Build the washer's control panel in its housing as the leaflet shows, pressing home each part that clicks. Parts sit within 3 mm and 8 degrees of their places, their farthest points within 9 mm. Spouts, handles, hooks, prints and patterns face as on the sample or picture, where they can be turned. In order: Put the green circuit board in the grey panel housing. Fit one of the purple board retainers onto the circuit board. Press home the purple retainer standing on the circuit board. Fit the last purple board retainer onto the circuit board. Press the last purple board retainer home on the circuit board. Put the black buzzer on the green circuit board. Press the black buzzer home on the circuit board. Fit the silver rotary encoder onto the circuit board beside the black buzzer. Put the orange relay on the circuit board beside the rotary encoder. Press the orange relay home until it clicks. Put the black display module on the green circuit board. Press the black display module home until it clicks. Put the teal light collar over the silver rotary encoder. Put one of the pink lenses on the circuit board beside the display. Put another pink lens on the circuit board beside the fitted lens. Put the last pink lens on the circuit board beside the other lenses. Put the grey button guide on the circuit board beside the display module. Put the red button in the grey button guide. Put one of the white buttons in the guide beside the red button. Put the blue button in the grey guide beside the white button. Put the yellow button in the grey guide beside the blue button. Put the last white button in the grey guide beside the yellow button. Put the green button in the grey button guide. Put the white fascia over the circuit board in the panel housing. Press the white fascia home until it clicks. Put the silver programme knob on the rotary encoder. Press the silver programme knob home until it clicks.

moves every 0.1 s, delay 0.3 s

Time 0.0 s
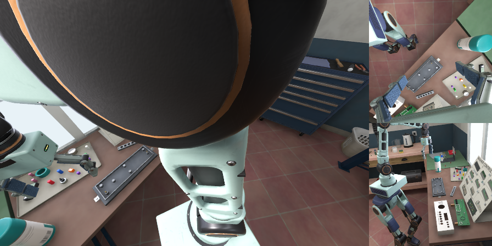C544 R416593287501600500407501462138e500500273

hold
B501501504
B503505515
B506510529
B509514543
B511518555
B513521564
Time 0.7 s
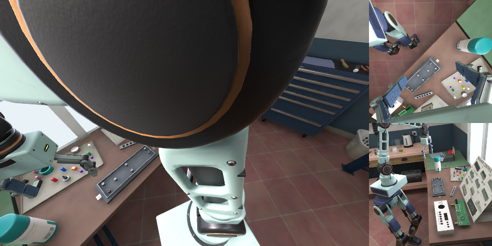C544 R416592287500600500407500462138e500500273

B514523570
B515524573
B514524573
B513523570
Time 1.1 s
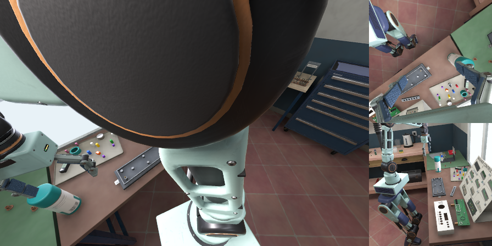C544 R416593287501600500407500462138e500500273

B512520564
B511517555
B509513542
B506509528
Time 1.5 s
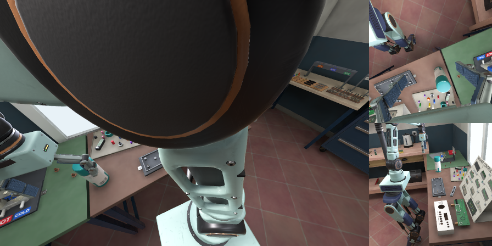C544 R416593287501600500407501462138e501500274

B503505514
hold
hold
hold
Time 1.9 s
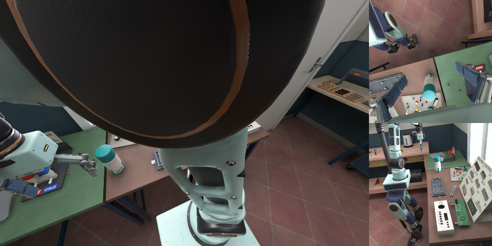C544 R416593287501600500407501462138e500500273

hold
hold
hold
R500500502
R500501505501501499500
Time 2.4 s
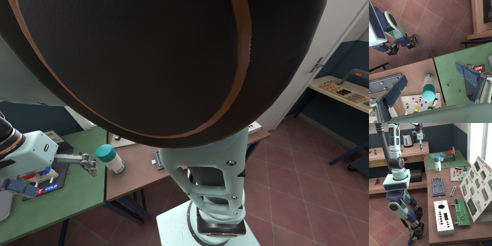C544 R416593287501600500407501462138e500500273

R500501509501502499500
R500502511501502499500
R500502515501503498500
R500503518502504498500e493502508
R500503520502504498500e494502510
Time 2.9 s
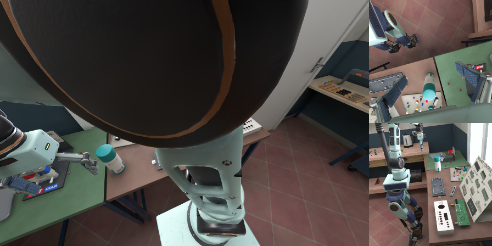C544 R416593289502600501407502463138e499501274

R501502524502505497500e493503510
R502503526502505497500e491504511
R503504530503506497500e492504513
R504504533503507497500e492504515
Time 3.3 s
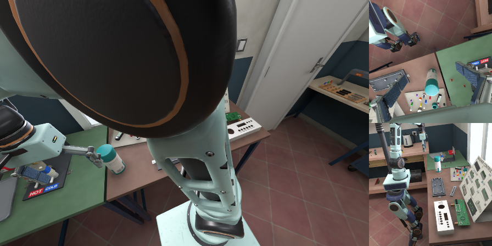C544 R416594297504600503405505469138e496502276

R505504535502507497500e492505517
R506504537502508497500e493505519
R509504539502508497500e494506521
R511504542502509497500e496507523
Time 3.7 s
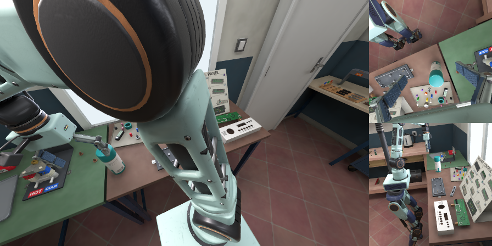C544 R417595309510599505403511477138e493503282

R514504544501510497500e498507526
R516503545501510497500e501507528
R518502547501510498500e504508529
R521502548501511498500e507509530
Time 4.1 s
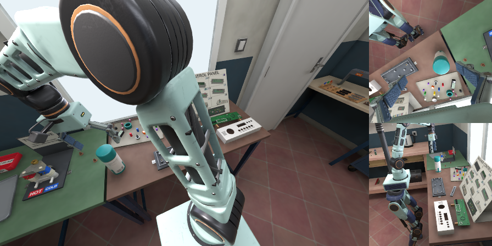C544 R421597326515599506402516490138e490506291

R525502549501512499500e510509531
R528501549501512499500e514509530
R532500549501513500500e517509530
R535499549501514500500e521510530
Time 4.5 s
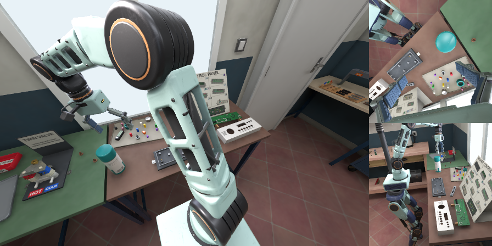C544 R427598344519598504402519503138e492509304

R539499548501514500500e524511529
R542498547501514501500e527511527
R545497545501514502500e530510525
R550495543501515502500e533510522
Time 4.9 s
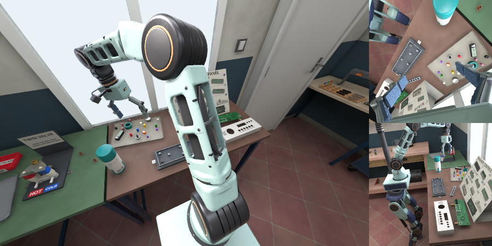C544 R440598365520598501405520522138e499514317

R552495541501515502500e535511519
R554495538501515502500e536511517
R556494534502516503500e538510513
R558493530502516503500e538510509
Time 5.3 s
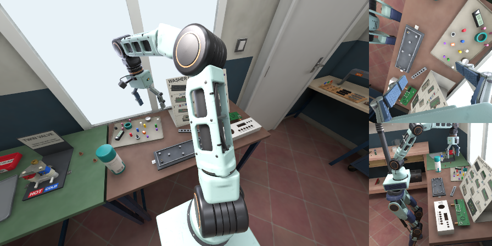C544 R462597387518598497412517545138e512518328

R560493527502515503500e538510506
R559494523502514502500e536510504
R558493519502515502500e535509501
R557493515502514503500e534509499
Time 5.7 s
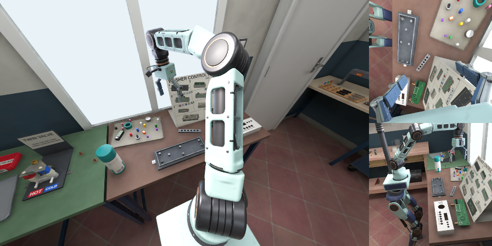C544 R486594403512599496425512565138e529523334

R555493512502513503500e532508497
R553494509502513502500e529508496
R549494506502512502500e527507495
R545495504502511502500e524506494
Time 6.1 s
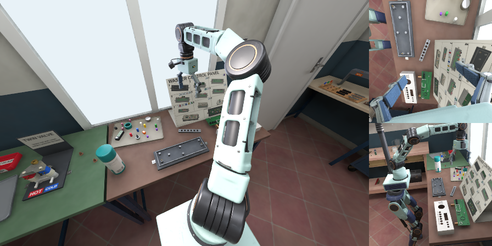C544 R511591411507600496440507580138e544527335

R540496501501510501500e521505494
R535496500501508501500e518505495
R529496500501507501500e514504495
R524497499501506501500e512504495
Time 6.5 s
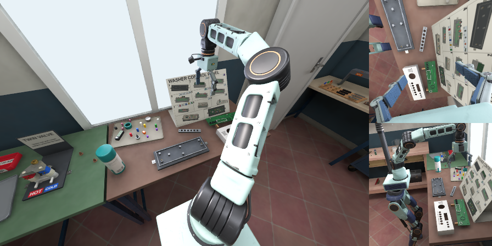C544 R533588414502600498456503590138e556530332

R518498499501504501500e509502496
R512499499500503500500e505501497
R505499500e502501499
hold
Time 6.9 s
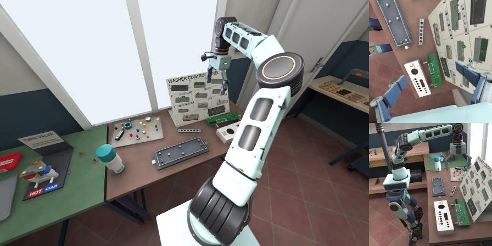C544 R546587414500600500466500594138e563532330

R500500500
hold
hold
R504509502500500500462
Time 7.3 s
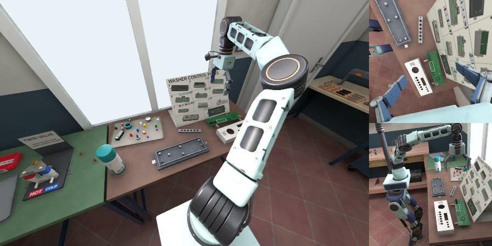C544 R549587414500600500469500595138e565533329

R509519504
R516531507
R520539508
R522545509e516521504
R523546509e516523505
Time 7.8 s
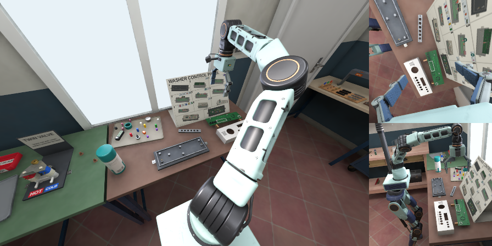C544 R551590415500600500469500595132e566534329

R523546510e513523506
R524546510e512524506
R523547510
R523547509
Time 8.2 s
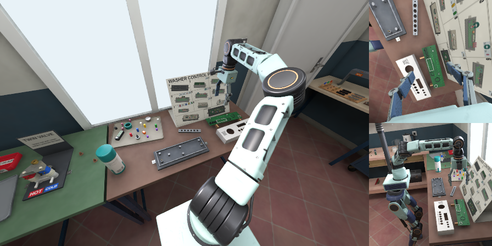C544 R560609418500600499469501595100e572542332

R521546508501499500500
R518543508e507525506
R512534505e506522505
R506525503500500500500
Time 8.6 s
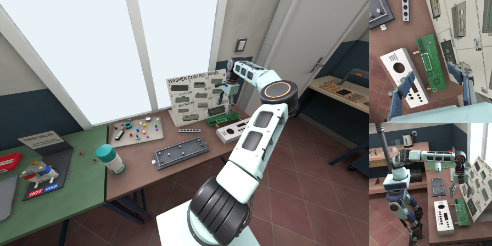C544 R570629423500600499469501595100e576553335

R502512501
R501504500
hold
hold
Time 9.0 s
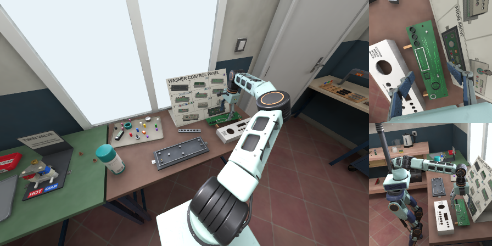C544 R576644425499600499468500595100e578562338

R500505500
R499510500
R499513499
R500512499500500500464
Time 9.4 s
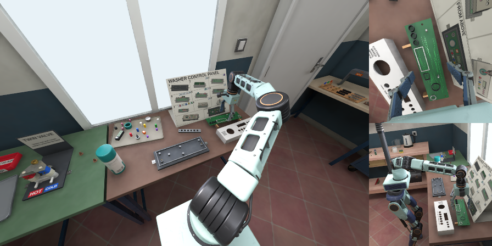C544 R576645425499600500468500595100e578563338

R500509500
R500505501
R500502500
hold
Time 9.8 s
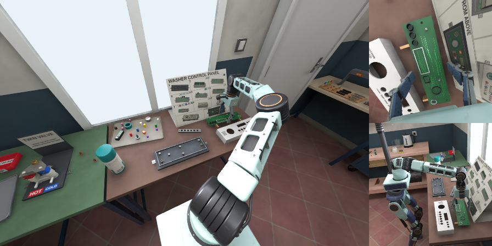C544 R576650425499600499468500595100e579565338

hold
hold
hold
hold
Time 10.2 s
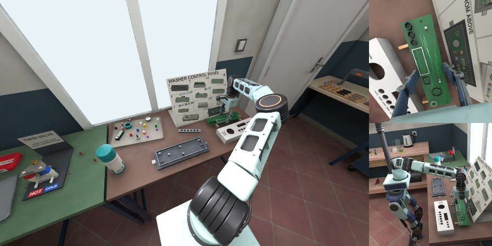C544 R576652425499600500468500595075e579565338

R500491500
R499480499500499500500
R494469495501494500500
R488465490500486500500e504480488
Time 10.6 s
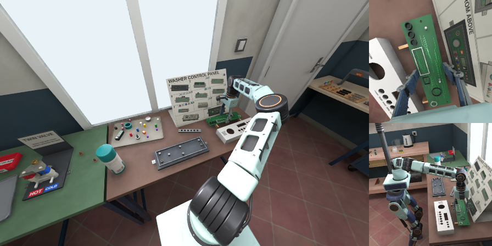C544 R576651425499600500468500595074e579565338

R480472482500477500500e508481484
R473484476499469500500e510484482
R470492473499466500500
R470496474499466500500
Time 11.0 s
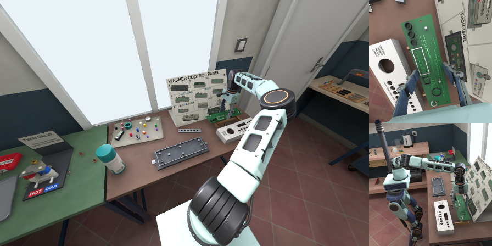C544 R573640422499600500458499591074e579558335

R470500474499465501500
R470500474499465501500e509496487
R470500474499465501500e509499489
R471500474499466500500e507499491
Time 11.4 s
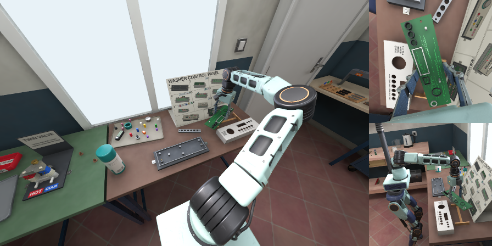C544 R561635412500600500421500561074e583551327

R470500473499465500500e505499492
R470500473499465500500e504500494
R471500474499466500500e504500495
R471500474499466501500e503501497
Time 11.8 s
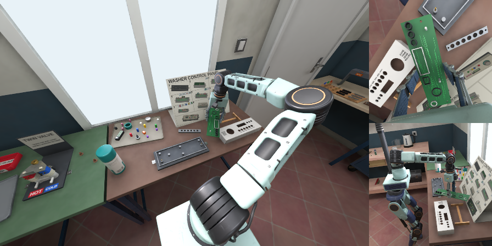C544 R550635401499600500402499519074e587549322

R470501474499466501500e502501498
R470501474499466500500e502504500
R470500474499465500500e501505503
R471500474499465500500e500505504
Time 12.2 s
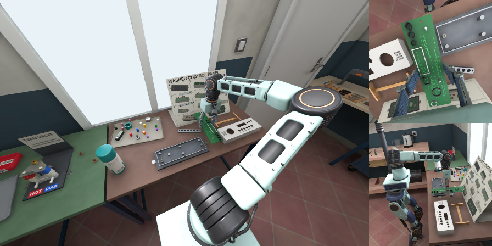C544 R537635390500600500405500467074e588549319

R471500474500466500500e499504505
R470500473500466500500e497505507
R470500474499466500500e496505510
R470501474499466500500e494506512
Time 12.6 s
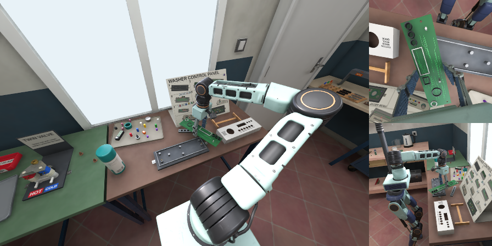C544 R524635378499600500435500424074e588550320

R470502474499465500500e493507514
R471505474499466500500e491509516
R473511477499469501500e490511517
R478518480499474501500e490512516
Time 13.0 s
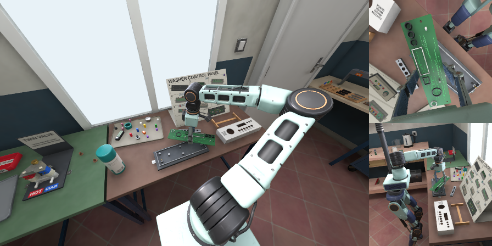C544 R510635365500600500487500401074e586552324

R487520488500484500500e493512513
R495518496
R499511500
R501504500
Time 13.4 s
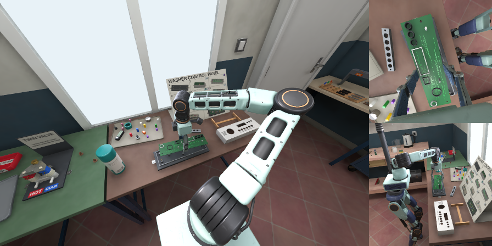C544 R498640355500600499534499406074e582556331

hold
hold
R499501500
R499502500
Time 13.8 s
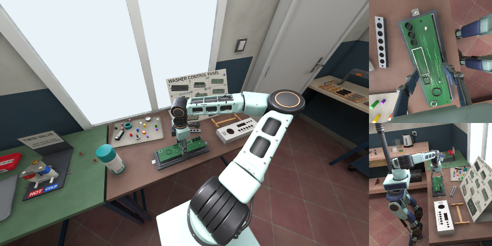C544 R497645354500600500538500408074e581559333

R500505500499499501500
R500507500
R500509500500500500500
R500509500
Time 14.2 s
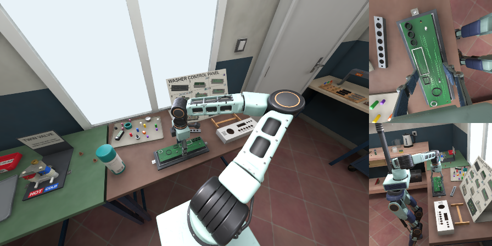C544 R497646354500600500538500407074e581559334

hold
hold
R500503500500500500513
hold
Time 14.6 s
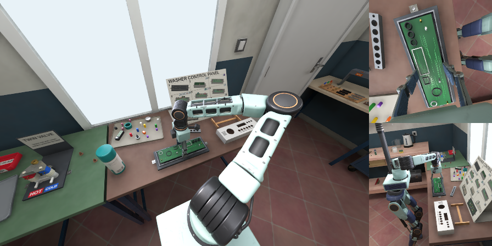C544 R497649354499600499539499408074e581561334

hold
hold
hold
hold
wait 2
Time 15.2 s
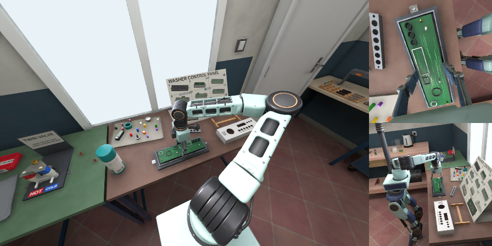C544 R497649354499600499539499408074e581561335

R500500500
R500492500
R499482500e501493496
R495472502500502500500e497489498
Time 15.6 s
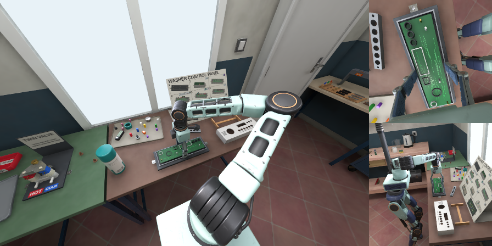C544 R497649354499600499538499408087e581561335

R487468506500504500500e489486503
R474474514500507500500e475486514
R462485520500509500460e463490524
R456493523500511500460e457494527
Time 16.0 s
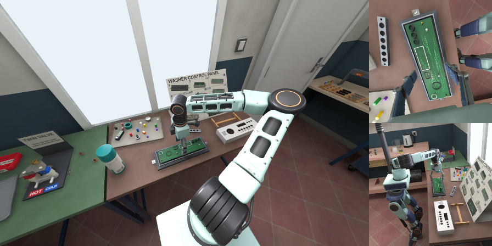C544 R495640355499600499537500407088e581558333

R455497523500512500460e456498526
R454499523500512500460
R454500523501512501460
R455501523501512501472e457503517
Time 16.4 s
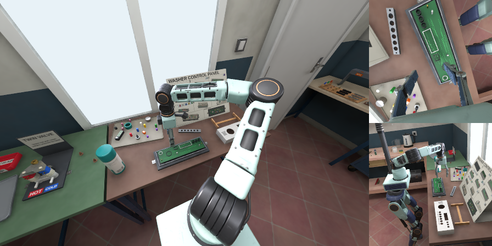C544 R479634363500600499523499403077e567553342

R456501523501512501500e457506515
R456504523501511501500e456508513
R456508523501511501500e456510511
R463518519501510500500e461515510
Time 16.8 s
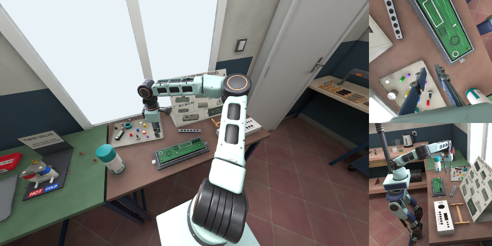C544 R462634372500600498507498400029e547554351

R472526515501508500500
R484528509
R495523504
R500513501501500501500
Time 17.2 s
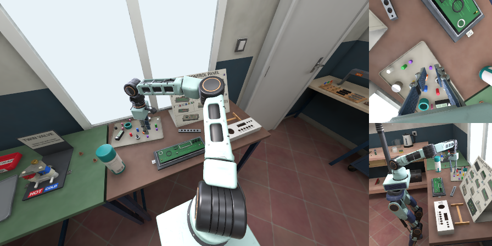C544 R443640382501600498489498401029e528558357

hold
hold
hold
R502502498
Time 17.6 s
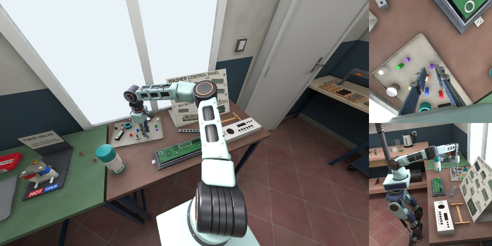C544 R440648383500600499487499401029e522563358

R503505496
R502507497
R500508498
R500509499
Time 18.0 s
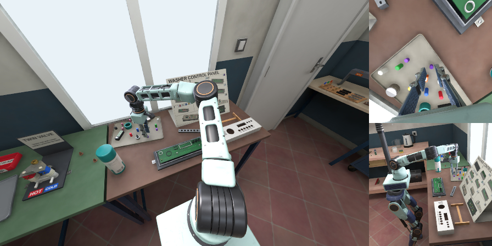C544 R440648383500600499487499401029e523563358

R500509500500500500471e501507502
R500507501
R500504501
R500502500
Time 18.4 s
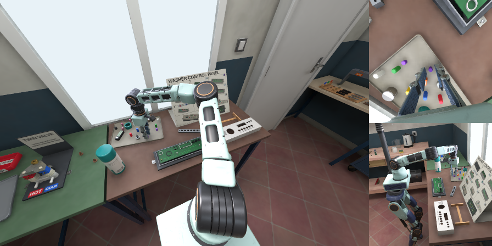C544 R441652382500600499487499401029e524564358

hold
hold
hold
hold
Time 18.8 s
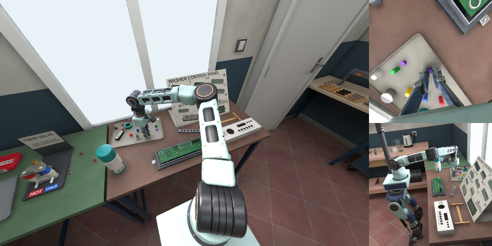C544 R440654382500600499487499401012e524566359

R500492499
R501481498
R504469494500498500500e507484495
R508464488500496500500e513483494
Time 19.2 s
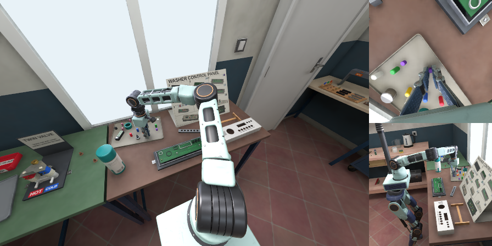C544 R440653382500600499487499401011e524566359

R516469477500493500500
R523478466500489500500
R526488460499487500500e531485490
R527495458499486499500e531492491
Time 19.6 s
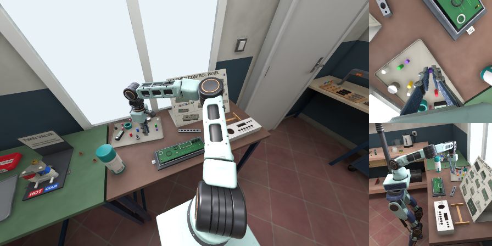C544 R443640378499600500491500400011e527559357

R528500458499486499500e529495491
R528501457499486499500e528495491
R528502457499486499500e527496491
R528504459499486499500e526498490
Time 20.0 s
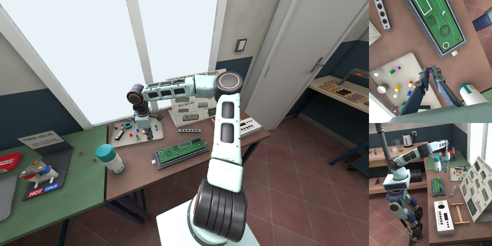C544 R454635361499600500511500401011e540552352

R525508462499487500500e523502492
R520512468499490500500e517504495
R512516481498494499500e508506500
R504517493e500508504
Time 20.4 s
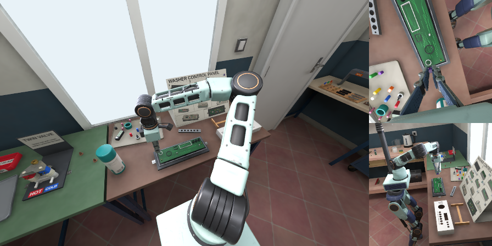C544 R465636345499600500529501404011e552550348

R500511500
hold
R500500500
hold
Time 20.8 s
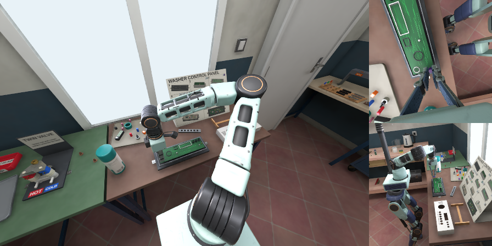C544 R471643336500600499538499408011e557552347

hold
R500501500
R500502500
R500504500
R500506500
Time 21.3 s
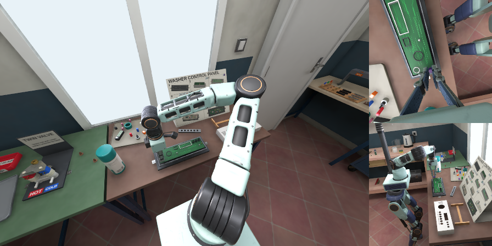C544 R471643336500600499538499408011e556553348

R499507500
R500508500
R500505500
hold
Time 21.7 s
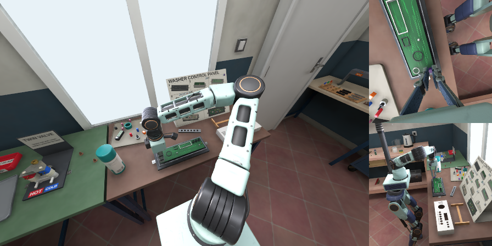C544 R471645336500600499538499408011e556553348

hold
R501501500500500500510
R501501500500500500507
hold
hold
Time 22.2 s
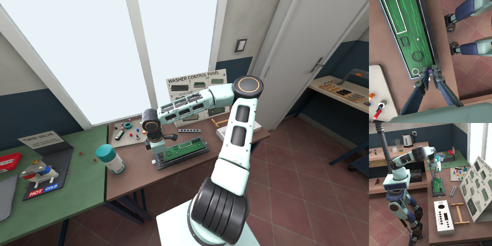C544 R471646336500600499538499408011e555554348

R499498500
R499494500
R500492500
R501491500
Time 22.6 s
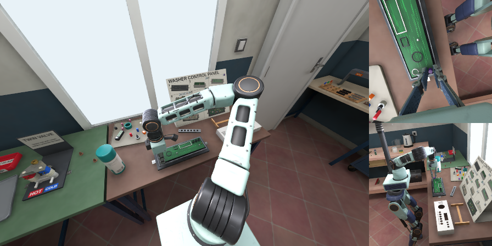C544 R471646336500600499538499408018e556554348

R500492500
R499493500
R500496500500500500482
R500500500
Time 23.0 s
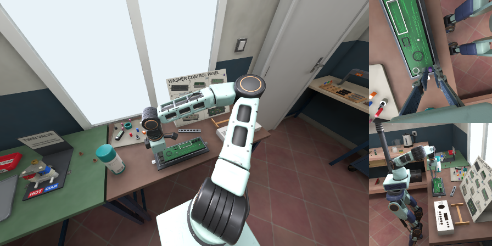C544 R471643336500600499538499408018e556553347

R500503500e500504502
R500504500e500505502
R500504500
R500504500
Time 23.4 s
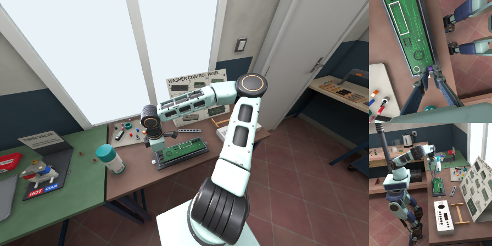C544 R471642336500600499538499408009e556552347

R500505500
R500508500
R500511500
R500516500500500500500
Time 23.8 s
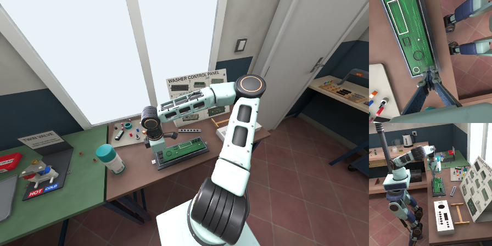C544 R471643336500600499538499408000e556553348

R500518500
hold
hold
R500508500499500499510
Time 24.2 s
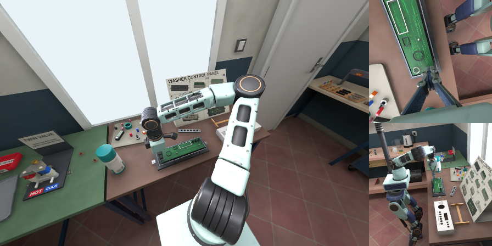C544 R470644337499600500538500408000e555553348

R500498501e502501500
R498485508499504500500e503496497
R496474516500508501500e502491495
R492476526500513500500e498492498
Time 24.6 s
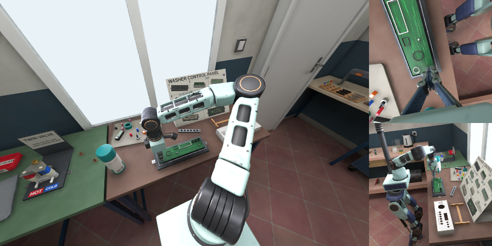C544 R470644336500600500538500408000e555552348

R490487534500517500513
R489494538500518500500
R490497538500518500500
R489499539501519500500e487502506
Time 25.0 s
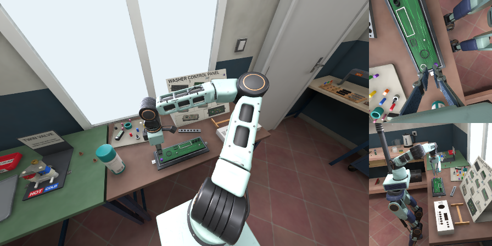C544 R469636343499600499528499404016e556550347

R489500538501519500500e486504507
R489500538501519500500e485503507
R489500538501518501500e484504507
R489501538501518501500e483505507
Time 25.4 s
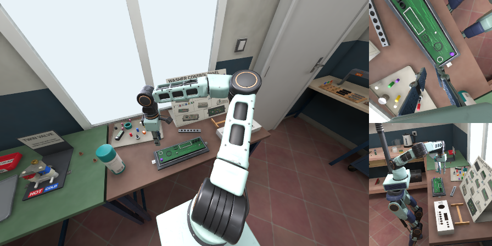C544 R464634359500600499500499400029e550550348

R489501537501518500500e481503506
R489502537501518500500e480505507
R489504537501518500500e479507507
R490511537501518500500e479512508
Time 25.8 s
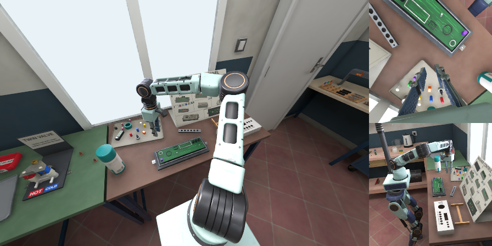C544 R459634376499600499472498404029e543552351

R490517533501516501500e481515508
R493522522501510501500e488515507
R497521510501504500500e495511504
R500513502
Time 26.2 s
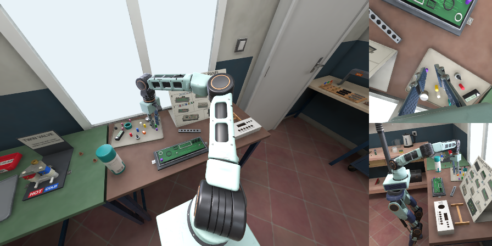C544 R455636390500600499450499413029e534556355

R499504500
hold
hold
R500508500
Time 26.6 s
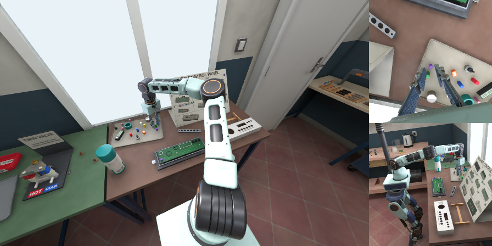C544 R453644398500600499439499420029e530561357

R500516500
R500520499500501500500
R500518500500501500471
R500512500
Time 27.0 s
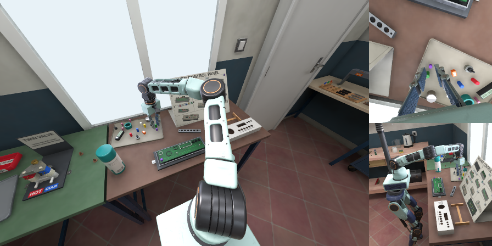C544 R453646398500600499440499420029e530561357

R500506500
R500502500
hold
hold
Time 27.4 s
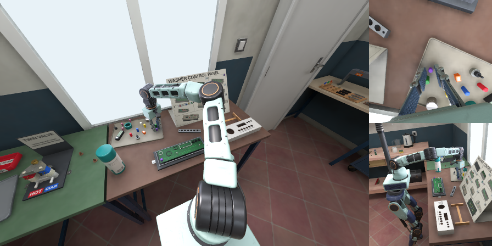C544 R453653398500600499439499421022e529564358

hold
hold
R500491500e503499499
R500480500
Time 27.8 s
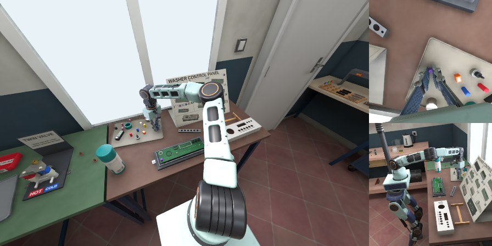C544 R453654398500600499439499421011e529564358

R502470499500499500500
R505465497500498500500
R518467492500493500500e521482491
R532472486500487500500e535484489
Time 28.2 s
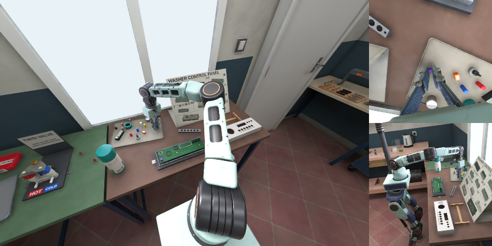C544 R453649398500600499439499421011e530563358

R542482481500483500500e544487486
R545492479499482500500e545491484
R545498479499482499500e544495483
R545500479499482499500e543498482
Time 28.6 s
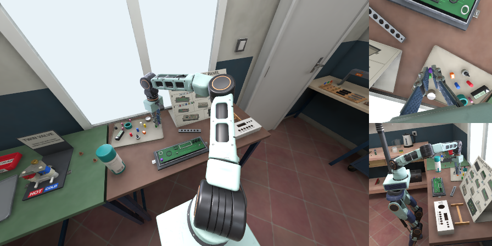C544 R458637396499600500445500416011e539555354

R545501479499482499500e542499479
R545501480499482499500e540500477
R545501479499482499500e541502474
R545501479499482500500e539504472
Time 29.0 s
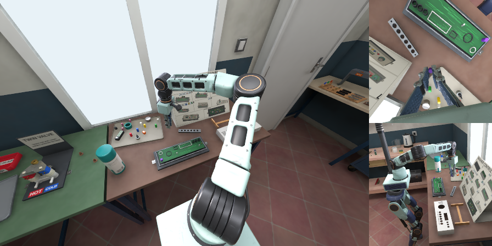C544 R480633386499600501472500404011e559552346

R545501479499482500500e538505470
R544501479499482499500e536506468
R545502480499482499500e534507466
R544505480499482499500e532510465
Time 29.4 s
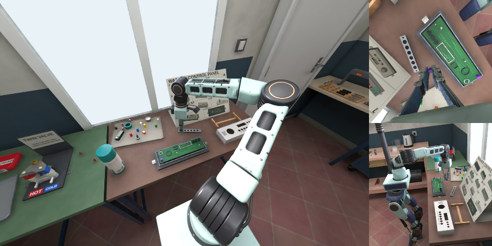C544 R499633377499600500499500400011e577552334

R539511482500484499500e528512468
R532517485500487499500e522514474
R519520491499492499500
R507519497
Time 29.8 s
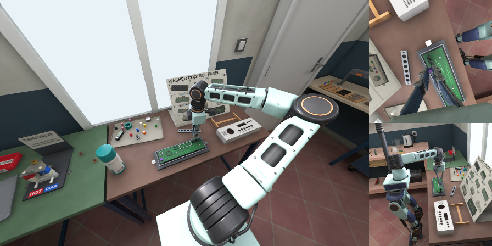C544 R518634368498600500527500404011e592556319

R500511500
R499504501
R500500500
hold
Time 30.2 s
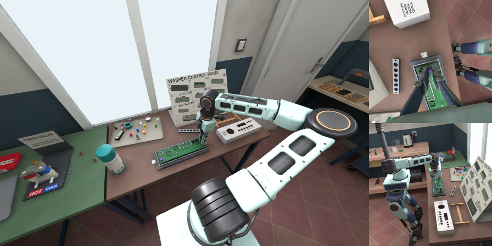C544 R527642363499600499539500408011e598561312

R500500500
R500501501
hold
R500504501
R500507500
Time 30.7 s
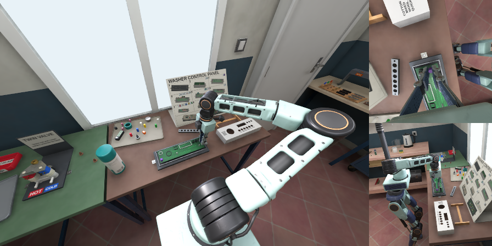C544 R527643364499600500539500408011e598561312

R500508500
R500507500
R500505500
hold
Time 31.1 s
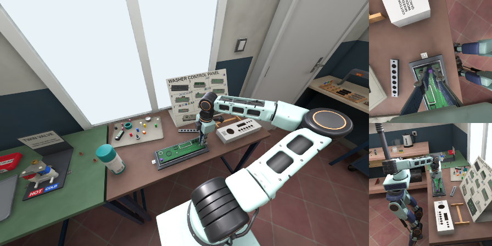C544 R527645364499600499538500408011e598562313

hold
R500502500500500500510
R500502500500500500507
hold
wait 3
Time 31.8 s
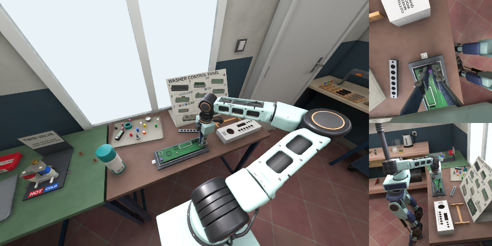C544 R527646364499600500539500408011e598562313

hold
hold
R500497500
R500494500e501501499
R501491500
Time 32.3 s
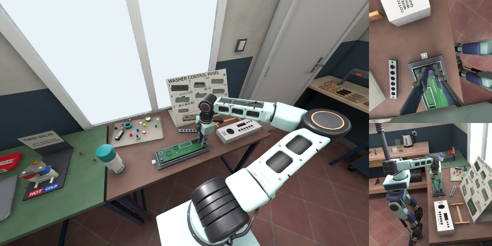C544 R527647364499600500539500408018e598562313

R501491500
R500491500
R499493500
R500497500500500500481
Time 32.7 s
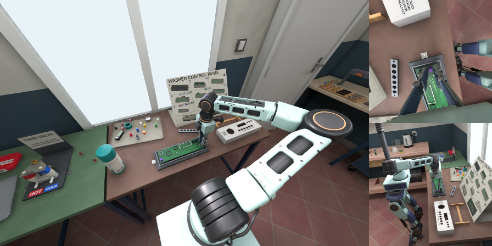C544 R527644364499600500539500408018e598562313

R500501500
R500503500
R499503500
R500504500
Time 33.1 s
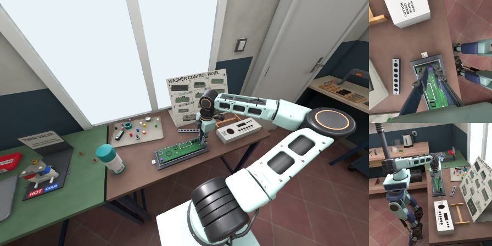C544 R527642364499600500538500408018e598561312

R500504500
R500505500
R500508500
R500512500
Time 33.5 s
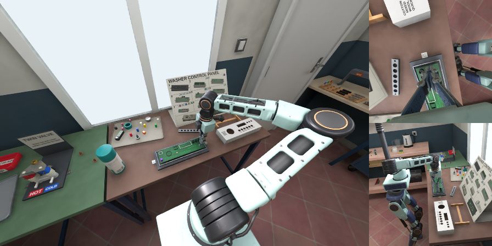C544 R527643364499600500539500408000e598561313

R500516500
R500518500
hold
hold
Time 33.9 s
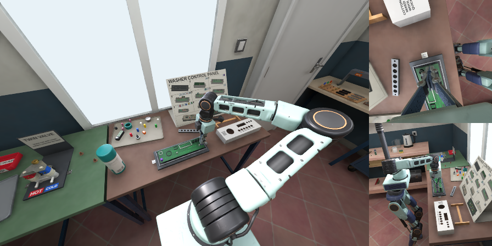C544 R527644365499600501539501408000e598561314

R500512500499500500510e503509501
R500505500
R500496500
R500487499499500500494
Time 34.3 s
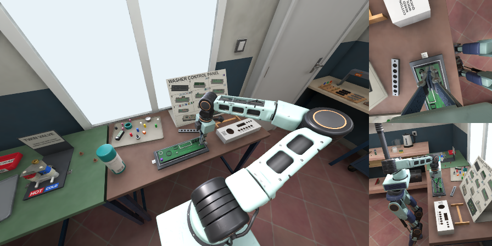C544 R527644365499600501539501408000e598561314

R500481499
R500483500
R500492500
R500498500
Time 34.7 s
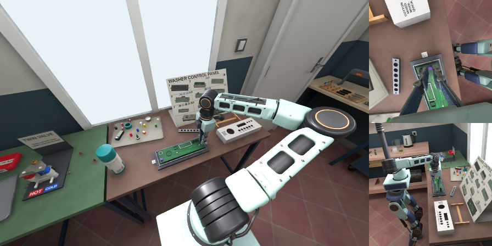C544 R527640364499600500539500408012e598560312

hold
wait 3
B501502500
B504507500
B509515500
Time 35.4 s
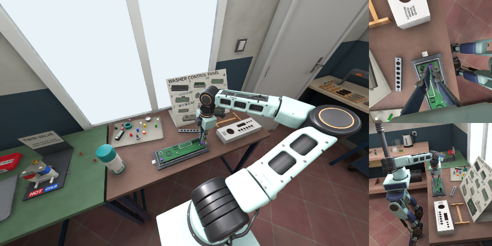C544 R527637364499600500539500408006e598558311

B513522500
B517528499
B519531499
B519532500
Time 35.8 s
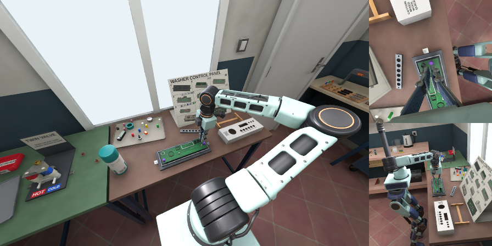C544 R527637364499600500539500408006e599558311

B518530500
B516527500
B513522500
B509515500
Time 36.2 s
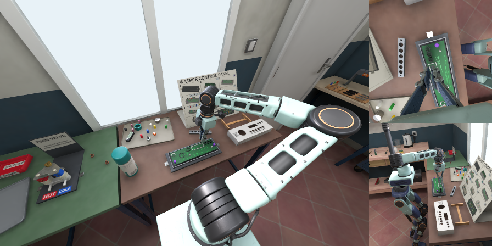C544 R527637364499600499539500408006e598558311

B504507500
hold
hold
hold
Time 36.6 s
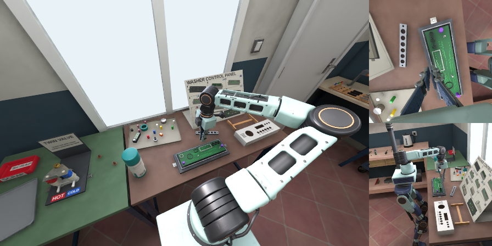C544 R527637364500600499539500408006e598558311

hold
R496492501
R489485503
R474485507500501500500
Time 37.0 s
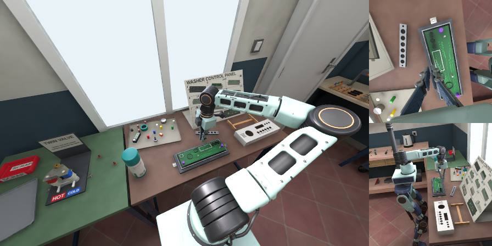C544 R527637364499600499539500408006e598558311

R460489512500502500526e475491532
R452494514e468494539
R449497514500501500500e464495540
R448499514500502500500e462496538
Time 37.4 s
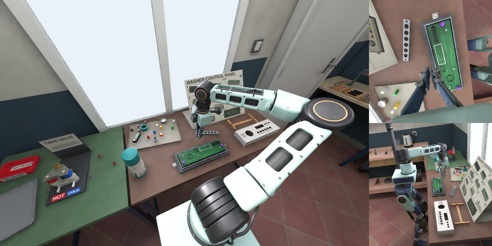C544 R519632366499600499538500407006e594555315

R448500515e460498535
R448500515501501501500e459499531
R449499515501502501500e459501528
R449499514e457502526
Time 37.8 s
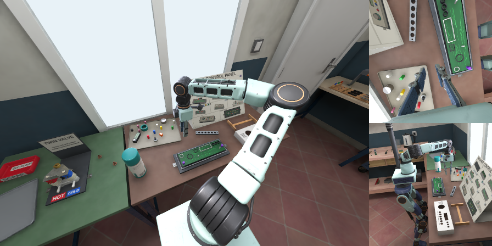C544 R498631372500600498535498406032e578552332

R448500514501502501500e455504524
R448500515e454505521
R449500515501501501500e453504517
R449501514500502501500e453506514
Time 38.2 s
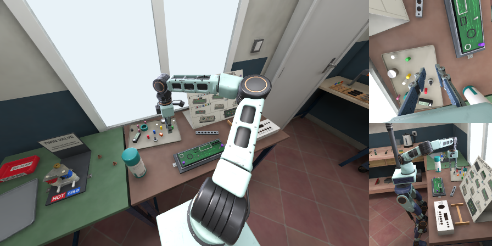C544 R478631377500600498534498406032e559552346

R449500514e451509512
R449500514501501500500e450510509
R448500515501502500500e448510505
R448501515501502501500e447511502
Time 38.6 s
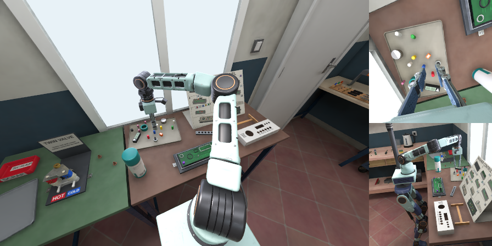C544 R453631384500600498531498405032e538555354

R449502515e446512498
R451506514501501501500e445515495
R453514514501502501500e445520492
R462526511e455523492
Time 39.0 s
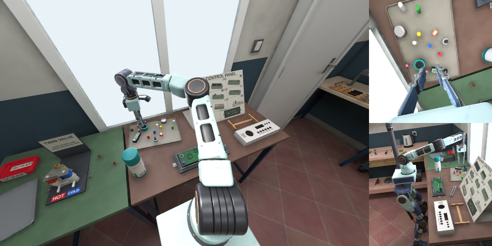C544 R433631390500600498529498404032e514559357

R474534508e470523494
R487532505e485519499
R496526503e498513502
R500514501
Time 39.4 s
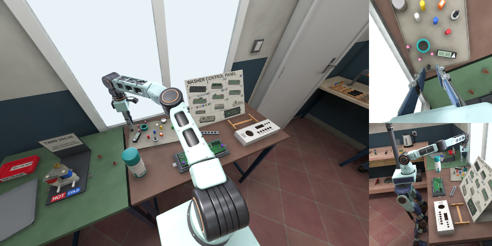C544 R412639395500600498527498404032e491568353

hold
hold
hold
hold
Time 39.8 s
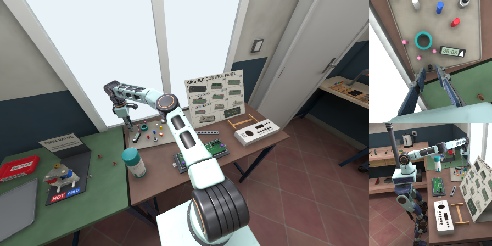C544 R410648396500600499527499404032e486574353

R500504500
R500509500
R500511501
R500510501500500500475
R500507500
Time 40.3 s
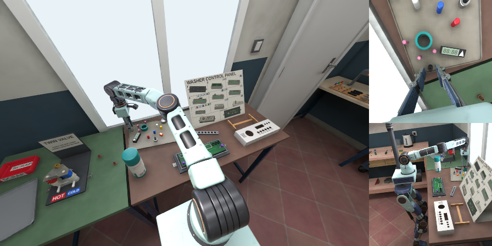C544 R410648396499600499527499404032e487574353

R500505500
hold
hold
hold
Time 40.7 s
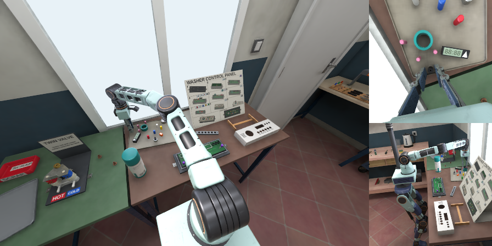C544 R410653397499600499527499404022e487576354

hold
R500491500
R501480500
R505465497
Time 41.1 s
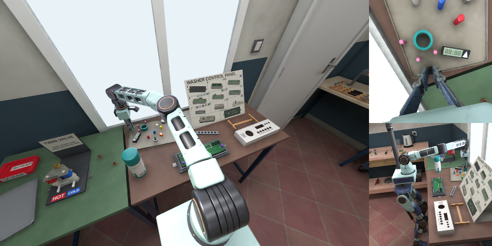C544 R410653397499600499527499404015e487576354

R511458493e514477502
R523461486500499499500e532475505
R534471479e548475507
R542483474499498500500e556477507
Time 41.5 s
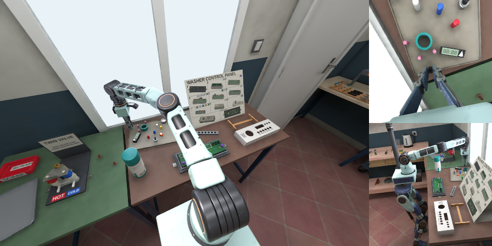C544 R411647397499600499527499404014e488571353

R546493472e556482504
R547499471499498499500e555484500
R547500471499498499500e552487497
R547501471498498499500e550489494
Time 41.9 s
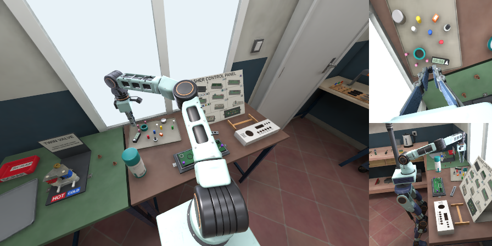C544 R424632388499600501528501404014e507560356

R547501471498498499500e549490491
R546501471498498500500e548491488
R547500471499498500500e547492485
R546500471499498499500e546493483
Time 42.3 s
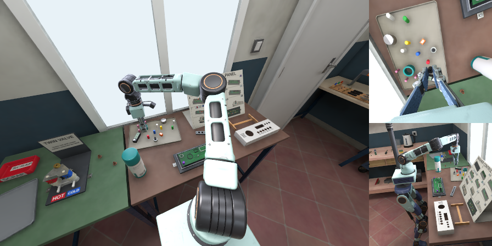C544 R442631377499600501531501405014e530554355

R547501471499498499500e545494480
R546501472499498499500e546495477
R546501471499498500500e545498474
R546503471498498500500e544501472
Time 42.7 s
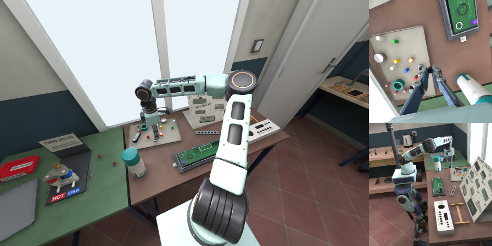C544 R464631363499600500534501406014e551549348

R545507472498498499500e542504471
R538517477e534508476
R529525482499499499500e524511484
R516526490e513511494
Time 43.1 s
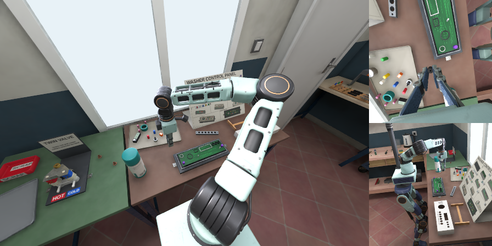C544 R484632351499600500537501407014e571548336

R505522497e503509503
R500513500
hold
hold
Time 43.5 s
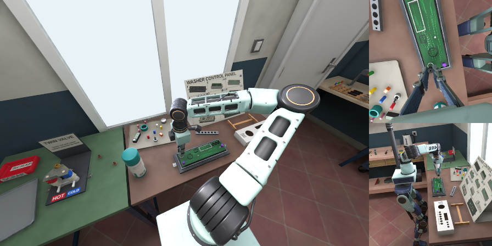C544 R497639343499600499538500408014e582552329

hold
R500501500
R500502500
R500504500
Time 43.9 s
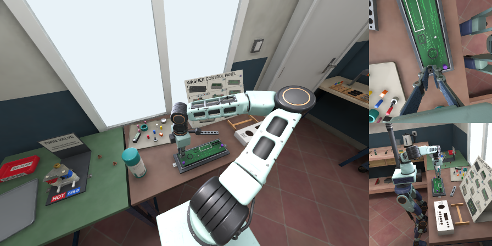C544 R497644343500600499538499408014e582554330

R500506500
hold
hold
hold
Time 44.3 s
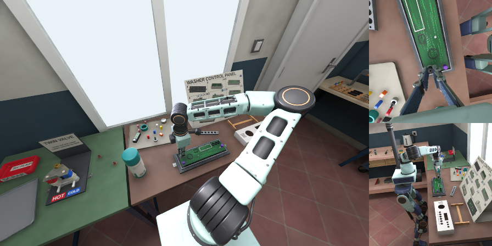C544 R497644343500600499538499408014e582554330

hold
R500500500500500500510
R500500500500500500507
hold
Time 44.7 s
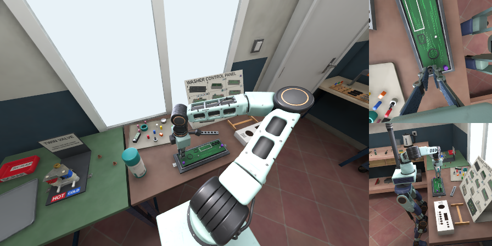C544 R497645343499600499538499408014e582554330

hold
R500497500
R500490500
R500487500
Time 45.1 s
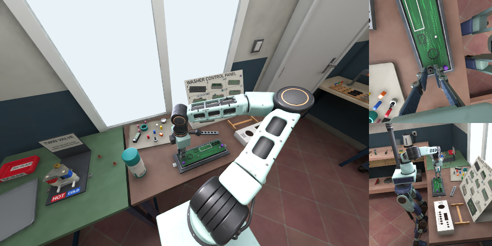C544 R497645343499600499538499408022e582554330

R500491500
R500497500500500500478
R500501501
R500503500
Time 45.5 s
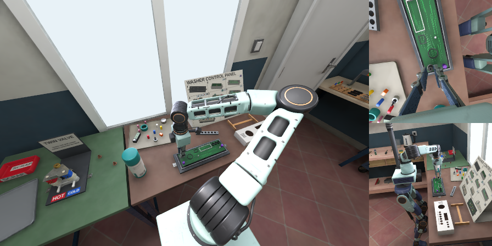C544 R497642343499600499538499408022e582553329

R500504500
R500504500
R500503500
R500505499
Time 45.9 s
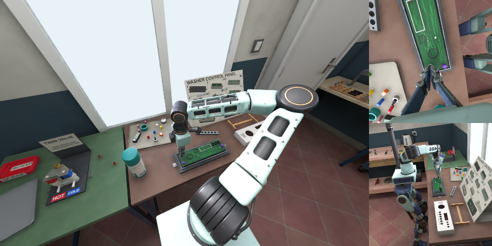C544 R497642343499600499538499408000e582552329

R500508499
R500511500
R500515500e501509505
R500517500
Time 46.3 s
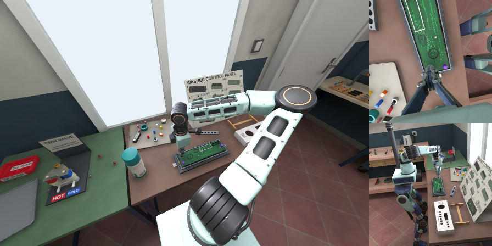C544 R497644343499600499538500408000e582553330

hold
hold
R499501502500500500500
hold
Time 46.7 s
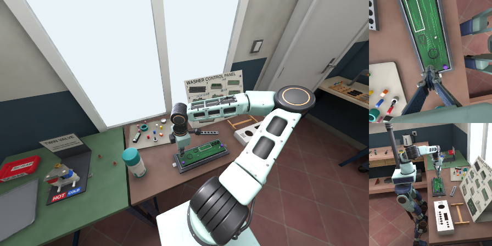C544 R497644343499600500538500408000e581554331

hold
hold
hold
R500493500500500500509
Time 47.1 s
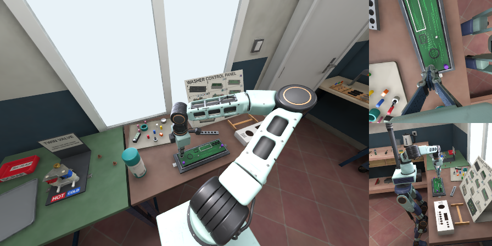C544 R497643343499600500538500408000e582553330

R498485501
R487481510e489494508
R474483520499500500529e476497521
R463489528e466498528
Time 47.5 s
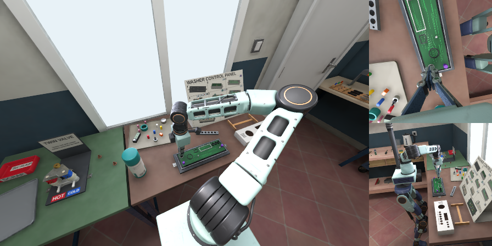C544 R497641343499600500538500408002e582552329

R460495530e461500529
R460498529e461503528
R460500530e461505525
R459501531e460506522
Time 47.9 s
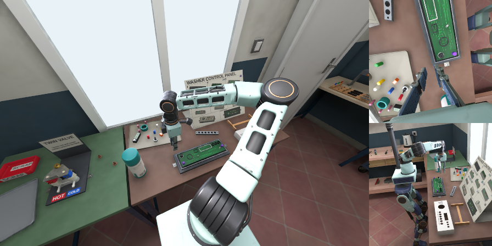C544 R485636352500600499538499408032e573551336

R459502531e460508520
R462506528e463511518
R467511525
R477515518
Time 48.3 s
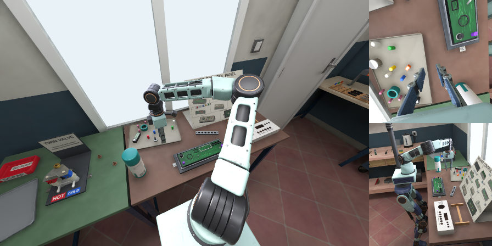C544 R470636364500600498538498408036e555553348

R488516509
R497511503
hold
hold
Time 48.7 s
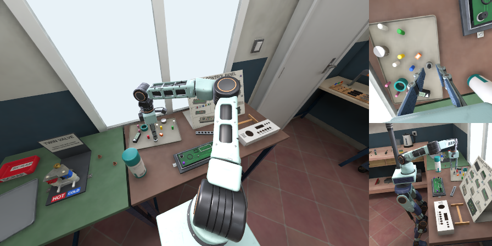C544 R456640374500600498538498408037e540557354

hold
R500507500
R500514500
R500518500e500512504
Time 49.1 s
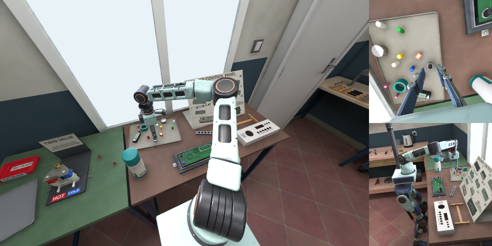C544 R455643375500600499538499408037e539559355

R500516501500500500463
R501512500
R500506500
hold
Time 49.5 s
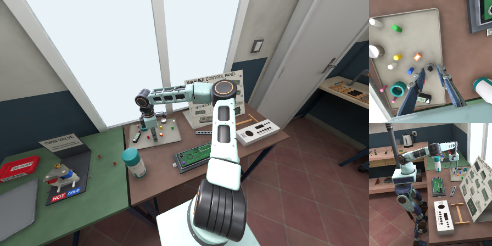C544 R455649375500600499538499408037e539561356

R500501500
hold
hold
hold
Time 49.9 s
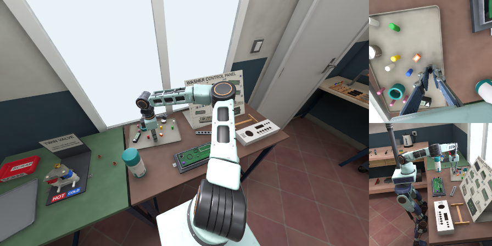C544 R455651375500600499538499408013e539563357

hold
R500492500
R501482500
R505469497
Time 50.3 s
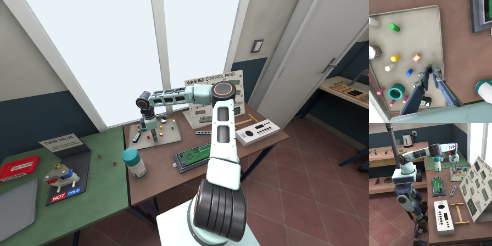C544 R455651375500600499538499408013e539563357

R511462493e514481490
R523467486e526484487
R534476481e535485483
R541486476e541487480
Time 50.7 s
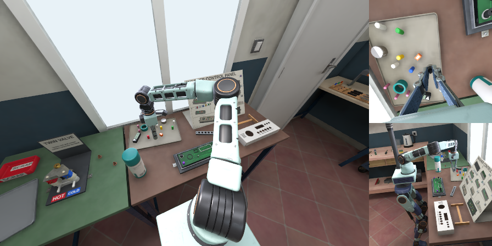C544 R456641374499600499538500408013e541558355

R543494474e542491478
R543499474e542494476
R544500474e542498474
R544500474
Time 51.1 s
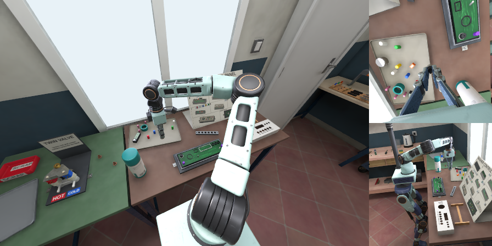C544 R469632367499600500538500408013e555552348

R544501473
R543503473
R542506474e538508465
R536513478
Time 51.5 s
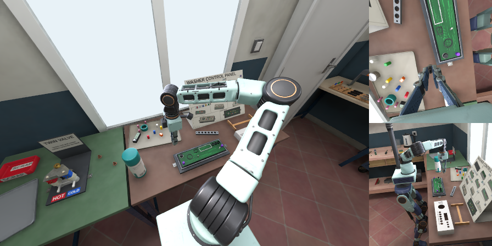C544 R487631356499600500538500408013e573550336

R528519484
R515521491
R505519497499499500500
R500512500
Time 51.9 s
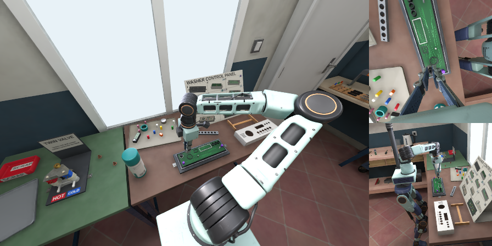C544 R506635344499600500538500408013e589552320

R500503500500500500500
R500499500
hold
hold
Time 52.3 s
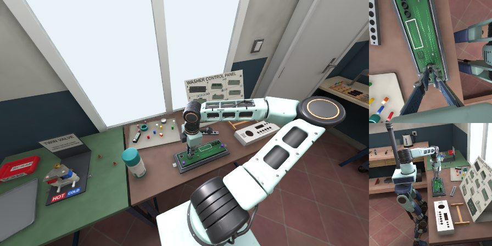C544 R509642342499600499539499408013e592555318

R500501500
R500502499
R499507499
R499512499
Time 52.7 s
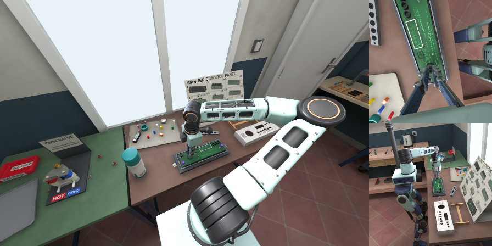C544 R509642342499600499539499408013e592555318

R500514500
R500517500e501510505
R500518500
hold
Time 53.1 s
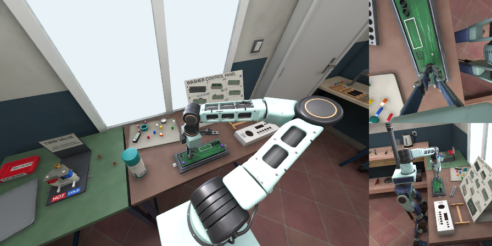C544 R508644342499600499539500408013e592556319

hold
R500514500
R500511500
R500507500
R500504500500500500510
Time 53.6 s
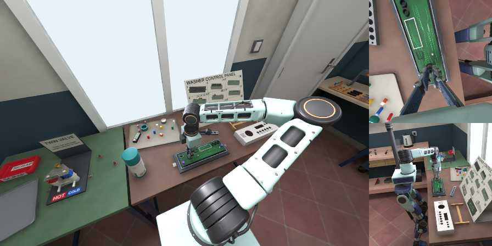C544 R508644343499600500539500408013e592556320

R500503500500500500507
hold
hold
R500501500
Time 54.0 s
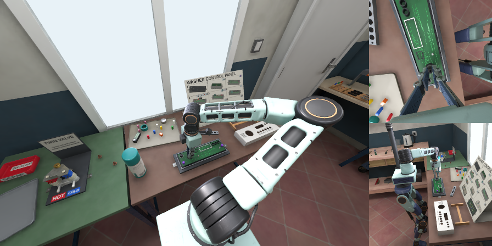C544 R509643342499600499539500408013e592556319

R500492500
R499481501e502494495
R495470505500503500500e497489498
R489466511499507500500e489484504
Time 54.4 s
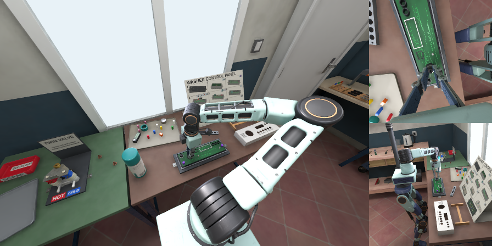C544 R509644342499600499539500408019e592556319

R480474519499513500500e479482515
R472485526500517500511e471484524
R468494530500519500500e467486528
R467498531500519500500e466489527
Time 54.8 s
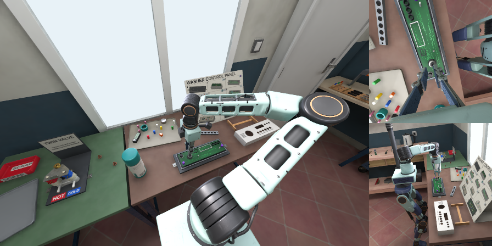C544 R506632345499600499534500406020e590551318

R468499530500519500500e466492525
R469500529501519500500e467495523
R469500530501519500500e467496522
R469500530501519501500e467498520
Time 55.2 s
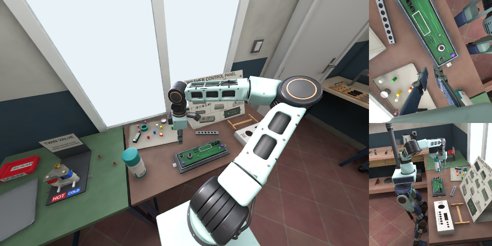C544 R495628355499600498511498401020e577545330

R469501529501519501500e467501519
R468504529501519500500e466503518
R468511530501518500500e465507519
R469519529501518500500e467512519
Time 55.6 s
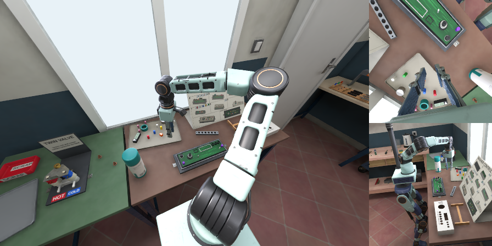C544 R480629369499600498479498402031e562544340

R477529522501514501500e475517517
R484537515501510501500e483519514
R493535507e491517510
R498527502e498513506
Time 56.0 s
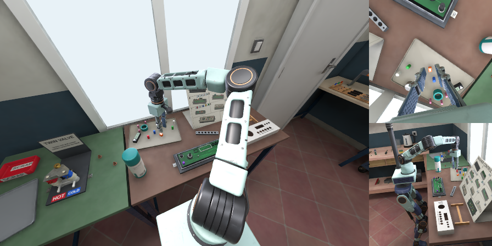C544 R467633382500600498453498412031e546547348

R500515500
hold
hold
hold
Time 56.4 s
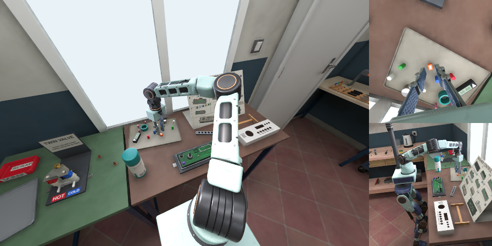C544 R462647386500600498445498416031e541554353

R500504500500502500500
R500508500500503500500
R500511500500504500500
R501510500501503500469
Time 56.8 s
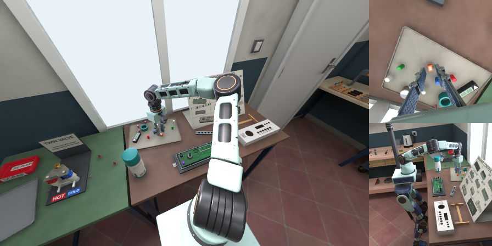C544 R462648386499600499445498416031e541555353

R500508499
R499505499500501500500
hold
hold
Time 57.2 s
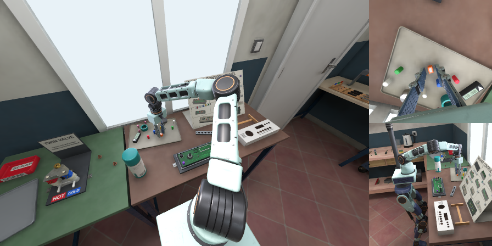C544 R462652386499600499441499419031e540556354

hold
hold
R501491500
R501480500
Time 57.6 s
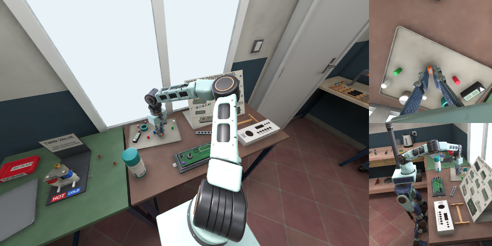C544 R462653386499600499441499420013e540556354

R503466499500498500500e506486493
R506457496500496500500e510483490
R516458490500492500500e518480485
R525464484500487500500e526481482
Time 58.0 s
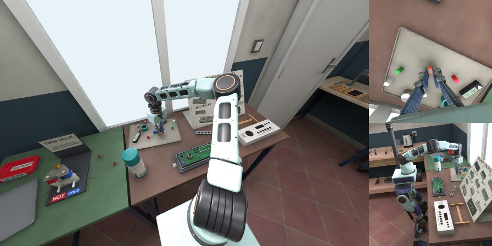C544 R462649386499600499440499420013e540554353

R532475481499483500500e532486481
R534486480499482499500e534492482
R534495479499482499500e534498482
R534499479499482499500e534500481
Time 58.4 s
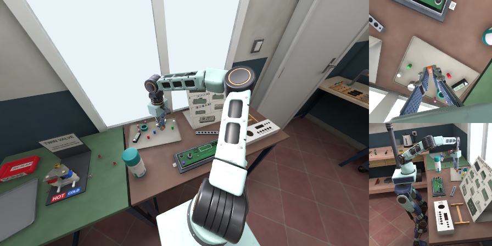C544 R467634383499600500448500415013e549545347

R535500479499482500500e534502480
R535500479499482500500e534504479
R534501479499482499500e533505478
R534501479500482499500e531506477
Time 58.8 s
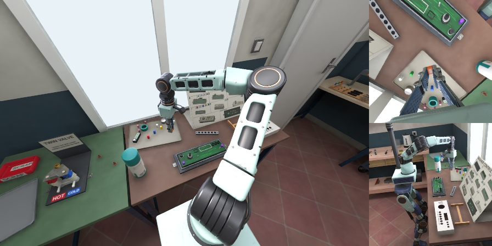C544 R483628373499600500476500403013e564543338

R534501479500482499500e532508474
R535503479499482500500
R534508479499482500500
R533514480499483499500
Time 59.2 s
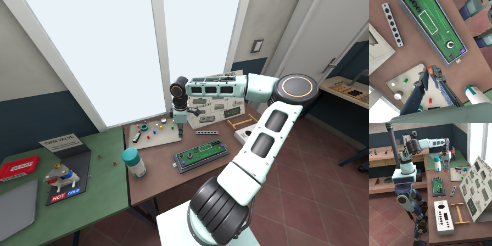C544 R498628364499600500503500400013e579545328

R527524483500486499500e521519482
R518532489500490499500e516521491
R509531495
R502522498
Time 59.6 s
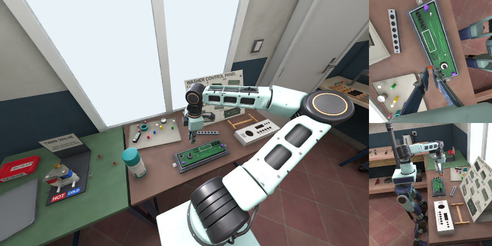C544 R513631355498600500530500405013e592550315

R500511499500500500500
R500503500
hold
hold
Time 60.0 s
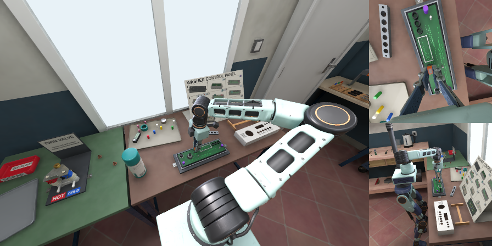C544 R518642352499600499538500408013e596557313

R499501500
R499502500
R499505500
R500507500
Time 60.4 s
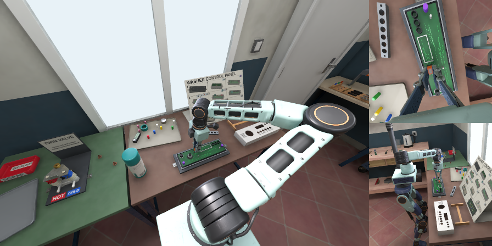C544 R518644351499600500538500408013e596558313

hold
hold
R500502500500500500510
R500502500500499500507
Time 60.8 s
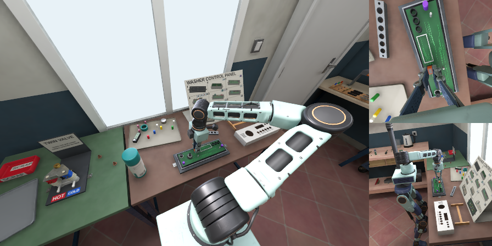C544 R517646352499600500538500408013e596558314

hold
hold
hold
R501496500
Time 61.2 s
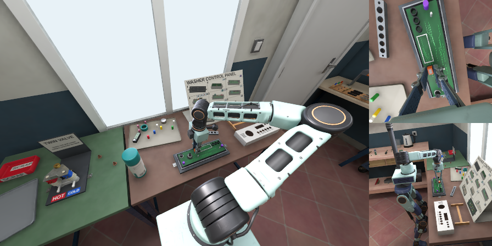C544 R517646352499600500539500408023e596558314

R501492500
R500490500
R500491500e500499499
R500492500
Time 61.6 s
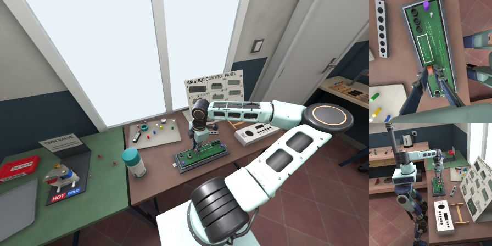C544 R518645351498600500539500408020e596558314

R500494500499501500480
R500499500
R500503501500500500500
R500504500
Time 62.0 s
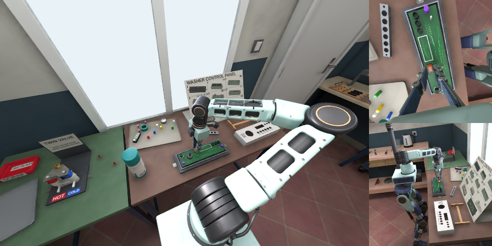C544 R518642351498600500539500408020e596557313

R500503500
R500503500
R499504500
R499507500
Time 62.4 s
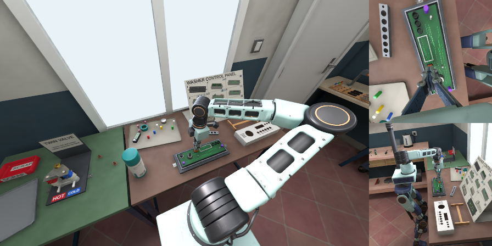C544 R518642352499600499539500408000e596557313

R500510500
R500514500
R499517500
R499518500
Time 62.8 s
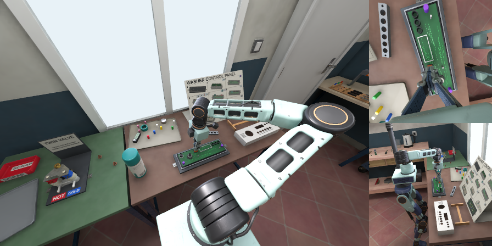C544 R518643352499600500539500408000e596557314

hold
hold
R499501502500500500500
hold
hold
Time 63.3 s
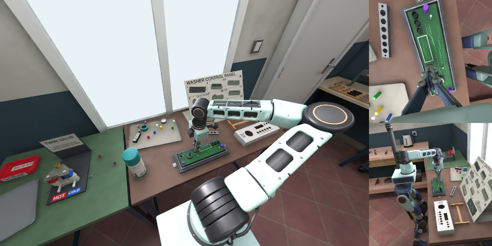C544 R517644352499600500539501408000e596557315

hold
hold
R501492499500500500509
R500481498500501500500e500493495
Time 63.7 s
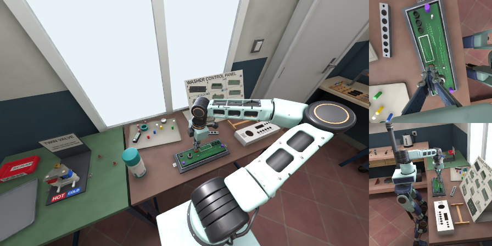C544 R517643352499600500539501408000e596556314

R493468501500506500500e494485499
R483461505499511500500e485477506
R469467509499519500500e474473518
R459478512500526500532e465473527
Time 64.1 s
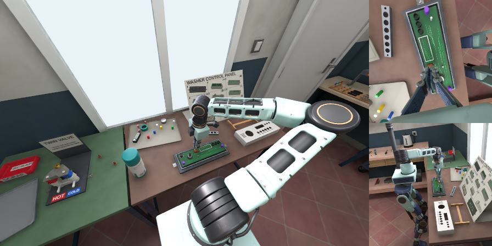C544 R518641352499600500539500408002e596555312

R454489514500529500500
R453496514500529501500
R454499513500529501500
R454500513500530501500e457487524
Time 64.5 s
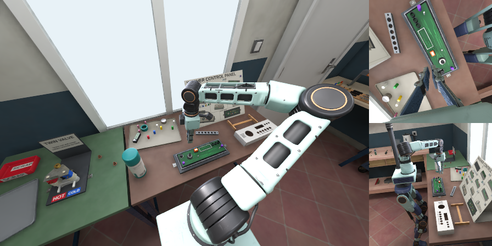C544 R508627355499600500517500402010e585544319

R454500514500530501500e456490522
R455500514500529500500e456491519
R454500514501529500500e456493517
R454500513501530501500e456496516
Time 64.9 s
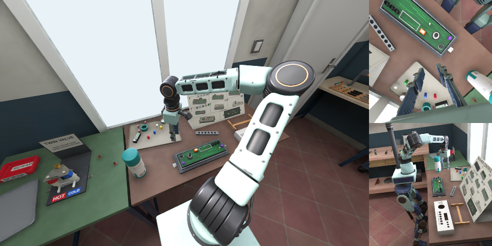C544 R488626360500600499474499403040e566536331

R455500513501529501500e457498513
R455500514501529501500e456500512
R454500514500529501500e456503510
R454500514500530501500e456505509
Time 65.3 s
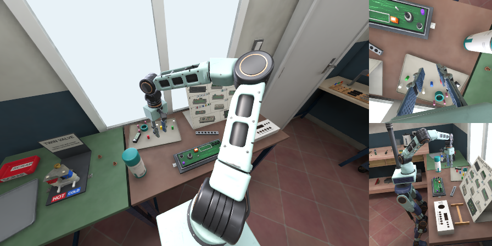C544 R469626366500600499435499424040e546533339

R455502513501529501500e457508508
R455506513501529500500e456511507
R457517513501528500500e456517508
R461528512501525501500
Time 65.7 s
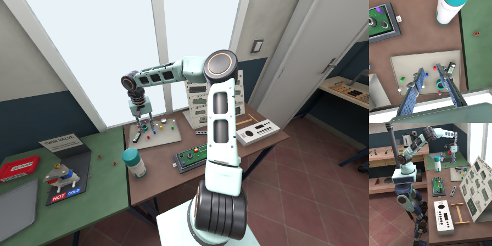C544 R446626373500600498406499465040e527535344

R473536509501518501500
R484540505501511501500
R493536502
R499527501e499513506
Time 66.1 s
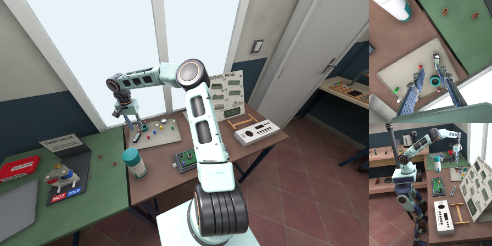C544 R430631378501600498400501501040e508542348

R501514500
hold
R500500499
hold
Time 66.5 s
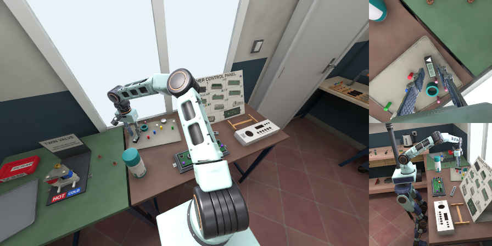C544 R423646380500600499401501515040e502549350

R500501500
R500505500
R500509500
R500511499
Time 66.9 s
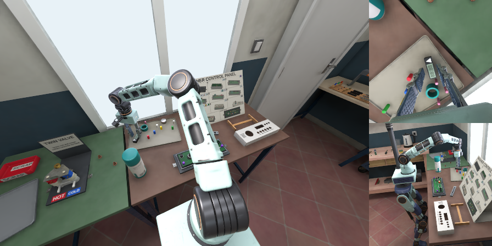C544 R424648380500600499401500515040e502550351

R500510500500500500472
R500508500
R500505500
hold
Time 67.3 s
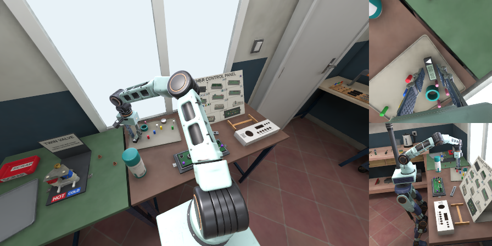C544 R424652379500600499401500515040e501551351

hold
hold
hold
R500491500
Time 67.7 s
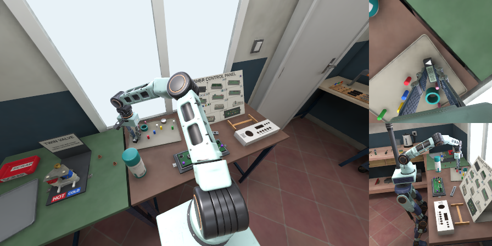C544 R423654379500600499401500515023e501552352

R501480501
R502465500500499500500e507486495
R505456499500498500500e510482493
R514453497500492500500e518477492
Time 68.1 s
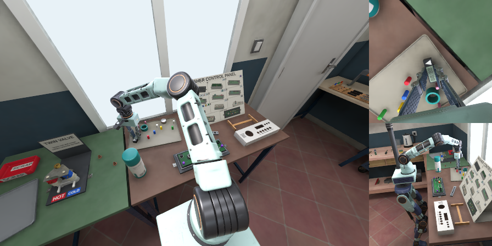C544 R424653379500600499401500515022e501551351

R525457495499486500500
R536469493499480500500
R543482492499476499500
R546492490499475499500e544488493
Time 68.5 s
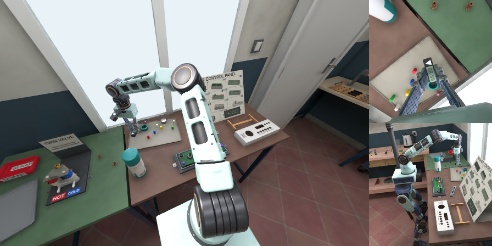C544 R427635379499600499400500509022e507543348

R547498490499475499500e545493493
R547500491500474500500e544495492
R546500491500474500500e544496490
R546500490499475499500e542498489
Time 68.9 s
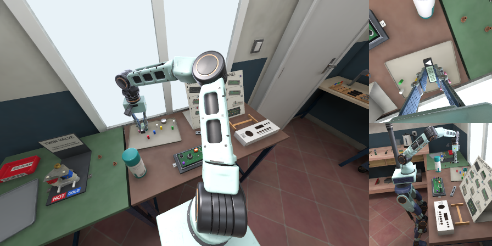C544 R444626376499600499403499476022e524534344

R547501490499474499500e542501487
R546501491499474499500e542503486
R546500490499475499500e542504484
R546500490500475499500e542506482
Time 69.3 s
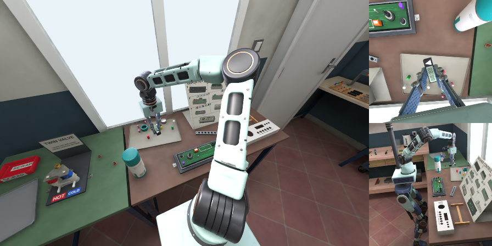C544 R464625371499600499419499441022e543532339

R546500491500474500500
R546501491499474500500
R547501490499474499500
R546500490500475499500e538515475
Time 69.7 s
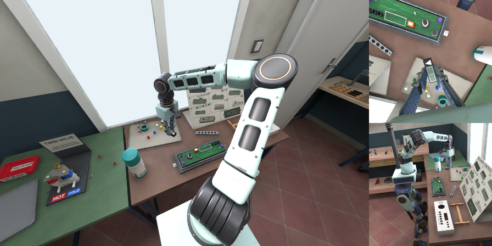C544 R484625367499600499447499415022e562534332

R546500490500474499500e538518473
R546502490499474499500e535520473
R546504491499474499500
R545512491500475499500
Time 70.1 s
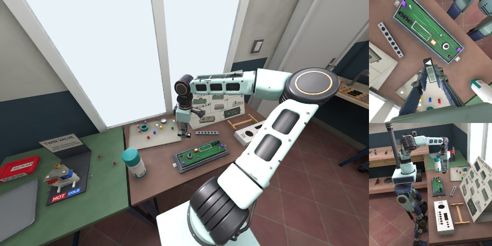C544 R504625363499600500483499401022e580539321

R542521491500477499500
R530530494500483500500e520526483
R517536497500490500500e512524495
R507532499500496499500e506517502
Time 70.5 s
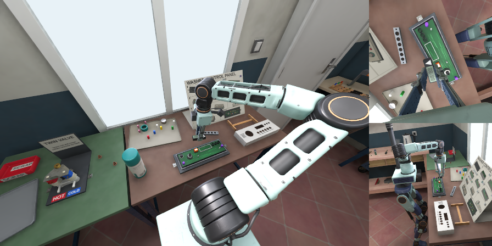C544 R524628359499600499522500402022e595549308

R501522499
R499512499
hold
hold
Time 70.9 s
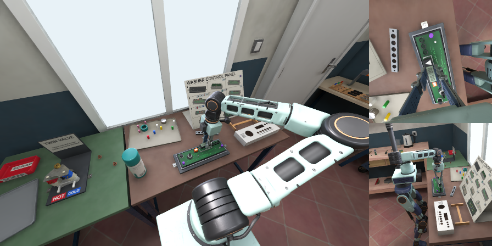C544 R532641357499600499538500408022e601558303

hold
R500500500500499500500
R500501501
R499504500
R499507500
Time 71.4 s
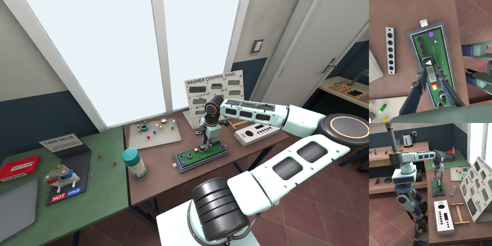C544 R532644357499600499538500408022e602559304

R500505500
hold
hold
R500501500500500500510
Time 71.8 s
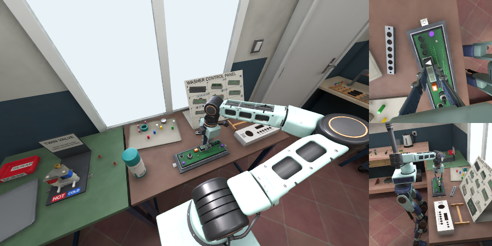C544 R532646357499600499539500408022e601560305

R500501500500500500507
hold
hold
R500498500
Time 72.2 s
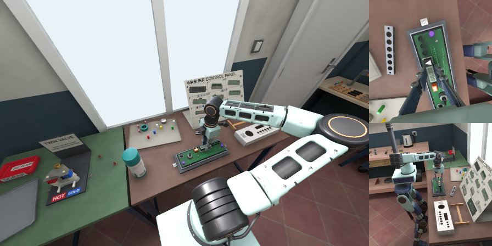C544 R532646357499600499539500408028e601560305

R500494500
R501490500
R500489500
R500491500
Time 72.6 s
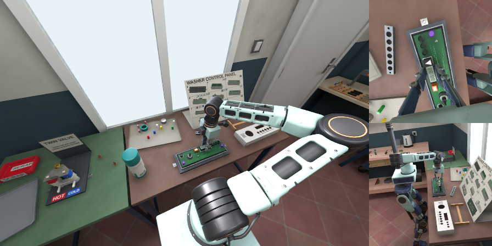C544 R532646357499600499539500408029e601560305

R499493500
R500496500500500500471
R500501500
R500503500
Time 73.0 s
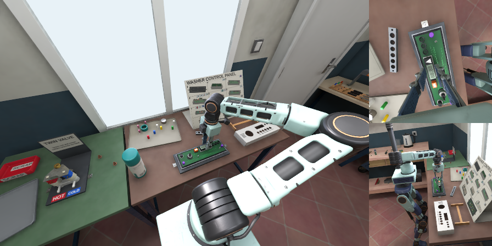C544 R532641357499600499539500408029e601558304

R500504500
R500504500e502506502
R500504500e502507502
R499506500e501504502
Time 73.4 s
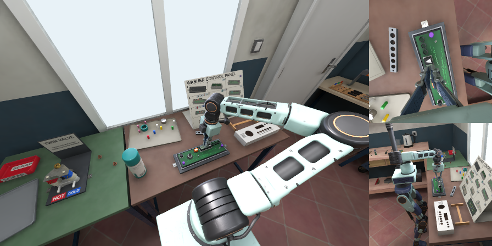C544 R532642357499600499539500408000e601557304

R500508500
R500512500
R500516500
R500518500
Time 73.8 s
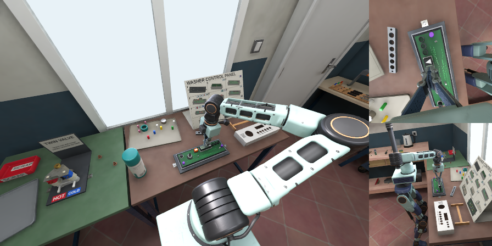C544 R532643357499600499539500408000e601559304

R499518500
hold
hold
R499508500499500500510
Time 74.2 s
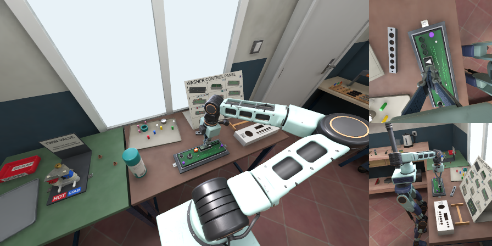C544 R532644358499600500539501408000e601559306

R499496500
R497478501e498492497
R492461503500500500496e495485499
R479459509500499500500e486480513
R464467516500499500540e477481530
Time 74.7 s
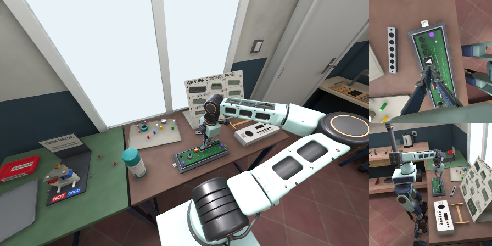C544 R532643357499600499539499408012e601558304

R454480521500498500540
R450491522500498500540
R448497522500498500540
R448499522500498501537e462499542
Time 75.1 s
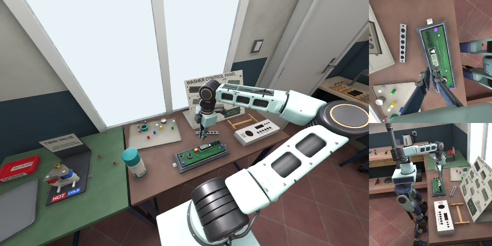C544 R523627361499600499540500408007e595551310

R449500522e461503539
R449501523501499501500e458503536
R449500522501498500500e456503532
R448500522501498500500e454504529
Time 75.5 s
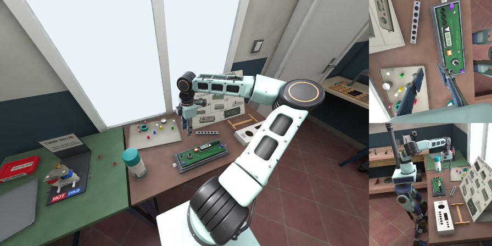C544 R502625370500600498543498410054e579548329

R448500523501498501500e453506526
R448500523501498501500e452508523
R449500522501498501500e451509520
R448501523501498501500e449510517
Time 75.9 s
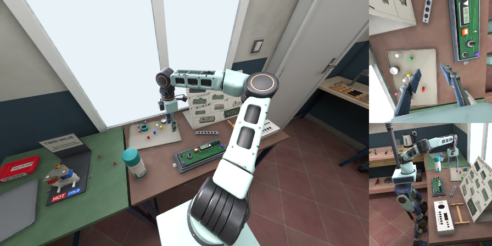C544 R479625380500600498545498411063e559549344

R449502523501498501500e448511513
R450504523501498501500e446513510
R453512521501498500500e448518507
R457522519e452521504
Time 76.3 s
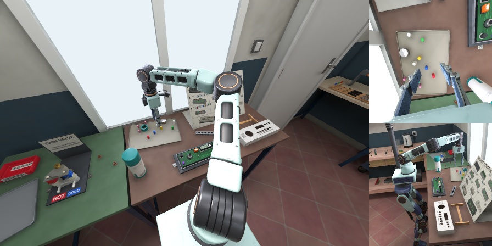C544 R460625388500600498547498412063e537553354

R468535515502499501500e467524504
R481540510e484523504
R493537505e494519505
R499528502e500513504
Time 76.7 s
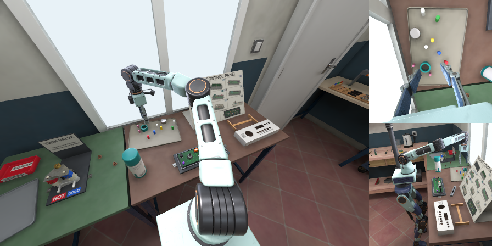C544 R438629398500600497550498413063e513561357

R501515500
R501505500
hold
hold
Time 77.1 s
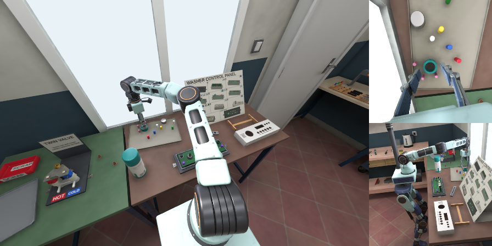C544 R431646401500600499550499414063e507569358

R500505501
R500511501
R500514500
R499512500500500500472
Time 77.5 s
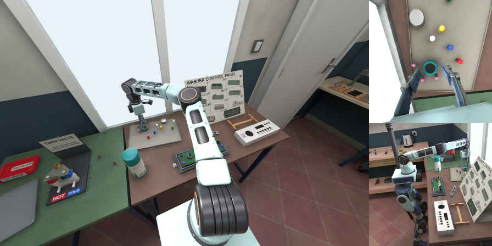C544 R431647401499600499550500414063e508570359

R500509500
R500506500
hold
hold
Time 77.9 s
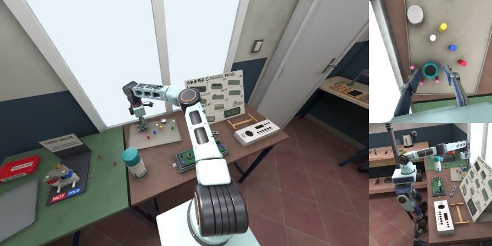C544 R431652401499600499550500413060e508572359

R500491500
R500479500
R501465500e502485497
R504457498e503483497
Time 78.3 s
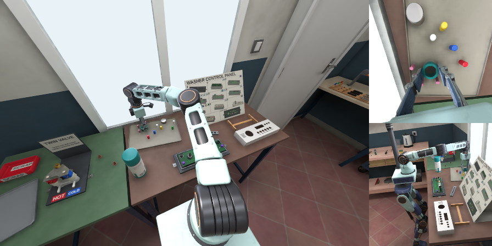C544 R431653401499600499550500413045e508572359

R512455491e514477496
R522458483e527471495
R533468476499502500500e541474495
R540482470e549478493
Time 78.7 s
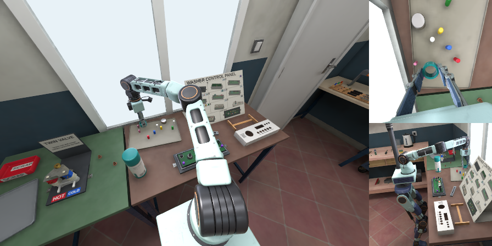C544 R432640401499600499550500414044e509566358

R544493467499502499500e552483491
R545498466499502499500e550487489
R546500466498502499500e550488485
R545501466498503500500e548489482
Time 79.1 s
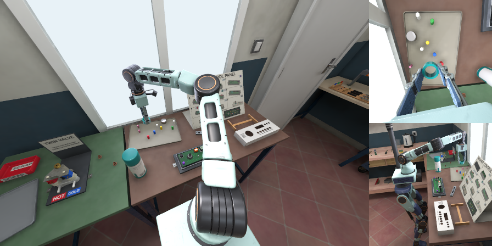C544 R444626391499600500549500413044e526555355

R545501466e547491480
R545500466499502500500e546491477
R545500466499502499500e544492474
R545501466499502499500e543495471
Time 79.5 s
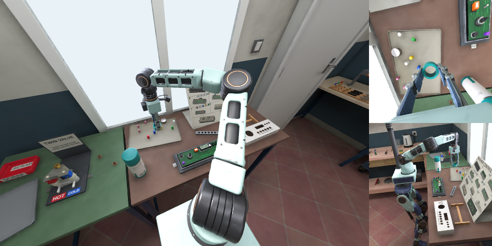C544 R464625377499600500545500411044e548548349

R545501466498502500500e543497467
R545501466498503500500e542499464
R545503466e541502462
R543508468499502499500e539506462
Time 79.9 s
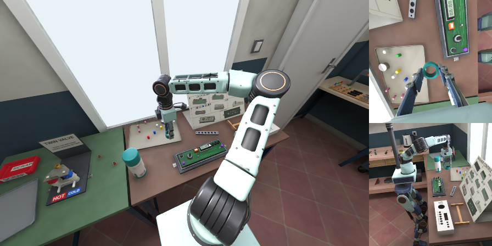C544 R481625364499600500543501410044e568545337

R535518473
R525526481499501500500
R513528490499501500500
R505525497
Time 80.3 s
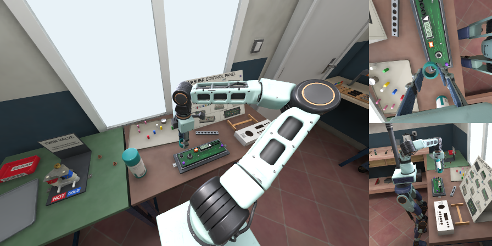C544 R502626348499600500540500408044e586546320

R500522500
R500519500e500509507
R500511500
hold
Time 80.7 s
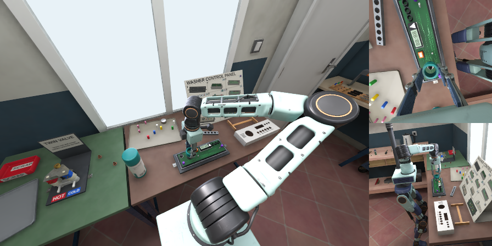C544 R509636342499600499539500408044e591550315

hold
hold
R500501500
R499503500
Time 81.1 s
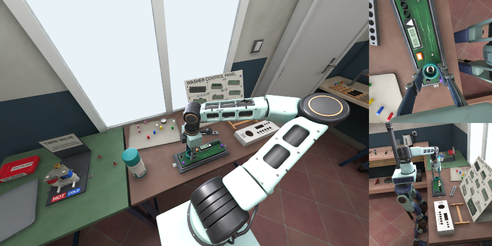C544 R509643342499600499539499408044e592552317

R499506500
R500509500
hold
R500502500
hold
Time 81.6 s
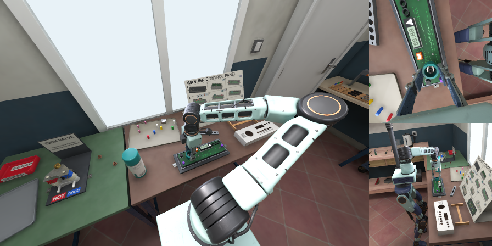C544 R509644342499600499539499408044e591553318

hold
R500500500500500500512
hold
hold
hold
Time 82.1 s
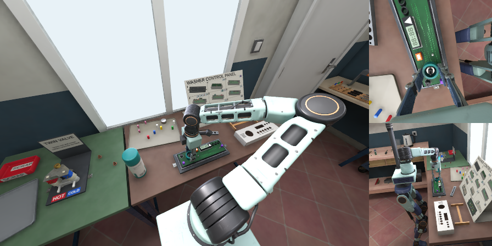C544 R509645342499600499539500408044e591553318

hold
hold
R500495500
R500485500
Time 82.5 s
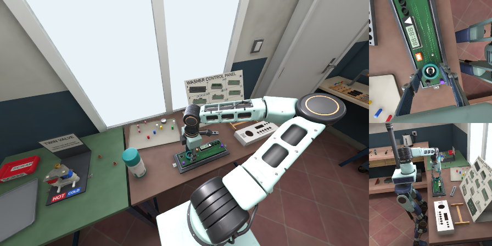C544 R509645342499600499539500408056e591553318

R499473501e500491493
R497462502e499488492
R488462508e490485502
R473469518e476485520
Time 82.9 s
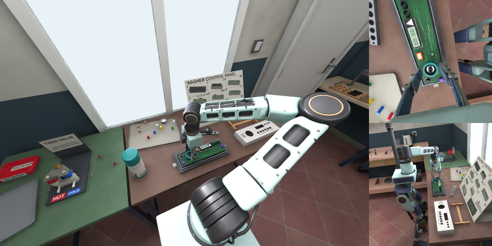C544 R509641342499600499539500408056e591552317

R461480527499500500470e464488535
R455490531500500500500e459492540
R455496532e457496538
R454499532e456500536
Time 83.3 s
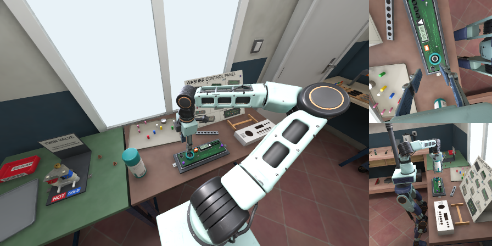C544 R503628346499600499539500408056e586546319

R454500532e455503533
R454501532e455505529
R454501532e455507526
R454501532e455509523
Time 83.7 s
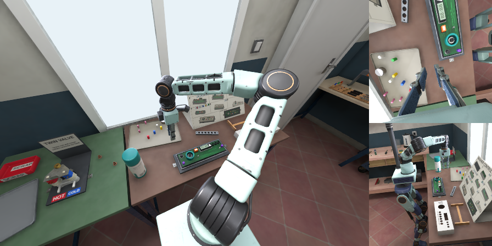C544 R481625361500600498539499408026e568544336

R455501532e454510520
R454501532e452512518
R454500532e450513515
R454501533e449515512
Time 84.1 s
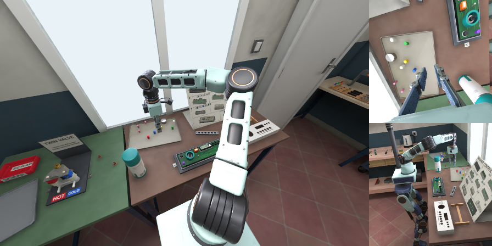C544 R462625375500600498539498408026e548547348

R455501533e447516508
R454503532e443516504
R456509531e442520501
R458518530e442526498
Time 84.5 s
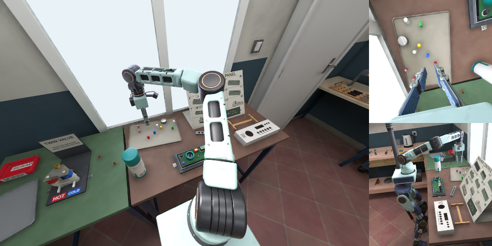C544 R442625389500600498539498408026e526553355

R467530525
R478540517
R489539509
R496532505
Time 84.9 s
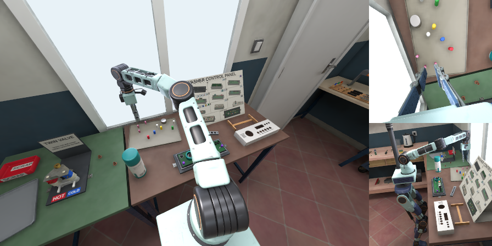C544 R423630401500600498539498408026e500562355

R499521502
R500510501
R501503500
hold
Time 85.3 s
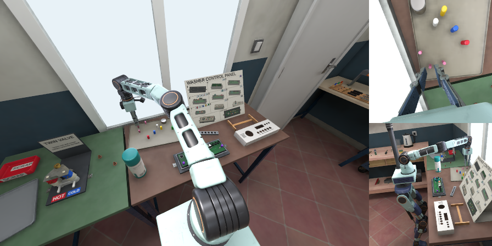C544 R419644405500600499539499408026e491571354

hold
R500504500
R500509500
R500512500
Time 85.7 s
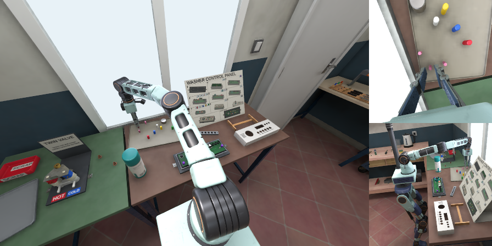C544 R419647405500600499539500408026e492572355

R500511500500500500473
R500508500
R500505500
hold
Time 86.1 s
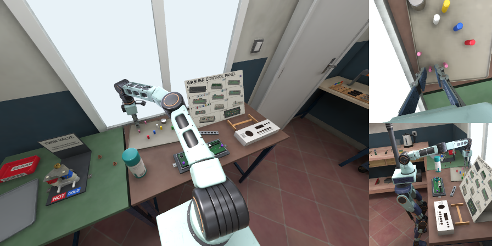C544 R419651405500600499539500408026e492574355

hold
hold
hold
R500491500e500501501
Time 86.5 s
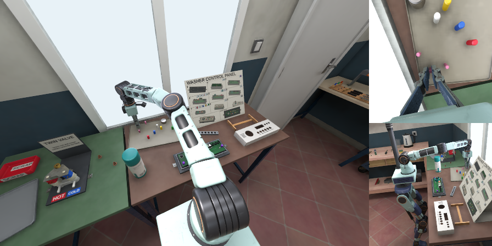C544 R419652405500600499539500408010e492575355

R500480500e500494499
R505466499e504483499
R510458496e511478500
R523459493e529472502
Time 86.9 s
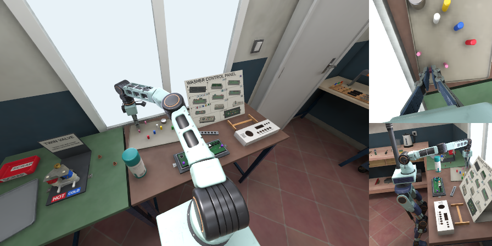C544 R419651405500600499539500408009e492575355

R535468489e543473504
R544480486e553477504
R548491484e556482502
R551498483e556486499
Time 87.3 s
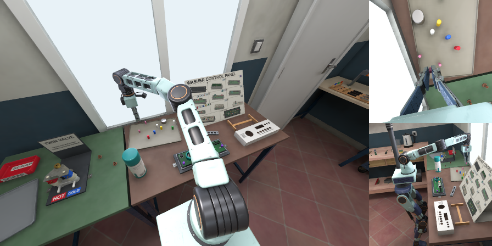C544 R426633402500600500539500408009e499565356

R551500483e554488495
R551501483e552489491
R551500483e550490488
R552501482e548492486
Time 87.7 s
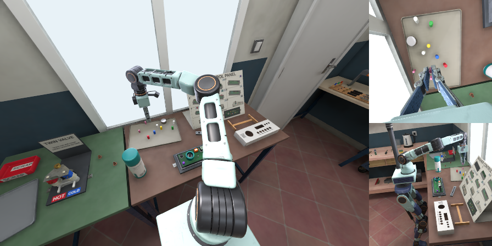C544 R444629397499600500539501408009e523556356

R551500483e548492482
R551500483e546493480
R550500483e544494477
R551501483e543496474
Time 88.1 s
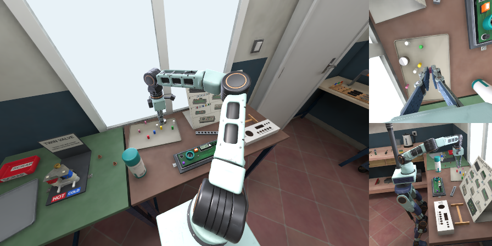C544 R466629389499600500539501408009e546551351

R551500483e541497472
R551500483e540498470
R550500484e537499468
R550501484e536501465
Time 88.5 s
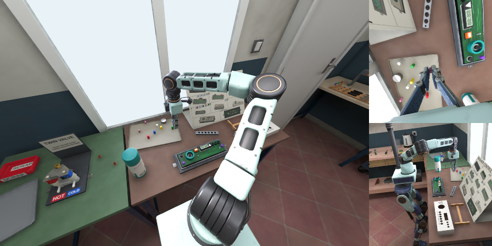C544 R491629381499600500539501408009e566549340

R550501483e533502463
R551500483e531503461
R551500483e529504460
R550503484e526506460
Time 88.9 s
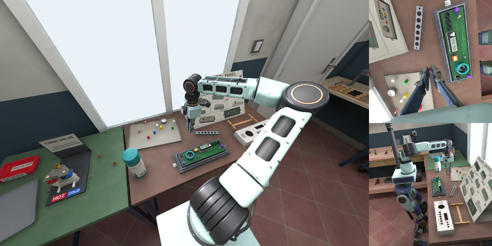C544 R512629374498600500539501408009e583548325

R548508484e522508462
R541517486e519512468
R530525490e514513479
R516526495e508512491
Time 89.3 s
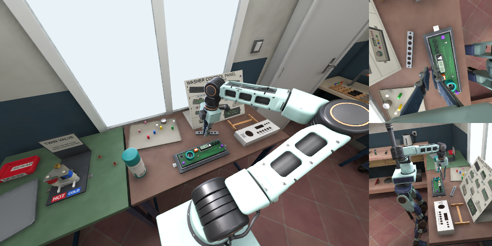C544 R531629367498600500539501408009e596551307

R505521499e503509501
R500511500
hold
R500500500
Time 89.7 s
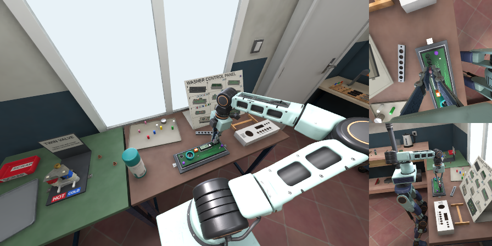C544 R545640363498600500539500408009e603556297

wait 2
R500501500
R500502500
R500505500
R500507500
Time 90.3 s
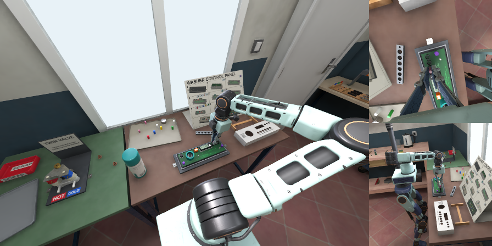C544 R545641363499600500539500408009e603557298

R500508500
R500507500
R499504500
hold
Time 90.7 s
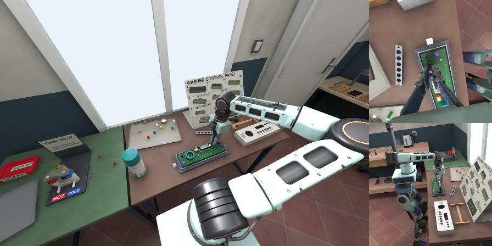C544 R545644363499600500539500408009e603558298

R500501500
hold
R500501500500500500510
R500501500500500500507
hold
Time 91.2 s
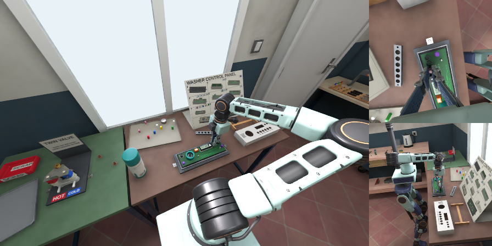C544 R545645363499600500539500408009e603558299

hold
R500498500
R500490500
R499480501e498492497
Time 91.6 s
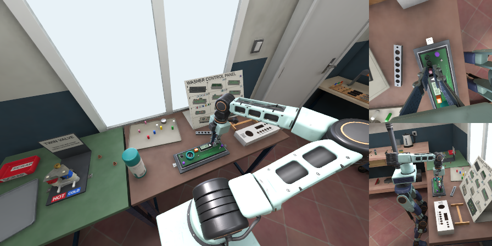C544 R545645363499600500539500408016e603559299

R491470502e494488503
R481465505e489483511
R466472509e483483524
R455484512500500500511e478487535
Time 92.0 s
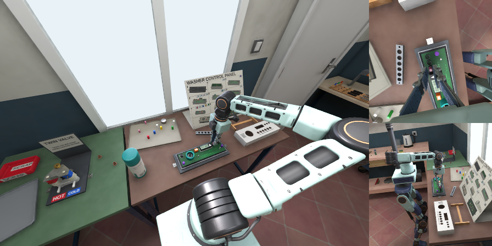C544 R544642363499600500539500408016e603557298

R449493514e474491542
R448498513e471493542
R448500513e469495541
R448500513e467497539
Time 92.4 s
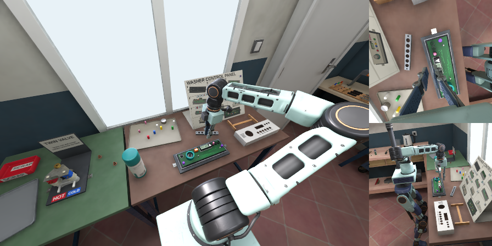C544 R531629366499600500539500408019e596550307

R448500513e464498537
R448500513e462499535
R448500513e460500533
R449500513e459502530
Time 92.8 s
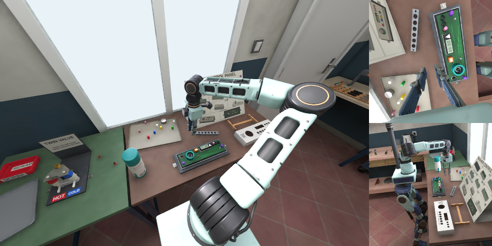C544 R509629372499600499539500408027e583548325

R448500513e457504528
R449500513e456505525
R448500513e455505522
R448500513e454506519
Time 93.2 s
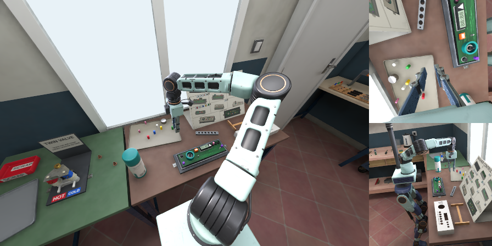C544 R486629378500600499539499408027e565548340

R448500513e452508517
R448500514e451510514
R448500514e449510511
R448502513e449512508
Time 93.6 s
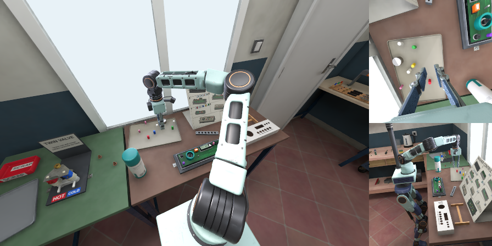C544 R464629383500600499539499408027e545550350

R450507513e448515506
R453515513e452518503
R463526511e462520502
R475534507e474522503
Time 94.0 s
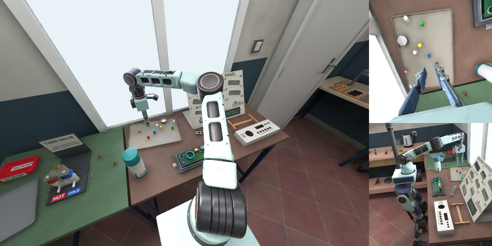C544 R444629388500600498539499408027e522555355

R488533504e487519504
R497526502
R501513501
hold
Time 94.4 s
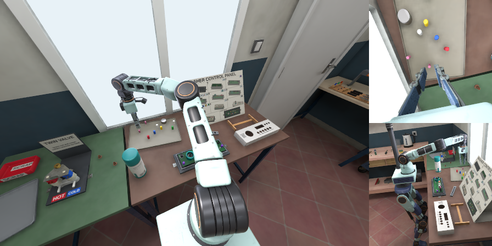C544 R425640393500600499539499408027e504564357

R500500500500500500500
hold
hold
R500505500
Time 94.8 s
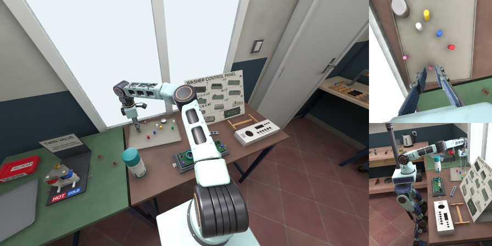C544 R424647393500600499539500408027e504567357

R500510500
R500512500
R499510500500500500473
R499508500
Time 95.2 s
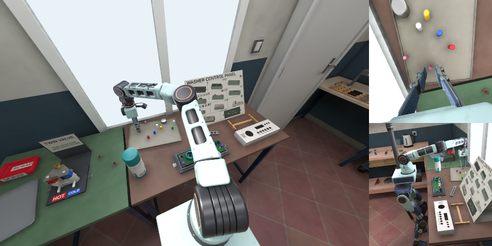C544 R424647394500600499539499408027e504567357

R500505500
hold
hold
R500501500
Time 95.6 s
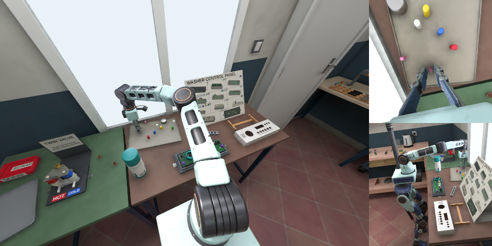C544 R424651393500600499539499408023e503569358

hold
hold
hold
R500491500
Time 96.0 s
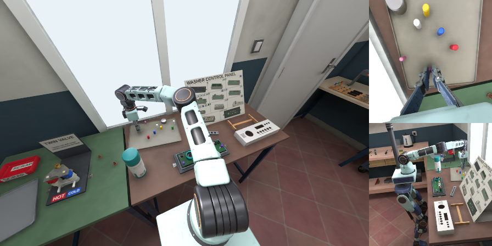C544 R424652393500600499539499408009e503569358

R501480500
R504466499e505486498
R508457498e510482497
R520457496
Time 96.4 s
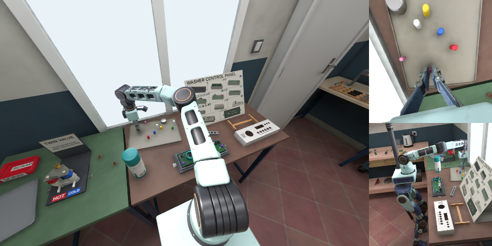C544 R424652393500600499539499408009e503569358

R532464493
R543476490
R549488489e551485496
R552496488
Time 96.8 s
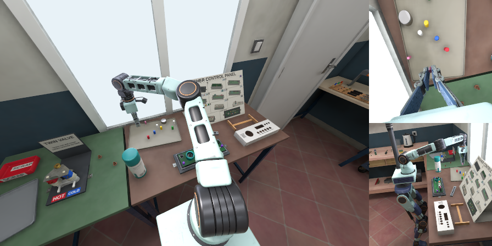C544 R428635393500600500539500408009e509560356

R553500488
R552501488e550492488
R551500488e548495486
R552500488
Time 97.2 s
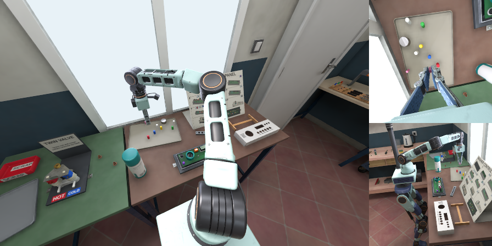C544 R445628389499600500539500408009e530552354

R553500488
R552501488e544496477
R552500488e543499475
R552500488e542499472
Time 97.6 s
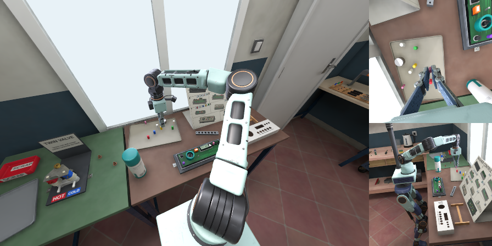C544 R468628383499600500539500408009e552548347

R552500488e539499470
R551501488e538501468
R552501488e535502466
R552500488e533503464
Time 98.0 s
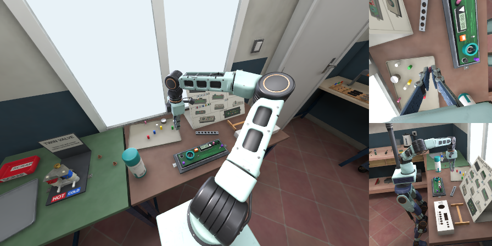C544 R493627377499600500539500408009e571547335

R552500488e531504463
R551501488e528505462
R551502488e525506461
R551505489e523509462
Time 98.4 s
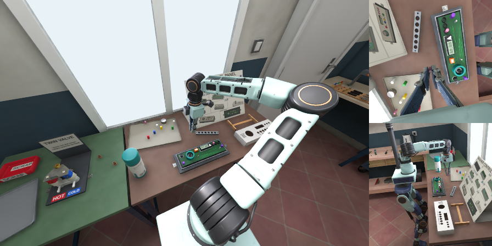C544 R516627372499600500539500408009e587548320

R548511489
R536521491
R522528495
R510527498
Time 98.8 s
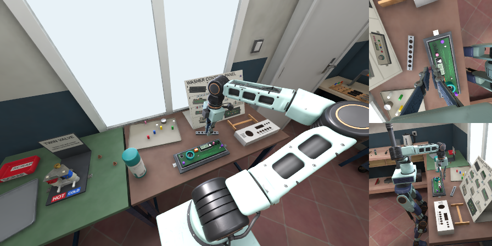C544 R538628367498600500539501408009e599551303

R503521500e504511502
R500511500
hold
hold
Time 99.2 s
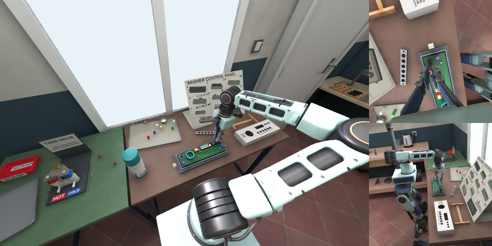C544 R549639364499600499539500408009e603556296

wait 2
R500501500
R500504500
R500507500
R500509500
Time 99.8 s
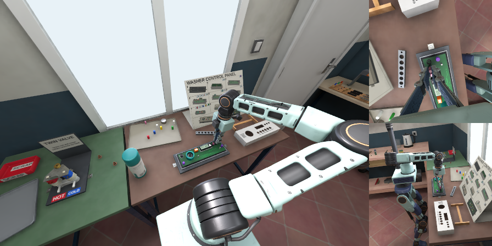C544 R549642365499600500539500408009e604558297

R500508500
R500505500
hold
hold
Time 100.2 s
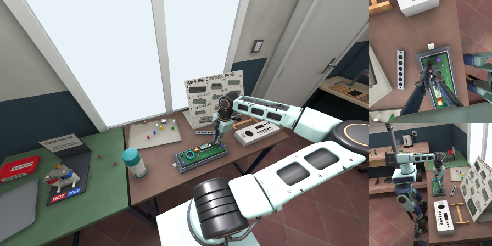C544 R549644365499600500539500408009e604559297

R500502500500500500510
R500502500500500500507
hold
hold
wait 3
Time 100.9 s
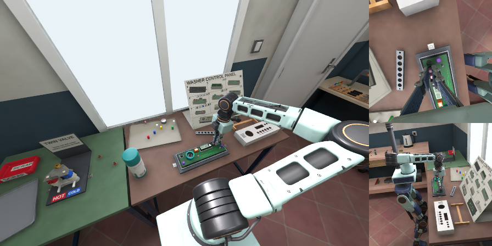C544 R549645365499600500539500408009e604559298

hold
R500494500
R500484500
R495474502e496490500
R486465506e492486507
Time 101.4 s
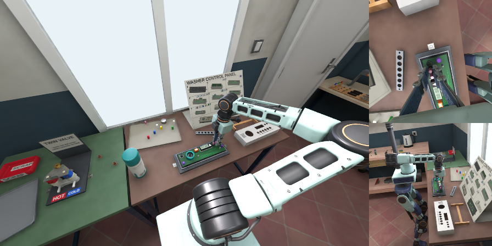C544 R549646365499600500539500408016e604559297

R473467512e486484520
R460478517e480486534
R452490520499500500511e476491543
R449497522e473494545
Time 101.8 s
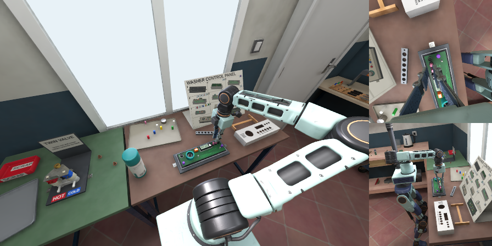C544 R546635366499600500539501408016e602555298

R449499521e471496543
R449499521e468498541
R450500521e467500538
R449500521e464501536
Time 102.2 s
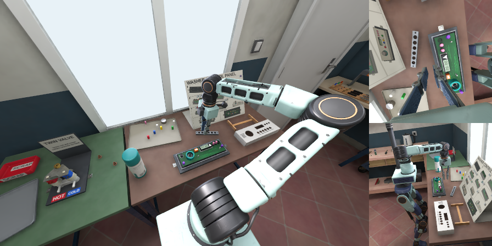C544 R530629372499600499539499408018e592550315

R450500521e462502534
R449500521e461504532
R449500522e459505529
R449500522e456506527
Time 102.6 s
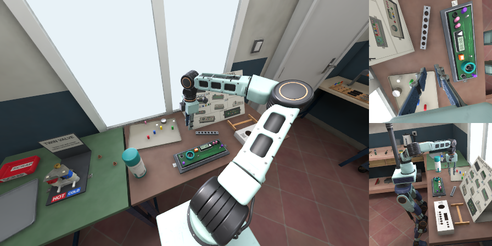C544 R505629383500600498539498408027e576550333

R449500521e455507524
R449501521e453508521
R450500522e451509518
R450500522e450511515
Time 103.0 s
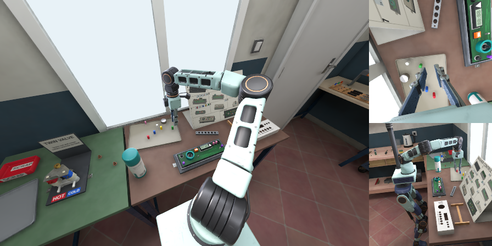C544 R483629392500600498539498408027e558552346

R449500521e447512512
R449501521e445513508
R450504521e442516504
R451510522e439520500
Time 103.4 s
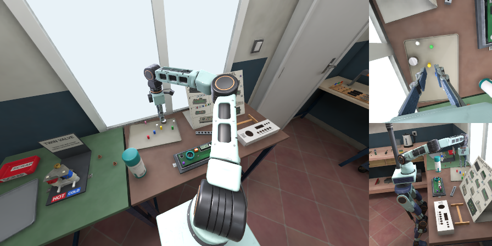C544 R464629400500600498539498408027e535556355

R458520519e445523497
R468532514e459525496
R482535509e478523498
R492530505
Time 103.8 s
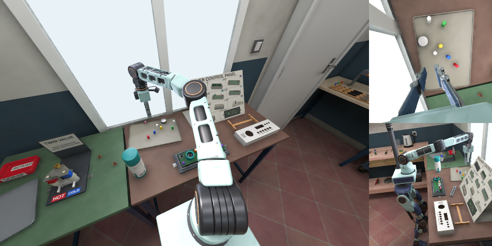C544 R439631410500600498539498408027e509564357

R499520503
hold
R501502501
hold
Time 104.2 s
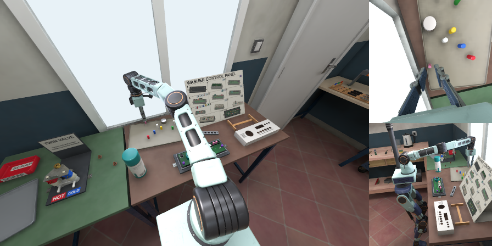C544 R430644414500600498539498408027e495573356

R500500500
R500502500
R500507500
R500511500
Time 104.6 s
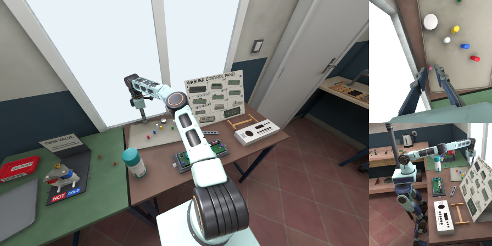C544 R430647415500600499539499408027e496574357

R500512500
R500510500500500500473
R500506500
R500503500
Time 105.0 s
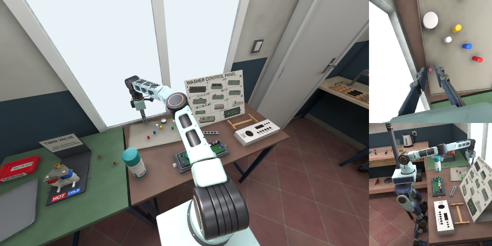C544 R430650414500600499539499408027e496575357

hold
R500501500
hold
hold
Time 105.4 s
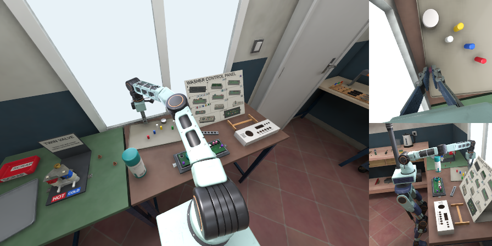C544 R430652414500600499539499408010e496576357

hold
hold
R500491500
R500479500
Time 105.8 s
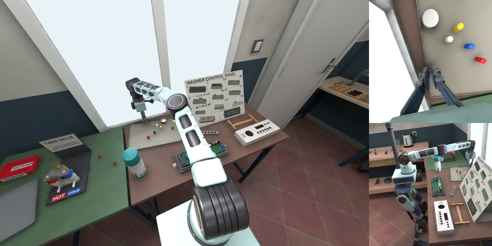C544 R430652414500600499539499408009e496576357

R504464499
R509457496e513479499
R521457492
R533465487
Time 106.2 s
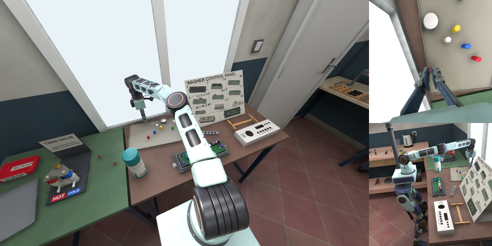C544 R430646414500600499539499408009e496574357

R544477484
R549489481
R551497480499500500500e561486495
R551500480e558490492
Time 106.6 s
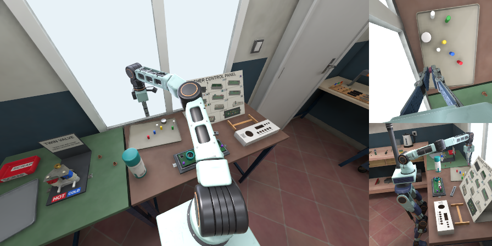C544 R441630410500600500539500408009e508563357

R552500480e555491488
R551500480e551491485
R552501480e549492482
R551501480e547492479
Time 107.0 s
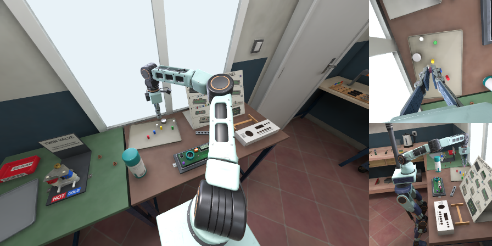C544 R462628402499600500539501408009e534556355

R552501480e546494476
R551500480e543495474
R551500481e541496471
R551500481e539497469
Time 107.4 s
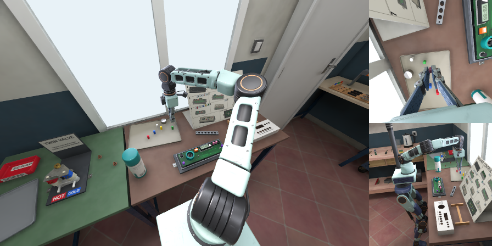C544 R482628394499600500539501408009e557551347

R551501480e538499467
R551501480e536499465
R551500480e533500463
R551500480e531502461
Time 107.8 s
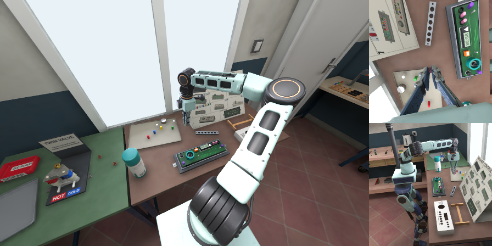C544 R507627385499600500539501408009e575549334

R550500481e528503460
R551502481e525504459
R550506481e523507460
R548511481e521510461
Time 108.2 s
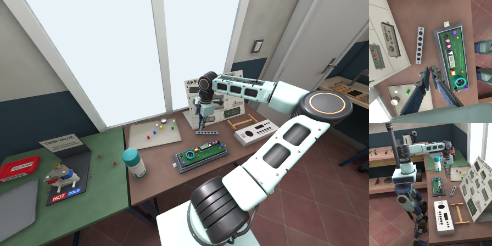C544 R529628376499600500539501408009e591550317

R536520485e515512473
R522528491e510514486
R511528497
R504521499
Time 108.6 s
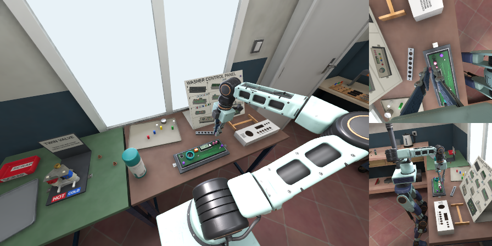C544 R549631368498600500539501408009e601553299

R500511500
hold
hold
hold
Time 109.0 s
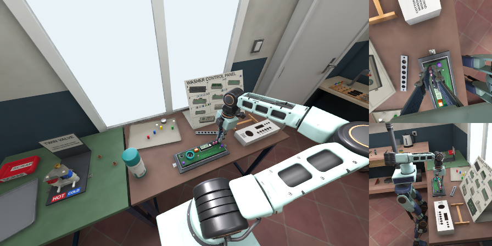C544 R553641366499600500539500408009e604558295

R500501500
R500502500
R500504500
R500507500
R500508500
R500508500
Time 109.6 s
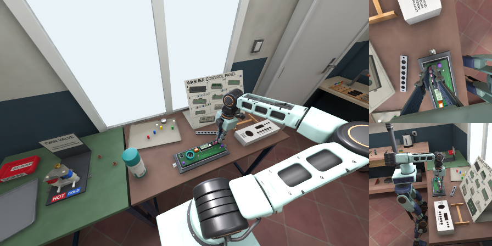C544 R553642367499600500539500408009e604558295

hold
R500502500
hold
hold
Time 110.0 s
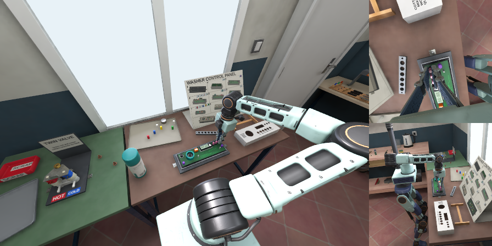C544 R553645367499600500539500408009e604559296

R500502500500500500510
R500502500500500500507
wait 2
R500495500
R500488500e500497498
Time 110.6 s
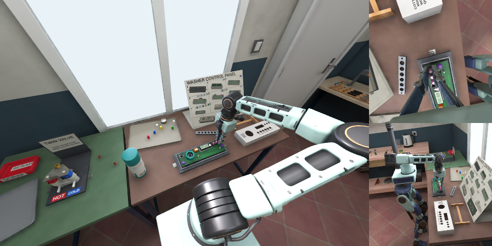C544 R553645366499600500539500408016e604559296

R500482506500503500500e498495502
R499481515500507500500
R497485525500511500500
R497491532500514500500
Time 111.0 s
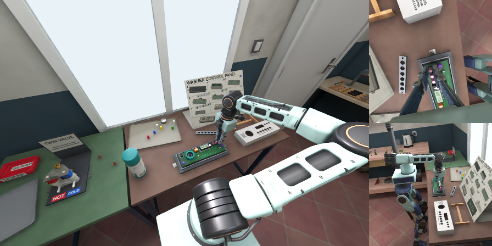C544 R553643366499600500539500408016e604559296

R497499534500516500523e488501529
R497506535500517500500e489506529
R497515531500515500500
R498525524501511500500
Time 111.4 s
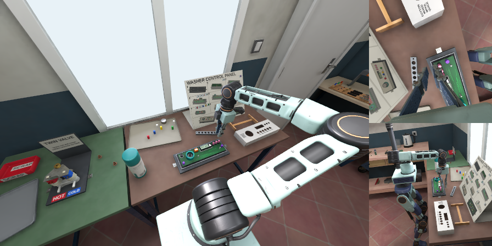C544 R553637376499600500524500403016e601556303

R499529516501507500500
R500525507e500513508
R500516501e502509502
Re502504499
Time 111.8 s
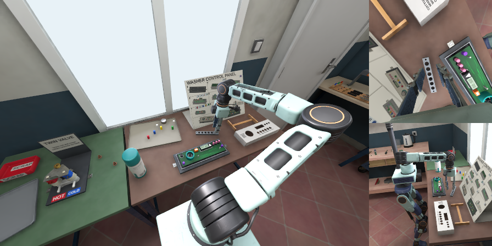C544 R551641388499600499504499400039e596559315

R500501500
hold
hold
R500507500
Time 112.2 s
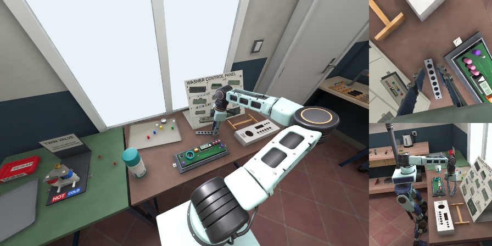C544 R551651391498600499500499400039e596563317

R500513500500501500472
R500511500
R500505500
hold
hold
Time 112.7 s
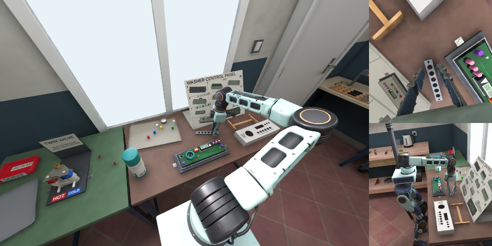C544 R551653391498600499500499400039e596564318

hold
hold
R500491500
R500480500e499491497
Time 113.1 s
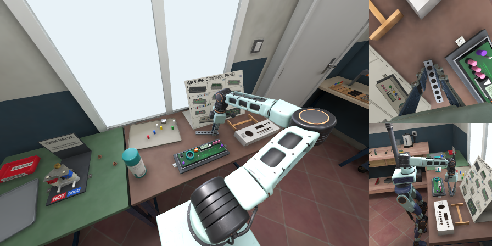C544 R551655391498600500499500400023e596565318

R500469500e499488495
R500464498500499500500e498484493
R499461488500496500500e500480486
R497462475500492500500e504479478
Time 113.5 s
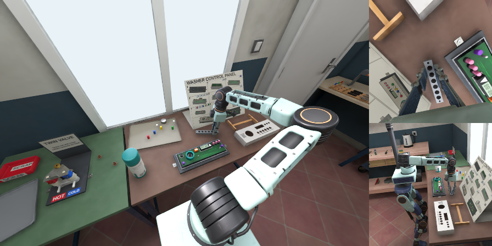C544 R551650391499600500499500400022e596563317

R496472461500488500500e509483469
R495485451499485500500e512490464
R495497445499484500500e514497461
R495504446499484500500e513501462
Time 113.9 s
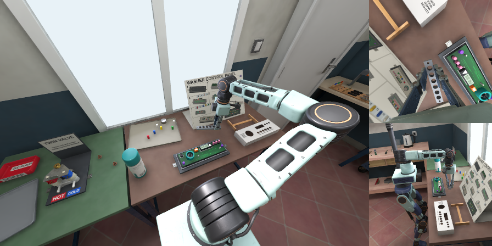C544 R551636388499600500503500400022e597555310

R495515453499486500500e512507469
R495524463498489501500
R497526479498493501500
R499521493
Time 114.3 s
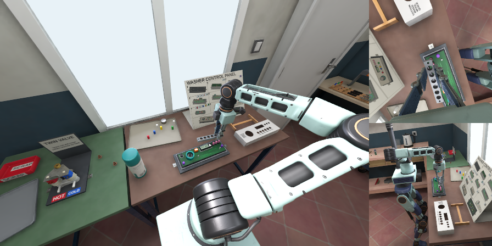C544 R549631367499600501525501403022e602552294

R500512500
hold
R500501500
R500500500
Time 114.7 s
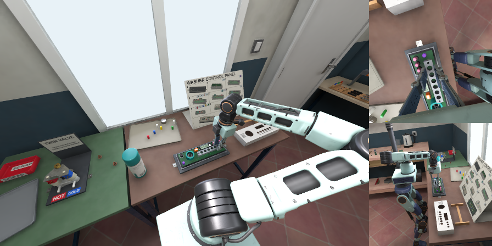C544 R547641354499600500538500408022e605556288

hold
R500500500
R500502500500501500500
R500507500
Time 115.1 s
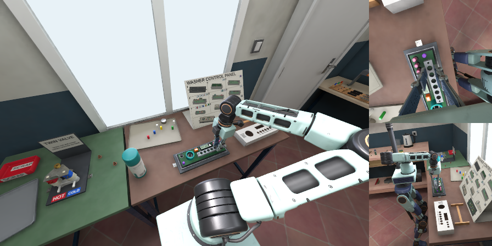C544 R547642354499600500538500408022e605556289

R500510500
R500512500
R500511500e502508503
R500506500
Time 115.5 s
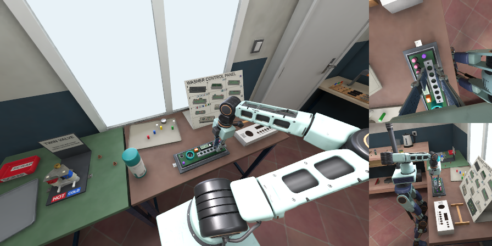C544 R547644354499600499538500407022e605557289

R500503500
hold
hold
R500503500500500500510
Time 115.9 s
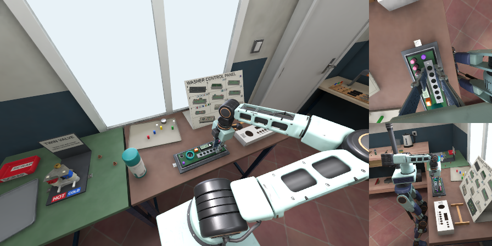C544 R547647354499600500538500407022e606559290

R500503500500500500506
R500503500
hold
R500494500
R500485500
R498473500
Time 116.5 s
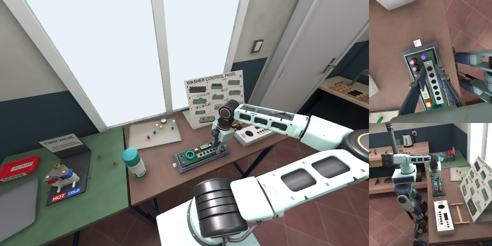C544 R547647354499600499538500407029e606559290

R495461501e495483495
R484459502e492482504
R468466504e487481518
R455476507e482481532
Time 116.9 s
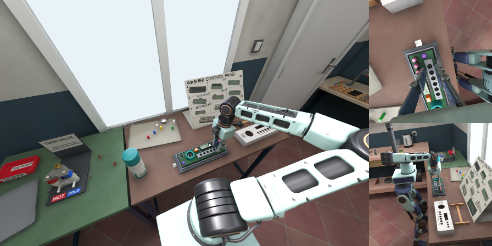C544 R547641354499600500538500407029e605556289

R448488507e478483540
R446496507e475486543
R445499508e473489543
R445500509e468490543
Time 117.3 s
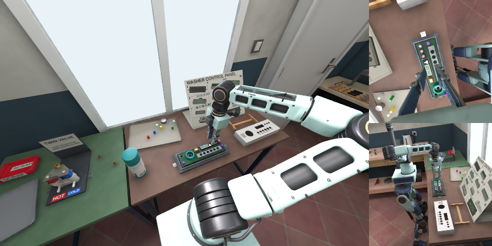C544 R535626355499600500538500407029e600548296

R445500509e465491541
R446500511e463494540
R447500512e462496537
R447500514e459498535
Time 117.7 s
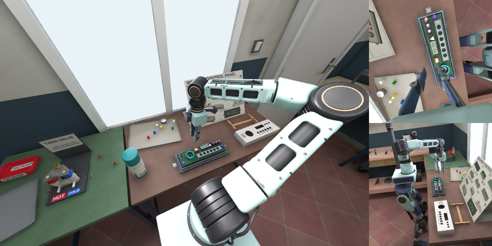C544 R512625359500600499538499407029e587542315

R447500515501499501500e458501532
R448500516e457503529
R449500518e456505527
R448500519e454507525
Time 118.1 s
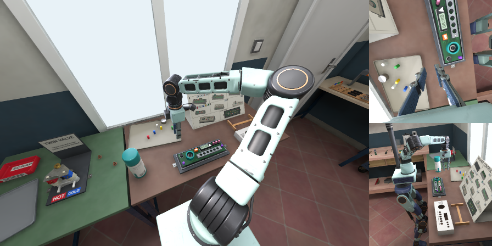C544 R491625363500600498538499407029e569540332

R449501520e453510522
R450507519e454513520
R453515519e456517518
R461526516e463520515
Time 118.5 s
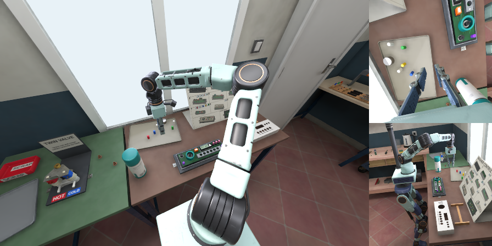C544 R466626371500600499538499408029e549542344

R474536511e474523513
R486537506
R496531503
R500520501
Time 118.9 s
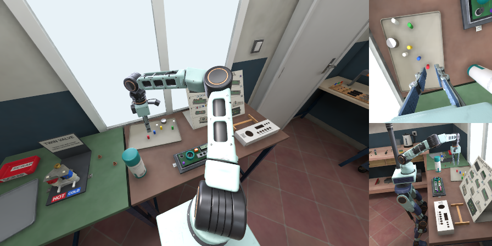C544 R448630378500600498538498408029e529549353

R501509500
hold
hold
hold
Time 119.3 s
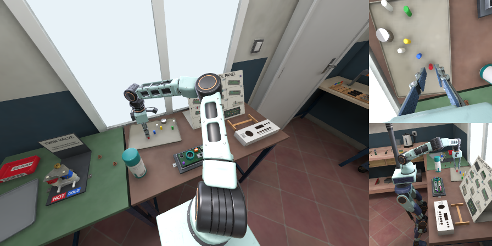C544 R442644380500600499538499408029e525555356

hold
R500505500
R500510500
R500512500
R499511500500500500471
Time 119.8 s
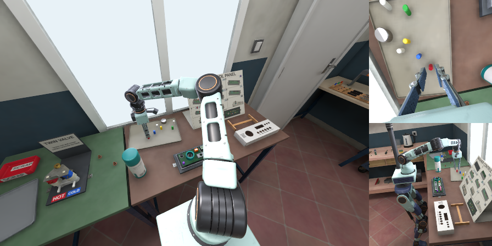C544 R442645380500600499538499408029e525556356

R500509499
R500505500e501506502
R500502500
hold
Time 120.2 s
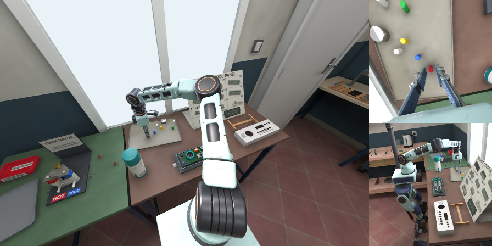C544 R442649380500600499538499408029e524557356

hold
hold
hold
R500491500
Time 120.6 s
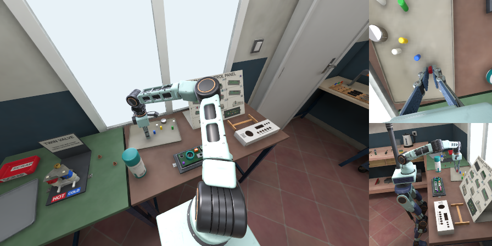C544 R442651380500600499538499408013e524559357

R500480500
R502466499
R506458498e508480492
R516455495e517479490
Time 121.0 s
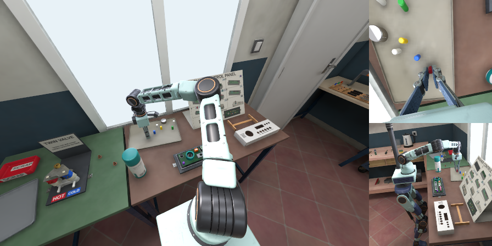C544 R442650380500600499538499408012e525558357

R526460492
R538471489
R545483486
R549492485e545490482
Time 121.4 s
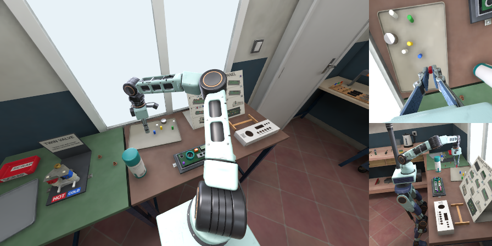C544 R445634379499600500538500408012e529550353

R550498484e546494481
R550501483e545495478
R549501482e543495475
R548500480e542496472
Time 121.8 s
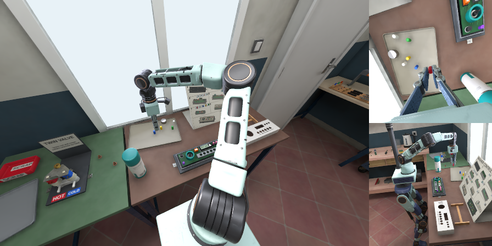C544 R463624374499600500538501408012e547541345

R548500479
R548500477
R547501476
R546501475e537505461
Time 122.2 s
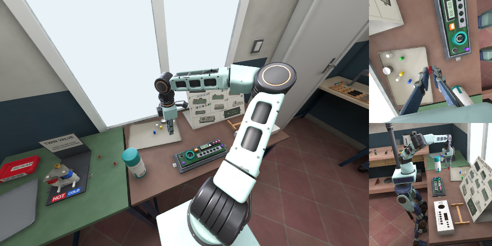C544 R485624366499600500538501408012e566539334

R545502474e536509460
R544507474
R541513476
R531523482
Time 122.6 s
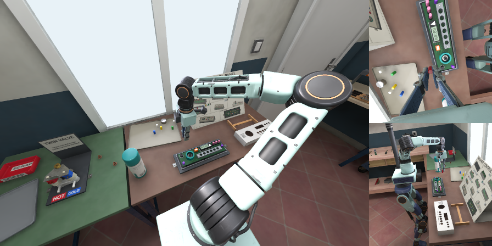C544 R505624356498600500538501408012e583539317

R521531488
R510530494e507512499
R503522498e503510506
R500511500e500504505
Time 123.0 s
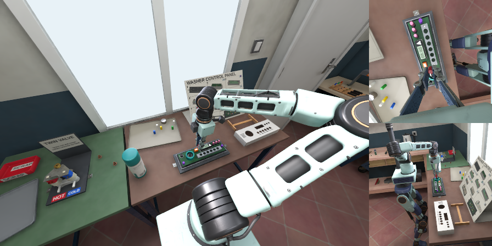C544 R522630346498600500538501408012e596544300

hold
hold
hold
R500501500
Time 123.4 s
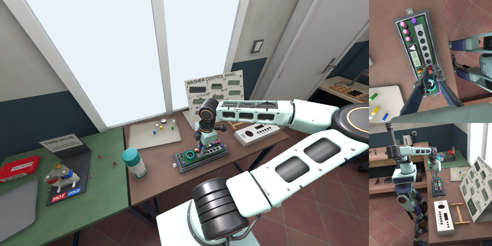C544 R524640344499600499538500408012e598548300

R500502501
R500505501
R500508500
R500510500
R500509500
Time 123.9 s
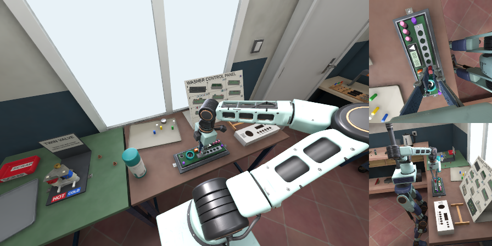C544 R524640344499600500538500408012e598548300

R500506500
hold
hold
R500501500500500500510
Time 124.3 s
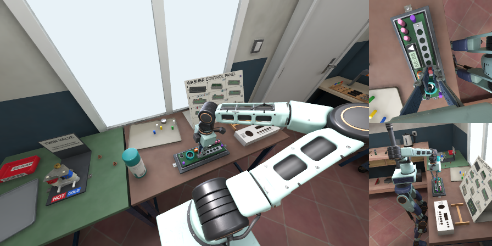C544 R524644344499600500538500408012e598549302

R500501500500500500507
hold
hold
R500496500
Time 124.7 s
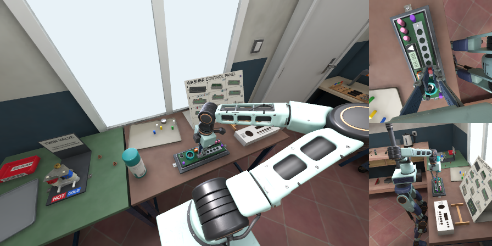C544 R524644344499600500538500408015e598549302

R500486500
R498474502e498492494
R494464505e495489497
R485464513499501500500e488486510
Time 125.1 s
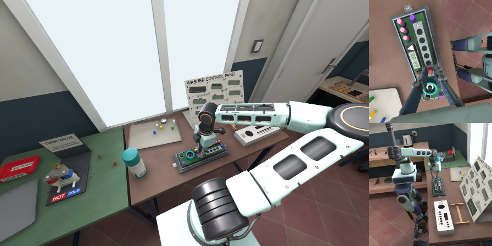C544 R524644344499600500538500408020e598549302

R473471523e478485528
R464482531500502500511e472488540
R461492533500502500500
R460497534500502500500
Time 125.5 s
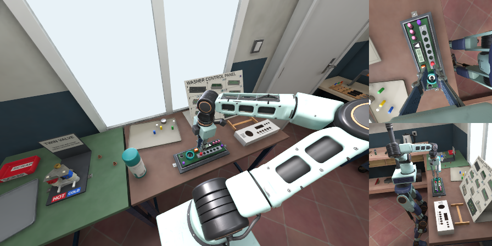C544 R521630347499600500538500407020e595544302

R460499534
R459500534501502501500e465503538
R460501534501503501500e465507536
R460501535e463507534
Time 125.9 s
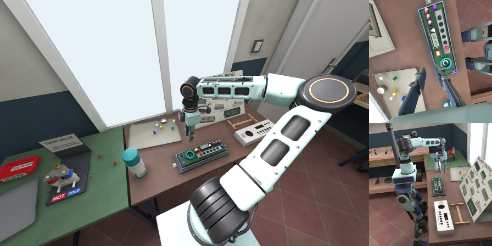C544 R508625359499600499535499407031e582540320

R460500535501502500500e462508531
R461500534501502500500e461510528
R461500534501502501500e460511525
R460501535501502501500e458512523
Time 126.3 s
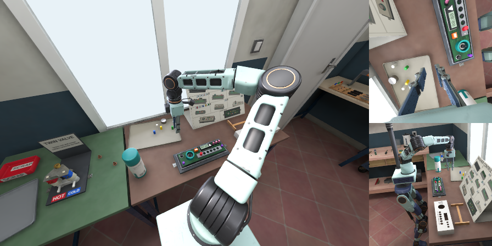C544 R488625375499600498532498405031e565542336

R460503534501502500500e457514521
R462509533502502500500e457517519
R464517532502502501500e459521517
R472527525501502501500e467523514
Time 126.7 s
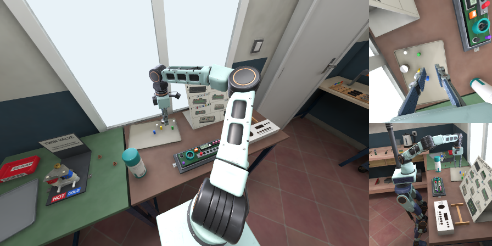C544 R471625390500600498529498404031e547547348

R481536517e478523511
R491536509e490520508
R497530504e498515505
R500519501e503508502
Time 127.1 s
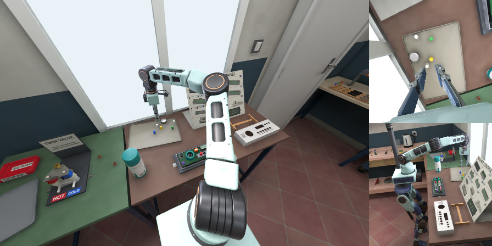C544 R456632403500600498527498404031e529556355

R500509500
hold
hold
R501505500
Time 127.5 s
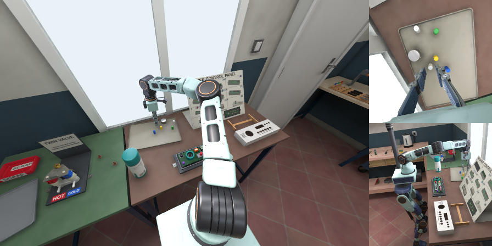C544 R453645405499600499526499404031e526562358

R500510500
R500512500
R500511500500500500469
R500508500
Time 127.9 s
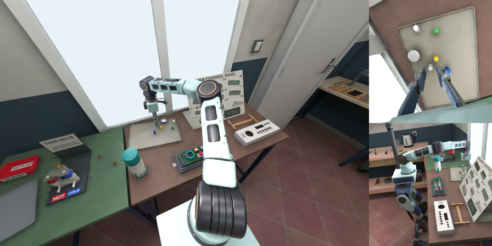C544 R453646405499600499526499404031e526563358

R499505500
hold
R500502500
hold
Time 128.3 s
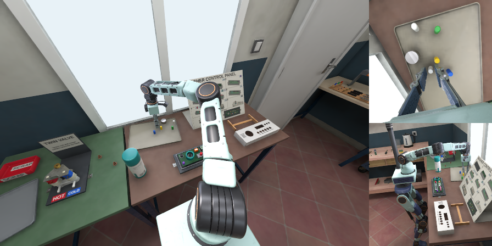C544 R453651405499600499526499403026e526565359

hold
hold
hold
R500492500
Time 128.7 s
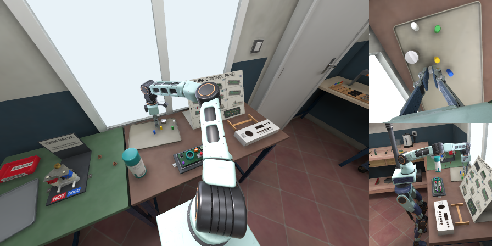C544 R453651405499600499526500403013e526565359

R500481500
R501469500e500488497
R502463499e502485495
R509458495e508479493
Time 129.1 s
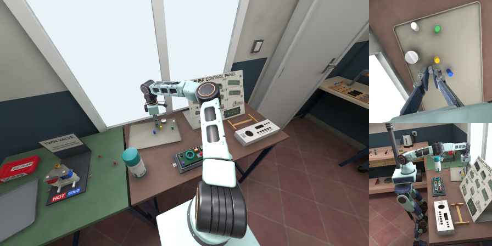C544 R453650405499600499526499403012e526564358

R517457489e518476490
R530465482500499499500
R539478477499498499500
R544490475499498500500
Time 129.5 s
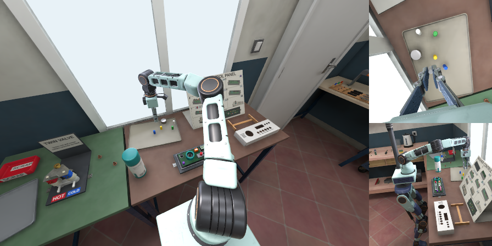C544 R454637405499600499526500403012e528557356

R545497473499498500500e547489480
R545500472499498500500e546492479
R545500471499498500500e544492475
R544500470499498500500e541492472
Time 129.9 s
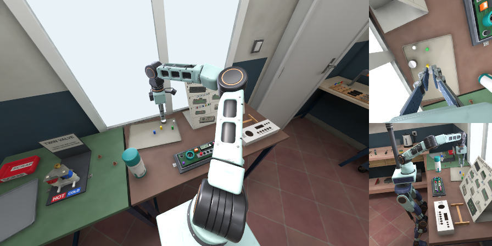C544 R470624396499600500528501404012e545546348

R543501468498498499500e539493470
R542501467498498499500e537493468
R541501466499498500500e537495464
R540500465499498500500e536497461
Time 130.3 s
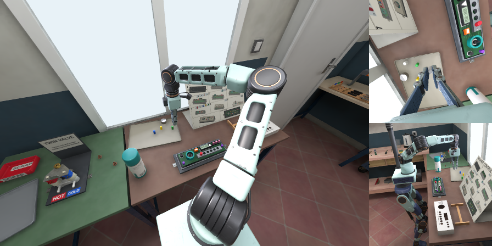C544 R489623383499600501531501405012e564542337

R540500464499497500500e534500460
R539501464e532502458
R537504464499498499500e530504456
R536510464499498499500e528508456
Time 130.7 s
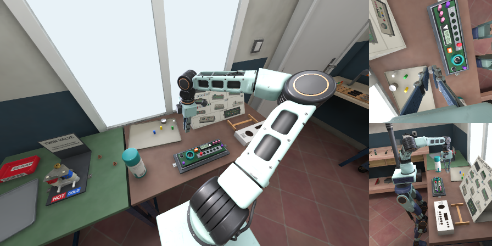C544 R506623369498600500534501406012e580540321

R533517467499498500500e525512460
R523525478e517513475
R513531488e509512492
R505528496e504509503
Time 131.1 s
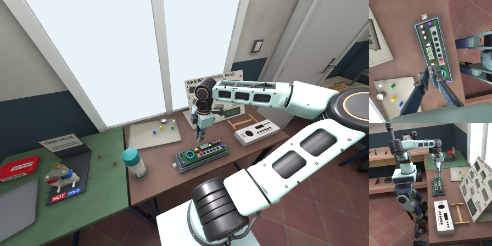C544 R523625353499600500537501407012e594542302

R501520499e501506506
R499510499e500504505
R499503500
hold
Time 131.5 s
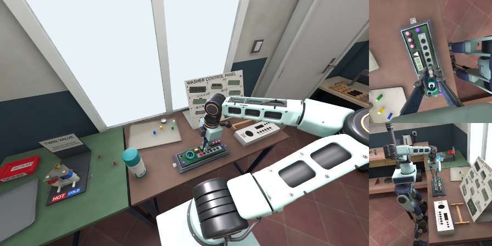C544 R529637346498600499538500407012e599547295

hold
R501501500
R501502500
R500505500
R500508500
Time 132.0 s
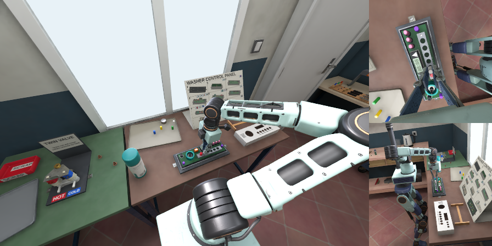C544 R529640346498600500538500407012e600548296

R500510501
R500509500
R500506500
hold
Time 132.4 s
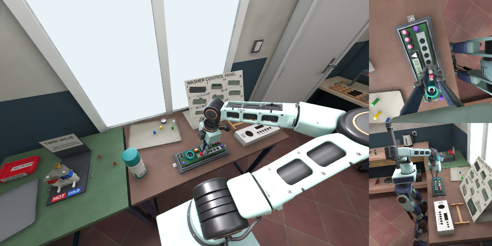C544 R529642346498600500538500407012e600549297

hold
R500502500500499500510
R500502500500499500507
R500501500500500500500
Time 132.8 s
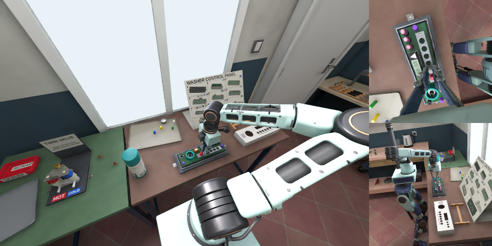C544 R529644346498600500538500407012e600550298

hold
R500495500
R500485500
R496472503e496490496
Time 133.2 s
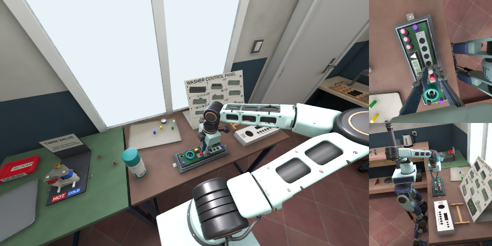C544 R529644346498600500538500408020e600550298

R490462506e492487501
R478464512e484484516
R465474520e476484534
R455485525500500500511e469487546
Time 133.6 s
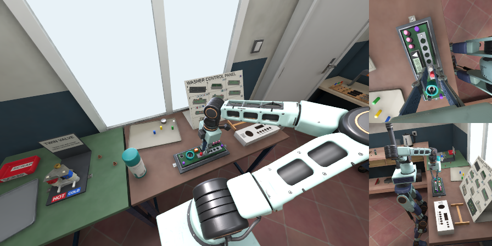C544 R529638347499600500538501408020e599547296

R451494527e465491549
R451498527500500500500e463495548
R452500527e461498544
R452500527e461500540
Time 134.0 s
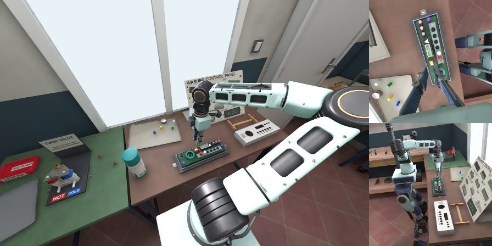C544 R515626354499600500538500408020e590541309

R452500527e460503537
R451500527e458505534
R451501528e457507531
R452501528e457509528
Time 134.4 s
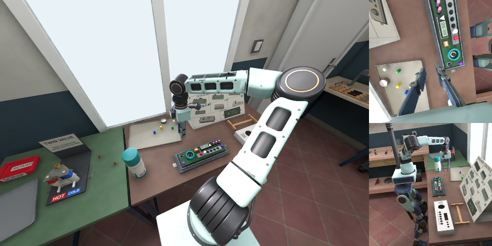C544 R495626366500600499538499408031e572539329

R453501527e456511525
R453505527e456515523
R454514526e456518521
R463525522e463521518
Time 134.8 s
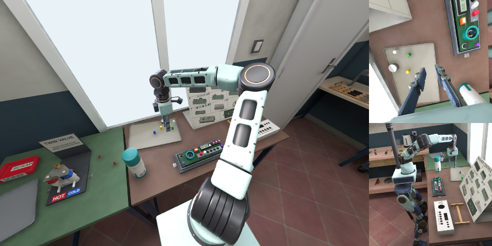C544 R474626378500600498538498408030e553542343

R474535516e476523514
R486537509e487521510
R495532504e496516507
R499521501
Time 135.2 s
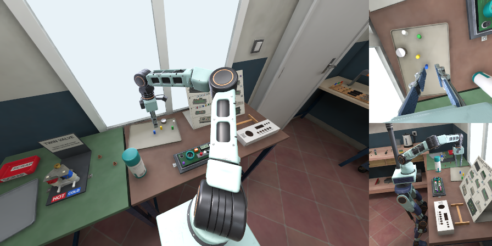C544 R454632388500600498538498408031e534550353

R501510500
hold
hold
hold
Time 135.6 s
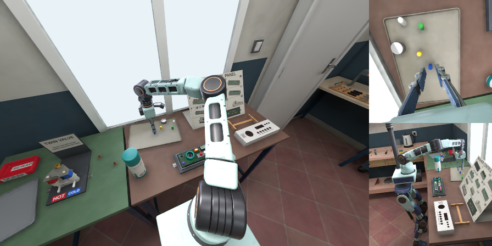C544 R450645390500600499538499408031e529557356

R500505500
R499510500
R499513500
R500512500500500500469
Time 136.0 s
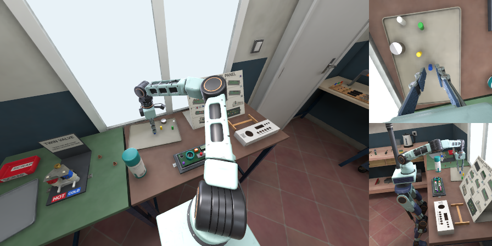C544 R451646390500600499538499408031e530557356

R501508500
R500504500
R500502500
hold
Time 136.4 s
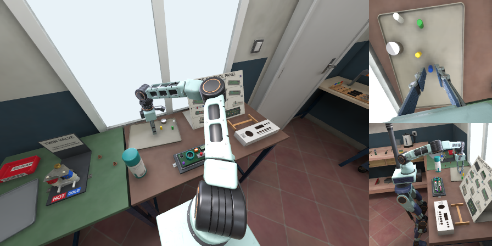C544 R450650390500600499538499408028e529559357

hold
R500491500
R500479500e502492497
R502464499e505485494
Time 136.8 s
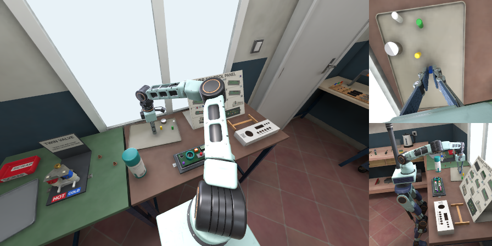C544 R450651391500600499538500408013e529560357

R507455498e508479491
R518453494e517475487
R529459489e528475484
R540472485e538479481
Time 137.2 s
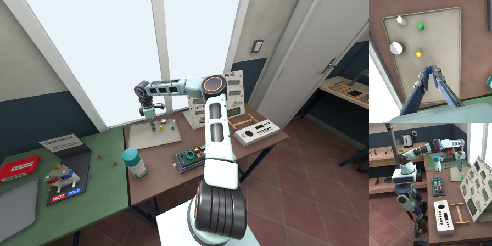C544 R451643390499600499538500408013e531556355

R548485483e544484479
R551495482e546488478
R552499480e546491476
R552500479e545493472
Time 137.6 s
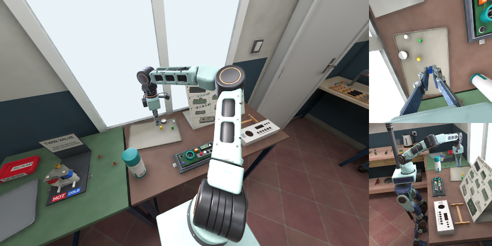C544 R462625386499600500538501408013e542545349

R551501478e543494469
R550501476e541496467
R549501475e539497464
R548500473e538499461
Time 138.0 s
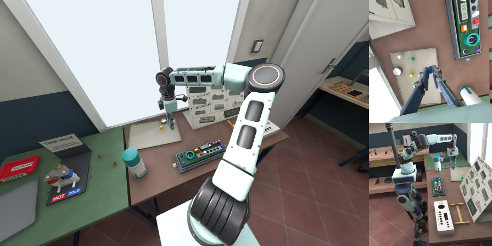C544 R484624378499600500538501408013e562541337

R547500472
R547501471
R546503470
R545508470e530511453
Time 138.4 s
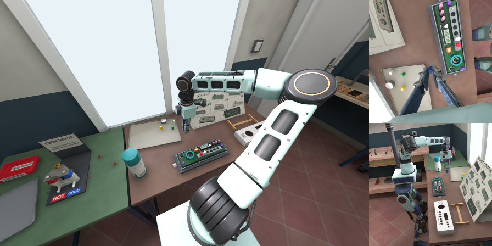C544 R506624367499600500538501408013e580539321

R541514472e527515457
R530524481e519515472
R517531489
R507530496
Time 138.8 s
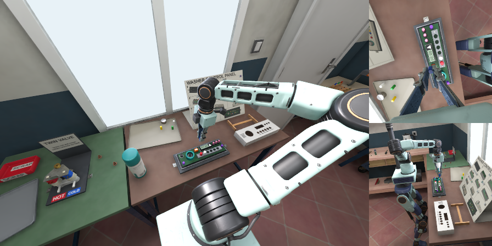C544 R526625354498600500538501408013e595541300

R502522499
R500511500
hold
hold
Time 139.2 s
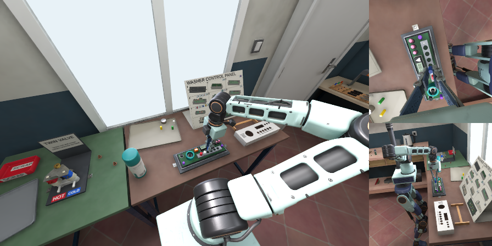C544 R534637348499600500538500408013e600547292

R500501500
R500503500
R500506500
R500508500
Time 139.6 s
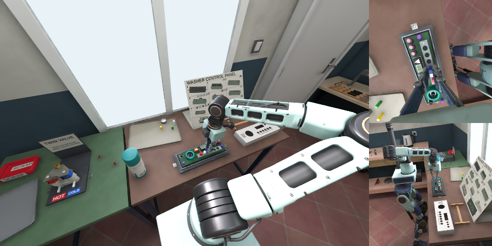C544 R534639348499600500538500408013e600548293

R500510500
R500509500
R500505500
R500502500
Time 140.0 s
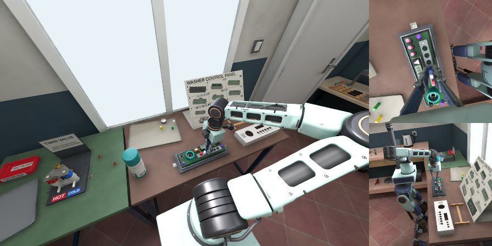C544 R534642348499600500538500408013e600549294

hold
hold
R500502500500500500510
R500502500500500500507
hold
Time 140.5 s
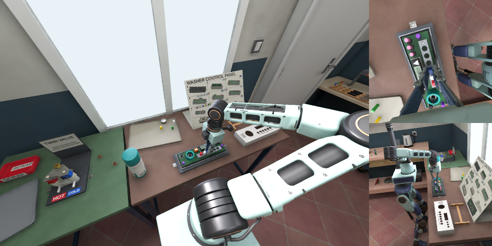C544 R534644348499600500538500408013e601549295

hold
R500495500e501501498
R500485500e501498494
R497473503
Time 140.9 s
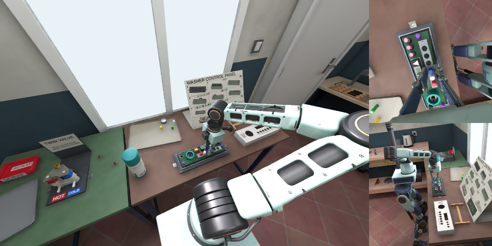C544 R534644348499600500538500408020e601549295

R491462507
R479463515
R467473523
R458485530500500500511e474490547
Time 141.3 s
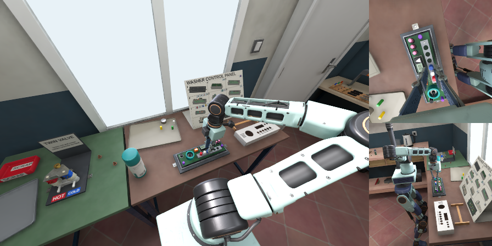C544 R533636349499600500538500408020e600547294

R455494532e470496552
R455499532
R454500532
R454500533
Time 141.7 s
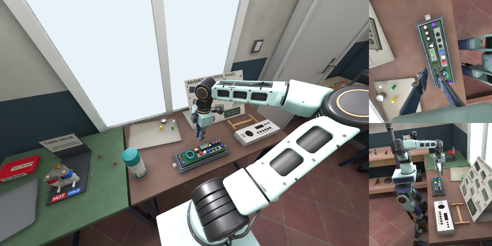C544 R521626358499600500538500408021e591541306

R454500533e463506540
R455500533e462510538
R455501532e460510534
R454501532e458510531
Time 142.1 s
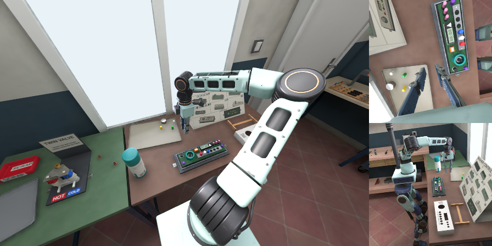C544 R499626373500600499538499408031e576540326

R455501532e457511528
R456505532e456514526
R457514531e456519524
R464525526
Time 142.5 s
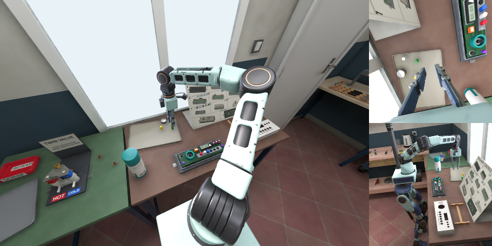C544 R480626387500600499538499408031e558544342

R476535518
R487537511501500501500
R495532505
R500521502e502512504
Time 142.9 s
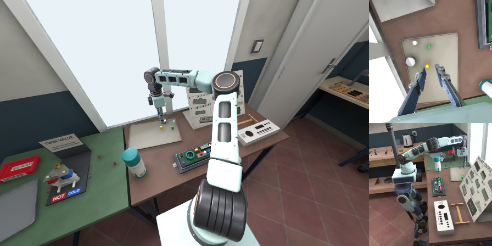C544 R463634399500600499538499408031e539552353

R501510500
hold
hold
R500504500
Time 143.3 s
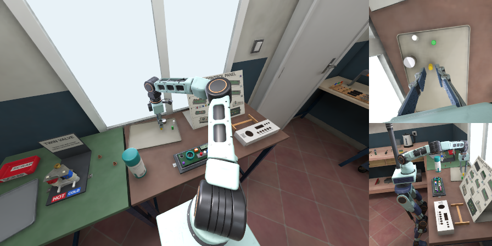C544 R460645401500600499538499408031e535559356

R500510500
R500513500
R499512500500500500469
R500508500
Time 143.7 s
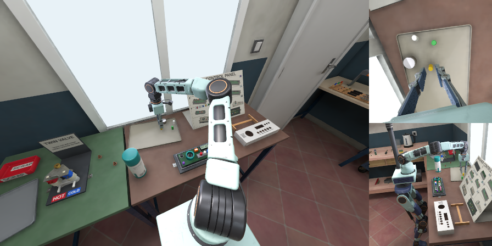C544 R461647401499600499538500408031e535560356

R500505500
hold
hold
hold
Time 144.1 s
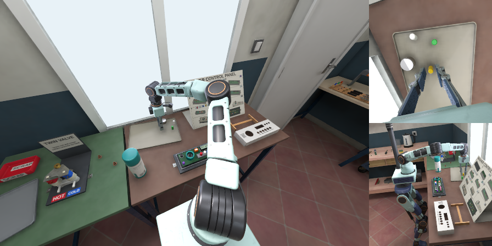C544 R460651401499600499538500408031e535562357

hold
hold
hold
R500490500
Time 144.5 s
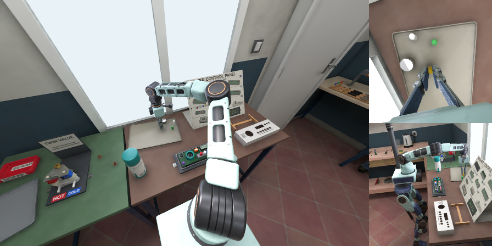C544 R460651401499600499538500408014e535562357

R501478500
R503464499e502485495
R507455497e507481492
R517455491e516477488
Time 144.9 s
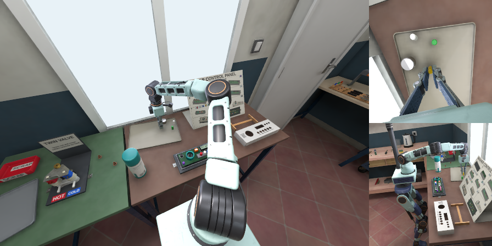C544 R460648401499600499538500408013e535561357

R528460486e527475483
R538473481e536478480
R545485478e542483478
R549495476e545488475
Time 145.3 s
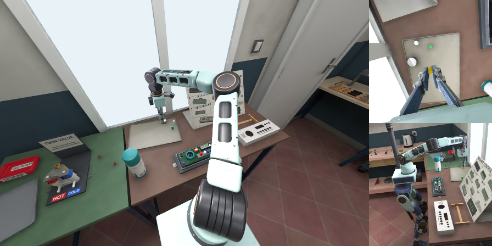C544 R466630398499600500538500408013e539552353

R550499476e544491473
R549501474e542492470
R548501473e540494468
R547501471e539495465
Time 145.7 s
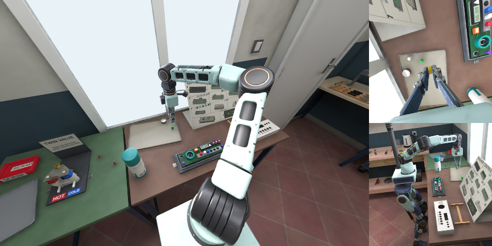C544 R485624389499600500538501408013e557544343

R546500470e537496462
R545501468e535497459
R545501467e532499457
R544501467e530501455
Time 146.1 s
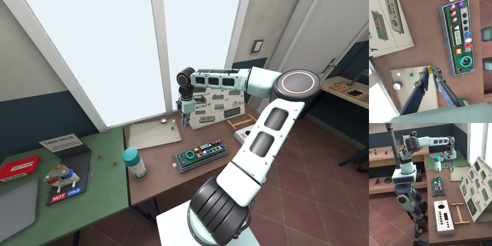C544 R503624379498600500538501408013e575541328

R543502466e528504452
R541508466e525507453
R538515468e522511457
R527525477
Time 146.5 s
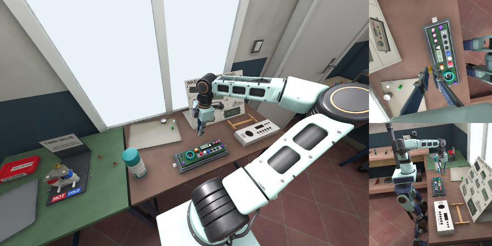C544 R525624363498600500538501408013e590541308

R516531488
R506529496
R502522499
R500511499
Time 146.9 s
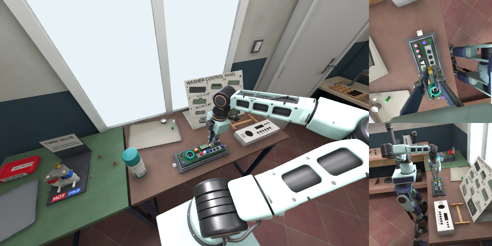C544 R538632351498600500538501408013e600545290

R499503500
R500500500
hold
hold
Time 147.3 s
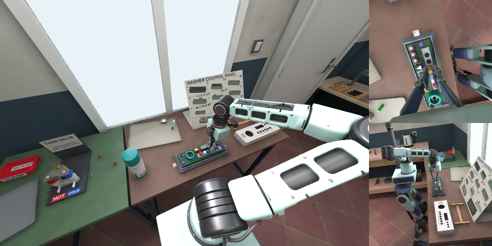C544 R539640350499600500538500408013e601548291

R500501500
R500502500
R500505500
R500508500e502506503
R500510500
R500510500
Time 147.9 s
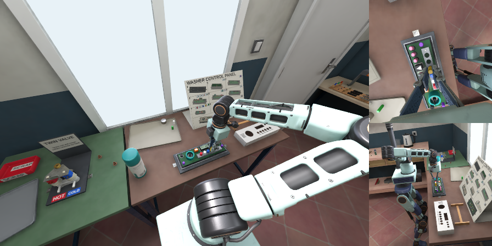C544 R539640350499600500538500408013e601548291

hold
hold
R500501500
hold
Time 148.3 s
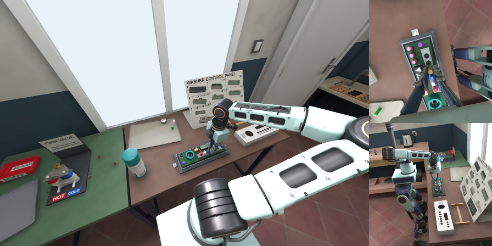C544 R539644350499600500538500408013e602550292

R500501500500500500510
R500501500500500500507
hold
R500501500
hold
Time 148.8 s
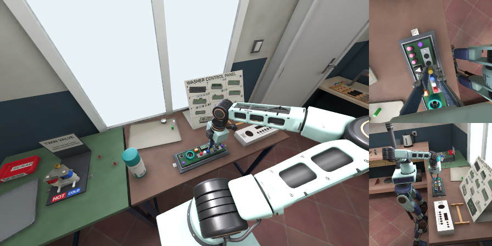C544 R539644350499600500538500408016e602550292

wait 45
R500500500
R500492500
R499481501
R495470506500501500500e494489500
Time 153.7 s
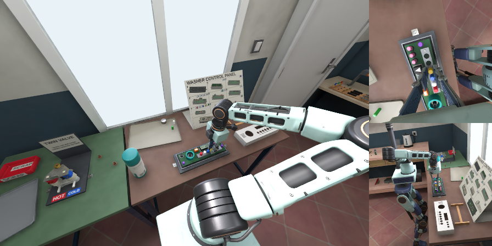C544 R539644350499600500538500408019e602550292

R488466513500502500500e490487510
R478473525500504500500e484487527
R470484534500506500511e478489542
R466493538499507500500e475493548
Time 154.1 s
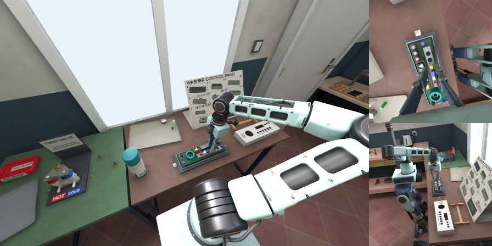C544 R538635352499600500537501407020e600547291

R466497539500507500500e473497547
R466499539501507500500e472500544
R466500538501507500500e472502541
R465500538501506500500
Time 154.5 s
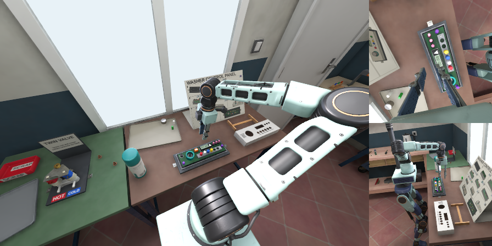C544 R527629364499600499530499405031e592542307

R465500539501506501500
R465500540501507501500e467508535
R466501539501507500500e466510533
R466501538501507500500e464511531
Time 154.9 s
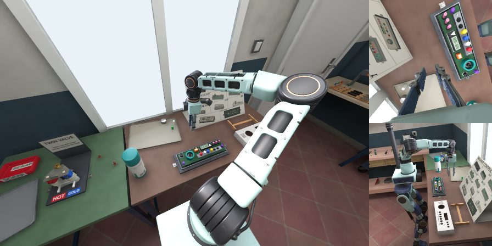C544 R510629383500600498520499402031e579543326

R466502539501507500500e462512529
R467507538501506500500e461516527
R469515536502506500500e463519524
R475525529502505500500
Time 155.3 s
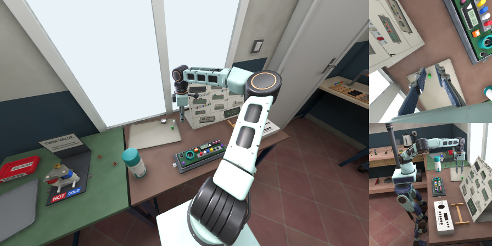C544 R495629400499600498509498400031e563547341

R483532520501504500500
R492531511
R498524504
R501513500
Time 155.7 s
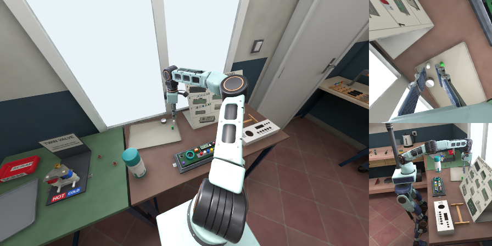C544 R484635412500600498502498400031e547555352

R501505500
hold
hold
R500505500
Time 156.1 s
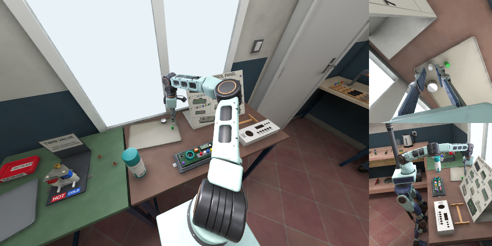C544 R482645415500600499500499400031e543560355

R500510500
R500512500e502508502
R499511500500500501469e504508501
R500509499e503505501
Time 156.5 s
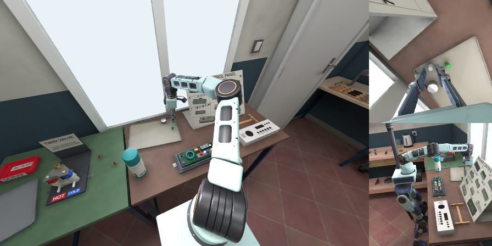C544 R482647415500600499500499400031e544560355

R501505500e501503501
R500502500
hold
hold
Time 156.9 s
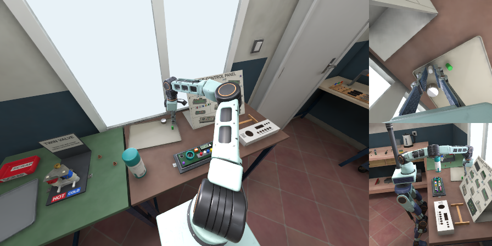C544 R482651415499600499500499400016e545563355

R500501500
hold
hold
R500491500
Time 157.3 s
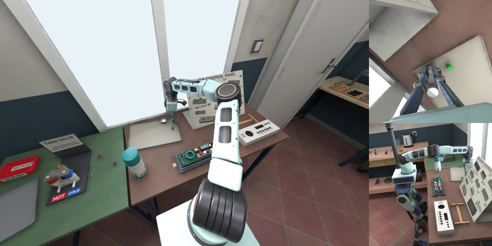C544 R482651415499600499500499400013e545564356

R501479500
R503463497501499500500
R507455492500498500500e508477489
R517456483500497500500e520476484
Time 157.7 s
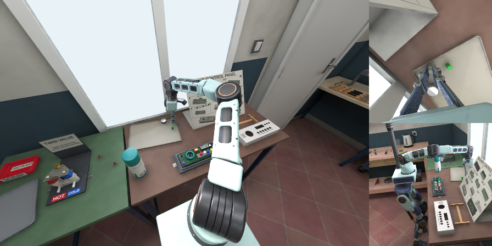C544 R482649415499600499500499400012e545563355

R527466473499496500500e531476478
R535479466499494500500e538479474
R538491462499493500500e541484471
R539498461499493500500e541487469
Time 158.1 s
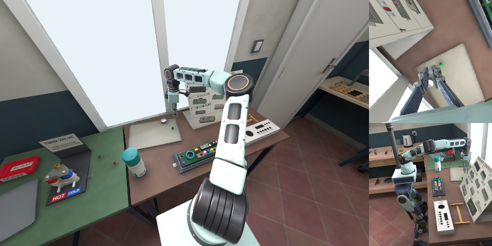C544 R487631410499600500503500400012e550553350

R539500461499493500500e540490467
R539500461499493500500e538492464
R540501460499493499500e537495461
R540501460499493499500
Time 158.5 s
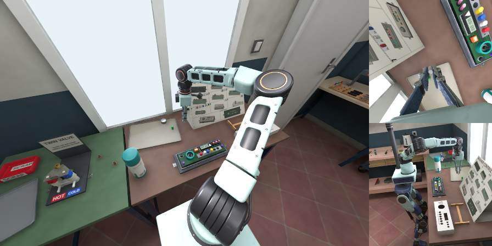C544 R501627396499600500512501401012e567545337

R540501460499492500500
R540501460498492500500e531501454
R540501461498493500500e529505453
R539505461499493500500e527507451
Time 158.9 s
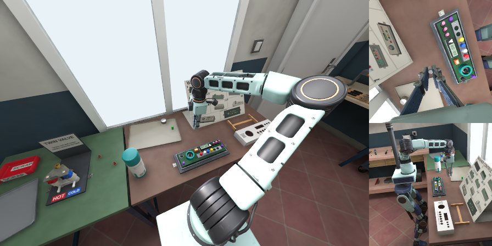C544 R520627377499600501524501403012e583542320

R537509463499493500500e523509453
R529518471499495499500e518512465
R520526481499497499500
R509526491
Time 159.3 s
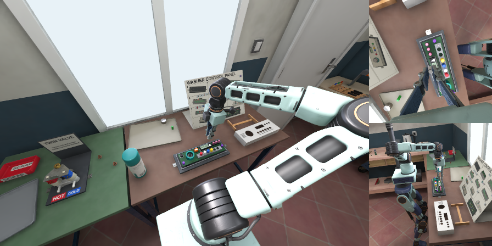C544 R537628360498600501534501406012e596543298

R503521497500499500500
R500512500
hold
hold
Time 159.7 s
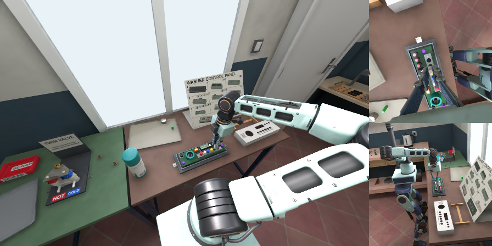C544 R544638352499600500538500407012e602548288

hold
R500501500
R500503500
R500506500
R500508500
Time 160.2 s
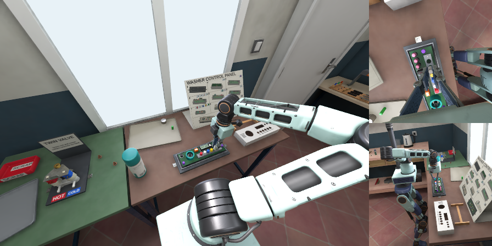C544 R544639352499600500538500408012e602549288

R500509500
R500509500
R500506500
hold
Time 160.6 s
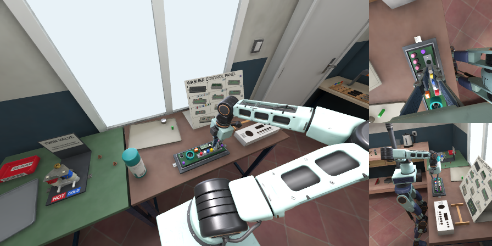C544 R544642352498600500538500408012e602550289

hold
R500502500500500500510
R500502500500500500507
hold
hold
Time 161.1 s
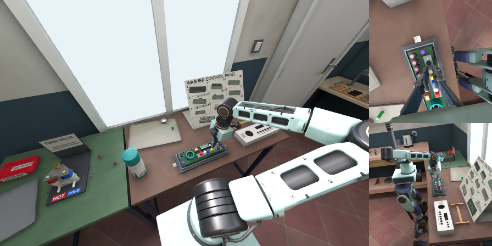C544 R544644353499600500538501408012e602550290

R500495499
R500486499e500497495
R496476503e497493499
R488468510e491487509
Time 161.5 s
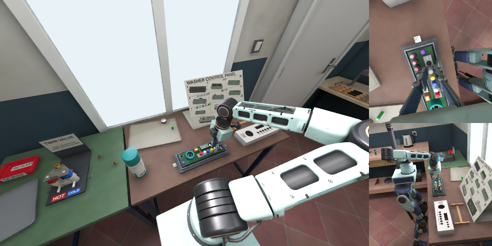C544 R544644353499600500538501408020e602550290

R476470519e486485524
R465481526e481489539
R459490531500500500511e477492548
R457496533e473496551
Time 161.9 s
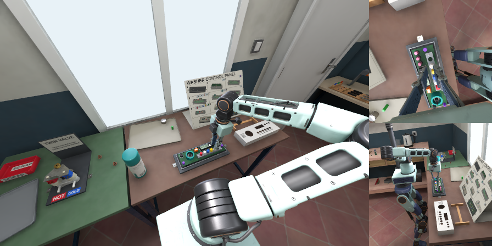C544 R542635354499600500538501408020e601547290

R457499532e472499548
R457501532e470502545
R457500532e469503542
R457500532e467505540
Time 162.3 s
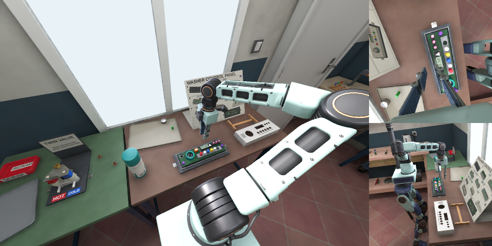C544 R528629365499600500538500408025e591543309

R458500532e465506537
R458500533e463508535
R458503532e462510533
R458508532e461513531
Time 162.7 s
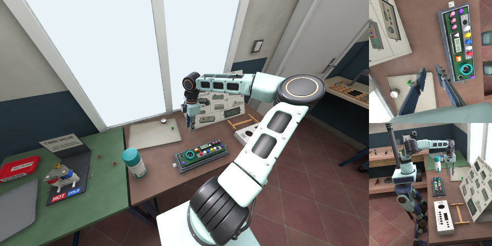C544 R510629379499600499538499408031e577544329

R463517529e465517527
R471528523
R482532514
R493529507
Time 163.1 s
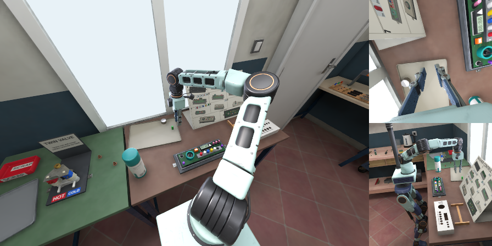C544 R491630393500600499538499408031e560549344

R499520502
hold
hold
hold
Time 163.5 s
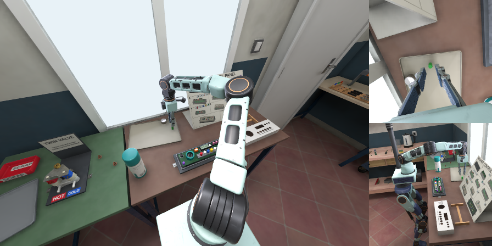C544 R480643401500600499538499408031e551556351

hold
R500505500
R500511499
R500513499e502510503
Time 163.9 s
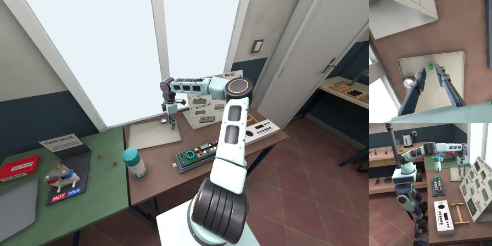C544 R480645401499600500538500408031e551557351

R500512500499500500469e501510503
R500508500
R499505500500500500500
hold
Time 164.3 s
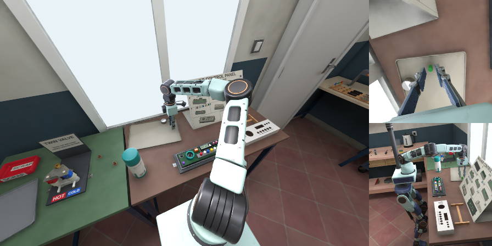C544 R480649401499600500538500408031e551559352

hold
hold
hold
R500492500
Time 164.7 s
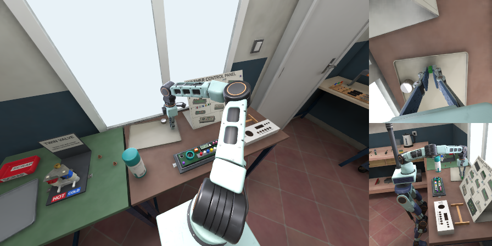C544 R480651401499600499538500408013e551561353

R501480499
R503465498e504484493
R508458495e508480489
R519459488e517477483
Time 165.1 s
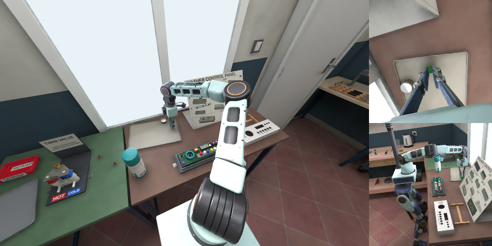C544 R480650401499600499538500408013e551560352

R529465480e527478477
R537477475e534482473
R542489472e538487470
R544497471e538491468
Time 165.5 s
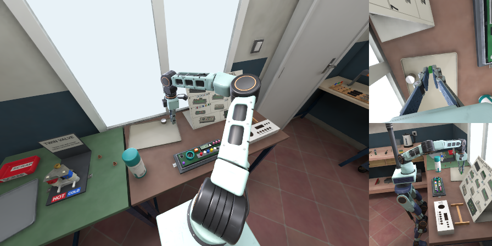C544 R484634398499600500538500408013e556551347

R544500470e537493465
R545501470e536494463
R545500470e534496461
R544500471e531498459
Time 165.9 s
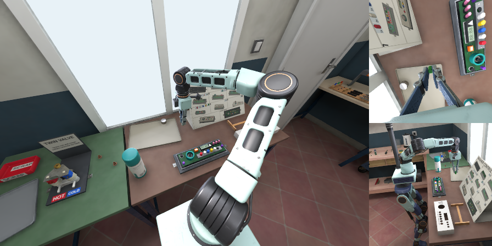C544 R501627387499600500538501408013e571545334

R544501470e529500457
R545501470e527501455
R544502471e525503454
R543505471e522506454
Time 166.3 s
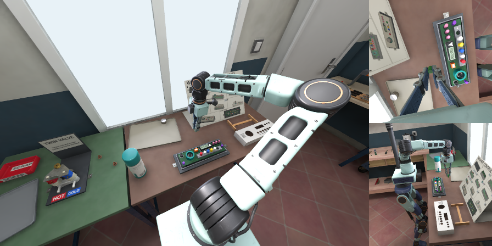C544 R520627374498600500538501408013e586543316

R541509472e519509456
R532518478
R520525487
R509525495
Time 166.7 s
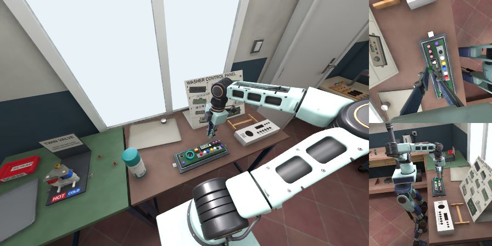C544 R539628361498600500538501408013e598544295

R503520498
R500511500
hold
hold
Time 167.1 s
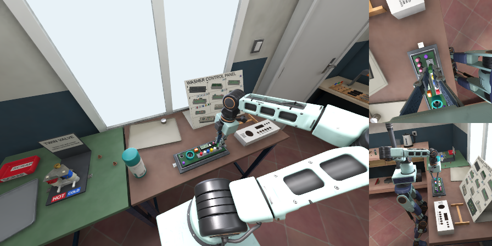C544 R549637355498600500538500408013e602549286

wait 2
R501501499
R501505499
R500509500
R499510501e503507504
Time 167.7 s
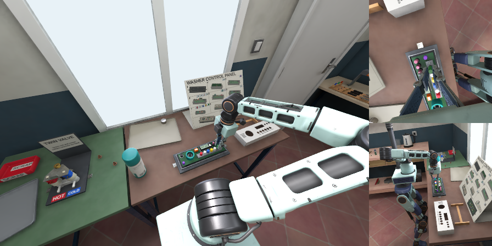C544 R549640355499600500538500408013e603550287

R500510500
R500506500
hold
hold
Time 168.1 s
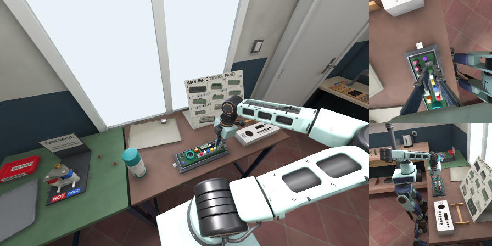C544 R549642354499600500538500408013e603551288

R500502500500500500510
R500502500500500500507
hold
hold
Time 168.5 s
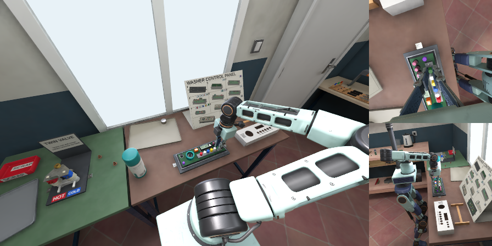C544 R549644354499600500538500408013e604552288

R499495500
R500485500
R506474503
R517467508e499493488
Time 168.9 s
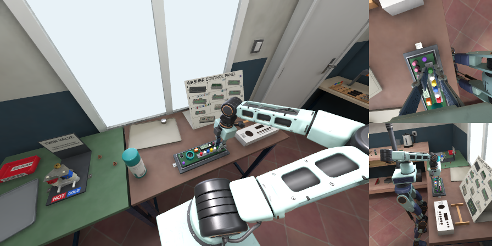C544 R549644354499600500538500408019e604552288

R530470514e501498489
R541481520e503504494
R548492524500499500540e504509499
R551498525500499500540e504510503
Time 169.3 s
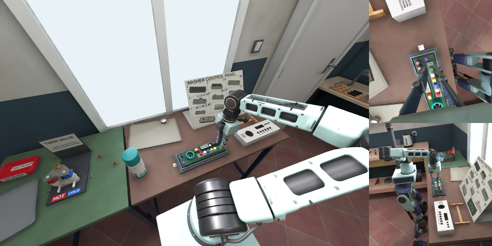C544 R553634356499600500538500408020e603549285

R551500525500499499540e504511507
R550501524500500499540e503511510
R550501525500500499540e502511512
R550501525501500499540e501511515
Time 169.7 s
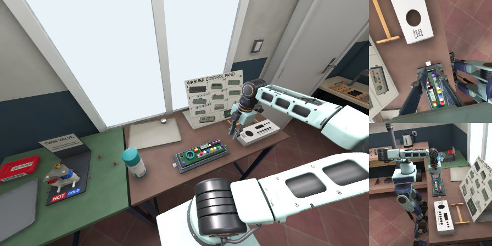C544 R572629366498600500539501408026e604552284

R551501525501499499540e500510518
R551501525501499499540e499511521
R550504525501500498531e498513525
R549512525e497517528
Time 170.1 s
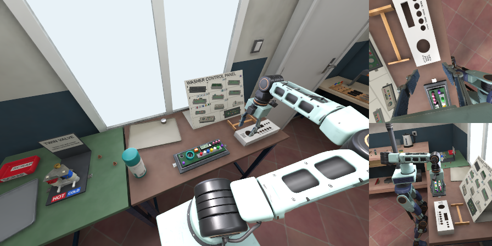C544 R594629376498600500539500408081e605557289

R541522521500500499500e496519526
R530533515e498522520
R518536510501499498500e501521511
R508532505e503518503
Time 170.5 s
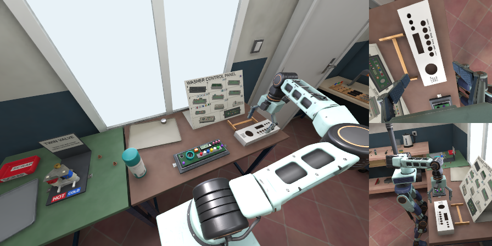C544 R615632387498600500540501408126e605563300

R502522502e502509499
R500510500e501502499
Re501501499
hold
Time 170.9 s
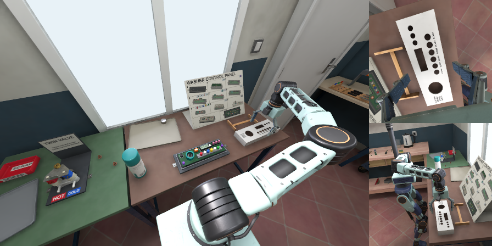C544 R624646391498600500541500409126e604572306

hold
R500504500
R500508500
R500511501
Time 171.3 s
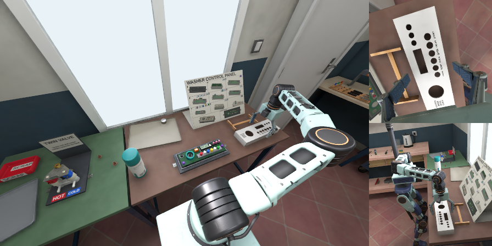C544 R624648391499600500541501409126e605573306

R499510501500500500464
R499507501
R500504500
R500502500
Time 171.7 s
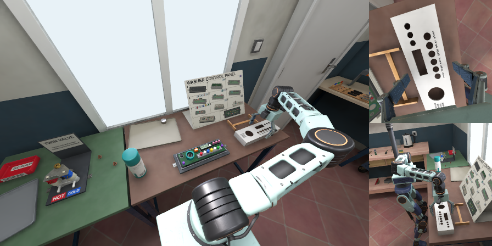C544 R624650391499600500541501409126e605574306

hold
hold
hold
hold
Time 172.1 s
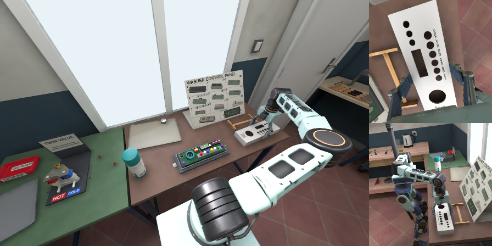C544 R624653392499600500541501409101e605575306

R500491500
R500480500
R499465499
R496455498e497480498
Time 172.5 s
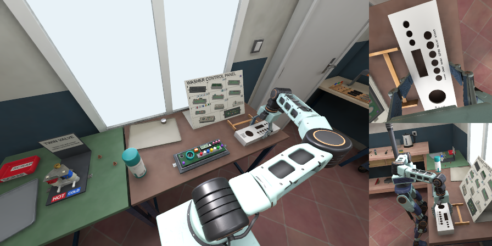C544 R624653392499600500541501409100e605575306

R488452495e497477494
R478456491e498476488
R466467486e500477482
R458479482e501481478
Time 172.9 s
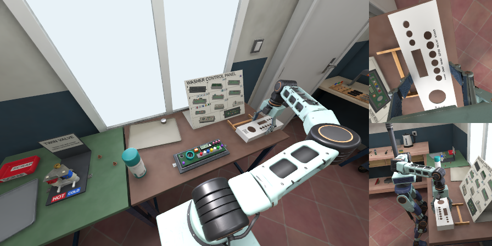C544 R623640391499600500541501409100e604568305

R453490480499501501500e501484478
R451497479e501488480
R451500479e501490483
R450500479e500491485
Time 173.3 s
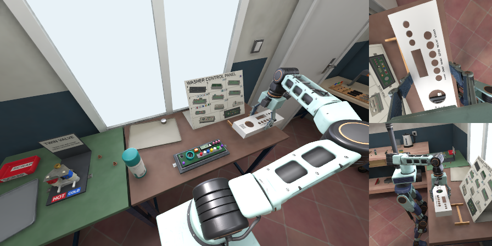C544 R610625386500600501541501409100e604558297

R450500480e498490488
R450500480e497490492
R450500480e497490494
R450500479500501501500e496490496
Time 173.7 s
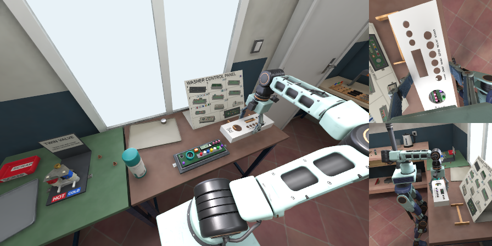C544 R589624377500600500540500408100e604553289

R451500479e495490498
R450500479e494490502
R450500481e493490506
R450500480e492489509
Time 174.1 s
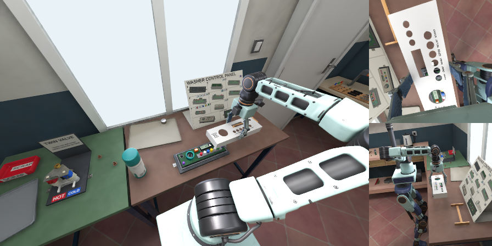C544 R570624369500600500540500408100e602548286

R451502480
R451505480
R456514482
R465523486
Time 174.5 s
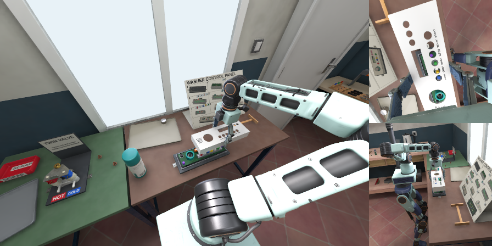C544 R547624358500600500539500408100e599543288

R479527492499501502500e498506518
R492525498e502510513
R499523500500500501500e503509509
R500521500e502507508
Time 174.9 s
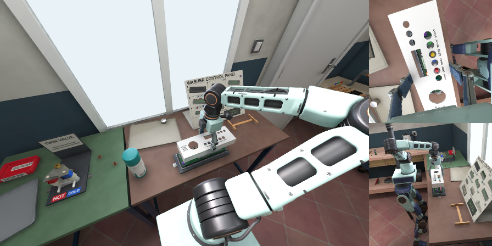C544 R529630350500600500539500408100e594538296

R499520500e501507508
R500517500
R500510500
hold
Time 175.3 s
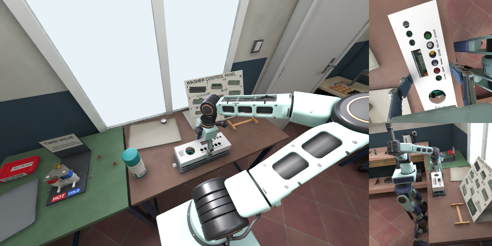C544 R526640350499600499538500408100e594542301

hold
hold
hold
R500501501
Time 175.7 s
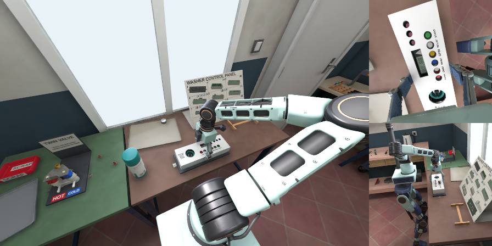C544 R526645350499600499538500408100e595544303

R500504501
R500507500
R500508500
R500507500
R500505500
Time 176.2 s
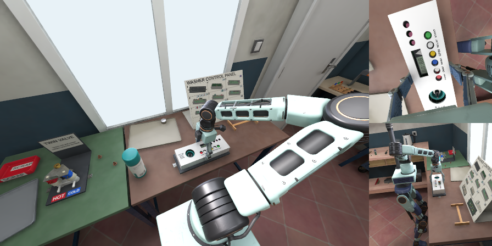C544 R526646350499600499538500408100e595544303

hold
R500501501500500500500
hold
R500502500500500500510
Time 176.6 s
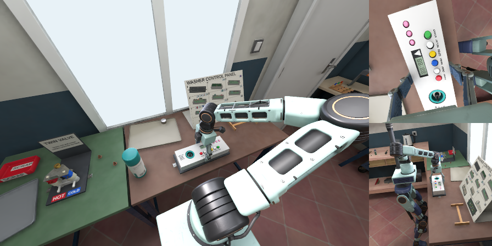C544 R526648350499600500538500408100e594545305

R500502500500500500509
hold
hold
R500498500
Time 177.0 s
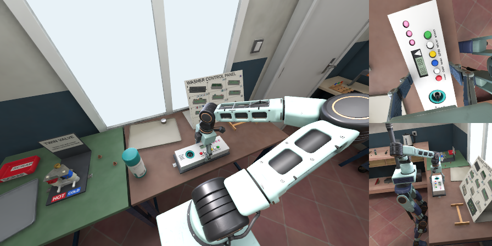C544 R526649350499600499538500408104e594545305

R500492500
R500486500
R500483500
R500483500e503497492
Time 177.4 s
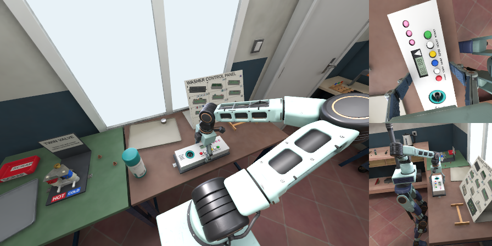C544 R526648350499600499538500408109e594545305

R501486500e502498494
R501491499500500500464
R500497500
R500501500
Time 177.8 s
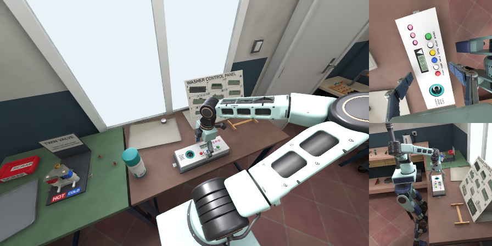C544 R526641350499600500538500408109e594542302

R500504500
R500504500
R500504500
R500505500
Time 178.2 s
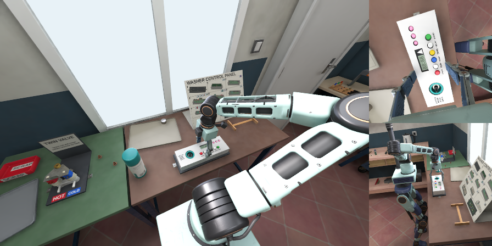C544 R526640350499600500538500408091e594542300

R499507500
R499510500
R499514500
R500518500
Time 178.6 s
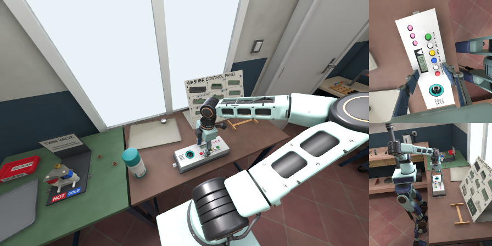C544 R526642350499600500538500408074e594542301

hold
R499517500
hold
hold
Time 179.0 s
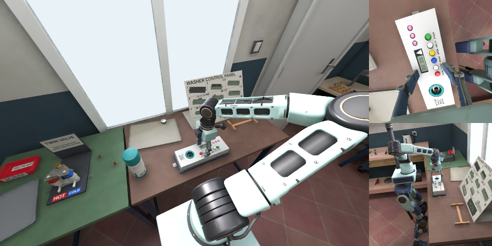C544 R526643351499600500538500408075e594542303

R499508500500500500507
R499497500
R499479500e501495490
R497463503
R487463514
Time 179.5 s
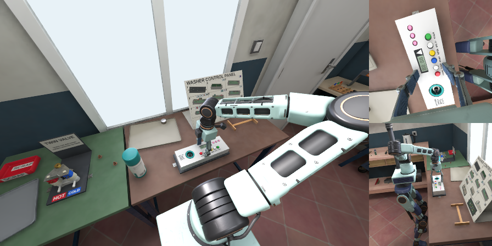C544 R526642350499600499538500408078e594542302

R476469527500500500473
R467481536
R463491539e472499546
R462497540e471504546
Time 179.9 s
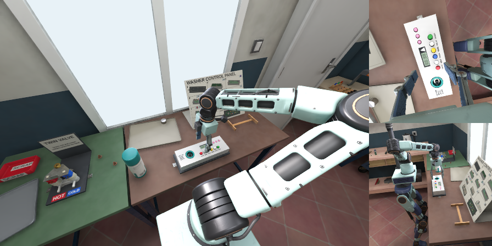C544 R525632351499600500538500408083e592538301

R462499540e469506544
R463500540
R462500541
R462500541
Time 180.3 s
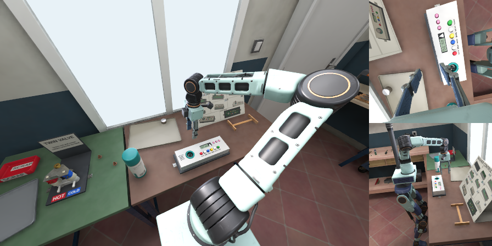C544 R509625368499600499538499408056e580537319

R463500540501500501500e464515533
R463500541e463518531
R463501541e460517528
R462502541e456518526
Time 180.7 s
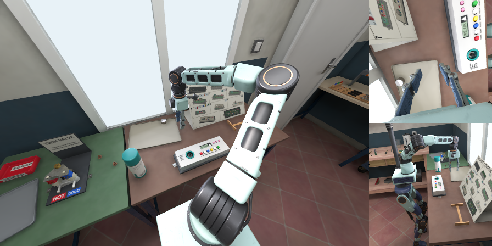C544 R493625386500600498538499408056e564540336

R463505540e454519523
R466514538e455523520
R469524534e458527517
R478535524e471527513
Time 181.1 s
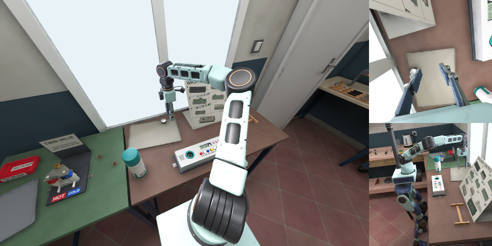C544 R477626403499600498539498408056e545549349

R488540514e486524509
R496535507e497519506
R499527503
R501514501
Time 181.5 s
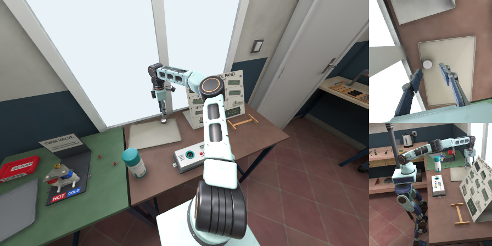C544 R465633416500600498539498408056e527560357

R501504500
hold
hold
R500505500
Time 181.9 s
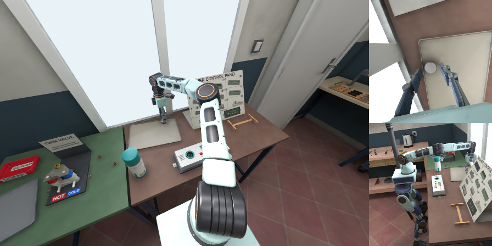C544 R462647419499600499539499408056e526566359

R500510500
R500513500
R500511500500500500471
R500508500
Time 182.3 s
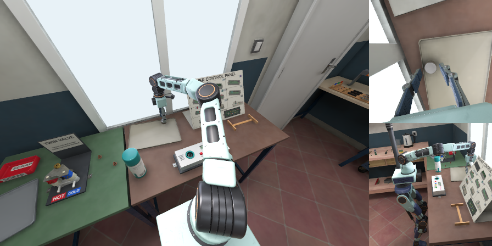C544 R462648419499600499539500408056e526566359

R500505500
hold
R500501500
hold
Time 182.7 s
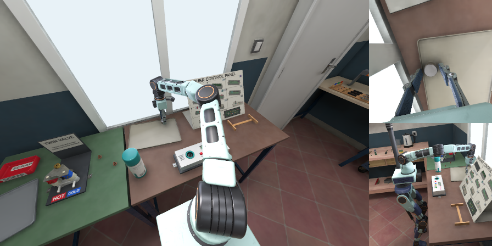C544 R462652419499600499539500408049e526568359

hold
hold
hold
R500491500
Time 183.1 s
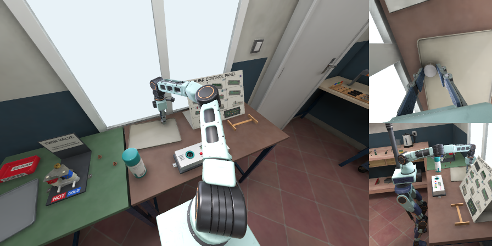C544 R462653419499600499539500408039e526568359

R500479499
R502464498
R504455494e506479494
R510454484e516475491
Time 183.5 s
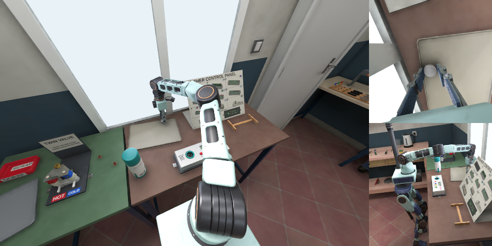C544 R462652418499600499539499408038e526567359

R516460474e527471487
R522471464e536471483
R526484457e541474480
R528495454e542478478
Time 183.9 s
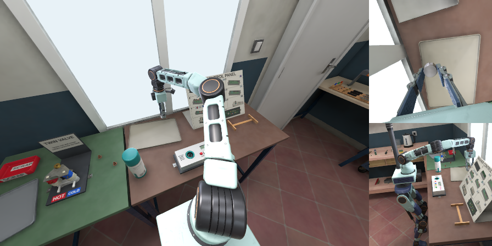C544 R465634415499600500539500408038e530558356

R529499453e540481476
R528501453e538483474
R528501453e536484472
R529500453e534486471
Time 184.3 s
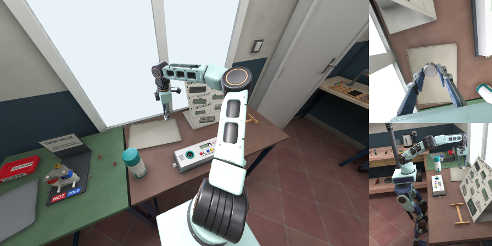C544 R475626398499600501539501408038e547546347

R529500452e533487468
R528501453e531488466
R529501453e530490465
R529501453e530493463
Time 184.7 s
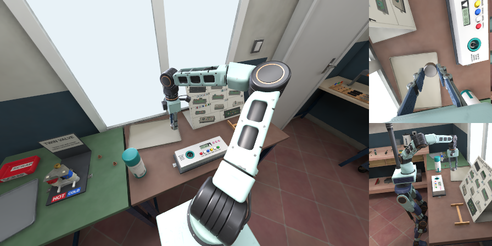C544 R488625378499600501539501408038e563538335

R528503454e528496463
R525510457e525500466
R521515464e521503473
R513519478e512505488
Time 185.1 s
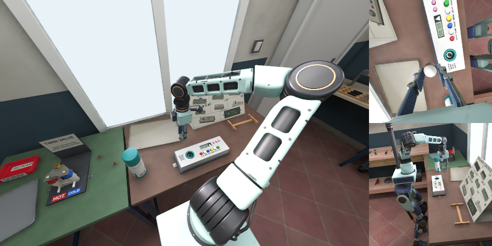C544 R500625358499600500538501408038e577533319

R505519492e503504502
R500512499e499503505
R499504500
R500500500
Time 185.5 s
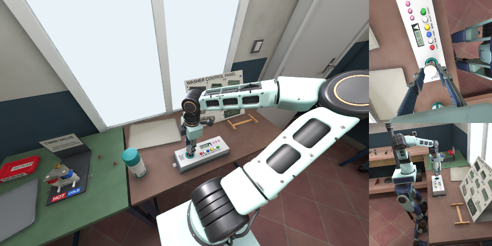C544 R509631343499600500538501408038e585534308

hold
hold
hold
R500501500
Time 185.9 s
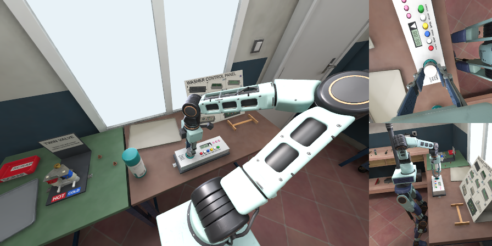C544 R509634342499600499538500408038e585535309

R500503500
R500506500
R500508500
R500510500
R500510500
R500506500
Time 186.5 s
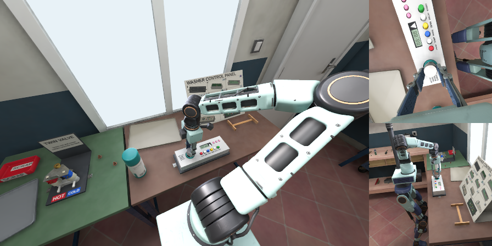C544 R509635342499600499538500408038e585535309

hold
hold
R499502500500500500510
R499502500500500500507
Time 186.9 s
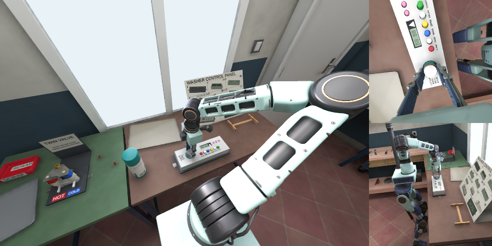C544 R509639343499600499538500408038e585536311

R500501500
hold
R500497500
R500493500
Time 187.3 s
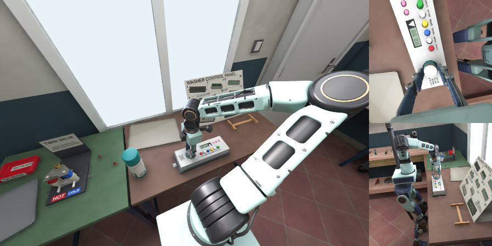C544 R509639342499600499538500408046e584535311

R500490500
R500489500
R500490500
R500492500
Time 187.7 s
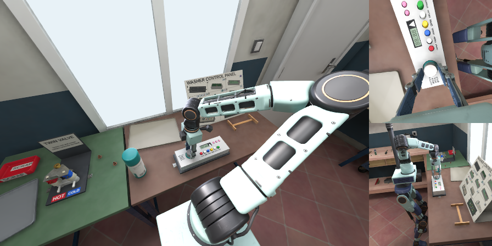C544 R509638342499600499538500408046e585535310

R500496501500500500472
R500501501
R500504500
R500505500
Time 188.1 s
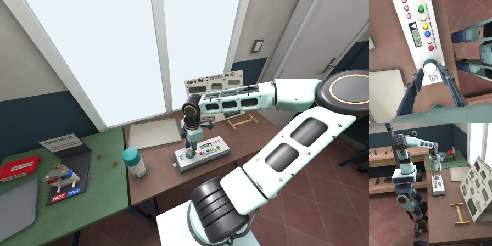C544 R509633342499600499538500408045e585534308

R500506500
R500509500
R500510500
R500515500
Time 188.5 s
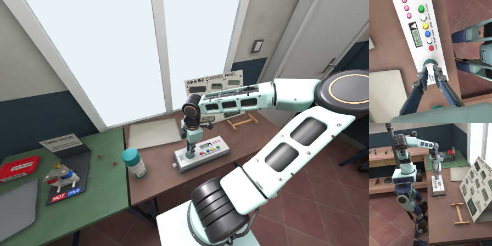C544 R509635343499600499538500408018e585534309

R500516500
hold
R499501502
hold
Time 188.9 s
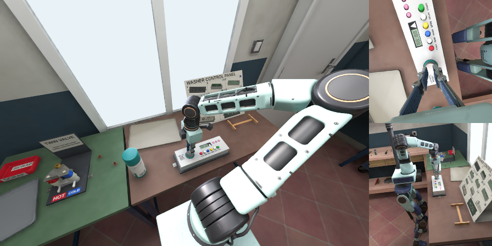C544 R508636343499600500538500408018e584534310

hold
hold
hold
R501494498500500500507
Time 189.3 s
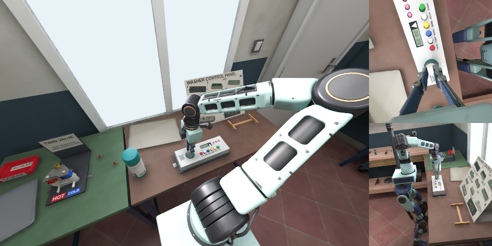C544 R508635343499600499538500408017e584534309

R501486497
R501477499
R499470502500500500540
R499463502500500500540e502495489
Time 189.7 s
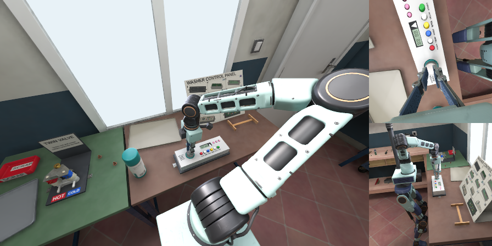C544 R509635343499600499539500408019e584533309

R500459501500500500540e502495489
R500459500500500500540e501495489
R500462499499500500540
R500470500499500500540
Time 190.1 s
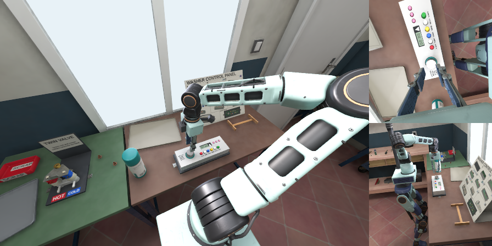C544 R509622343499600500539500408042e585531304

R500479500500500500540
R500489500500500499540
hold
hold
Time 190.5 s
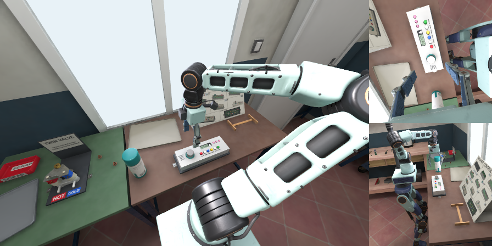C544 R509606343499600500538500408098e585529299

hold
hold
hold
hold
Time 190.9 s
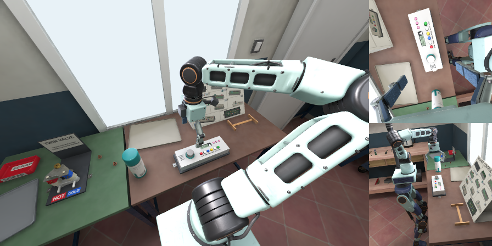C544 R509603343500600500539500408138e585528299

hold
hold
hold
hold
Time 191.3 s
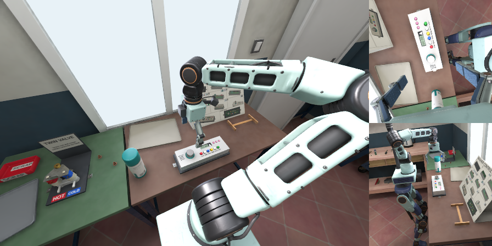C544 R509603343500600500538500408138e585528299

hold
hold
hold
hold
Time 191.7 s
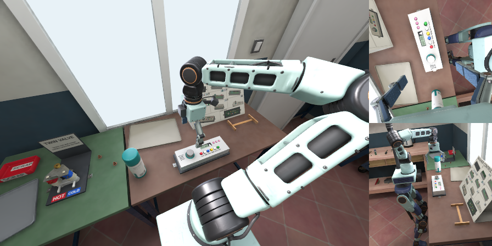C544 R509603343500600500538500408138e585528299

done
